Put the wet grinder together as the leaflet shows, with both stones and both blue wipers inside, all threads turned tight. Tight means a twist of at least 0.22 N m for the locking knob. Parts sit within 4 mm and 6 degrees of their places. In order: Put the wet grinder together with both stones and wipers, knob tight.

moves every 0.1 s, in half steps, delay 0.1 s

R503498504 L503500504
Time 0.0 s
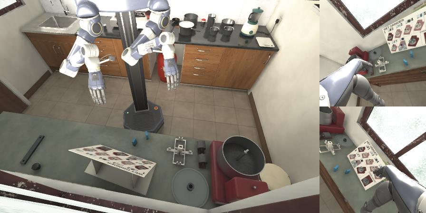C552 R422657395500600500519500402096t515488623i521606624m504606625r487607622l472604602e358649446 L514655418500600500481500598096t515512623i521394624m504394625r487393622l472396602e453644468

hold
Ri501500500r500489501l500498501
Ri502500500m501500500r500458494l502476507 L500498502
Rm502500500r502437467l506446496
Rm502500500r503451448l507440468
Ri501500500r502479458l505464455
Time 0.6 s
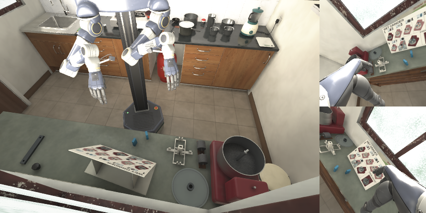C552 R423657395500600500519500402096t515488623i523606624m506606625r489542589l477548596e358649446 L514655417500600500481500598096t515512623i521394624m504394625r487393622l472396602e453644468

Rl501490466
hold
R500500502r500500498l500502495
Rr500500498l500501497 L509504509
Rr500500498l501500498 L519510517
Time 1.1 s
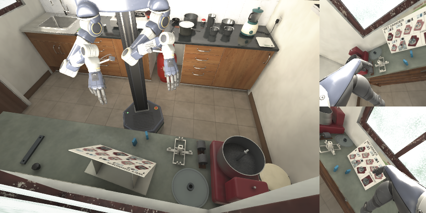C552 R422657395500600500519500402096t515488623i524605624m506606625r490539569l478539561e357650447 L514655418500600500481500598096t515512623i521394624m504394625r487393622l472396602e454644468

Rr500500498 L535522531
L556536548
L572546564
Rr500501499 L582554573e553528478
L586556574e563526474
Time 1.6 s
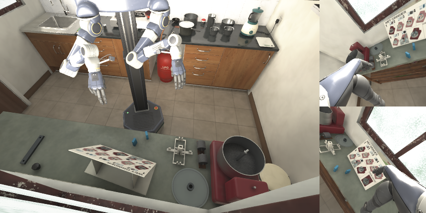C552 R422657395500600500519500402096t515488623i524605624m506606625r490539567l479539560e357650447 L530666431500600500481500598096t515512623i521394624m504394625r487393622l472396602e463651465

L586556576e574530479
L586556576e582532484
L586558576e588534491
L586558576e589534501
L584556576e591530511
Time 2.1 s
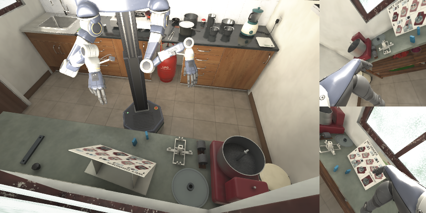C552 R422657395500600500519500402096t515488623i524605624m506606625r490540567l479539560e357650447 L554682451500600500482500598096t515512623i521394624m504394625r487393622l472396602e487660461

L584556574e589528517
L584556574e588524523
R500498502 L586556576e589516527
L586556576e589508527
L580552573e585502526
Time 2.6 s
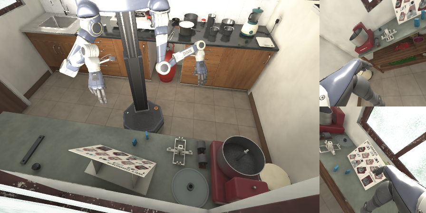C552 R423657395500600500519500402096t515488623i524605624m506606625r490540567l479539560e357649447 L578698471499600500482500598096t515512623i521394624m504394625r487393622l472396602e512665467

L573548566
L556536550
L535522533
L519510519
hold
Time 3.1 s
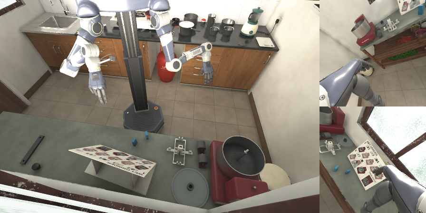C552 R423657395500600500519500402096t515488623i524605624m506606625r490540567l479539560e358649446 L592707483500600500482500598096t515512623i521394624m504394625r487393622l472396602e527664472

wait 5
L498498502
hold
hold
hold
B502504499
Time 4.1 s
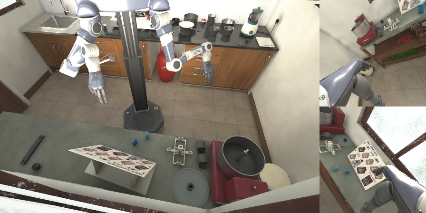C552 R423657395500600500519500402096t515488623i524605624m506606625r490540567l479539560e358649446 L592706483500600500481500598096t515512623i521394624m504394625r487393622l472396602e527665472

B505509497
L502500502 B508516494
B510522492
B513528491
B516533489
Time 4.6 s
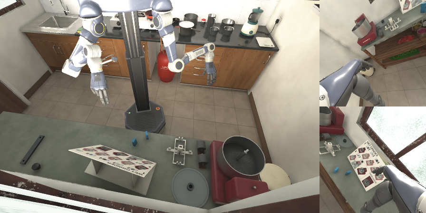C552 R428657393501600500517500401096t515488623i524605624m506606625r490540567l479539560e366649446 L599706478500600500483500599096t515512623i521394624m504394625r487393622l472396602e536664468

B519538487
B521542485
B523546484
B525550483
B527554481
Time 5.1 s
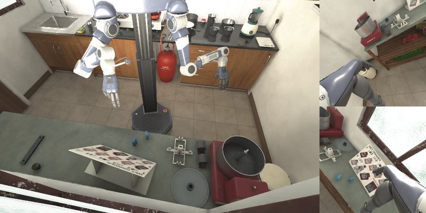C552 R447657387500600500511500401096t515488623i524605624m506606625r490540567l479539560e388649443 L622706462500600500489500599096t515512623i521394624m504394625r487393622l472396602e559664455

B529558480
B530560479
B531561479
B531562478
B532563478
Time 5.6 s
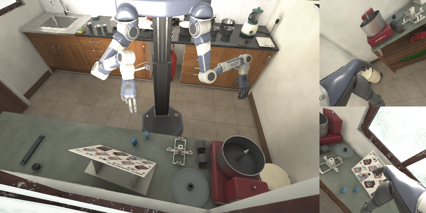C552 R472657377500600500503500400096t515488623i524605624m506606625r490540567l479539560e418649437 L652706438500600500497500600096t515512623i521394624m504394625r487393622l472396602e590664435

B532563478
B531563479
B530562479
B530560479
B529557480
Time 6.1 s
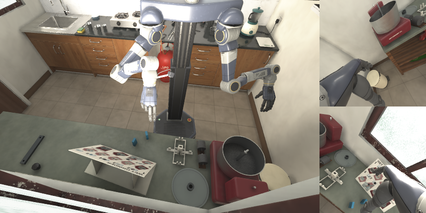C552 R498657364500600500495500400096t515488623i524605624m506606625r490540567l479539560e449649428 L683706409500600500505500600096t515512623i521394624m504394625r487393622l472396602e619664412

B528555481
B526551482
B524548483
B521543485
B519539487
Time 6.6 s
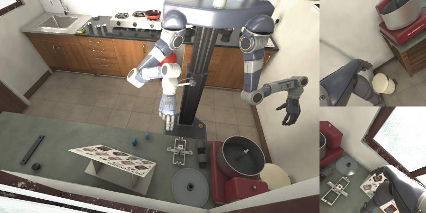C552 R518657351500600500488500401096t515488623i524605624m506606625r490540567l479539560e473649419 L705706383500600500512500599096t515512623i521394624m504394625r487393622l472396602e642664391

B517534488
B514529490
B511522492
B508516494
B505511496
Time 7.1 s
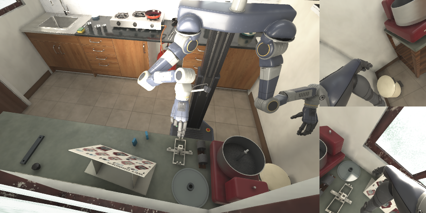C552 R529657344500600500484500401096t515488623i524605624m506606625r490540567l479539560e485650414 L718707368500600500516500599096t515512623i521394624m504394625r487393622l472396602e653665380

hold
hold
hold
hold
hold
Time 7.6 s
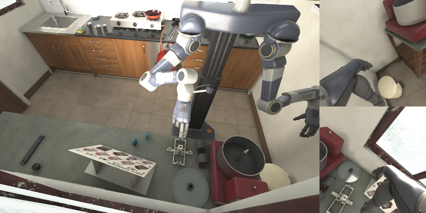C552 R529657343500600500483500401096t515488623i524605624m506606625r490540567l479539560e486649414 L718706367500600500517500599096t515512623i521394624m504394625r487393622l472396602e654664379

hold
hold
hold
hold
hold
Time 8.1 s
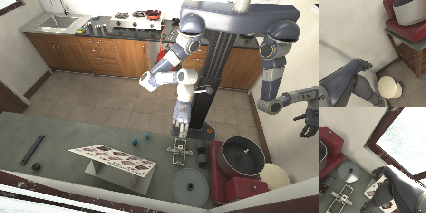C552 R530657343500600500484500401096t515488623i524605624m506606625r490540567l479539560e486649414 L719706367500600500517500599096t515512623i521394624m504394625r487393622l472396602e654664379

R498506502e500506500 L498504502e500506500
R500518502e500518498 L500518502e500518500
R500532502e500532498 L500532502e500532500
R500542502e502542502 L500544502e498540500
R498550502e503546506 L500550502e496542503
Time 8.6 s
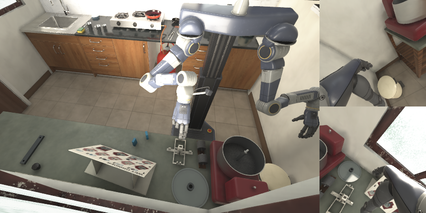C552 R530662343500600500484500401096t515488623i524605624m506606625r490540567l479539560e486656414 L719712367500600500516500599096t515512623i521394624m504394625r487393622l472396602e654671380

R498548502e503546506 L498546502e498542502
R498540502e500542500 L498540502e498542500
R500538502e500540498 L500540500e500542500
R500538502e500540498 L500538500e500540500
R500538502e500540498 L500538502e500540500
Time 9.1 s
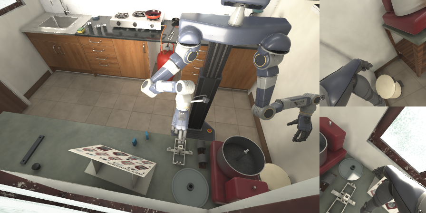C552 R530675343500600500484500401096t515488623i524605624m506606625r490540567l479539560e487668415 L718725367500600500517500599096t515512623i521394624m504394625r487393622l472396602e654682380

R500538502e500540500 L500538502e500540498
R498536502e500538498 L498536502e500538498
R498534502e497536496 L498532502e500538498
R500524502e497530490 L500524502e501536496
R500510502e497514492 L500510502e501520496
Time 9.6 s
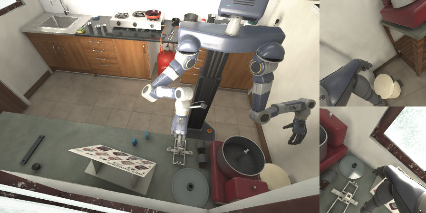C552 R530686343500600500484500401096t515488623i524605624m506606625r490540567l479539560e486678414 L718735367500600500517500599096t515512623i521394624m504394625r487393622l472396602e654693379

hold
hold
hold
hold
R501512504t500503501i500494501m500497500
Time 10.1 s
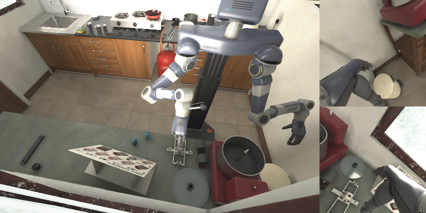C552 R530686343500600500484500401096t515488623i524605624m506606625r490540567l479539560e486679414 L718735367500600500516500599096t515512623i521394624m504394625r487393622l472396602e654694379

R503526506t500511501i500485501m500488500
R505548509t500512501i500486500m500488500
R508568513t500512500i500489500m500488500
R512588514t500511500i500488500m500488500e527544561
R514600514t500513500i500487500m500488500e530542568
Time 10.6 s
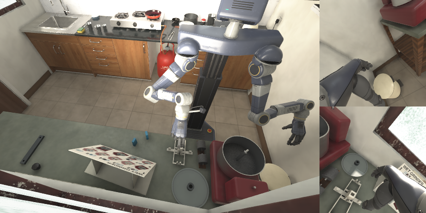C552 R531699345500600500484500401072t515502624i524588625m506591625r490540567l479539560e491687424 L718735367500600500517500599096t515512623i521394624m504394625r487393622l472396602e654694379

R512592514t500513500i500495500m500488500e531534562
R512576512t500504500i500496500m500495500e526522551
R507554509t500503500m500495500e517512532
R503532508t500498500i500499500m500499500e509506519
R501514506t500506499i500497499m500496499r500500499l500500499e503504508
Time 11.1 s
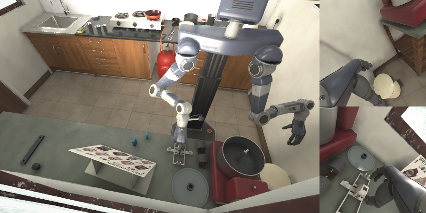C552 R534720347500600500484500401048t515514624i524577625m506578625r490540567l479539560e497693436 L718735367500600500517500599096t515512623i521394624m504394625r487393622l472396602e654694379

Rt500503500i500499500m500499500l500501500
R500500502t500506500i500497500m500497500
Rt500500501i500501500m500500501
Rt500499500i500501500m500501500
Rl500499500
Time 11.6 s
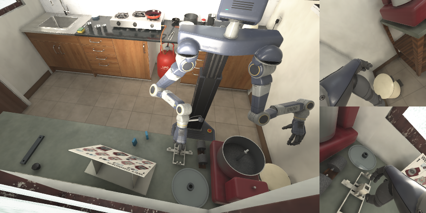C552 R535721348500600500483500401043t515518625i524576625m506576625r490540566l479540560e497693437 L718735367500600500516500599096t515512623i521394624m504394625r487393622l472396602e654694379

R498498502
R497498505500502500500
hold
hold
hold
R500512500
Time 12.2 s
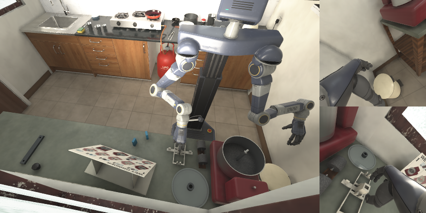C552 R534721348500600500483500402044t515517624i524576625m506577625r490540566l479539560e497694437 L718735367500600500517500599096t515512623i521394624m504394625r487393622l472396602e654694379

R502524498t500505500i500496500m500496500
R500532500498498500500i500495500m500495500
R498536502t500505500m500495500
R500532502t500504500i500495500m500495500
R500526502t500504500i500496500m500495500
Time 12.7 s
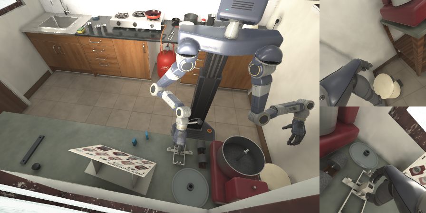C552 R535729347500600500484500401033t515523624i524570625m506571625r490540566l479539560e498694440 L718735367500600500517500599096t515512623i521394624m504394625r487393622l472396602e654694379

R500514502t500504500i500495500m500495500
Rt500504500i500495500m500495500
R498500502t500504500i500495500m500495500
Rt500504500i500495500m500495500
Rt500503499i500499499m500499499
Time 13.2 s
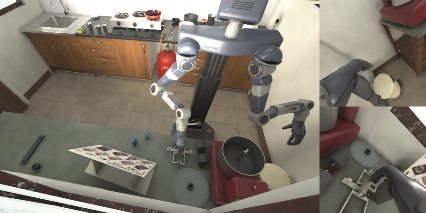C552 R535731347500600500484500401022t515527625i524564625m506564625r490540566l479539560e499694441 L718736367500600500516500599096t515512623i521394624m504394625r487393622l472396602e654694379

Rt500510497i499496498m500497498r500501498l500501498
R500498502t501516495i499494498m500494497r500500497l501500497
R500484500t501517495i499492498m500492497r500500497l501501497
R500464500r500500497l501501497
R502434502500494500500i499491498r500500497
R508404501500486500500r500500497l500500498e475482455
R520388497500474500500r500500497l500500498e463468431
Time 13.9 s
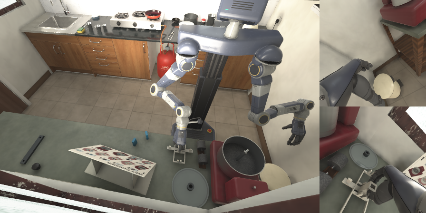C552 R535721347500600500487500401020t515529624i524564625m506564625r490540561l479540555e496692435 L718735367500600500517500599096t515512623i521394624m504394625r487393622l472396602e654694379

R533382491500466500500e458456411
R547382487500458500500r500501498l500501498e462442396
R558386483500452500500e471432389
R570394482500448500500e485426387 L500500502
R578400478500444500500t502516495r500501499l500501499e500424391
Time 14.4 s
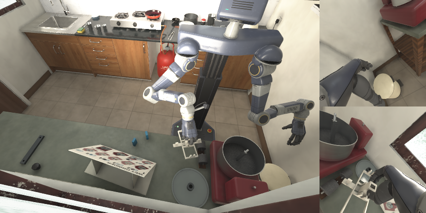C552 R547689343499600500525500403020t515529624i524564625m506564625r490541558l478541552e487676407 L718735367500600500517500599096t515512623i521394624m504394625r487393622l472396602e654694379

R586406477500442498500e517424396
R592412476500440498500e532428402
R597420473500440498500r499501499l500500499e547432408
R601428473500442498500e562434414
R605436470500444498500e575438422
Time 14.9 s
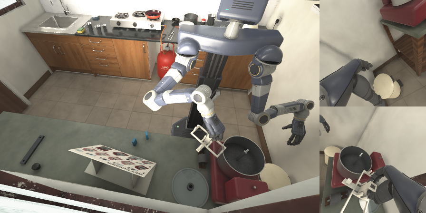C552 R572665336500600500573500432020t515529624i524564625m506564625r490542556l478542551e497655379 L718736367500600500516500599096t515512623i521394624m504394625r487393622l472396602e654694379

R609444470500446498500e589442430
R615456469500452498500e598448441
R615472469498458500500
R601500471498466500500
R581524476498474498500
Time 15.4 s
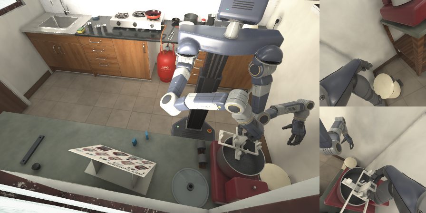C552 R604653326500600500596500473020t515529624i524564625m506564625r490542556l478542551e524642364 L719736367500600500516500599096t515512623i521394624m504394625r487393622l472396602e654694379

R547536487498484498500
R516536496500492500500
R498522500
hold
hold
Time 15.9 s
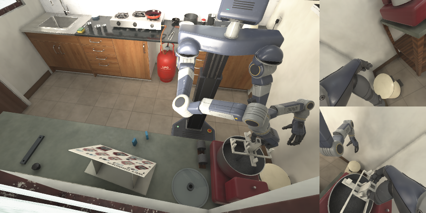C552 R613661323500600500599500484020t515529624i524564625m506564625r490542556l478542551e531644363 L718736367500600500517500599096t515512623i521394624m504394625r487393622l472396602e654694379

hold
R498500502
R496502501500502498500t503516496r500501500
R496504499501502496500
R496506499501502496500
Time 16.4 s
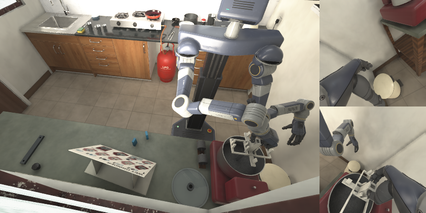C552 R613661323501600500598499483020t516529624i524564626m506564625r490543556l478542551e530645364 L719736367500600500516500599096t515512623i521394624m504394625r487393622l472396602e654694379

R496508499501502496500
R496508501
R498508502
R499510504
R499510504
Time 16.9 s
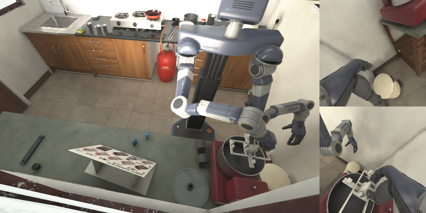C552 R613664322503600501598497482020t516529624i524564626m506564625r490543556l478542551e529648364 L719736367500600500516500599096t515512623i521394624m504394625r487393622l472396602e654694379

R498510502
R498508502
R498508502e496500501
R498508502
R496508503
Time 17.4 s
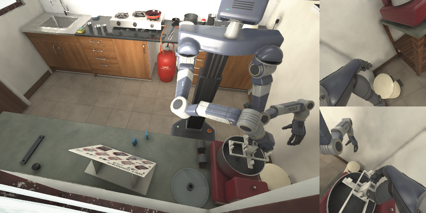C552 R613667322503600501598497482020t516529624i524564626m506564625r490543556l478542551e528649365 L719736367500600500517500599096t515512623i521394624m504394625r487393622l472396602e654694379

R496510503
R498510502
R499510504
R499510504
R498508502
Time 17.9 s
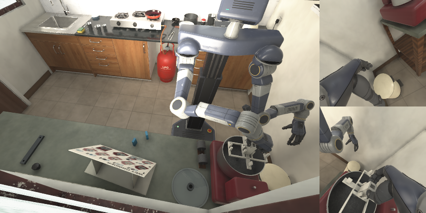C552 R613670322503600501598497482020t516529624i524564626m506564625r490543556l478542551e528651365 L719736367500600500516500599096t515512623i521394624m504394625r487393622l472396602e654694379

R498508502
R498508502
R499508504
R499508504t501516495i498491497
hold
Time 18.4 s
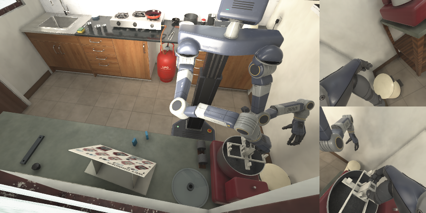C552 R613673322503600501598497482020t516529624i524564626m506564625r490543556l478542551e528653366 L719736367500600500517500599096t515512623i521394624m504394625r487393622l472396602e654694379

R498500502
hold
hold
R498512502
R498528502
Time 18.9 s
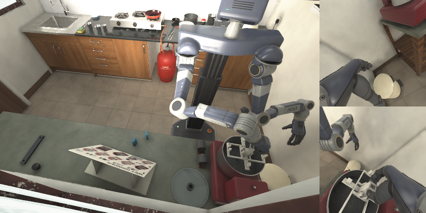C552 R613675322503600501598497482020t516529624i523564625m506564625r490543556l478542551e528654366 L719736367500600500517500599096t515512623i521394624m504394625r487393622l472396602e654694379

R498550502
R500566502500498500500e496532513
R500572502e496530513
R498570502
R498560502498498498500
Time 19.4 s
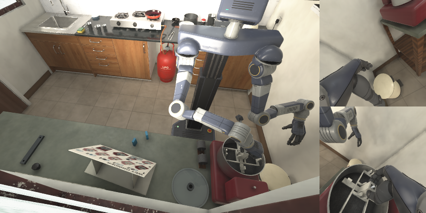C552 R613693322503600502598498483020t516528624i523563625m506563625r490543556l478542551e527662369 L719736367500600500517500599096t515512623i521394624m504394625r487393622l472396602e654694379

R500546502
R498528502
R498516502500500500500t501513497i499494498m500495498
Rt500504499i500498499m500498499
Rt500499500i500501500m500501500
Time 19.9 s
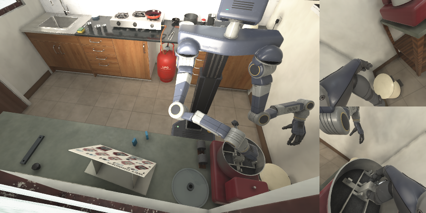C552 R613700322503600501599497484021t516528624i523564625m507564625r490543556l478542551e527666371 L719736367500600500517500599096t515512623i521394624m504394625r487393622l472396602e654694379

R500500502t500498500i500502500m500502500
Rt500497500i500503500m500504500
R498498502t500497500i500504500m500505500
R498496502t500494500i500507500m500507500r500498503l501498504
R496484503t500496500r500499503l500499503
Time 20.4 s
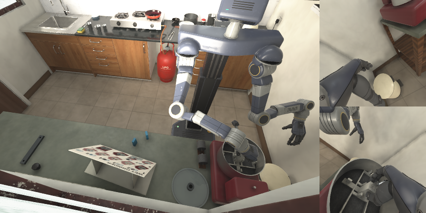C552 R613700322503600501599497484032t516523624i524569625m507570625r490543557l478541552e528666371 L719736367500600500516500599096t515512623i521394624m504394625r487393622l472396602e654694379

R496466503r500498506l501498506
R498442502r500500504l500499503
R499422504r500500504l500500503
R497410505r500500502l500500502e499452480
R489408506500500498500t499496500i500505500m500505500r500500502l501499502e491452483
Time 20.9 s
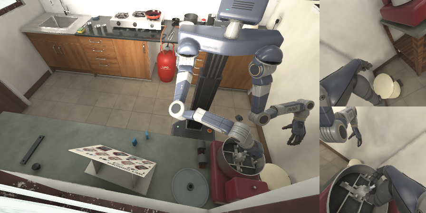C552 R613683322503600501599497484037t516520624i524573625m507573625r490541564l478540558e527658368 L719736367500600500516500599096t515512623i521394624m504394625r487393622l472396602e654694379

R457420510497500494500t499488500i500513500m500513500l501500501
R422440518495498493500t500484500i500516500m500516500r500499501l501500501
R396472522492498489500r500499501
R384504523490498485500e410554558
R384536525489498481500i500502500r500500501e416574577
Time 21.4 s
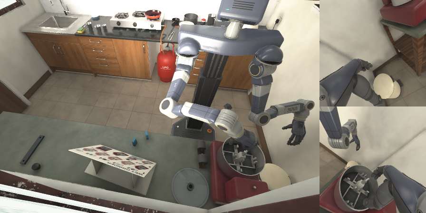C552 R592672326512599494598487485070t515504624i524589625m507590625r490540565l479539559e510662375 L718736367500600500517500599096t515512623i521394624m504394625r487393622l472396602e654694379

R394560524489498481500e435586593
R410580521487498482500e460592601
R424594517487498480500e483588604
R437606513489496479500
R449612512489496481500
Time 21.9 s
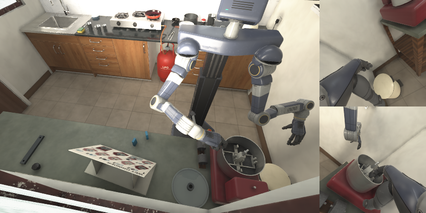C552 R569694331531593483594467490072t515503624i524590625m507590625r490540566l479539559e501686403 L719735367500600500516500599096t515512623i521394624m504394625r487393622l472396602e654694379

R463616510489498483500
R475616508490498485500
R483608507492498489500
R488594504495500493500e519516521
R494568503495500497500e509506509
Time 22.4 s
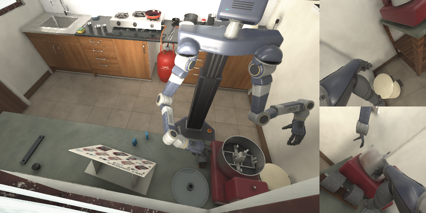C552 R563724332544587476588454494072t515503624i524590625m507590625r490540566l479539559e510697418 L719736367500600500516500599096t515512623i521394624m504394625r487393622l472396602e654694379

R498540502498500498500
R498518502
hold
hold
hold
hold
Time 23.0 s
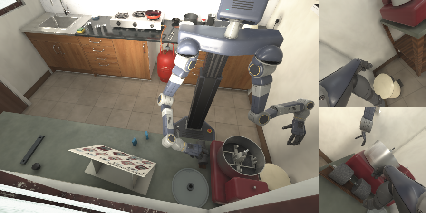C552 R562730332545586475588453494072t515503624i524590625m507590625r490540566l479539559e511698418 L719736367500600500517500599096t515512623i521394624m504394625r487393622l472396602e654694379

R504506501
R510518502
R515526504
R516532502t500505500i500495500m500496500
R518532501m500495500
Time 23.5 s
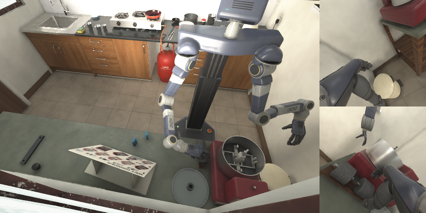C552 R565735332545586476588453494070t515504624i524589625m507589625r490540566l479539559e513698418 L719736367500600500517500599096t515512623i521394624m504394625r487393622l472396602e654694379

R516532502t500505500i500495500m500495500
R514528502t500505500i500495500m500495500
R510520502t500505500i500495500m500495500
R504510501t500504500i500495500m500495500
Rt500504500i500499500m499500500
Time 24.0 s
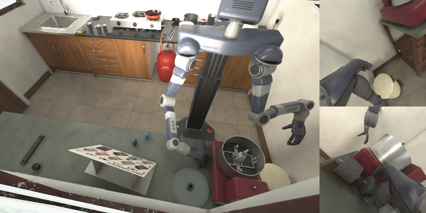C552 R569742332545586475588453494055t515511624i524582625m507582625r490541566l479539559e515699417 L719736367500600500517500599096t515512623i521394624m504394625r487393622l472396602e654694379

Rt500507500i500497500m500497500r500500499
Rt500516499i499492500m500493499r500500497l500500498
Rt501523497i499488499m500488498
R500500502t501522496r500500497l501500497
R498498502t501523495i499487498m499487497r500500497
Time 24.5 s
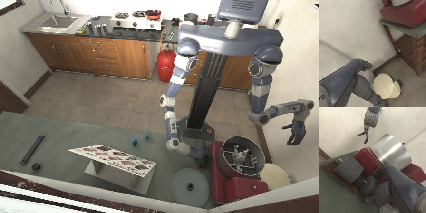C552 R569742332544586475588453494052t515514625i523581625m507581625r490540563l479539557e515699417 L719736367500600500517500599096t515512623i521394624m504394625r487393622l472396602e654694379

R494488503l501501498
R488474502r500500497l500500498
R480444503498506500500
R476414504499514504500t501525496m500489498r500501497l500500498e488504526
R484392504501526508500e493506531
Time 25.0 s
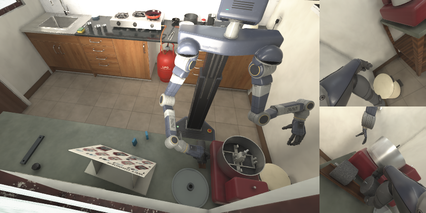C552 R565731332542587473588454490052t515512624i523580625m506580625r490541559l479539554e513700421 L718736367500600500517500599096t515512623i521394624m504394625r487393622l472396602e654694379

R494382503501536510500e502508530
R508378501502544512500r500501498l500501498
R522378499506550513500
R536384497508554513500e513496464
R546394493508556513500m500489497r499501499l500501499e523490434
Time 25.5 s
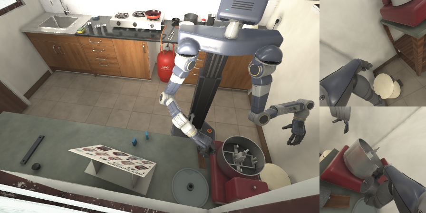C552 R568700331516592465581467451052t515512624i523580625m506580625r490542556l478541551e515700421 L719735367500600500516500599096t515512623i521394624m504394625r487393622l472396602e654694379

R555404492508558513500e515472399
R565410488510558511500
R575416485512560510500
R588422481513564508500
R600428481513564506500
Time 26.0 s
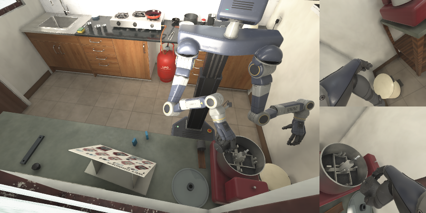C552 R586677326488596475544483412052t515513624i523580625m507580625r490543556l478541551e526683384 L718736367500600500517500599096t515512623i521394624m504394625r487393622l472396602e654694379

R611438484515562506500
R611450486515556504500
R609464486512548500500
R601482485510540501500
R591504486508532499500
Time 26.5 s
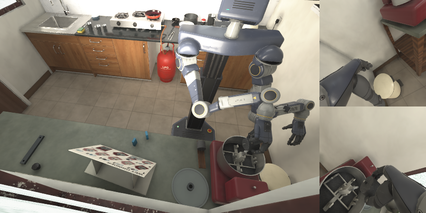C552 R615666322477597498495497400052t515513624i523580625m507580625r490543556l478541551e565657371 L719736367500600500516500599096t515512623i521394624m504394625r487393622l472396602e654694379

R573528489504522499500
R542552494502512500500
R516566498500504498500
R500572500e487534506
R496570501
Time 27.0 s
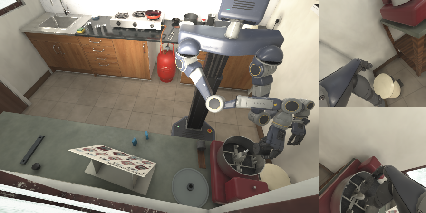C552 R626680320478597503483499401052t515513624i523580625m507580625r490543556l478541551e574657375 L719736367500600500516500599096t515512623i521394624m504394625r487393622l472396602e654694379

R498568502500500500500
R501562504
R501546504
R496526503
R496508503
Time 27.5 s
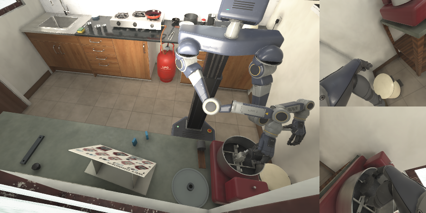C552 R627696320478597504483500401052t515513624i523580625m507580625r490543556l478541551e573663378 L719736367500600500516500599096t515512623i521394624m504394625r487393622l472396602e654694379

hold
R498496502
hold
R498498502
R498506498500498502500
R500516498
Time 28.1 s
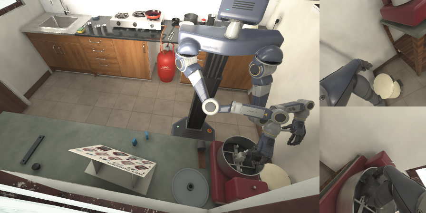C552 R626697319477597504484500401052t515513624i523580625m507580625r490543556l478541551e573664378 L719736367500600500516500599096t515512623i521394624m504394625r487393622l472396602e654694379

R500522500
R498526502500500502500
R498526502
R499526504
R499526504
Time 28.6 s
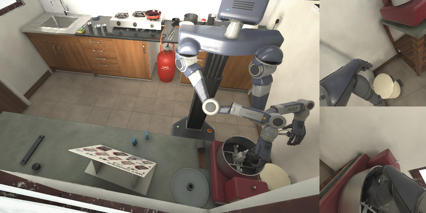C552 R626705319476597504484500401052t515513624i523580625m507580625r490543556l478541551e573666379 L719736367500600500517500599096t515512623i521394624m504394625r487393622l472396602e654694379

R498524502
R498520502
R498516502
R499512504
R498506502
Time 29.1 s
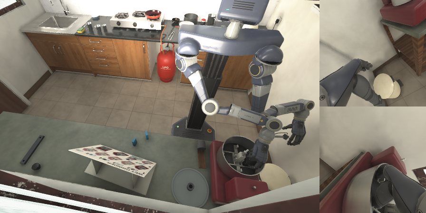C552 R627711319476597504484500401052t515513624i523580625m507580625r490543556l478541551e573668381 L719736367500600500516500599096t515512623i521394624m504394625r487393622l472396602e654694379

R498500502
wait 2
Rt501521497i499490499m499490498
Rt500509499i500496500m500496499
Rt500499500i500501500m500501500
Rt500498500i500502500m500502500
Rt500497500i500503500m500503500
R496496503t500497500i500504500m500504500
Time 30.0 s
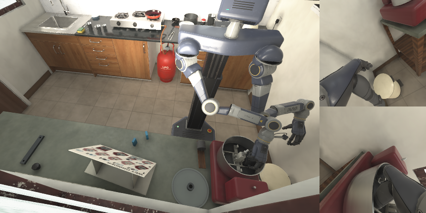C552 R627711319476597504484500401057t515510624i523582625m506582625r490543556l478541551e573668381 L719736367500600500517500599096t515512623i521394624m504394625r487393622l472396602e654694379

R496486503t500496500i500504500m500504500r500500503l500499503
R496470503t500498500r500499504
R498442502r500498507l501498506
R498418502l501499504
R497404505500496500500r500500503
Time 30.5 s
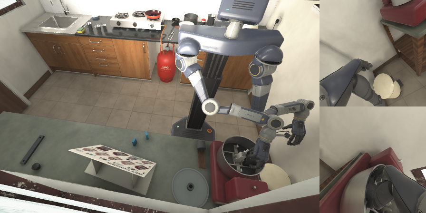C552 R626702319476597504484500401064t515507624i524586625m506586625r490541562l478539556e573664379 L719736367500600500517500599096t515512623i521394624m504394625r487393622l472396602e654694379

R491398509498490498500t500497500i500504500m500504500r500500502l500500502e489470477
R471398521494480499500r500500502e460490474
R446408534490470499500t500497500l501500502
R428438545490462498500r500500502
R417468553490460498500
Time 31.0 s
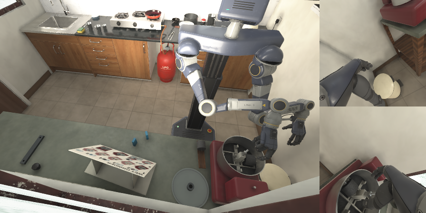C552 R619676324478597493503494400071t515504624i524590625m506590625r490541565l479539559e560666373 L719736367500600500517500599096t515512623i521394624m504394625r487393622l472396602e654694379

R411492556489456496500
R404512559487448494500e373580541
R402528561487444492500
R409540556489446492500
R419546551491448491500
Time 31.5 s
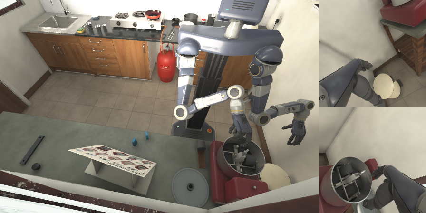C552 R594678338492596473547480414072t515503624i524590625m506590625r490541566l479539559e527689390 L719736367500600500517500599096t515512623i521394624m504394625r487393622l472396602e654694379

R428550547492450489500
R435554542494452489500
R439558535494454489500
R440566531494456487500
R444574529494454487500
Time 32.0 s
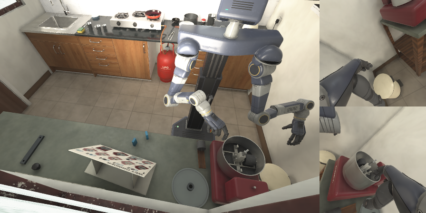C552 R577693349516593468577468445072t515503624i524590625m506590625r490541566l479539559e528705434 L719736367500600500517500599096t515512623i521394624m504394625r487393622l472396602e654694379

R447584526496452486500
R449600526498452486500
R457608523498456488500
R470602515499464490500
R481584509499474494500
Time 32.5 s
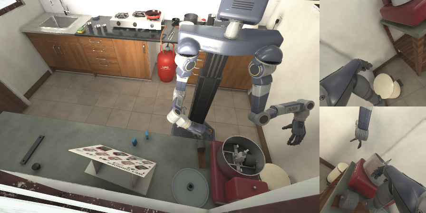C552 R565718356541588476587454482072t515503624i524590625m506590625r490541566l479539559e536706439 L719736367500600500516500599096t515512623i521394624m504394625r487393622l472396602e654694379

R491558505500484498500
R496532503
R500512502
hold
hold
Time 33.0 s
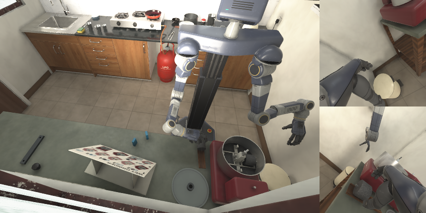C552 R564730357545587480588453491072t515503624i524590625m506590625r490541566l479539559e534706438 L719736367500600500517500599096t515512623i521394624m504394625r487393622l472396602e654694379

R502508502502498500500
R508520501502496500500
R512526498500496500500
R514532498500496502500t500504500i500495500m500496500
R516534500t500505500m500495500
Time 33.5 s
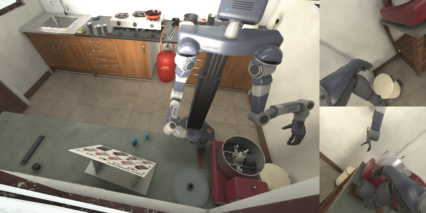C552 R566734356545587482588453493071t515503624i524590625m506590625r490541566l479539559e532706437 L719736367500600500517500599096t515512623i521394624m504394625r487393622l472396602e654694379

R518532501t500505500i500495500m500495500
R514528502t500504500i500495500m500495500
R510522502t500504500i500495500m500495500
Rt500504500i500499500m500495500
R500504502t500504500i500501500m500501500
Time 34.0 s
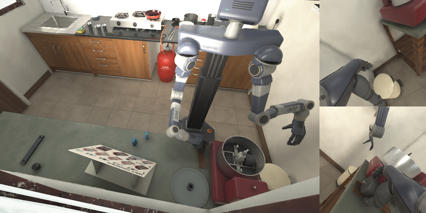C552 R571742356545588483588453493057t515510624i524582625m506582625r490541566l479539559e533706438 L719736367500600500516500599096t515512623i521394624m504394625r487393622l472396602e654694379

Rt500504500i500501500m500501500
R498500502t500506500i500495500m500495499r500500499
Rt501515498i499490499m500489498r500500497l500500497
Rt501522496i499487499m500486497
R496496503r500500497
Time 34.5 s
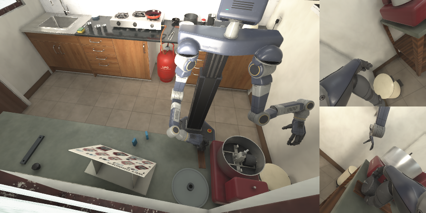C552 R571742356545588483588453493053t515514624i523582625m506582625r490541564l479539558e533706438 L719736367500600500517500599096t515512623i521394624m504394625r487393622l472396602e654694379

R490486501t501523496i499487499m499487498r500500497l501501498
R484468502l501501498
R480438503500510502500r500500497l501501498
R480410501501522506500m500488497l500500498
R488388498501538510500r500501497l500500498
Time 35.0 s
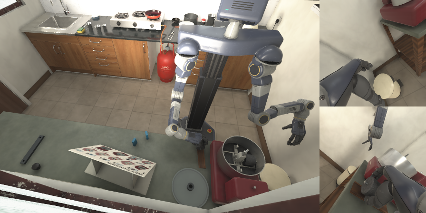C552 R567733356543588481588455488052t515513625i523580625m506580626r490541560l479540554e537706439 L718736367500600500517500599096t515512623i521394624m504394625r487393622l472396602e654694379

R501380492504552516500
R511386482507562517500r500501498l500501498
R521396477509564517500
R527414476510558515500r500501498
R529430476510552511500
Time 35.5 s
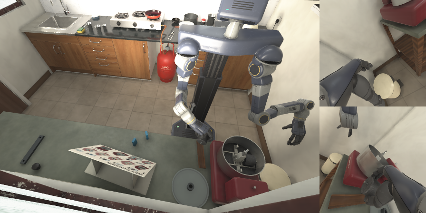C552 R568704351515595472576471441052t515513625i523580625m506580626r490542557l478541552e535706439 L719736367500600500516500599096t515512623i521394624m504394625r487393622l472396602e654694379

R530436473509550509500
R536440468509552507500
R543442463509554507500
R552442458511558506500
R563442450515560504500
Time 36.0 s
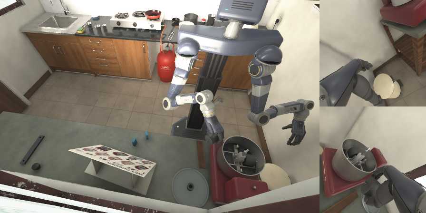C552 R578688341494598480540484410052t515513625i523580625m506580626r490542556l478541551e523693398 L718736367500600500517500599096t515512623i521394624m504394625r487393622l472396602e654694379

R575446444514560502500
R586458441514558502500
R583482445512550500500
R561518461508536499500e567458476
R533548477506520497500
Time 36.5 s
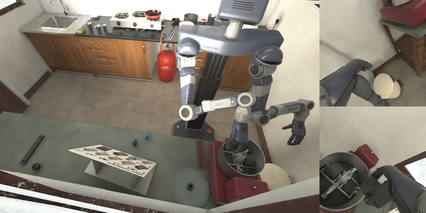C552 R598680326486599500489499401052t515513625i523580625m506580626r490542556l478541551e549673375 L719736367500600500516500599096t515512623i521394624m504394625r487393622l472396602e654694379

R511566490502508498500
R500566500
R496550503
R499530504
R499512504
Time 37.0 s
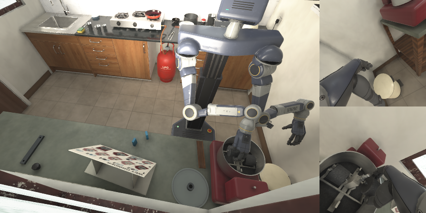C552 R601695324487599503482501402052t515513625i523580625m506580626r490542556l478541551e548679379 L718736367500600500517500599096t515512623i521394624m504394625r487393622l472396602e654694379

hold
hold
hold
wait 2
R498494502
hold
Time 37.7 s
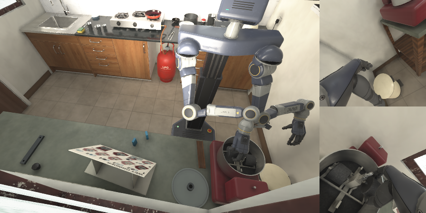C552 R601696324487599503482500402052t515513625i523580625m506580626r490542556l478541551e548679379 L719736367500600500516500599096t515512623i521394624m504394625r487393622l472396602e654694379

hold
hold
R500500502501500504500
R502504502501500508500
R502508502
R500512502501500506500
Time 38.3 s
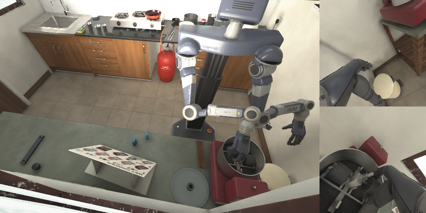C552 R601697324484599503482500402052t515513625i523580625m506580626r490542556l478541551e549678379 L719736367500600500516500599096t515512623i521394624m504394625r487393622l472396602e654694379

R498518502
R498522502
R498526502
R498526502
R498526502
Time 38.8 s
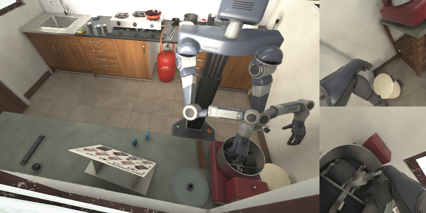C552 R601704324482598504482501402052t515513625i523580625m506580626r490542556l478541551e549681381 L719736367500600500517500599096t515512623i521394624m504394625r487393622l472396602e654694379

R498524502
R498520502
R499514504
R499510504
R498508502
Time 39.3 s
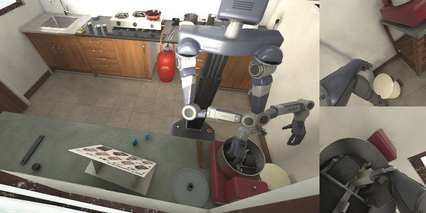C552 R601711324482598504482501402052t515513625i523580625m506580626r490542556l478541551e548683383 L719736367500600500516500599096t515512623i521394624m504394625r487393622l472396602e654694379

Rt500524495r500501500
hold
hold
R498498502t500512499i500494500m500494499
Rt501500500i500500501m500499500r500499500
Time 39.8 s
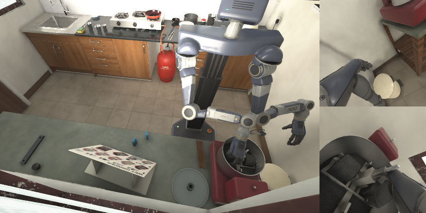C552 R601712324482598504482500402053t515513624i524581626m506581626r490543556l478541551e548683383 L719736367500600500517500599096t515512623i521394624m504394625r487393622l472396602e654694379

Rt501499500i500501500m500501500
Rt500498500i500503500m500503500
Rt500497500i500504499m500504500
R498496502t500495500i500505500m500504500r500499502l500499501
R496484503t500497500i500502500r500499504l500499504
R498466502i500501500l500499503
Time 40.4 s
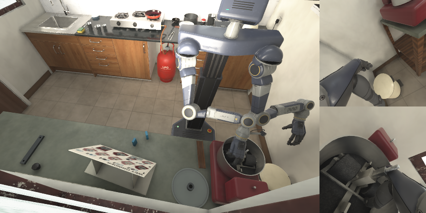C552 R601711324482598504483501402064t515507624i524586626m506586626r490541558l478541552e548683383 L719736367500600500517500599096t515512623i521394624m504394625r487393622l472396602e654694379

R498440502r500499506l501499505e503474477
R499416504l501499504
R491408505500502500500r500500504l501499504
R483414509500504498500t500504500i500496500m500495500r500500503
R470442515500506498500t500512500i500489500m500488500
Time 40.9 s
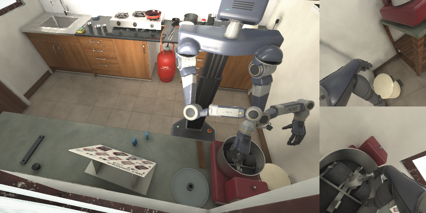C552 R600692324482598504482500402064t515507624i524586626m506586626r490540565l479539559e550675377 L719736367500600500516500599096t515512623i521394624m504394625r487393622l472396602e654694379

R456472519500506500500t500512500i500488500m500488499e475498494
R452484519498506498500t500511500i500490500m500494499e442476476
R452486519498508498500t500503500m500496500e406426451
R425496527500516498500t500503500m500497500e380406455
R393508540502522498500t500501500i500498500m500499500e368420483
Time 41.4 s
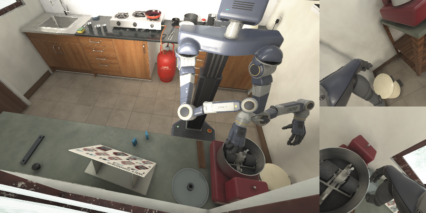C552 R589684329484599503475499403037t515520625i524572626m506573625r491540566l479539559e530663369 L719736367500600500516500599096t515512623i521394624m504394625r487393622l472396602e654694379

R380516548501526496500t500507499i500496499m500497499r500500498l500501499e372442509
R380520550501530494500t500501500i500500499m500499500r499500500l500501500e382456526
R382526548499534494500i500501500l500500501e390458537
R383530546497536496500r500500501e394452546
R383532546497536496500e403438553
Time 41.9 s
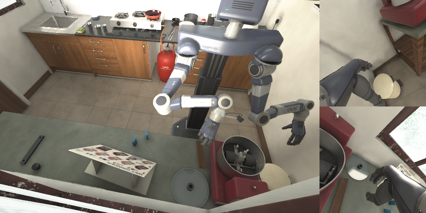C552 R557690342489599505449499414033t515523624i524571625m506571625r490540566l479539560e497649377 L718736367500600500517500599096t515512623i521394624m504394625r487393622l472396602e654694379

R386534547499536494500e410426560
R386536547497536494500e419430569
R386536547497536496500e429462579
R386538547497536496500e431494595
R387540545495534497500e441508604
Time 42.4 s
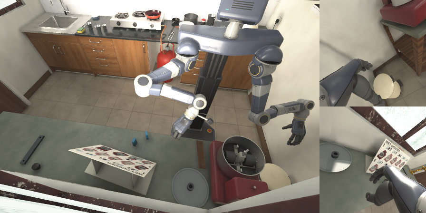C552 R525701355496600505423500437034t515522625i524571625m506571625r490540566l479539560e475636399 L718736367500600500517500599096t515512623i521394624m504394625r487393622l472396602e654694379

R389542545496532499500e451504604
R389544545496532499500
R389546545496530499500e472520613
R393548544496526499500e482514608
R403546541496520501500e491506590
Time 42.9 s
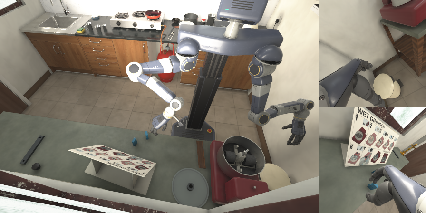C552 R495713367500600502407500463034t515522625i524571625m506571625r490540566l479539560e465639430 L718736367500600500517500599096t515512623i521394624m504394625r487393622l472396602e654694379

R416544535498514500500e496498569
R439538525498510500500
R462528516498506502500
R483516509
R497504505500502500500
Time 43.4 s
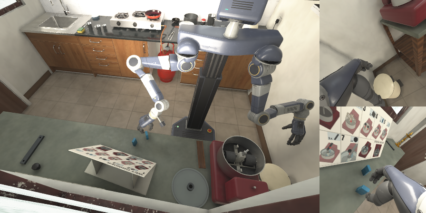C552 R477724374500600500404500473034t515522625i524571625m506571625r490540566l479539560e465640442 L718735367500600500517500599096t515512623i521394624m504394625r487393622l472396602e654694379

hold
hold
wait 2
R502498500
R502500500
R502500500
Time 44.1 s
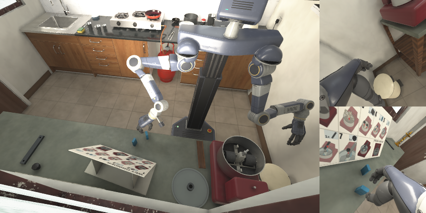C552 R477724374500600500404500473034t515522625i524571625m506571625r490540566l479539560e465641442 L718735367500600500517500599096t515512623i521394624m504394625r487393622l472396602e654694379

hold
hold
R502512502
R503524504t500505500i500496500m500496500
R503534504t500506500i500495500m500495500
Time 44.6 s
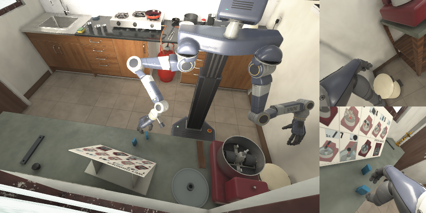C552 R478727374500600500404500473032t515523625i524570625m506570625r490540566l479539560e465643441 L718735367500600500517500599096t515512623i521394624m504394625r487393622l472396602e654694379

R500540502i500495500m500495500e503522491
R500538502t500505500i500495500m500495500e502518490
R500528502t500505500i500495500m500495500
R500514502i500495500m500495500
Rt500505500i500495500m500495500
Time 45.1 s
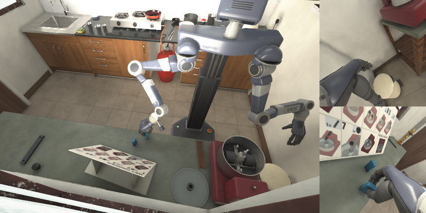C552 R478736374500600500404500473015t515532625i524562625m506562625r490540566l479539560e466648440 L718735367500600500517500599096t515512623i521394624m504394625r487393622l472396602e654694379

Rt500505500i500495500m500495500
Rt500503499i500499499m500499499
Rt501510496i499496498m500496497r500500498l500500498
Rt501517494i499494497m499494496r500500497l501500497
R500498502t501517494i498492498m499492497r500500497
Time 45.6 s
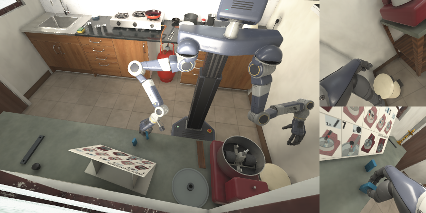C552 R478736374500600500404500473011t515533624i524560625m506560625r490540565l479539558e466648440 L718736367500600500517500599096t515512623i521394624m504394625r487393622l472396602e654694379

R500484502i498492497r500500497l501501497
R504466501500498500500r500500497
R520444497500492500500r500500497l500500498
R541428492500484500500r500500497l500500498e493460491
R569424486500472500500e494456473
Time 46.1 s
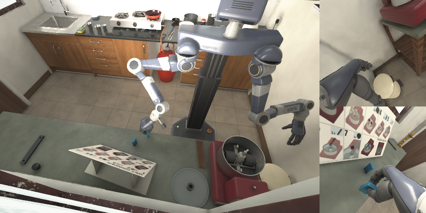C552 R482724373500600500406500467011t515534624i523560625m506560625r490540560l479540554e465642440 L718735367500600500516500599096t515512623i521394624m504394625r487393622l472396602e654694379

R592428478500460500500r500501497l500501498e496464460
R604434477500450500500e499470454
R608440476500444500500e500468447
R610444476500438500500r499501499l500501498e504466443
R610446476500432498500e508464444 Le500498500
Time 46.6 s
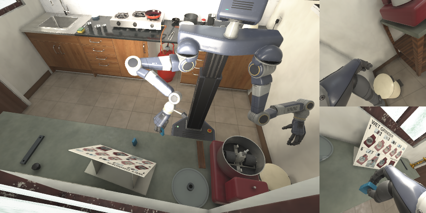C552 R510706366499600500432500426011t515534624i523560625m506560625r490541557l479541552e465632426 L718735367500600500517500599096t515512623i521394624m504394625r487393622l472396602e654693379

R608448476500430498500e513462450
R608452476500430500500r500501499e514460445
R606454476500428500500e517458449
R604456477500428498500e522460454
R604458477500428498500e523462454
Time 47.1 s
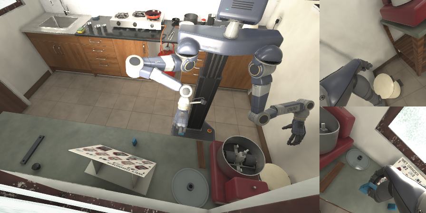C552 R540693359499600500494500400011t515534624i523560625m506560625r490542556l478541551e470621411 L718736367500600500517500599096t515512623i521394624m504394625r487393622l472396602e654694379

R604458477500428498500e525484452
R603460475500428498500e523500450
R605462474500428498500
R609462474500430498500
R613464473500430498500
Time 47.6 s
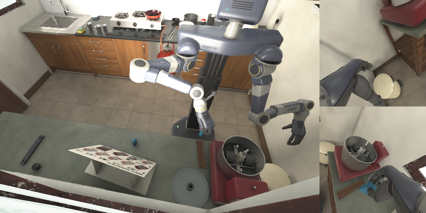C552 R569682351499600500560501420011t515534624i523560625m506560625r490542556l478541551e479617394 L718736367500600500516500599096t515512623i521394624m504394625r487393622l472396602e654694379

R617466472500432498500
R617470472500436498500e577520420
R617478472498442498500e591526422
R615486473498450500500e602536426
R606506478500458500500e596540441
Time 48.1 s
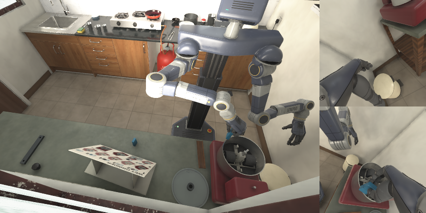C552 R602675343499600500594500466011t515534624i523560625m506560625r490542556l478541551e503622372 L719736367500600500516500599096t515512623i521394624m504394625r487393622l472396602e654694379

R586530483500468498500e583540459
R551552490498480498500
R520564497498490498500
R502556500
R496538501
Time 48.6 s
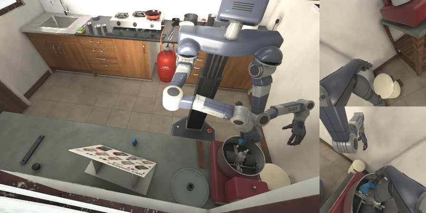C552 R616689339500600500599500483011t515534624i523560625m506560625r490542556l478541551e516634365 L719736367500600500516500599096t515512623i521394624m504394625r487393622l472396602e654694379

R496518503
R498504502
hold
Rt500515495m500492496r500501500
hold
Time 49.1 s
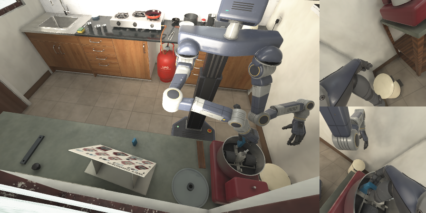C552 R616691339500600500599500483011t515534624i523560625m506560625r490542556l478541551e516635366 L719736367500600500516500599096t515512623i521394624m504394625r487393622l472396602e654694379

hold
R496498503
R495498505
hold
hold
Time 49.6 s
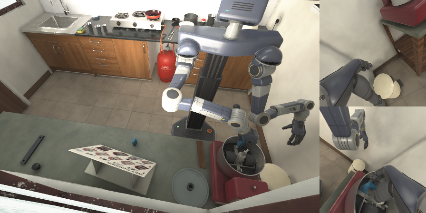C552 R615691340500600500598500483011t515534624i523560625m506560625r490543556l478541551e515635366 L719736367500600500516500599096t515512623i521394624m504394625r487393622l472396602e654694379

hold
R498500500
R498504498
R500508500
R500508500500500498500e502500500
R498508502e502500500
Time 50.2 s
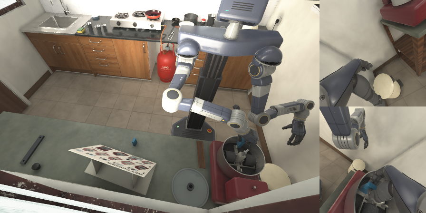C552 R616693339501600500599499483011t515534624i523560625m506560625r490543556l478541551e515636366 L719736367500600500516500599096t515512623i521394624m504394625r487393622l472396602e654694379

R496510503
R496510503
R498508502
R498508502
R499510504
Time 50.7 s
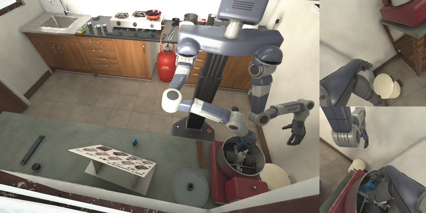C552 R615696339501600500598499483011t515534624i523560625m506560625r490543556l478541551e515637366 L719736367500600500517500599096t515512623i521394624m504394625r487393622l472396602e654694379

R498510502
R498508502
R498508502
R498510502
R498510502
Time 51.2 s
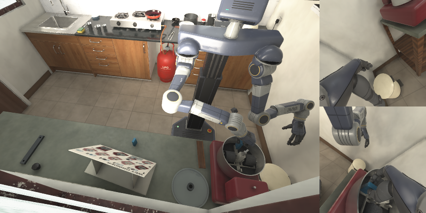C552 R615699339501600500599499483011t515534624i523560625m506560625r490543556l478541551e515639366 L719736367500600500516500599096t515512623i521394624m504394625r487393622l472396602e654694379

R498508502
R499508504
R499510504
R498510502
R496508503
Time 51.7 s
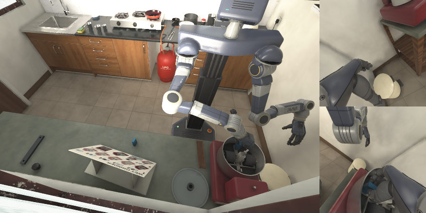C552 R615702339501600500598499483011t515534624i523560625m506560625r490543556l478541551e516641366 L719736367500600500517500599096t515512623i521394624m504394625r487393622l472396602e654694379

R496504503
hold
hold
Rt501512496i500495498m500494497
Rt500504499i500498499m500498499
Rt500499500i500501500m500501500
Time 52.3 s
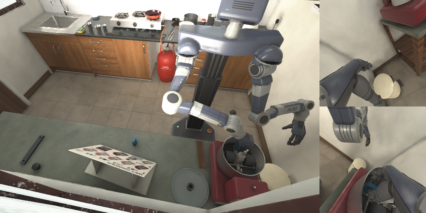C552 R615702339501600500598499483011t515534624i523560625m506560625r490543556l478541551e515641366 L719736367500600500516500599096t515512623i521394624m504394625r487393622l472396602e654694379

Rt500498500i499502500m500502500
Rt500497500i500503500m500503500
R500494502t500496500i500504500m500504500
R500484502t500495500i500505500m500505500r500498503l500500503
R498470502m500504500r500497504l500499503e500482498
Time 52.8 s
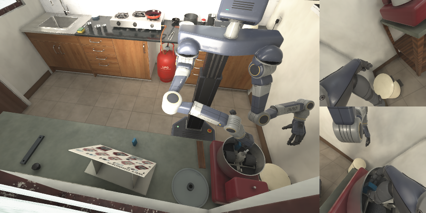C552 R615702339501600500598499483021t514529624i523564625m506565625r490543556l478541551e516641366 L719736367500600500517500599096t515512623i521394624m504394625r487393622l472396602e654694379

R496446503i501503500m500503500r500498506l501498506e496468499
R495426505t501499500l500499503e494462499
R483428507e486462502
R461444508t500496500i500503500m500503500r500500502l500500502
R427470511498502500500t500496500r500500502
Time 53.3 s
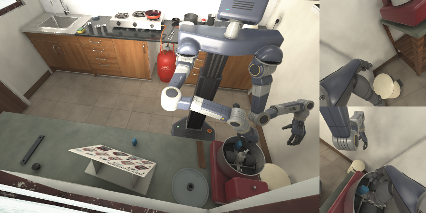C552 R613686339501600499598499483027t515526624i524568625m506568625r490540563l478540556e511631367 L719736367500600500516500599096t515512623i521394624m504394625r487393622l472396602e654694379

R397498515496504501500r500500502e409498544
R383514517496504501500r500500502l500500501e405506557
R381520518496504501500l500500501e409514566
R382524520496504503500e414524575
R384526519496504503500e421522582
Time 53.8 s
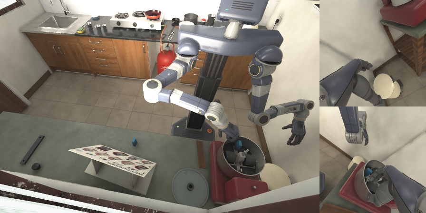C552 R584687343501600495598498479034t515522624i524571625m506571625r490540566l478540559e485634385 L718736367500600500517500599096t515512623i521394624m504394625r487393622l472396602e654693379

R384528519494506503500e427520592
R383528517494506503500l501499501e434522599
R383530517494506503500e446524601
R383532517494506503500e457526603
R385532517492506503500e469524602
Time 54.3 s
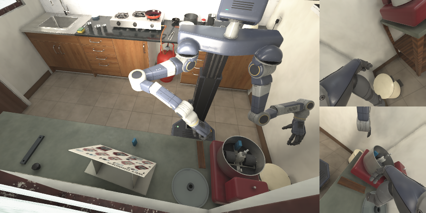C552 R551695348498599490597499474034t515522624i524571625m506571625r490540566l479539560e469641413 L718736367500600500516500599096t515512623i521394624m504394625r487393622l472396602e654694379

R385532517492506503500e479526600
R385532517494508503500e488524593
R385534517495508505500e495522586
R385534517493506505500e501520577
R385534517492506503500e506522570
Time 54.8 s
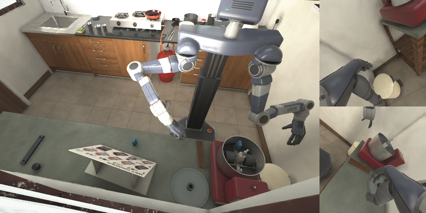C552 R519704352495598483595499467034t515522624i524571625m506571625r490540566l479539560e466647439 L718736367500600500517500599096t515512623i521394624m504394625r487393622l472396602e654694379

R388534519494506503500e510524555
R387534517495506505500e510522543
R387534517495504505500e511520531
R387536517496504503500e509520521
R387536517496504503500e507518509
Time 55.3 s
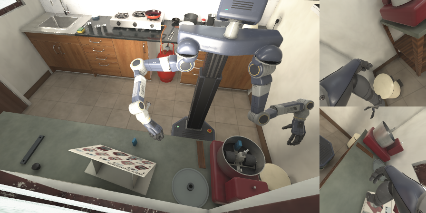C552 R487714357492597478593500463034t515522624i524571625m506571625r490540566l479539560e469654451 L718735367500600500516500599096t515512623i521394624m504394625r487393622l472396602e654694379

R389534516496504503500e506516499
R403530514496504503500e502512490
R421526512e500508484
R439520509498502502500e500506484
R458512506
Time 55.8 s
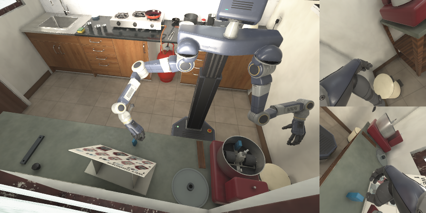C552 R460723361490596475591499459034t515522624i524571625m506571625r490540566l479539560e470657448 L718735367500600500516500599096t515512623i521394624m504394625r487393622l472396602e654694379

R481504505
R494500503
hold
hold
hold
hold
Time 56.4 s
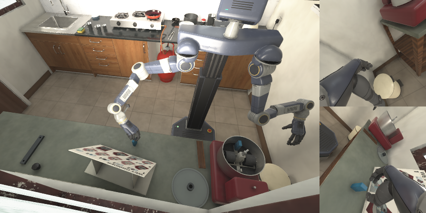C552 R456724362489596475591500459034t515522624i524571625m506571625r490540566l479539560e470658447 L718735367500600500517500599096t515512623i521394624m504394625r487393622l472396602e654694379

R504498501
hold
hold
R502500500
hold
hold
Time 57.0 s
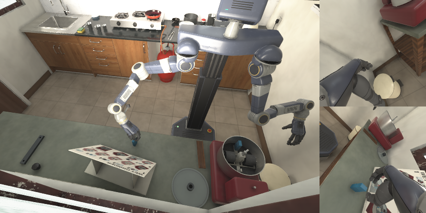C552 R457725361489596475591500459034t515522624i524571625m506571625r490540566l479539560e470658447 L718735367500600500516500599096t515512623i521394624m504394625r487393622l472396602e654694379

R500510502
R501524504t500504500i500497500m500496500
R503534504
R502538502498500502500t500504500i500497500m500495500
R502536502t500504500i500497500m500495500
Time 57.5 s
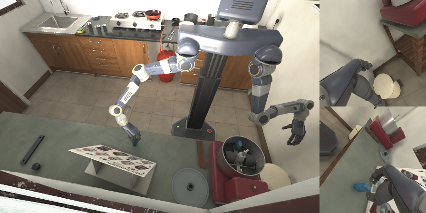C552 R457732361489596475591500459026t515526624i524568625m506567625r490540566l479539560e472662446 L718735367500600500516500599096t515512623i521394624m504394625r487393622l472396602e654694379

R500528502500500500500i500497500m500495500e502508490
R500514502t500503500i500497500m500495500
Rt500504500i500497500m500495500
Ri500497500m500495500
Rt500504500i500497500m500495500
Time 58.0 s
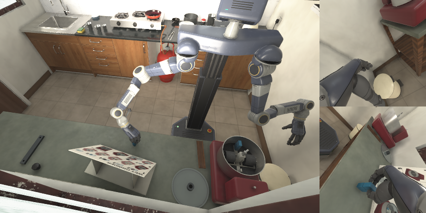C552 R457736361489596475591500459015t515531624i524563625m507560625r490540566l479539560e472663445 L718735367500600500517500599096t515512623i521394624m504394625r487393622l472396602e654694379

Rt500499500i500497501m499500500
Ri500497501m500501500
R502496500i500495500m500501499
R502484500i500493500
R504468501i500493500
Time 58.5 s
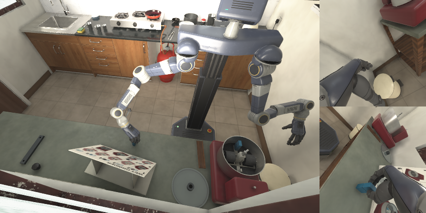C552 R457734361489596475591500459015t515529624i524558626m506560625r490540566l479539560e472662445 L718735367500600500516500599096t515512623i521394624m504394625r487393622l472396602e654694379

R520446497t500505499i499498499m500498500
R541430488500498500500t501513496i498497497m500495498r500500498l500501498e488468516
R569428478t502519494i498494496m499492497r500500497l501500497e488464512
R593432470500496500500i499492497r500500497l501500497e490470503
R604438464r500500497l501500497e491474491
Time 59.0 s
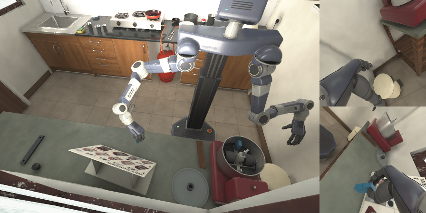C552 R471717356489596475592500461011t515532624i524557625m506558625r490540563l479539557e469655449 L718735367500600500516500599096t515512623i521394624m504394625r487393622l472396602e654694379

R608444462500496500500m500493497r500500497e489476479
R608448464500494500500r500500497l500500498e489476467
R608448464498494500500i498492497r500500497l500500498e490476459
R610450463498494498500e490470447
R612452463500494498500t502516495r500501497l500501498e493470436
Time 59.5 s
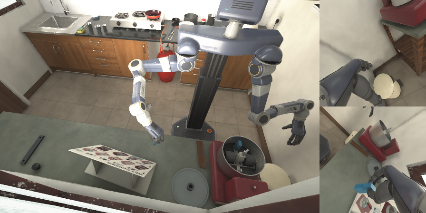C552 R501703345490596474594501466011t515532624i524557625m506558625r491540559l479539554e466647439 L718736367500600500517500599096t515512623i521394624m504394625r487393622l472396602e654694379

R612454463500494498500e497472428
R612456463500494500500e502468419
R612458463500494500500r499501499l500501499e509468412
R612458461498494498500e520468404
R613460461498494498500e528468403
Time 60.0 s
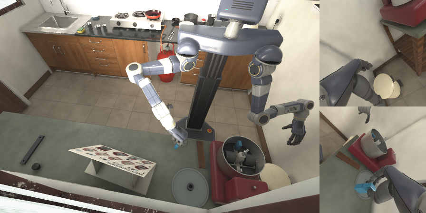C552 R532691334492596474596501471011t515532624i524557625m506558625r490541557l478541552e468638416 L718736367500600500517500599096t515512623i521394624m504394625r487393622l472396602e654694379

R614462463498494500500r500501499l500501499e538470401
R612464463500494500500e550470400
R612464461500494498500e559472404
R613466461500494498500e567474409
R616468463498494500500e576478414
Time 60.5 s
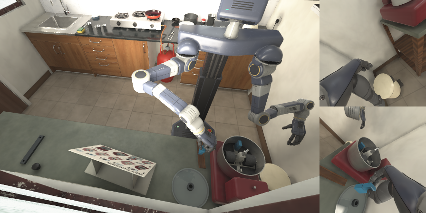C552 R564681322493596473597500477011t515532624i524557625m506558625r490542556l478542551e482629388 L718736367500600500517500599096t515512623i521394624m504394625r487393622l472396602e654694379

R616472463498496500500e583486421
R616476463498496498500e590490428
R616482463498496498500e599492435
R614492463500496500500e605494444
R602510467500496500500e600512455
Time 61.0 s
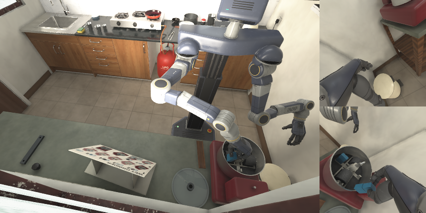C552 R596676310494596473598501481011t515532624i524557625m506558625r490542556l478542551e508625369 L719736367500600500516500599096t515512623i521394624m504394625r487393622l472396602e654694379

R585528471e584522469
R550552482498498498500e554534482
R519566493e521538495
R500558500
R496540503
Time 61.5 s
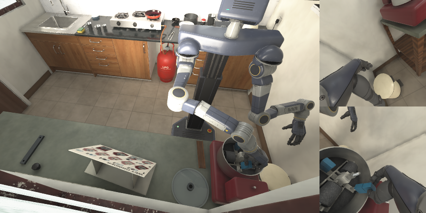C552 R610689305495596473598500482011t515532624i524557625m506558625r490542556l478542551e521633364 L719736367500600500516500599096t515512623i521394624m504394625r487393622l472396602e654694379

R496518503
hold
R498498502
hold
hold
hold
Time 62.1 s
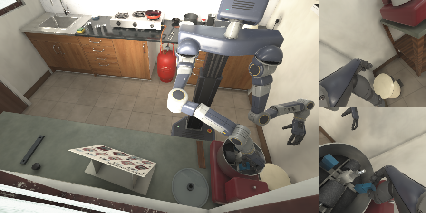C552 R610692305495596472598500482011t515532624i524557625m506558625r490542556l478542551e521635364 L719736367500600500516500599096t515512623i521394624m504394625r487393622l472396602e654694379

R497498505
R495498505
hold
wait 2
R498500502498500498500
R498502502493500497500
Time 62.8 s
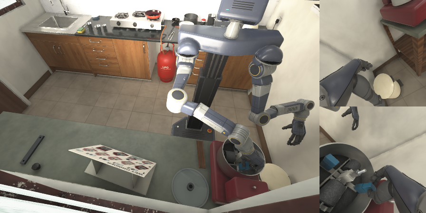C552 R609692305495596472598500483011t515532624i524557625m506558625r490542556l478542551e521635364 L719736367500600500516500599096t515512623i521394624m504394625r487393622l472396602e654694379

R499504504491500495500
R499504506491500495500
R499504504491502495500
R498504502491502493500
R499506504491500493500
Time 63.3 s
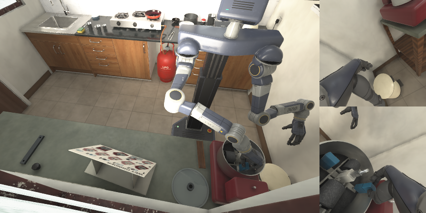C552 R609693305499594465598494482011t515532624i524557625m506558625r490542556l478542551e517636365 L719736367500600500517500599096t515512623i521394624m504394625r487393622l472396602e654694379

R499504504491500493500
R499504504493500495500e490498503
R499506504493500497500
R501506504495500497500
R498508502
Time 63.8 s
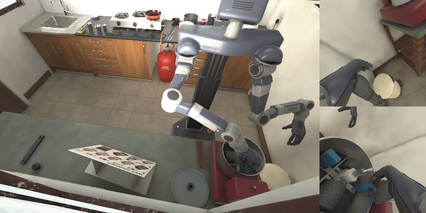C552 R610695305503591458598488482011t515532624i524557625m506558625r490542556l478542551e515637366 L719736367500600500517500599096t515512623i521394624m504394625r487393622l472396602e654694379

R496510503m500492496r500501500
R496510503
R498510502
R499510504
R499508504
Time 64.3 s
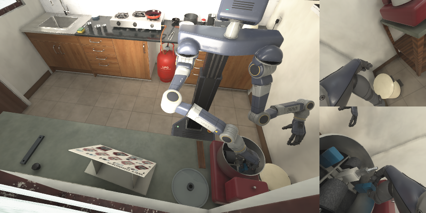C552 R610698305504591458598488482011t515531624i524557625m507558625r490543556l478542551e515639366 L719736367500600500517500599096t515512623i521394624m504394625r487393622l472396602e654694379

R498508502
R498510502
R501510504
R501508504
R498508502
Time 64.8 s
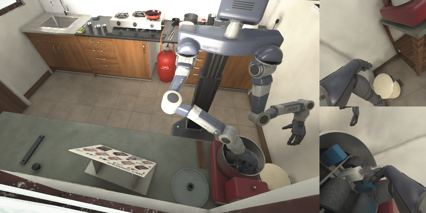C552 R610701305504591458598488483011t515531624i524557625m507558625r490543556l478542551e515641366 L719736367500600500516500599096t515512623i521394624m504394625r487393622l472396602e654694379

R498506502
hold
hold
Rt501512497i499494498m499494498
Rt500504499i499498499m500498499
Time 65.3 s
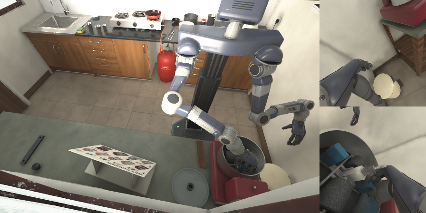C552 R610702305504591458598488483011t515531624i524557625m507558625r490543556l478542551e515642366 L719736367500600500517500599096t515512623i521394624m504394625r487393622l472396602e654694379

R498498502t500499500i500501500m500501500
Rt500498500i500502500m500502500
Rt500497500i500503500m500503500
R499494504t500496500i500504500m500504500
R499482504t500495500i500509500m500507500r500498504l500498504
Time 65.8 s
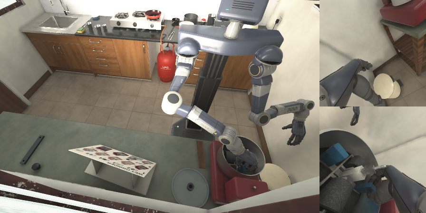C552 R610702305504591458598488482019t515527624i524561625m507562625r490543556l478542551e515641366 L719736367500600500517500599096t515512623i521394624m504394625r487393622l472396602e654694379

R496466503t500498500m500506500r500499504l500499503
R486444500502504500500r500498507l501498506e490464499
R471426496504510501500t500498500i500504500m499505500l500500503
R437426487506522501500t500489500i500512500m499512500r500499505l500500503
R408440481510532499500t500486500i500515500m500515500r500500502l500500502e449456522
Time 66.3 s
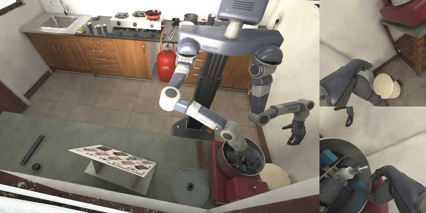C552 R603687304500592461596489473036t515522624i524572626m506573625r490540564l478540557e510631368 L719736367500600500516500599096t515512623i521394624m504394625r487393622l472396602e654694379

R387462476514540498500i500511500r500500502e447460526
R381482473516544498500t500494500e452472527
R380506471516550496500l501500501e455490527
R382526471518554495500e463498524
R391548474517556493500l500499501e472508518
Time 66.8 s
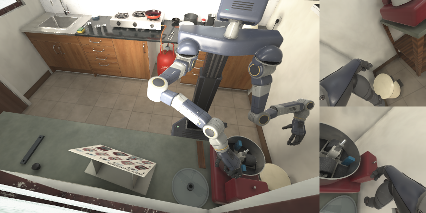C552 R570685297489597478574493433058t515510624i524583625m507583625r490540566l479540559e497625375 L719735367500600500517500599096t515512623i521394624m504394625r487393622l472396602e654694379

R399566477517556489500e480520513
R414586480514554488500e489534506
R429598484512552488500e500546500 Le498498500
R448610490510550488500e508556497
R463616493508544489500e517566493
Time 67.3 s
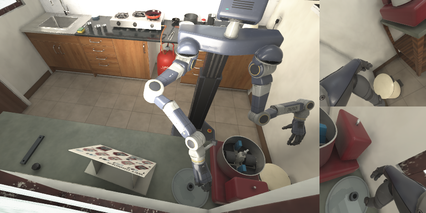C552 R548710292494600496531498405058t515510624i524583625m507583625r490540566l478539560e494636377 L718736367500600500517500599096t515512623i521394624m504394625r487393622l472396602e654694379

R477610495505534491500e523564493
R488596500503526493500e525558494
R494568503501516496500e520544497
R498540502500508498500e514526498
R498518502
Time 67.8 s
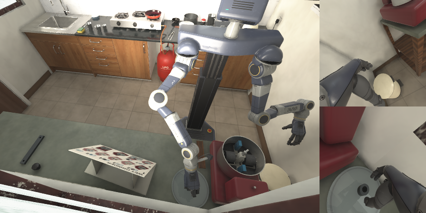C552 R545732291500600500510500400058t515510624i524583625m507583625r490540566l478539560e499649376 L719736367500600500517500599096t515512623i521394624m504394625r487393622l472396602e654694379

hold
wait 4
R500498502
R502498502
hold
hold
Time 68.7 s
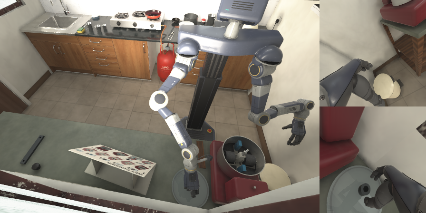C552 R545733291500600500510500400058t515510624i524583625m507583625r490540566l478539560e500649376 L719736367500600500517500599096t515512623i521394624m504394625r487393622l472396602e654694379

hold
R498512502
R497526505500502500500t500505500i500496500m500496500
R499534504t500506500i500495500m500495500
R499538504i500495500m500495500
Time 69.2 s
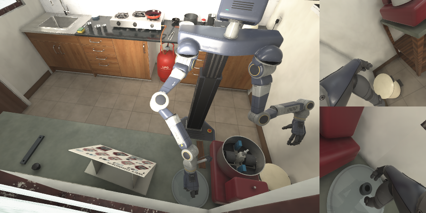C552 R545738292500600500509500400051t515514624i524580626m507580625r490540566l478539560e501652376 L719736367500600500516500599096t515512623i521394624m504394625r487393622l472396602e654694379

R498536502t500504500i500495500m500495500
R498528502t500504500i500495500m500495500
R500514502t500504500i500495500m500496500
Rt500504500i500494500m500496500
Rt500504500i500494500m500496500
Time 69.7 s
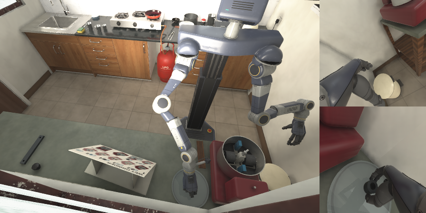C552 R545744292500600500509500400038t515520624i524572626m507573625r490540566l478539560e503657376 L719736367500600500516500599096t515512623i521394624m504394625r487393622l472396602e654694379

Rt500504500i500494500m500496500
Rt500499500i500500499m500496500
Rt500501500i499498499m499500500
R499496504t501508499i499495499m500498499r500500499l501500499
R497484509t501514498i499492499m500496499r500500497l501501497e492488501
R496468515e480476503
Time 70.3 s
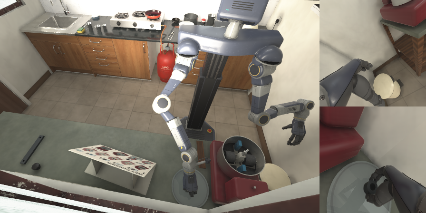C552 R545743292500600500509500400034t515521624i524570626m506570625r490540565l479539558e502656376 L719736367500600500517500599096t515512623i521394624m504394625r487393622l472396602e654694379

R495440523t501514497i499492498m500494498r500500497l501500497e465464509
R496416531500500498500t501514497i499491498r500500497l500500498e456452515
R498394531500498498500t501516496i499490498m500493498r500500497l500500498e456438515
R502382530500496500500r500500497l500500498e462430514
R512376528500494500500r500500497l500501498e473426510
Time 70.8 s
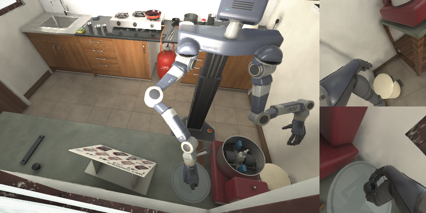C552 R544720299500600499510499400032t515522624i525569626m507570625r490540560l479540554e491641380 L718736367500600500516500599096t515512623i521394624m504394625r487393622l472396602e654694379

R523374529502492500500l500501498e481426509
R537378531502492500500e493428505
R551384533500490500500t502516496m499493497r500501498l500501498e504436499
R566390533500488500500e517442491
R578400535502488500500e526446486
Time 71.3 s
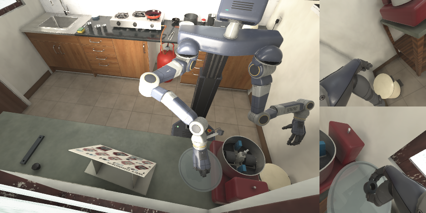C552 R556688307500600499518499402032t515522624i525569626m506570625r491541557l478541551e489622382 L719735367500600500516500599096t515512623i521394624m504394625r487393622l472396602e654694379

R590412535502490500500r499501499e537454478
R598424534500490500500e552462470
R608440534500490500500e560468467
R614454536500490500500r500502499e573476463
R618470533500490500500e583484461
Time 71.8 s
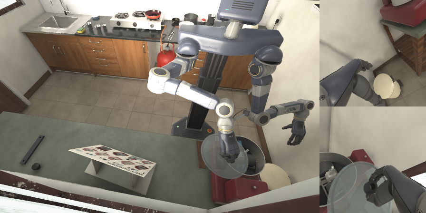C552 R584669316500600500528500404032t515522624i524569626m506570625r490542556l478541551e504611373 L719736367500600500517500599096t515512623i521394624m504394625r487393622l472396602e654694379

R620488531500492500500e589494462
R609508526500494498500e588506467
R590524523500494498500e577516474
R557530516e548516485
R524528509
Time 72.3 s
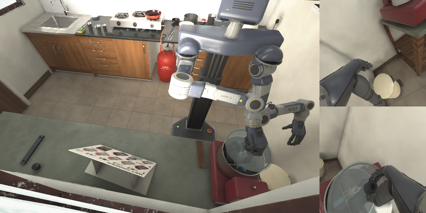C552 R611672322500600500533500406032t515522624i524569626m506570625r490543556l478541551e525613365 L719736367500600500516500599096t515512623i521394624m504394625r487393622l472396602e654694379

R505516503
hold
hold
hold
hold
R499502504500498498500
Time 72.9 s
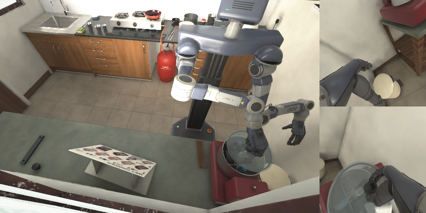C552 R612675322500600500533500406032t515522624i524569626m506570625r490543556l478541551e526614365 L719736367500600500517500599096t515512623i521394624m504394625r487393622l472396602e654694379

R497506505499498496500
R496506503501498496500
R496506503
R498508502500500498500
R498510502
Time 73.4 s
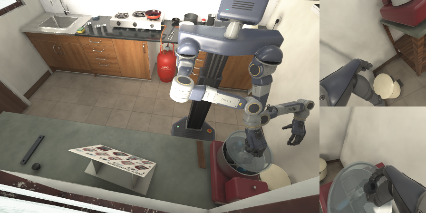C552 R612677322503600501535500406032t515522624i524569626m506570625r490543556l478541551e525616365 L719736367500600500517500599096t515512623i521394624m504394625r487393622l472396602e654694379

R498508502
R499508504
R499508504
R498508502
R498508502
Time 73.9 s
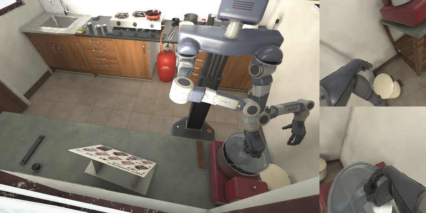C552 R612680322503600500535499406032t515522624i524569626m506570625r490543556l478541551e525618364 L719736367500600500517500599096t515512623i521394624m504394625r487393622l472396602e654694379

R498508502
R498508502
R498508502i498490497m501494498
R499508504
R499508504
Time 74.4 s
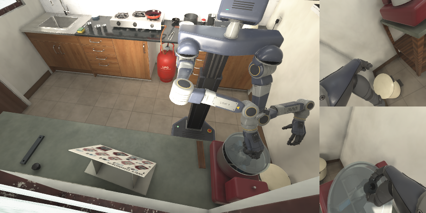C552 R612683322503600500535499406032t515522624i524569626m506570625r490543556l478541551e525620364 L719736367500600500517500599096t515512623i521394624m504394625r487393622l472396602e654694379

R498508502
R498508502
R498508502e504500499
R498508502
R498508502
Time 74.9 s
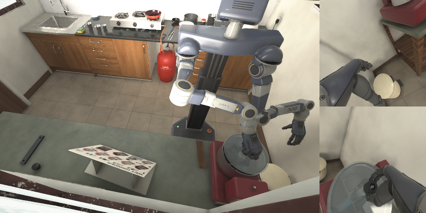C552 R613686322503600500535499406032t515522624i524569625m507570625r490543556l478541551e525621364 L719736367500600500517500599096t515512623i521394624m504394625r487393622l472396602e654694379

R498508502
R498508502
R496508503
R498508502
R498508502
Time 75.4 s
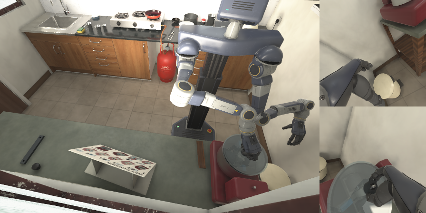C552 R612689322503600501535499406032t515522624i524569625m507570625r490543556l478541551e525622363 L719736367500600500516500599096t515512623i521394624m504394625r487393622l472396602e654694379

R499508504
R499508504
R498508502
R498506502
R498502502
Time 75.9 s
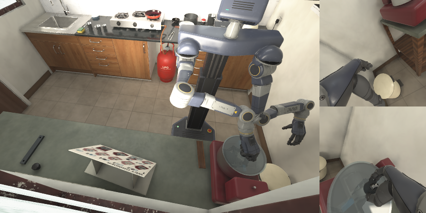C552 R613692322503600500535499406032t515522624i524569625m507570625r490543556l478541551e526624363 L719736367500600500516500599096t515512623i521394624m504394625r487393622l472396602e654694379

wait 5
R496498503
hold
hold
hold
Rt501509498i499495499m500497499
Rt501500500i500499500m500499500
Rt500499500i500501500m500501500
Rt500498500i500503500m500503500
Rt500497500i500504500m500504500
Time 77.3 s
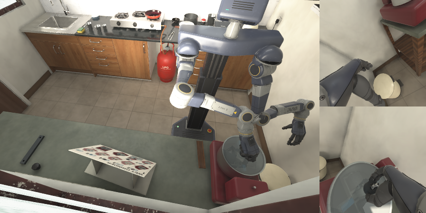C552 R612692322503600500535499406036t515520624i524570626m507571625r490543556l478541551e526624363 L719736367500600500516500599096t515512623i521394624m504394625r487393622l472396602e654694379

R496494503t500493500i500509500m500507500r500499502l500499501
R498482502t500495500m500506500r500496503l501497503
R499466504r500498506l501498505e502480502
R497436505r500499504e495460507
R490410503500498500500r500500503l500500502e487454510
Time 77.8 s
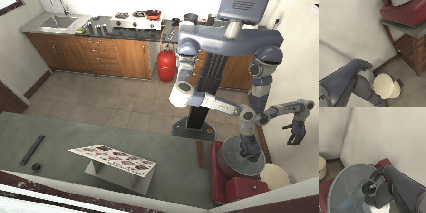C552 R612687322503600500535499406050t515514624i524579626m507578625r490540560l479539555e525619364 L719736367500600500517500599096t515512623i521394624m504394625r487393622l472396602e654694379

R469412509500496500500m499501500r500500502l500500502e468460515
R443432512500494500500t500501500r500500502e443466523
R411476515500492500500r500500502e416488531
R389516516500490502500r500500502l501500502e397510540
R384546519500486502500r500500502e394526548
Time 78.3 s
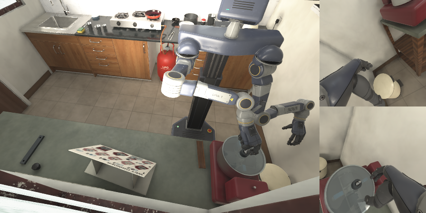C552 R597671324503600500540499408050t515514624i524580626m506579625r490540564l478539558e506613372 L719736367500600500517500599096t515512623i521394624m504394625r487393622l472396602e654694379

R388562519500486500500r500500502e399532555
R394570520500486500500l500500501
R396574520500486502500
R397578517500486502500e429544565
R401580517500488500500e441538565
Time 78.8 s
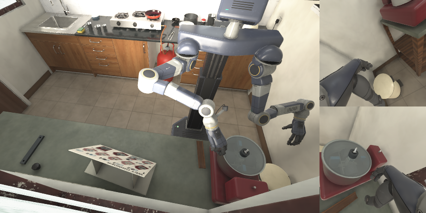C552 R567690329502600500552499414050t515514624i524580626m506579625r490540566l479539560e482624389 L719736367500600500517500599096t515512623i521394624m504394625r487393622l472396602e654693379

R409576516500490500500
R421568514500492502500
R445550510
R467530507
R484514504
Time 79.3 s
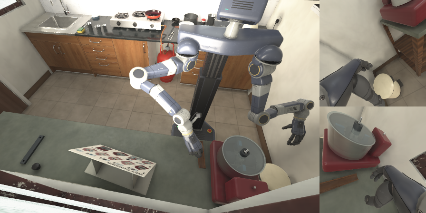C552 R546708333501600500558500418050t515514624i524580626m506579625r490540566l479539560e473633402 L718735367500600500517500599096t515512623i521394624m504394625r487393622l472396602e654694379

hold
hold
hold
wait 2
R502498502
hold
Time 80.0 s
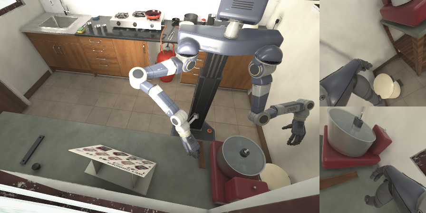C552 R545709333501600500557500418050t515514624i524580626m506579625r490540566l479539560e473633402 L718736367500600500517500599096t515512623i521394624m504394625r487393622l472396602e654694379

hold
hold
B500499500
B499496501
B497492503
B496488504
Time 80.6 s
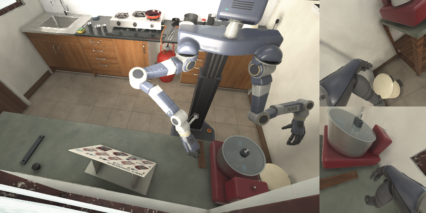C552 R545709333501600501558500418050t515514624i524580626m506579625r490540566l479539560e472633402 L718736368500600500516500599096t515512623i521394624m504394625r487393622l472396602e653694380

B495483504
B494479505
B493475507
B492471509
B491467510
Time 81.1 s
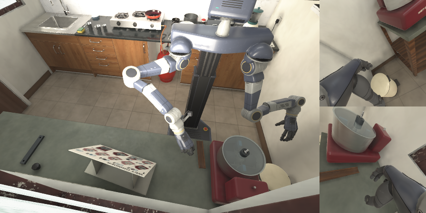C552 R536709338501600500560500420050t515514624i524580626m506579625r490540566l479539560e461633405 L708736377500600500514500599096t515512623i521394624m504394625r487393622l472396602e642694387

B490464510
B489461511
B488457512
R498500502 B487453514
B486450514
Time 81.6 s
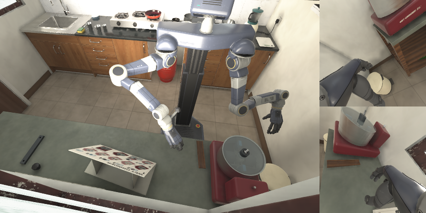C552 R519709345501600500563500423050t515514624i524580626m506579625r490540566l479539560e441633409 L689736392500600500509500600096t515512623i521394624m504394625r487393622l472396602e624694399

B485448515
B484445516
B484442517
B483440517
B483438518
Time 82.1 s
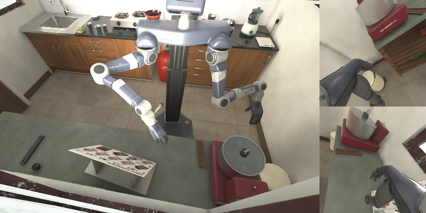C552 R496709354501600501568500427050t515514624i524580626m506579625r490540566l479539560e415633412 L663736411500600500503500600096t515512623i521394624m504394625r487393622l472396602e597694415

B482436518
B482434519
B481432519
B481431520
B481430520
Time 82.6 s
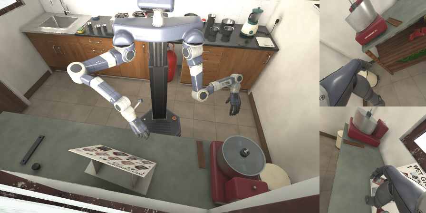C552 R468709362501600501573500432050t515514624i524580626m506579625r490540566l479539560e382633415 L630736432500600500495500600096t515512623i521394624m504394625r487393622l472396602e564694431

B481430520
B480430520
B480429520
B480429520
B481429520
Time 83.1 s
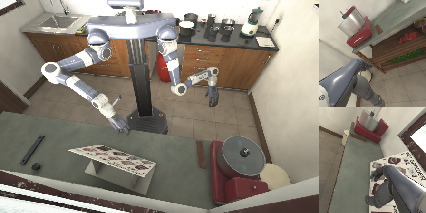C552 R438709369501600501578500438050t515514624i524580626m506579625r490540566l479539560e348633415 L594736451500600500488500599096t515512623i521394624m504394625r487393622l472396602e528694445

B481430520
B481431520
B481432520
B482433519
B482435519
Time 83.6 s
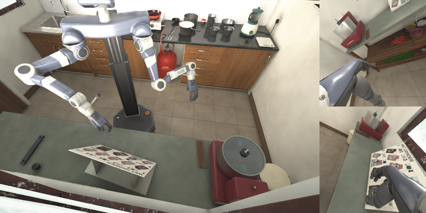C552 R408709373501600501583500444050t515514624i524580626m506579625r490540566l479539560e315633412 L557736467500600500480500598096t515512623i521394624m504394625r487393622l472396602e492694456

B482437518
B483439517
B484441517
B484443517
B485446516
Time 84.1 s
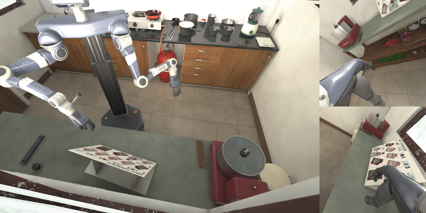C552 R381709375501600501587500450050t515514624i524580626m506579625r490540566l479539560e286633407 L523735479500600500473500596096t515512623i521394624m504394625r487393622l472396602e460694463

B486449514
B486452513
B487455513
B488458512
B489462511
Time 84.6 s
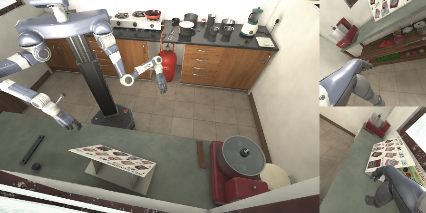C552 R360709375501600501589500455050t515514624i524580626m506579625r490540566l479539560e264633403 L497735486500600500468500595096t515512623i521394624m504394625r487393622l472396602e434694467

B490466510
B492469509
B493473508
B493477507
B494481505
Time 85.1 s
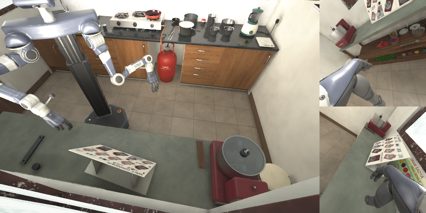C552 R347709375501600501591500458050t515514624i524580626m506579625r490540566l479539560e250633399 L480735490500600500465500594096t515512623i521394624m504394625r487393622l472396602e418694469

B496485504
B497490503
B498494502
hold
hold
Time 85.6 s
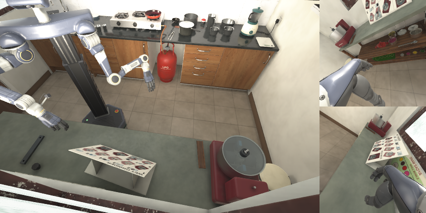C552 R343709375501600501591500459050t515514624i524580626m506579625r490540566l479539560e246633398 L475735491500600500464500593096t515512623i521394624m504394625r487393622l472396602e413694470

hold
hold
hold
R496500501
R486504498
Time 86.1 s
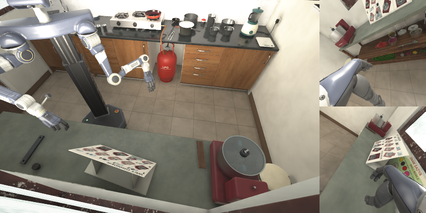C552 R343709375501600501591500459050t515514624i524580626m506579625r490540566l479539560e246633398 L475736492500600500464500593096t515512623i521394624m504394625r487393622l472396602e413694470

R469512493500498500500
R443524486500496500500
R420534478500492500500
R401542472500490500500
R392548469500488500500
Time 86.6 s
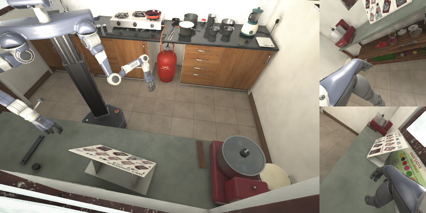C552 R326716370500600501593500463050t515514624i524580626m506579625r490540566l479539560e234638407 L475736492500600500464500593096t515512623i521394624m504394625r487393622l472396602e413694470

R388548468498484500500e453558562
R388548468498482500500e466556556
R390548468498482502500e479554548
R392546468498484502500e489548538
R399544471498488500500e498538525
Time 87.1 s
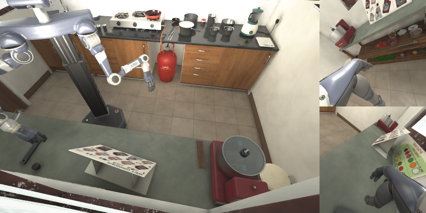C552 R295730361500600500597500477050t515514624i524580626m506579625r490540566l479539560e226653422 L475735492500600500464500593096t515512623i521394624m504394625r487393622l472396602e413694470

R412538477498490500500
R439526483
R462516489500498502500
R483508496500498502500
hold
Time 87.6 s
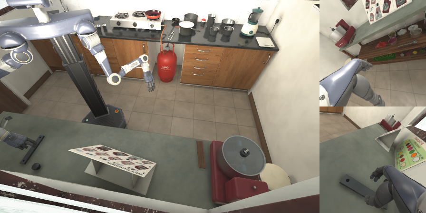C552 R280737356500600500598500482050t515514624i524580626m506579625r490540566l479539560e226659424 L475735491500600500464500593096t515512623i521394624m504394625r487393622l472396602e413694470

R500498502
hold
R498500500
R495508495
R492516489t500504500i499495500m500497500
R494528489t500505500m500496500
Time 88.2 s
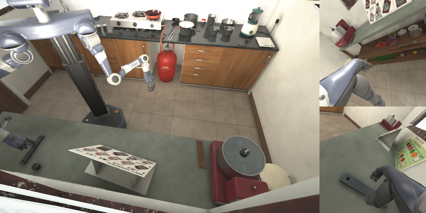C552 R279738355500600500598500482050t515515624i524579626m506579625r490540566l479539560e228660423 L475735492500600500464500593096t515512623i521394624m504394625r487393622l472396602e413694470

R495538493500498500500t500505500i500494500m500496500
R498536498t500504500i500494500m500496500e517514489
R500528502t500504500i500494500m500496501
R500514502t500504500i500494500m500496501
Rt500504500i500499500m500495500
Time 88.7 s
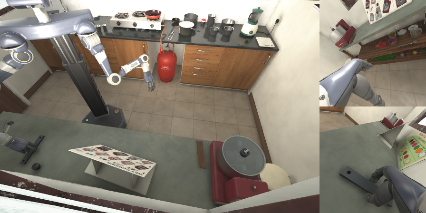C552 R278747354500600500599500483035t515522624i524570626m506573625r490540566l479539560e231664421 L475735491500600500464500593096t515512623i521394624m504394625r487393622l472396602e413693470

Rt500504500m500494500
Rt500499500m500494500
Rt500501500i500498500m500499500
Rt501509498i500494499m500497498r500500499l500500499
R498498502t501518496i499491498m500495497r500500497l501500497
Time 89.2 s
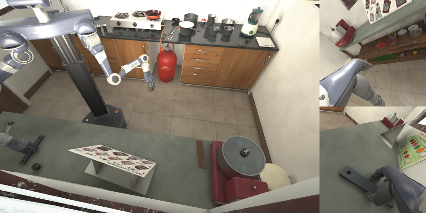C552 R278747354500600500599500483030t515523625i524568626m506568626r490540566l479539560e231664421 L475735492500600500464500593096t515512623i521394624m504394625r487393622l472396602e413693470

R498486502t502521494i499490497m500491496
R502468502r500500497l501501497
R512444500i499489497m500490497r500500497l501500497
R526422498r500500497l500500498e483456492
R550412495i498489497r500500497l500500498e489448481
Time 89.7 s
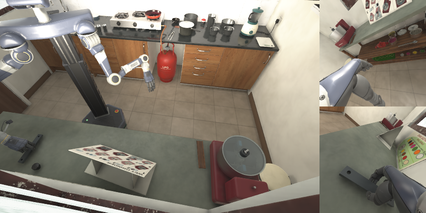C552 R280738353500600500599500483027t515526624i524567625m506567625r490540561l480539555e228658421 L475735491500600500464500593096t515512623i521394624m504394625r487393622l472396602e413693470

R572412493e502450469
R586416491r500501497l500501498e513452462
R589418489e522454456
R589420489e529454453
R592422490r499501499l500501499e535454452
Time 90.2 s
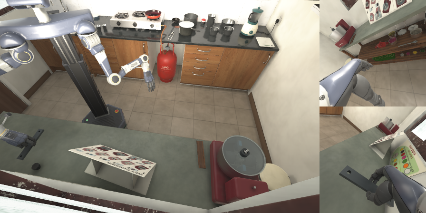C552 R301715350500600500599500483027t515525624i524567625m506567625r491541557l479540552e232644411 L475735491500600500464500593096t515512623i521394624m504394625r487393622l472396602e413693470

R592426490e543456451
R594426490e550458452
R594426490r500501499l500501499e556456453
R596428490e560456457
R595428488
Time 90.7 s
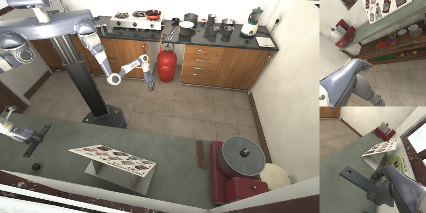C552 R327695347500600500599500483027t515525624i524567625m506567625r490542556l478542551e246631398 L475736491500600500464500593096t515512623i521394624m504394625r487393622l472396602e413694470

R593430488
R594430490e576466468
R594432490e585464471
R586438491e582472478
R572448493e571480485
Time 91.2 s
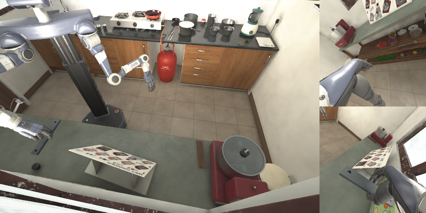C552 R354676343500600500599500483027t515525624i524567625m506567625r490542556l478542551e267622389 L475736492500600500464500593096t515512623i521394624m504394625r487393622l472396602e413694470

R550462495e553484492
R530476498e538492494
R512488500e520496497
hold
hold
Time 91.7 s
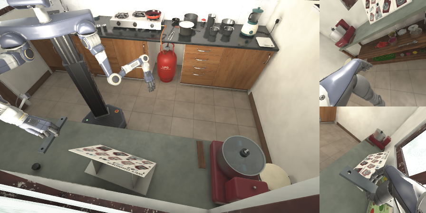C552 R365669341500600500599500483027t515525624i524567625m506567625r490542556l478542551e275619388 L475736492500600500464500593096t515512623i521394624m504394625r487393622l472396602e413693470

hold
hold
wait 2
R496498503
hold
hold
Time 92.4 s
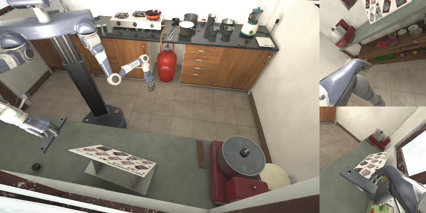C552 R364669341500600500599500483027t515525624i524567625m506567625r490542556l478542551e275619388 L475736492500600500464500593096t515512623i521394624m504394625r487393622l472396602e413693470

hold
B501501500
B502504500
B504508500
B507512500
B510517500
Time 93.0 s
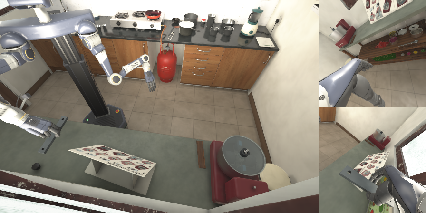C552 R367669341500600500599500483027t515525624i524567625m506567625r490542556l478542551e278619387 L478735491500600500464500593096t515512623i521394624m504394625r487393622l472396602e417693469

R502500502 B512521500
R502500502 B514524500
B516528500
B518532500
B520535499
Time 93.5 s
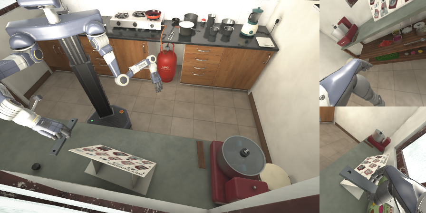C552 R384669338500600500599500483027t515525624i524567625m506567625r490542556l478542551e295620385 L495735488500600500464500593096t515512623i521394624m504394625r487393622l472396602e433693467

B522538499
B523542500
B525545500
B527548500
B529551500
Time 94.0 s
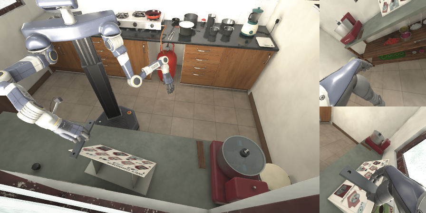C552 R411669334500600500598500483027t515525624i524567625m506567625r490542556l478542551e322619381 L522735484500600500465500593096t515512623i521394624m504394625r487393622l472396602e460693462

B530553500
B531555499
B532557499
B534559500
B534560500
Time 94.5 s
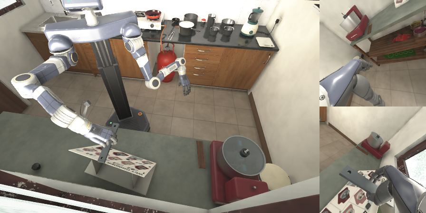C552 R446669329500600500598500483027t515525624i524567625m506567625r490542556l478542551e357619375 L558735478500600500465500594096t515512623i521394624m504394625r487393622l472396602e496693457

B535562500
B535563500
B536563500
B536563499
B536564499
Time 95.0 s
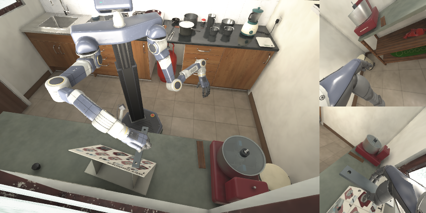C552 R486669322500600500598500483027t515525624i524567625m506567625r490542556l478542551e397619369 L598736472500600500465500594096t515512623i521394624m504394625r487393622l472396602e535693450

B536564500
B536563500
B536562500
B535561499
B534560499
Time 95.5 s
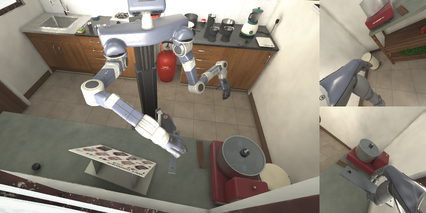C552 R526669316500600500598500482027t515525624i524567625m506567625r490542556l478542551e436619363 L638736465500600500465500594096t515512623i521394624m504394625r487393622l472396602e575693444

B533559500
B532557500
B531555500
B530553500
B529551500
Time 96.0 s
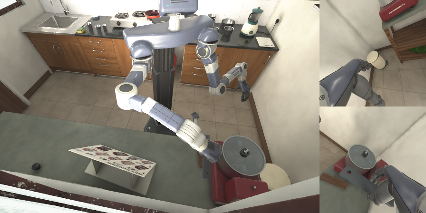C552 R562669310500600500598500482027t515525624i524567625m506567625r490542556l478542551e472619357 L673736460500600500465500594096t515512623i521394624m504394625r487393622l472396602e611693438

B527548499
B525544499
B524541500
B522539500
B520535500
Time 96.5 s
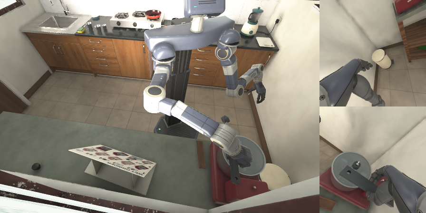C552 R589669306500600500598500482027t515525624i524567625m506567625r490542556l478542551e500619353 L701736455500600500465500594096t515512623i521394624m504394625r487393622l472396602e639694434

B518531500
Ri499490497m499490496r500501500 B516528500
B513524499
B511520500
B509516500
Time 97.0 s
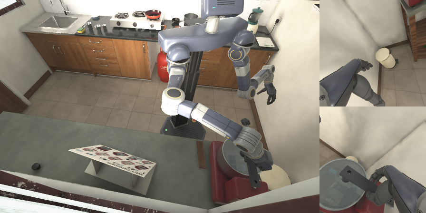C552 R606669303500600500598500482027t515525624i524567625m506567625r490543556l478542551e516619350 L718736452500600500465500594096t515512623i521394624m504394625r487393622l472396602e655694431

B507512500
B504508500
hold
hold
hold
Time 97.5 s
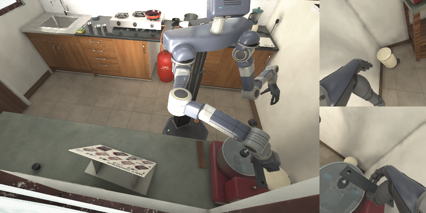C552 R610669303500600500598500482027t515525624i524567625m506567625r490543556l478542551e520619350 L722736452500600500465500594096t515512623i521394624m504394625r487393622l472396602e660694430

hold
hold
hold
hold
hold
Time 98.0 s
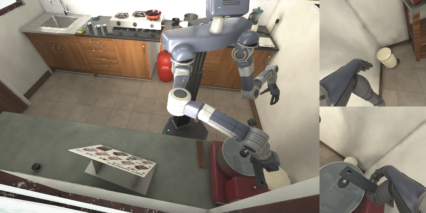C552 R610669302500600500598500482027t515525624i524567625m506567625r490543556l478542551e521619350 L722736452500600500465500594096t515512623i521394624m504394625r487393622l472396602e660693430

hold
hold
R496512499
R493526495
R491532493
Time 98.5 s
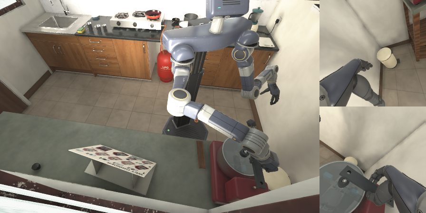C552 R609672302500600500598500482027t515525624i524567625m506567625r490543556l478542551e520621349 L722736452500600500465500594096t515512623i521394624m504394625r487393622l472396602e660693430

R491528493
R493516497
hold
hold
hold
hold
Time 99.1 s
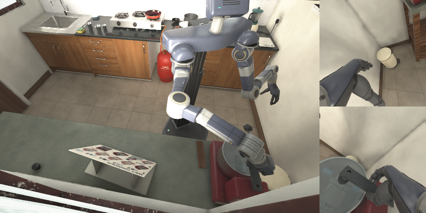C552 R608676301500600500598500482027t515525624i524567625m506567625r490543556l478542551e520624349 L722736452500600500465500594096t515512623i521394624m504394625r487393622l472396602e660693430

hold
R500502502500498498500
R501506504
R501508504
R500508502
R498510502500498500500
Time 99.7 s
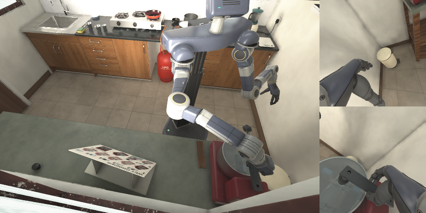C552 R609678301501600500599499483027t515525624i524567625m506567625r490543556l478542551e520626349 L722736452500600500465500594096t515512623i521394624m504394625r487393622l472396602e660693430

R498510502
R498510502
R498508502
R496508503e502502500
R498510502e504502499
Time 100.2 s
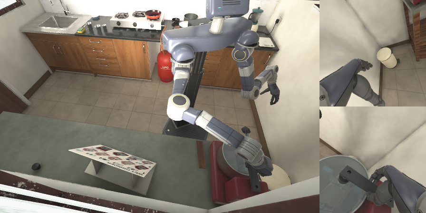C552 R609682301501600500599500484027t515525624i524567625m506567625r490543556l478542551e520627349 L722736452500600500465500594096t515512623i521394624m504394625r487393622l472396602e660693430

R498510502e504504499
R498510502
R498508502t501520495m500491497
R498508502
R498508502
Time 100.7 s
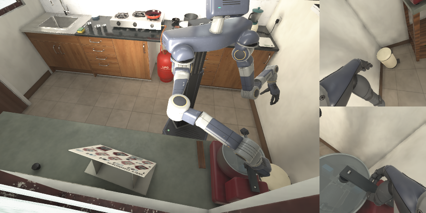C552 R609685301501600500599499484027t515525624i524567625m506567625r490543556l478542551e521629349 L722736452500600500465500594096t515512623i521394624m504394625r487393622l472396602e659693430

R498508502
R498506502
hold
hold
Rt500510498i500495499m500495499
Rt501500500i500499500m500499500
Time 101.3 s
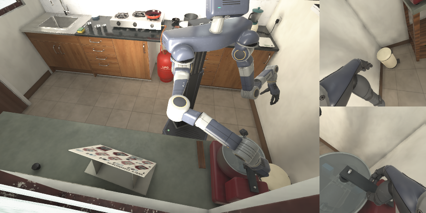C552 R609686301501600500599499484027t515525624i524567625m506567625r490543556l478542551e521629349 L722736452500600500465500594096t515512623i521394624m504394625r487393622l472396602e659693430

R498498500t500499500i500501500m500501500
Rt500498500i500503500m500503500
Rt500497500i500504500m500504500
R496496503t500493500i500507500m500507500r500499502l500499501
R496486503t500495500r500500504l501497503
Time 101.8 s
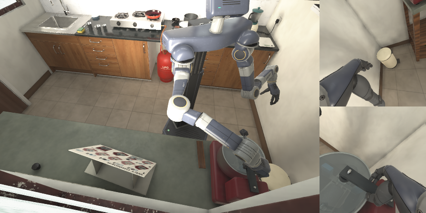C552 R609686301501600500599500484037t515520625i524572625m506572626r490543557l478542551e521629349 L722736452500600500465500594096t515512623i521394624m504394625r487393622l472396602e659693430

R494472503500502500500r500499504l500499504
R482456501500508500500r500497504l500499503
R470448500500514500500r500498504l500501504
R476464502500510500500r500498503l501499504e479492505
R490486501r500500502l501499504e498530498
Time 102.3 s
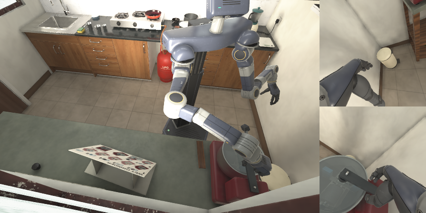C552 R605676301501600500597499477044t515517625i524576625m506576625r490540563l478540557e516625350 L722736452500600500465500594096t515512623i521394624m504394625r487393622l472396602e660693430

Rr500500502e505550495
Re510554499
R500500502r500500502e512556500
Re516554502
Re519552503
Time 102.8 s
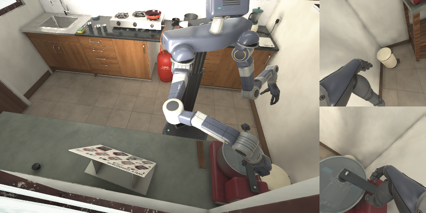C552 R605676301501600500597499477044t515517625i524576625m506576625r490540566l479539560e518639350 L722735452500600500465500594096t515512623i521394624m504394625r487393622l472396602e660693430

Re523552505
R498500502500500500500e527550506
R490498501500504500500t500497500i500504500m500504500e519544507
R453484499500524500500t500493500i500508500m500508500e475530512
R410472495500546500500e432518518
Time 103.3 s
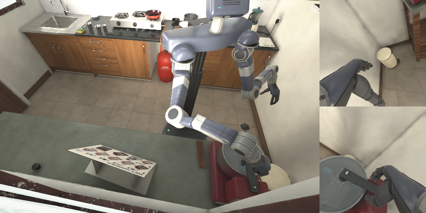C552 R601675300501600500595500469051t515514625i524580625m506580626r490540566l479539560e519652352 L722736452500600500465500594096t515512623i521394624m504394625r487393622l472396602e660694430

R388472494500558500500e415510525
R388482494500564500500m500501500e419508528
R392488494500566500500e430508531
R394494494502566500500e440508531
R392496494502564500500e446506530
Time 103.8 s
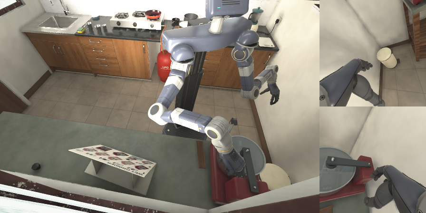C552 R570670298501600500560499420058t515510624i524584625m506584625r490540566l479539560e498655361 L722735452500600500465500594096t515512623i521394624m504394625r487393622l472396602e659693430

R392498494502560502500e452506529
R398498495500550502500e460504528
R412500495500536500500e466504527
R439502497500522500500
R464502499500510502500
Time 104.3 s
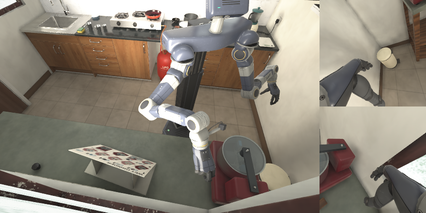C552 R545670297501600500523499403058t515510624i524584625m506584625r490540566l479539560e487656369 L722735452500600500465500594096t515512623i521394624m504394625r487393622l472396602e660693430

R484500500500504502500
R494498501
hold
hold
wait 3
R502498502
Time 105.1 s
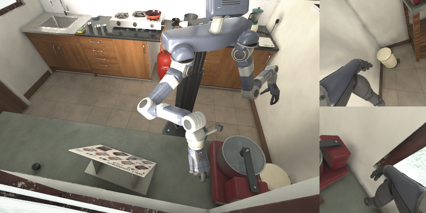C552 R543670297500600500521500402058t515510624i524584625m506584625r490540566l479539560e486656369 L722735452500600500465500594096t515512623i521394624m504394625r487393622l472396602e659693430

hold
hold
hold
B499499500
B497495500
B494489500
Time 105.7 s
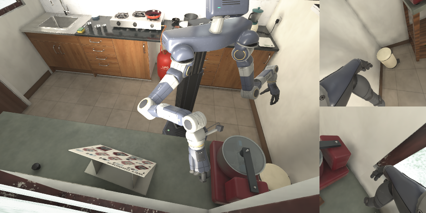C552 R543670297500600500521500402058t515510624i524584625m506584625r490540566l479539560e485656369 L721736452500600500465500594096t515512623i521394624m504394625r487393622l472396602e658693431

B491484500
B488478500
R492500503 B485473500
B482468500
B479464500
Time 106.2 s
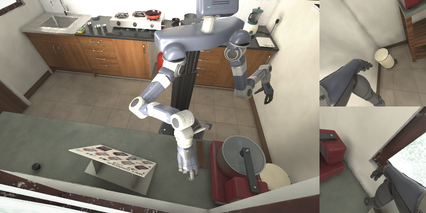C552 R528670299500600500521500402058t515510624i524584625m506584625r490540566l479539560e470656372 L706736454500600500465500594096t515512623i521394624m504394625r487393622l472396602e644693433

B476460499
B474456499
B473452500
B471448500
B469445500
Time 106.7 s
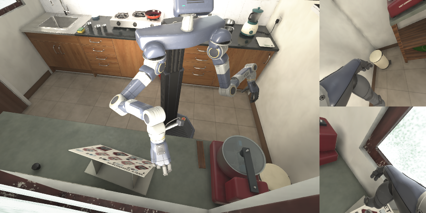C552 R499670304500600500521500402058t515510624i524584625m506584625r490540566l479539560e441656377 L677736459500600500465500594096t515512623i521394624m504394625r487393622l472396602e615693438

B467443500
B466441499
B466440499
B465439500
B465438500
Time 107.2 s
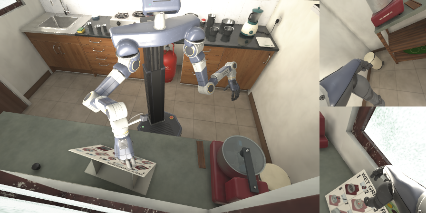C552 R461670311500600500521500402058t515510624i524584625m506584625r490540566l479539560e404656383 L639735465500600500465500594096t515512623i521394624m504394625r487393622l472396602e577693444

B465438499
B465439499
B465440500
B466441500
B468443500
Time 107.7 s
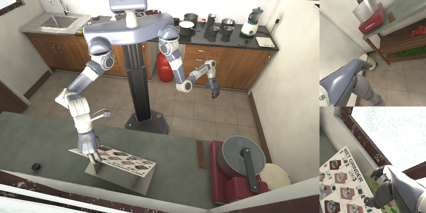C552 R422670317500600500521500402058t515510624i524584625m506584625r490540566l479539560e365656390 L601735471500600500466500594096t515512623i521394624m504394625r487393622l472396602e538693450

B469445500
B470448500
B472451499
B474455499
B477459500
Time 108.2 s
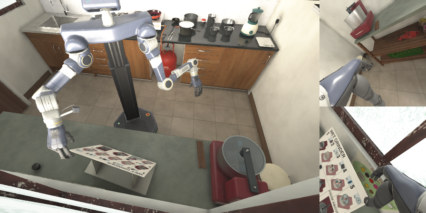C552 R389670323501600500521500402058t515510624i524584625m506584625r490540566l479539560e333656395 L568735476500600500466500594096t515512623i521394624m504394625r487393622l472396602e506693455

B479464500
B482468500
R504498501500500500500 B484473500
B487478500
B490483500
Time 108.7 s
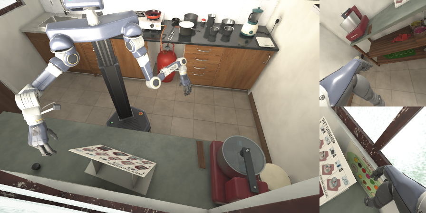C552 R370670326501600500521500402058t515510624i524584625m506584625r490540566l479539560e314656399 L549735480500600500466500594096t515512623i521394624m504394625r487393622l472396602e487693459

B494489500
B497494500
hold
hold
hold
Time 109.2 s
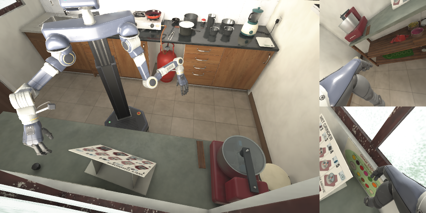C552 R367670326501600500521500402058t515510624i524584625m506584625r490540566l479539560e310656399 L546736480500600500466500594096t515512623i521394624m504394625r487393622l472396602e483693459

hold
hold
hold
hold
hold
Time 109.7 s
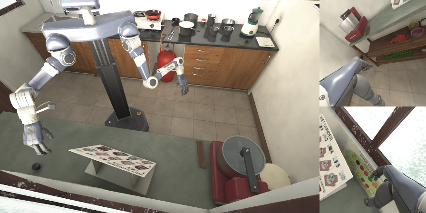C552 R366670326501600500521500402058t515510624i524584625m506584625r490540566l479539560e310656399 L546735480500600500466500594096t515512623i521394624m504394625r487393622l472396602e483693459

R488510502500502500500
R474524500500508500500
R451546499500518500500
R431566498500528500500
R417580496500540500500
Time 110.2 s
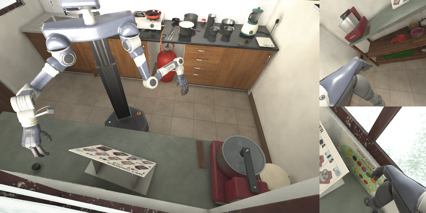C552 R356680326501600500507500400058t515510624i524584625m506584625r490540566l479539560e307663405 L546736480500600500466500594096t515512623i521394624m504394625r487393622l472396602e483693459

R410586495500550500500e489544546
R408588495498556500500e496540541
R408588495498562502500e505540534
R409590497500564502500e513536522
R406590496500562500500e516532516
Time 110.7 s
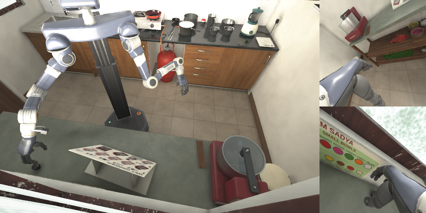C552 R331705324500600500454500411058t515510624i524584625m506584625r490540566l479539560e307675416 L546735480500600500466500594096t515512623i521394624m504394625r487393622l472396602e483693459

R408590495500558500500e517526508
R410588495500554502500e518518499
R415582497500544502500e516510496
R425572497500534500500
R447550498498522500500
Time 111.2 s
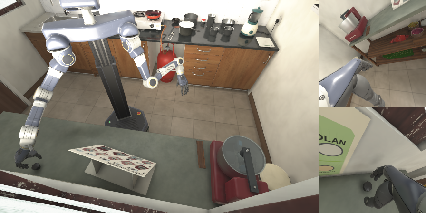C552 R307729323501600500419501441058t515510624i524584625m506584625r490540566l479539560e312680417 L546735480500600500466500594096t515512623i521394624m504394625r487393622l472396602e483693459

R467530499498510502500
R486512500
hold
R500498502500500500500
hold
R500500502
R500508500
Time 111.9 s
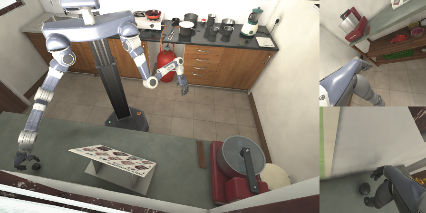C552 R303733323500600500417500445058t515510624i524584625m506584625r490540566l479539560e312680416 L546735480500600500466500594096t515512623i521394624m504394625r487393622l472396602e483693459

R500520500t500504500i499496500m500496500
R500530500t500505500i499495500m500495500
R500536502t500505500i500495500m500495500
R500532502t500504500i500495500m500495500
R500524502t500504500i500495500m500495500
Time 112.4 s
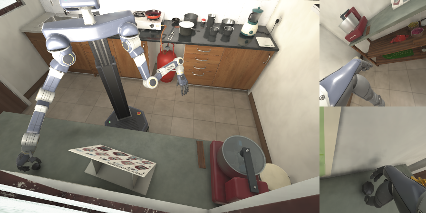C552 R303741323500600500417500445048t515515625i524578625m506578626r490540566l479539560e315682416 L546735480500600500466500594096t515512623i521394624m504394625r487393622l472396602e483693459

R500514502t500504500i500495500m500495500
Rt500504500i500495500m500495500
Rt500504500i500495500m500495500
Rt500499500i500495500m500499500
Rt500504499i500498499m500498499
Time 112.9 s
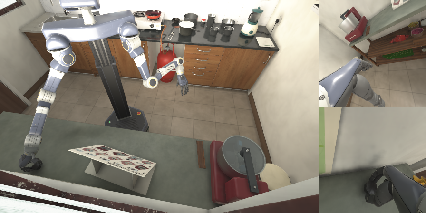C552 R303743322500600500417500445038t515519625i524571626m506572626r490540566l479539560e315682416 L546735480500600500466500594096t515512623i521394624m504394625r487393622l472396602e483693459

Rt501512498i499496499m500495498r500501498l500501498
R498496502i499498499r500500497l501500497
R498484502t501512498i499496499r500500497l501500497
R502464502i500495499m500494498r500500497l501500497e488490500
R515438504500492498500t500512498i500494499r500500497e479488507
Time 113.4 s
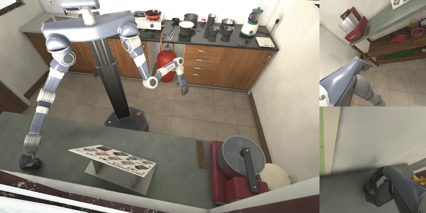C552 R303741323500600500417500445036t515520624i523571625m506571625r490540563l479539557e314681416 L546735480500600500466500594096t515512623i521394624m504394625r487393622l472396602e483693459

R530416510500480498500r500500497l500500498e476490514
R553408514500466500500t500513497i499494499r500500497l500500498e477492520
R576410519500454500500t501515497i499493499m500493498l500500498e479494519
R590416523500442500500t501517496i499492498m500492497r500501497l500501498e480492517
R595422524500436500500e480488513
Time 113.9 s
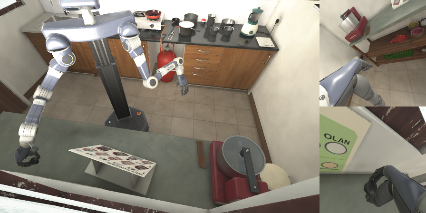C552 R317718326500600499437500423035t515521624i524571625m506571625r491540559l479539553e308679422 L546735480500600500466500594096t515512623i521394624m504394625r487393622l472396602e483693459

R595430524500432500500l500501499e481484505
R595436524502428500500t502516497m500492498r499501499l500501499e481480497
R592440523502426500500e484476490
R590444521500426498500e487472484
R590448521500426498500r500502499l500501499e491470477
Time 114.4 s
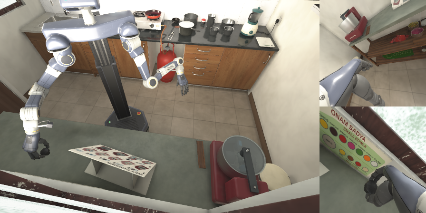C552 R343700332499600500499500400035t515520624i524570625m506571625r490541557l478541551e303673421 L546735480500600500466500594096t515512623i521394624m504394625r487393622l472396602e483693459

R588450521500428498500e495468468
R588450521500428498500
R586452522500426498500
R586454522500426500500
R588454521500428500500
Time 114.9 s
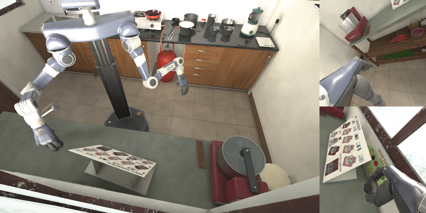C552 R367687337500600500564500423035t516520624i524570625m506571625r490543556l478542551e304665410 L546735480500600500466500594096t515512623i521394624m504394625r487393622l472396602e483694459

R590454521502428498500
R590456523502428498500e547458434
R593456525500428500500e557456435
R595456524498428500500e571460435
R601456525500430498500e585456435
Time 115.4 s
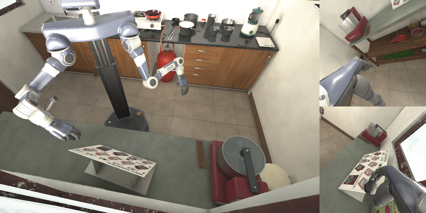C552 R393675343500600500598500482035t516520624i524570625m506571625r490543556l478542551e319654392 L546735480500600500466500594096t515512623i521394624m504394625r487393622l472396602e483693459

R607456527500432498500e600452439
R613458528500436500500e613448447
R614464530500440500500e619450460
R603472529500452500500
R589484525498464498500
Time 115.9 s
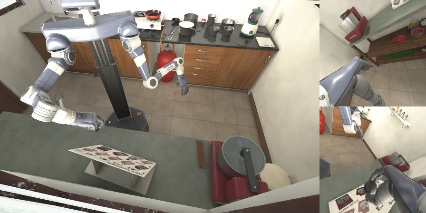C552 R423664349500600500591500542035t516520624i524570625m506571625r490543556l478542551e349641379 L546736480500600500466500594096t515512623i521394624m504394625r487393622l472396602e483693459

R563500519498476498500
R536510511500486500500
R515508504
hold
hold
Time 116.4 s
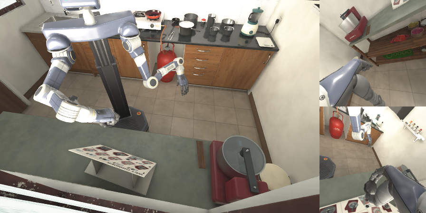C552 R437665352500600500582500557035t516520624i524570625m506571625r490543556l478542551e360639378 L546736480500600500466500594096t515512623i521394624m504394625r487393622l472396602e483693459

hold
hold
hold
R496500503
hold
R494498501
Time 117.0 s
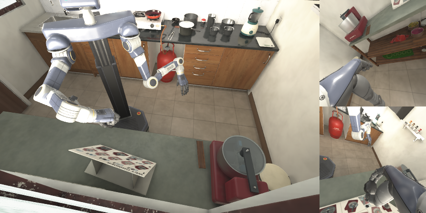C552 R436665352500600500583500556035t516520624i524570625m506571625r490543556l478542551e359639378 L546736480500600500466500594096t515512623i521394624m504394625r487393622l472396602e483693459

hold
hold
R498498502
B501501500
B503505500
B506511500
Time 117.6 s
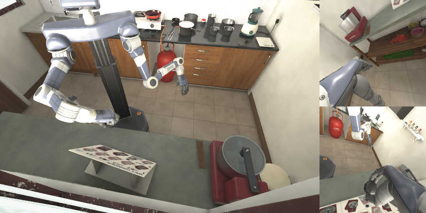C552 R437665352500600500583500556035t516520624i524570625m506571625r490543556l478542551e360639378 L546735480500600500466500594096t515512623i521394624m504394625r487393622l472396602e484693459

B509516500
B512521500
B516527500
B519532500
B521536500
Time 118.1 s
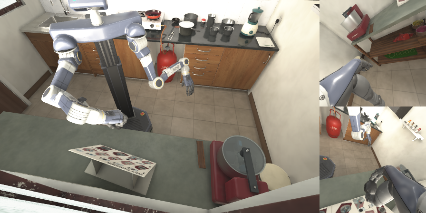C552 R451665349500600500583500556035t516520624i524570625m506571625r490543556l478542551e375639375 L561735477500600500466500594096t515512623i521394624m504394625r487393622l472396602e499693456

B523540500
B525544500
B527548500
B530551500
B532554500
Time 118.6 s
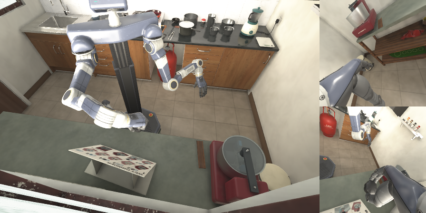C552 R480665345500600500583500556035t516520624i524570625m506571625r490543556l478542551e404639370 L590735473500600500466500594096t515512623i521394624m504394625r487393622l472396602e528693451

B533556500
B533559500
B534560500
B535561500
B536562500
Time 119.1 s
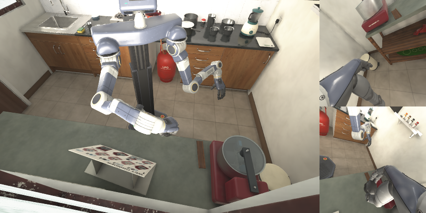C552 R518665338500600500583500556035t516520624i524570625m506571625r490543556l478542551e441639364 L628736466500600500466500594096t515512623i521394624m504394625r487393622l472396602e565693445

B536562500
B536561500
B535560500
B534559500
B533557500
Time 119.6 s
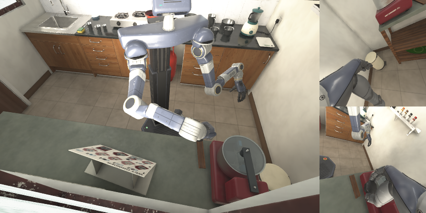C552 R557665331500600500583500556035t516520624i524570625m506571625r490543556l478542551e480639357 L667736459500600500466500594096t515512623i521394624m504394625r487393622l472396602e604693438

B532555500
B530552500
B528549500
B526545500
B524542500
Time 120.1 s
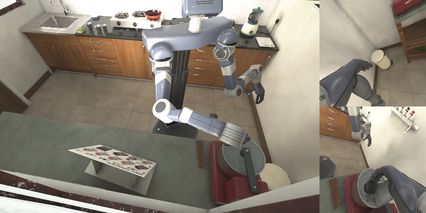C552 R589665325500600500583500556035t516520624i524570625m506571625r490543556l478542551e512639351 L699736453500600500466500594096t515512623i521394624m504394625r487393622l472396602e636693432

B522537500
B519533500
B516528500
B513523500
B510517500
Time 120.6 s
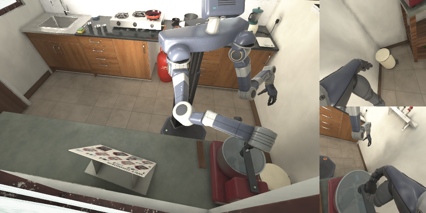C552 R609665322500600500583500556035t516520624i524570625m506571625r490543556l478542551e532639348 L719736450500600500466500594096t515512623i521394624m504394625r487393622l472396602e656693429

B507512500
B504507500
hold
hold
R495514505
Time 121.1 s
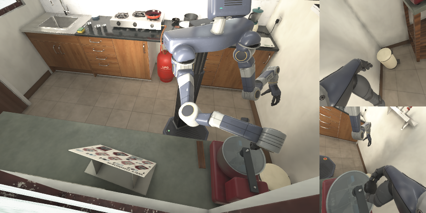C552 R613665321500600500583500556035t516520624i524570625m506571625r490543556l478542551e536639347 L722736449500600500466500594096t515512623i521394624m504394625r487393622l472396602e660694428

R493530505500498500500
R495536505
R495534505500498500500
R495520505
hold
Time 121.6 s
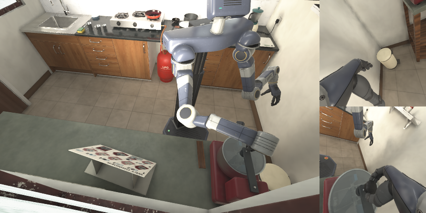C552 R612673322500600500582500558035t516520624i524570625m506571625r490543556l478542551e534644348 L723736449500600500466500594096t515512623i521394624m504394625r487393622l472396602e660693428

hold
hold
R500502500
R502504502498500498500
R502506502
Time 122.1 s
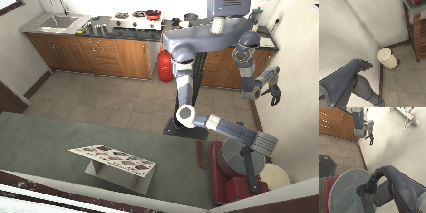C552 R612674322501600499582500558035t516520624i524570625m506571625r490543556l478542551e534645348 L722736449500600500466500594096t515512623i521394624m504394625r487393622l472396602e660693428

R500508502
R498510502
R498510502
R498508502
R498508502
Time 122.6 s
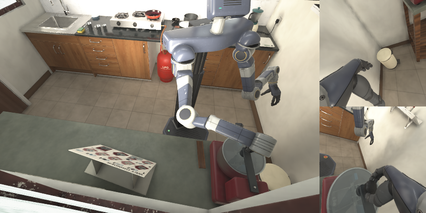C552 R613676322501600499582500558035t516520624i524570625m506571625r490543556l478542551e534646348 L722736449500600500466500594096t515512623i521394624m504394625r487393622l472396602e660693428

R496508501
R496508501
R498504502
hold
hold
R498502500500522500500
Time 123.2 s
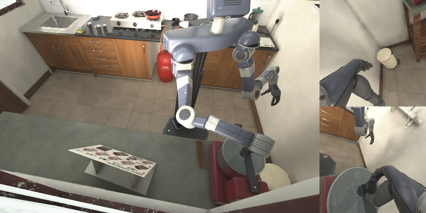C552 R612678322501600499582500557035t516520624i524570625m506571625r490543556l478542551e534647348 L722736449500600500466500594096t515512623i521394624m504394625r487393622l472396602e660693428

R498502500500548500500e456518504
R498504498500574500500
R498504498500592500500e437518509
R498502498500598500500
R498504498500598500500e467514509
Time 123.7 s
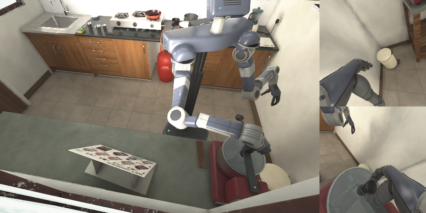C552 R612678322499600499600501501035t516520624i524570625m506571625r490543556l478542551e520651350 L722736449500600500466500594096t515512623i521394624m504394625r487393622l472396602e660693428

R496504499500598500500
R496502499500596500500
R495502497500598500500
R495504497500606500500
R493502497500610500500e573482489
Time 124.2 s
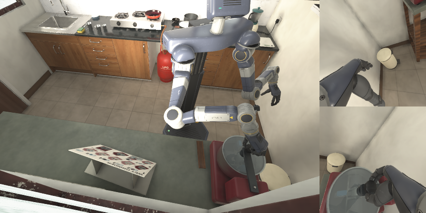C552 R612678322499600500561501421035t516520624i524570625m506570625r490543556l478542551e524651350 L722736449500600500466500594096t515512623i521394624m504394625r487393622l472396602e660694428

R494502499500612500500
R494502499500610502500e597484500
R494502499500602502500t501518496i498493499m500494499
R494502499498586502500e578488511
R494502501500566502500e549460503
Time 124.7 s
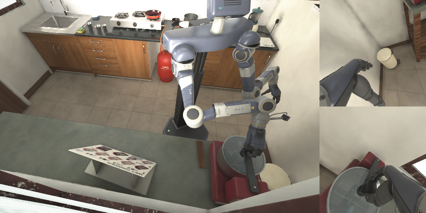C552 R612678321500600502467502406035t516520624i524570625m506570625r490543556l478542551e547647350 L723736449500600500466500594096t515512623i521394624m504394625r487393622l472396602e660693428

R491502497500544500500t501510498i499496499m500497499e524448496
R489500494500522500500t500501500i500499500m500499500e508464497
R486500488t500499500i500501500m500501500e495480497
R484498484498502500500t501499500i501504500m500503500e489484496
R481498483t501500500i501505500m500505500e489486496
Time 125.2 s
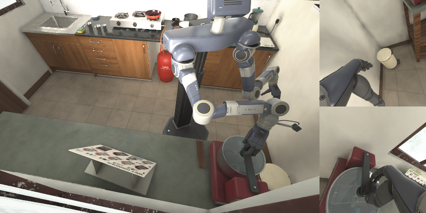C552 R611678320500600502443501418042t515513625i524570625m506570625r490543556l478542551e549638349 L723736449500600500466500594096t515512623i521394624m504394625r487393622l472396602e660694428

R483498482t500501500i500508500m500509500r500499502l500499501e485484496
R491498481498496500500t500498499i500512500m500513500r500498504l500498504e491478497
R504498473498486500500t500501500i500511500r500499503l501497504e493478497 Le500500500
R508498473498482498500t501505500m500506500r500499506l501499505e500486498
R501498482t501508500e496492499
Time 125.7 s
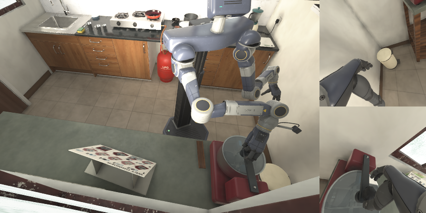C552 R611678316500600501450501414070t515500624i524585625m507585625r490541560l478539554e547633348 L722736449500600500466500594096t515512623i521394624m504394625r487393622l472396602e660693428

Rt499510500r500499504l500500503e500498500
R491498495500500500500t498510500r500500502 Le502500500
R491498497t496511500r500500502l500500502
Rt496512500
Rt495512500
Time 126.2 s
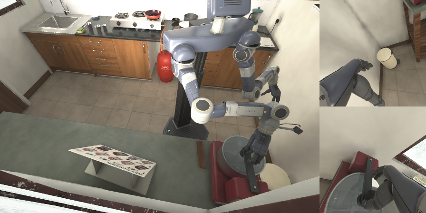C552 R612678314501600501452501412069t518502624i524586625m507586625r490540565l478539559e547634348 L723736449500600500466500594096t515512623i521394624m504394625r487393622l472396602e660693428

R492498485498492500500t495513500
R492498471498480500500t494513500
R483498468500474502500t494514500e469490495
R474500474500472502500t491514500
R468500489500472500500
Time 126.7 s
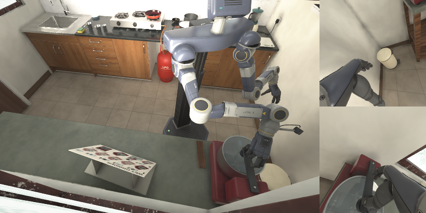C552 R612677309501600500465500406060t522511624i524586625m507586625r490540566l478540559e542633347 L723736449500600500466500594096t515512623i521394624m504394625r487393622l472396602e660693428

R468500503500472500500t487502499
R478500517500470500500t491495499
R490498526500470500500t497492500
R500500528500472500500t503491501
R510500529500474500500t506491501e486500500
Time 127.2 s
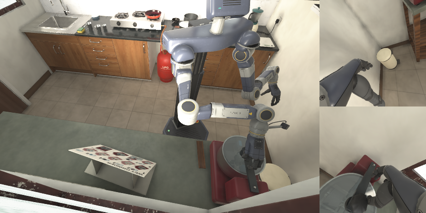C552 R607677311500600500491500400056t508515624i524586625m507586625r490540566l478540559e530634347 L722735449500600500466500594096t515512623i521394624m504394625r487393622l472396602e660693428

R522500527500474500500t508491500e498496500
R534500523500472498500t510492500
R543500514500472498500t512495501
R545498501500474500500t513500501
R538498486500476498500t512504501
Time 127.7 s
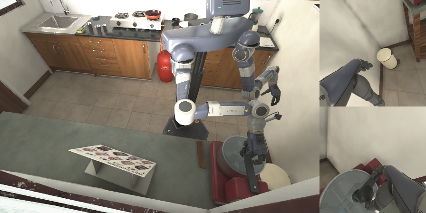C552 R614678317500600500518500402072t512499624i524586625m507586625r490540566l478540559e531634347 L722735449500600500466500594096t515512623i521394624m504394625r487393622l472396602e660693428

R529500476498476498500t507508500
R514500472498474500500t502510500
R500498472500474500500t499510500
R486498476500474498500t497509501e474500500
R477500481500474498500t491507501
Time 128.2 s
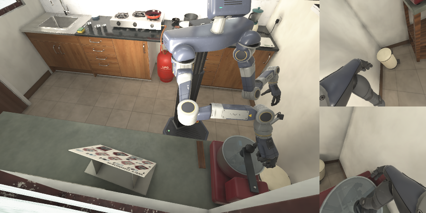C552 R621678311500600501542500409064t528507624i524586625m507586625r490540566l478540559e529635347 L723736449500600500466500594096t515512623i521394624m504394625r487393622l472396602e660694428

R469502493500472500500t488502501
R466502503498472500500t485495501
R471504521498472500500t487487501
R479504535500472500500t488482500
R494504543502472500500t495479500
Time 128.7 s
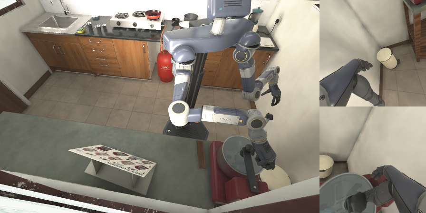C552 R614678311501600499563499422051t512520624i524586625m507586625r490540566l478540559e519638348 L722736449500600500466500594096t515512623i521394624m504394625r487393622l472396602e660694428

R510502543500472500500t500483499
R523500535500474500500t504490499
R530500528500474500500t505496500e518498497
R533500515500474500500t506501501
R533498503500474500500t507505501
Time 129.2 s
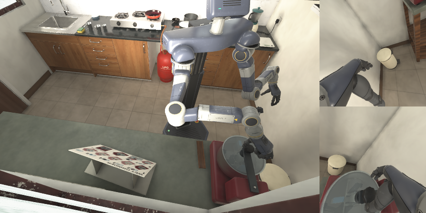C552 R619678320500600500581500442075t509496623i524586625m507586625r490540566l478540559e521639348 L722735449500600500466500594096t515512623i521394624m504394625r487393622l472396602e660693428

R531500491500474500500t505510501
R525502480500472498500t500513500
R510500472500472498500t495514500
R493502469498474500500t493512500
R478502473498474500500t487507500
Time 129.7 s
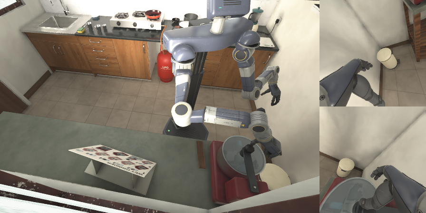C552 R627678319501600501593500464062t528509624i524586625m507586625r490540566l478540559e527641347 L723736450500600500466500594096t515512623i521394624m504394625r487393622l472396602e660693428

R465504483500472500500t485499500
R459504498500472500500t486491501
R460504514500472500500t490485501e478508503
R466504527500472500500t497482501
R475502538500472500500t502484500
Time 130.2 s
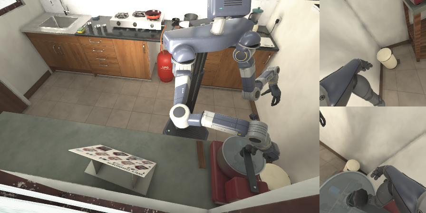C552 R619678317501600500599499489057t506514623i524586625m507586625r490540566l478540559e523644348 L722736449500600500466500594096t515512623i521394624m504394625r487393622l472396602e660693428

R490500542500474500500t506491500
R504500540500474500500t509496501
R515500534500474500500t509501501
R524500529500474500500t509505501
R529500518500474500500t506509501
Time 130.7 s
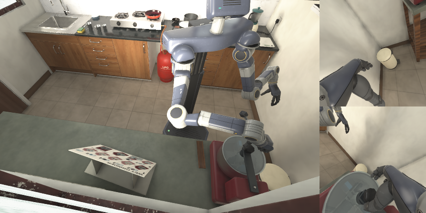C552 R619678327501600500599500515074t515497624i524586625m507586625r490540566l478540559e525646348 L722735449500600500466500594096t515512623i521394624m504394625r487393622l472396602e660693428

R531500505500472500500t500511501
R525500492500472500500t496513500
R517500479500474498500t491513500
R502502471500472498500t487508500e536482499
R485502470500472500500t484500500
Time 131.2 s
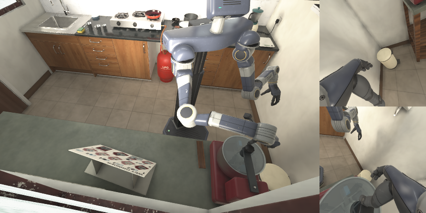C552 R626678328501600501592499539055t526516624i524586625m507586625r490540566l478540559e537643348 L723736450500600500466500594096t515512623i521394624m504394625r487393622l472396602e660693428

R470504474498472500500t486492500
R461504482498474500500t490486501
R467504479500482500500t496483501
R480502473t502489501i499495500m500495500
R479498479t505497500
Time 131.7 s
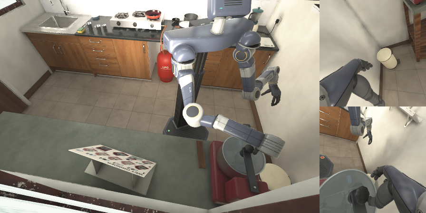C552 R620679321501600500581499558062t508509624i524586625m507586625r490540566l478540559e541641348 L722736449500600500466500594096t515512623i521394624m504394625r487393622l472396602e660694428

R466498491t506503500
R460500506t505504500
R462500520i500498500m500498500
R475500520t501506500i500495500m500495500
R489500510
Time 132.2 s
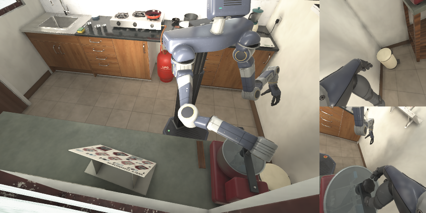C552 R612679321501600500581499558053t514512624i523580625m506580625r490540566l478540559e532644348 L722736449500600500466500594096t515512623i521394624m504394625r487393622l472396602e660693428

R498502502t500505500i500495500m500495500
Rt500504500i500496500m500495500
Rt500504500i500496500m500495500
Rt500503500i500496500m500495500
Rt500504500i500499500m500501500
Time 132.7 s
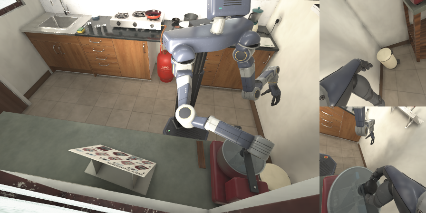C552 R612679322501600500581499558039t515519624i523573625m506573625r490540566l478540559e532644348 L723736449500600500466500594096t515512623i521394624m504394625r487393622l472396602e660693428

R496498501i500501500
Rt500502500i500499500m500497499
Rt501512498i499492499m500490498r500500498l501500499
R498496502t502522495i499486498m499485496r500500497l501500497
Rt502526493i499485497m499485495
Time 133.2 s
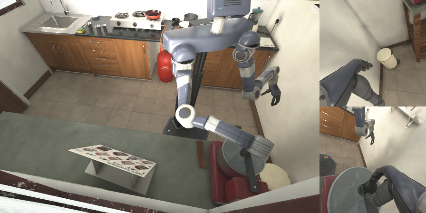C552 R612679322501600500581499558035t515522624i523572625m506572625r490540564l479540558e533644348 L723736449500600500466500594096t515512623i521394624m504394625r487393622l472396602e660693428

Rt503528492i499485496m499484495r500500497l500500498
Ri498485496r500500497l500500498
Rl500500498
Rr500500497l501501498
R496498501500502500500
R496498501500524500500t502528491r500501497l500501498e476500500
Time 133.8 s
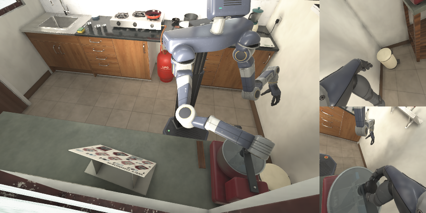C552 R612679322501600500581499558034t515522624i524571625m506571626r490540559l479540554e532644348 L723736449500600500466500594096t515512623i521394624m504394625r487393622l472396602e660693428

R496498501500552500500
R494498501500568500500
R496498501500572500500r499501499l500501498
R496498501500570500500e451498507
R496498501500568500500
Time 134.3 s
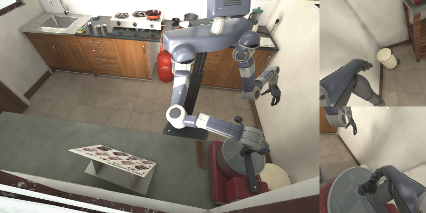C552 R612679322500600500600500509034t515522624i524571625m506571626r490542557l478542551e518646350 L722736449500600500466500594096t515512623i521394624m504394625r487393622l472396602e660693428

R496496501500546498500r500501499
R496496501500518498500
hold
hold
R496498499500528502500
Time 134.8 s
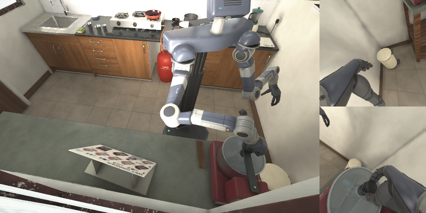C552 R612679322501600500598499482034t514522624i524571625m506571626r490543556l478542551e514646350 L723736449500600500466500594096t515512623i521394624m504394625r487393622l472396602e660693428

R496498499500554502500
R496496501498564500500e493474497
R496496499500564500500
R496498499500564500500
R496496499500562500500
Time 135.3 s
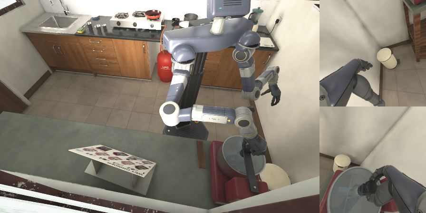C552 R612679322501600501578500437034t513522624i524571625m506571626r490543556l478542551e515641349 L723736449500600500466500594096t515512623i521394624m504394625r487393622l472396602e660694428

R496496499500540500500
Rt508528491r500501500e508486497
hold
hold
R494496499500532502500t510529491
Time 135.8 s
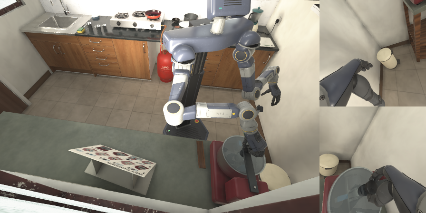C552 R613679322501600500562499421034t510522624i524570625m506571626r490543556l478542551e517638349 L723736449500600500466500594096t515512623i521394624m504394625r487393622l472396602e660693428

R494496499500564502500
R494496499500576500500
R494496499500572500500t512529491e564490495
R492496499500546502500
R492496499t517529491m499484494
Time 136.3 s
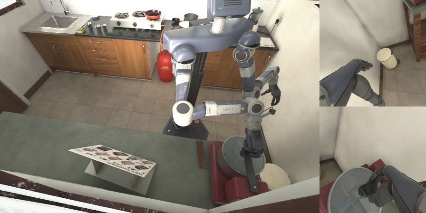C552 R613679322501600500514500401033t507522623i525569625m506571626r490543556l478542551e529637347 L723736449500600500466500594096t515512623i521394624m504394625r487393622l472396602e660693428

hold
Rt518530491i496486496
Rt513523494i497489497m500489496
R498490502t504508499i499496499m500497499
R498484502t499499500i500501500m500501500
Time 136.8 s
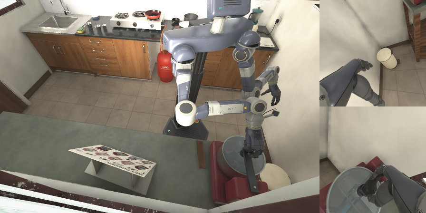C552 R612679322500600500511500401033t509522624i525570625m506569625r490543556l478542551e530636347 L722736449500600500466500594096t515512623i521394624m504394625r487393622l472396602e660693428

R498470502t499498500i500502500m500503500
R495456505t499498499i500503500m500504500
R484446516500496500500t501496500i500505500m500506500r500499501l500500501e488470498
R470438531500490500500t504497500i499504500r500498503l500498504e470468500
R447434550502478500500t505490501i499511500m500511500r500497504l501497504e440474505
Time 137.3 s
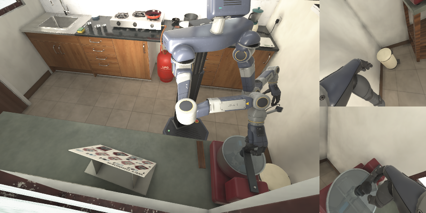C552 R610669324500600500512500401043t508517624i525575625m506575625r490543557l478542551e527630347 L723736449500600500466500594096t515512623i521394624m504394625r487393622l472396602e660694428

R425438570502468500500t505483500i499518500m500518500r500499506l500499504e415482511
R416448577500468500500t503484500i499516500r500499505l500500502e416492517
R424456574500472500500t502491500r500499503l500500502e426496519
R445470555502480500500r500500502
R467484533502490502500r500500502l500500502
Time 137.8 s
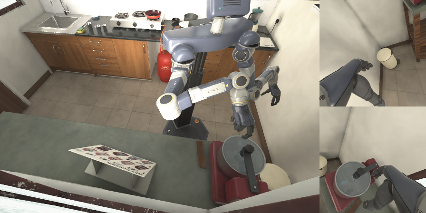C552 R592654342501600499537499407079t514499624i524594625m506593625r490540564l478540556e507627351 L722735449500600500466500594096t515512623i521394624m504394625r487393622l472396602e660693428

R486494514
R497498505l501500502
Rr500500501
hold
hold
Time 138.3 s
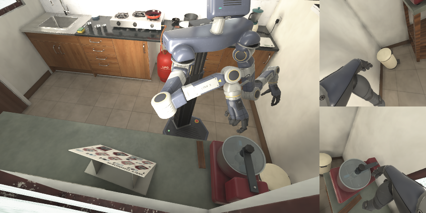C552 R589653345500600500540500408079t515499624i524594625m506594625r490540566l479539559e506627351 L722736449500600500466500594096t515512623i521394624m504394625r487393622l472396602e660693428

hold
hold
hold
hold
hold
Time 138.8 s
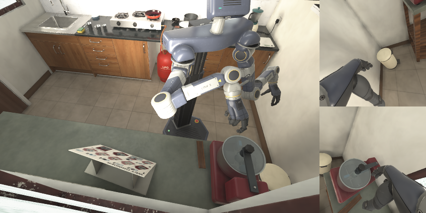C552 R589653345500600500540500408079t515499624i524594625m506594625r490540566l479539559e506627351 L722736449500600500466500594096t515512623i521394624m504394625r487393622l472396602e660693428

hold
hold
hold
hold
hold
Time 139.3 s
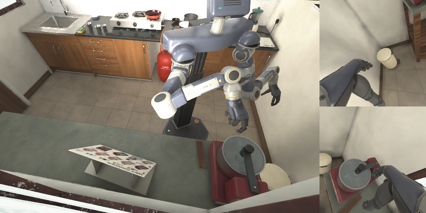C552 R589653345500600500540500408079t515499624i524594625m506594625r490540566l479539559e506627351 L722736449500600500466500594096t515512623i521394624m504394625r487393622l472396602e660693428

done
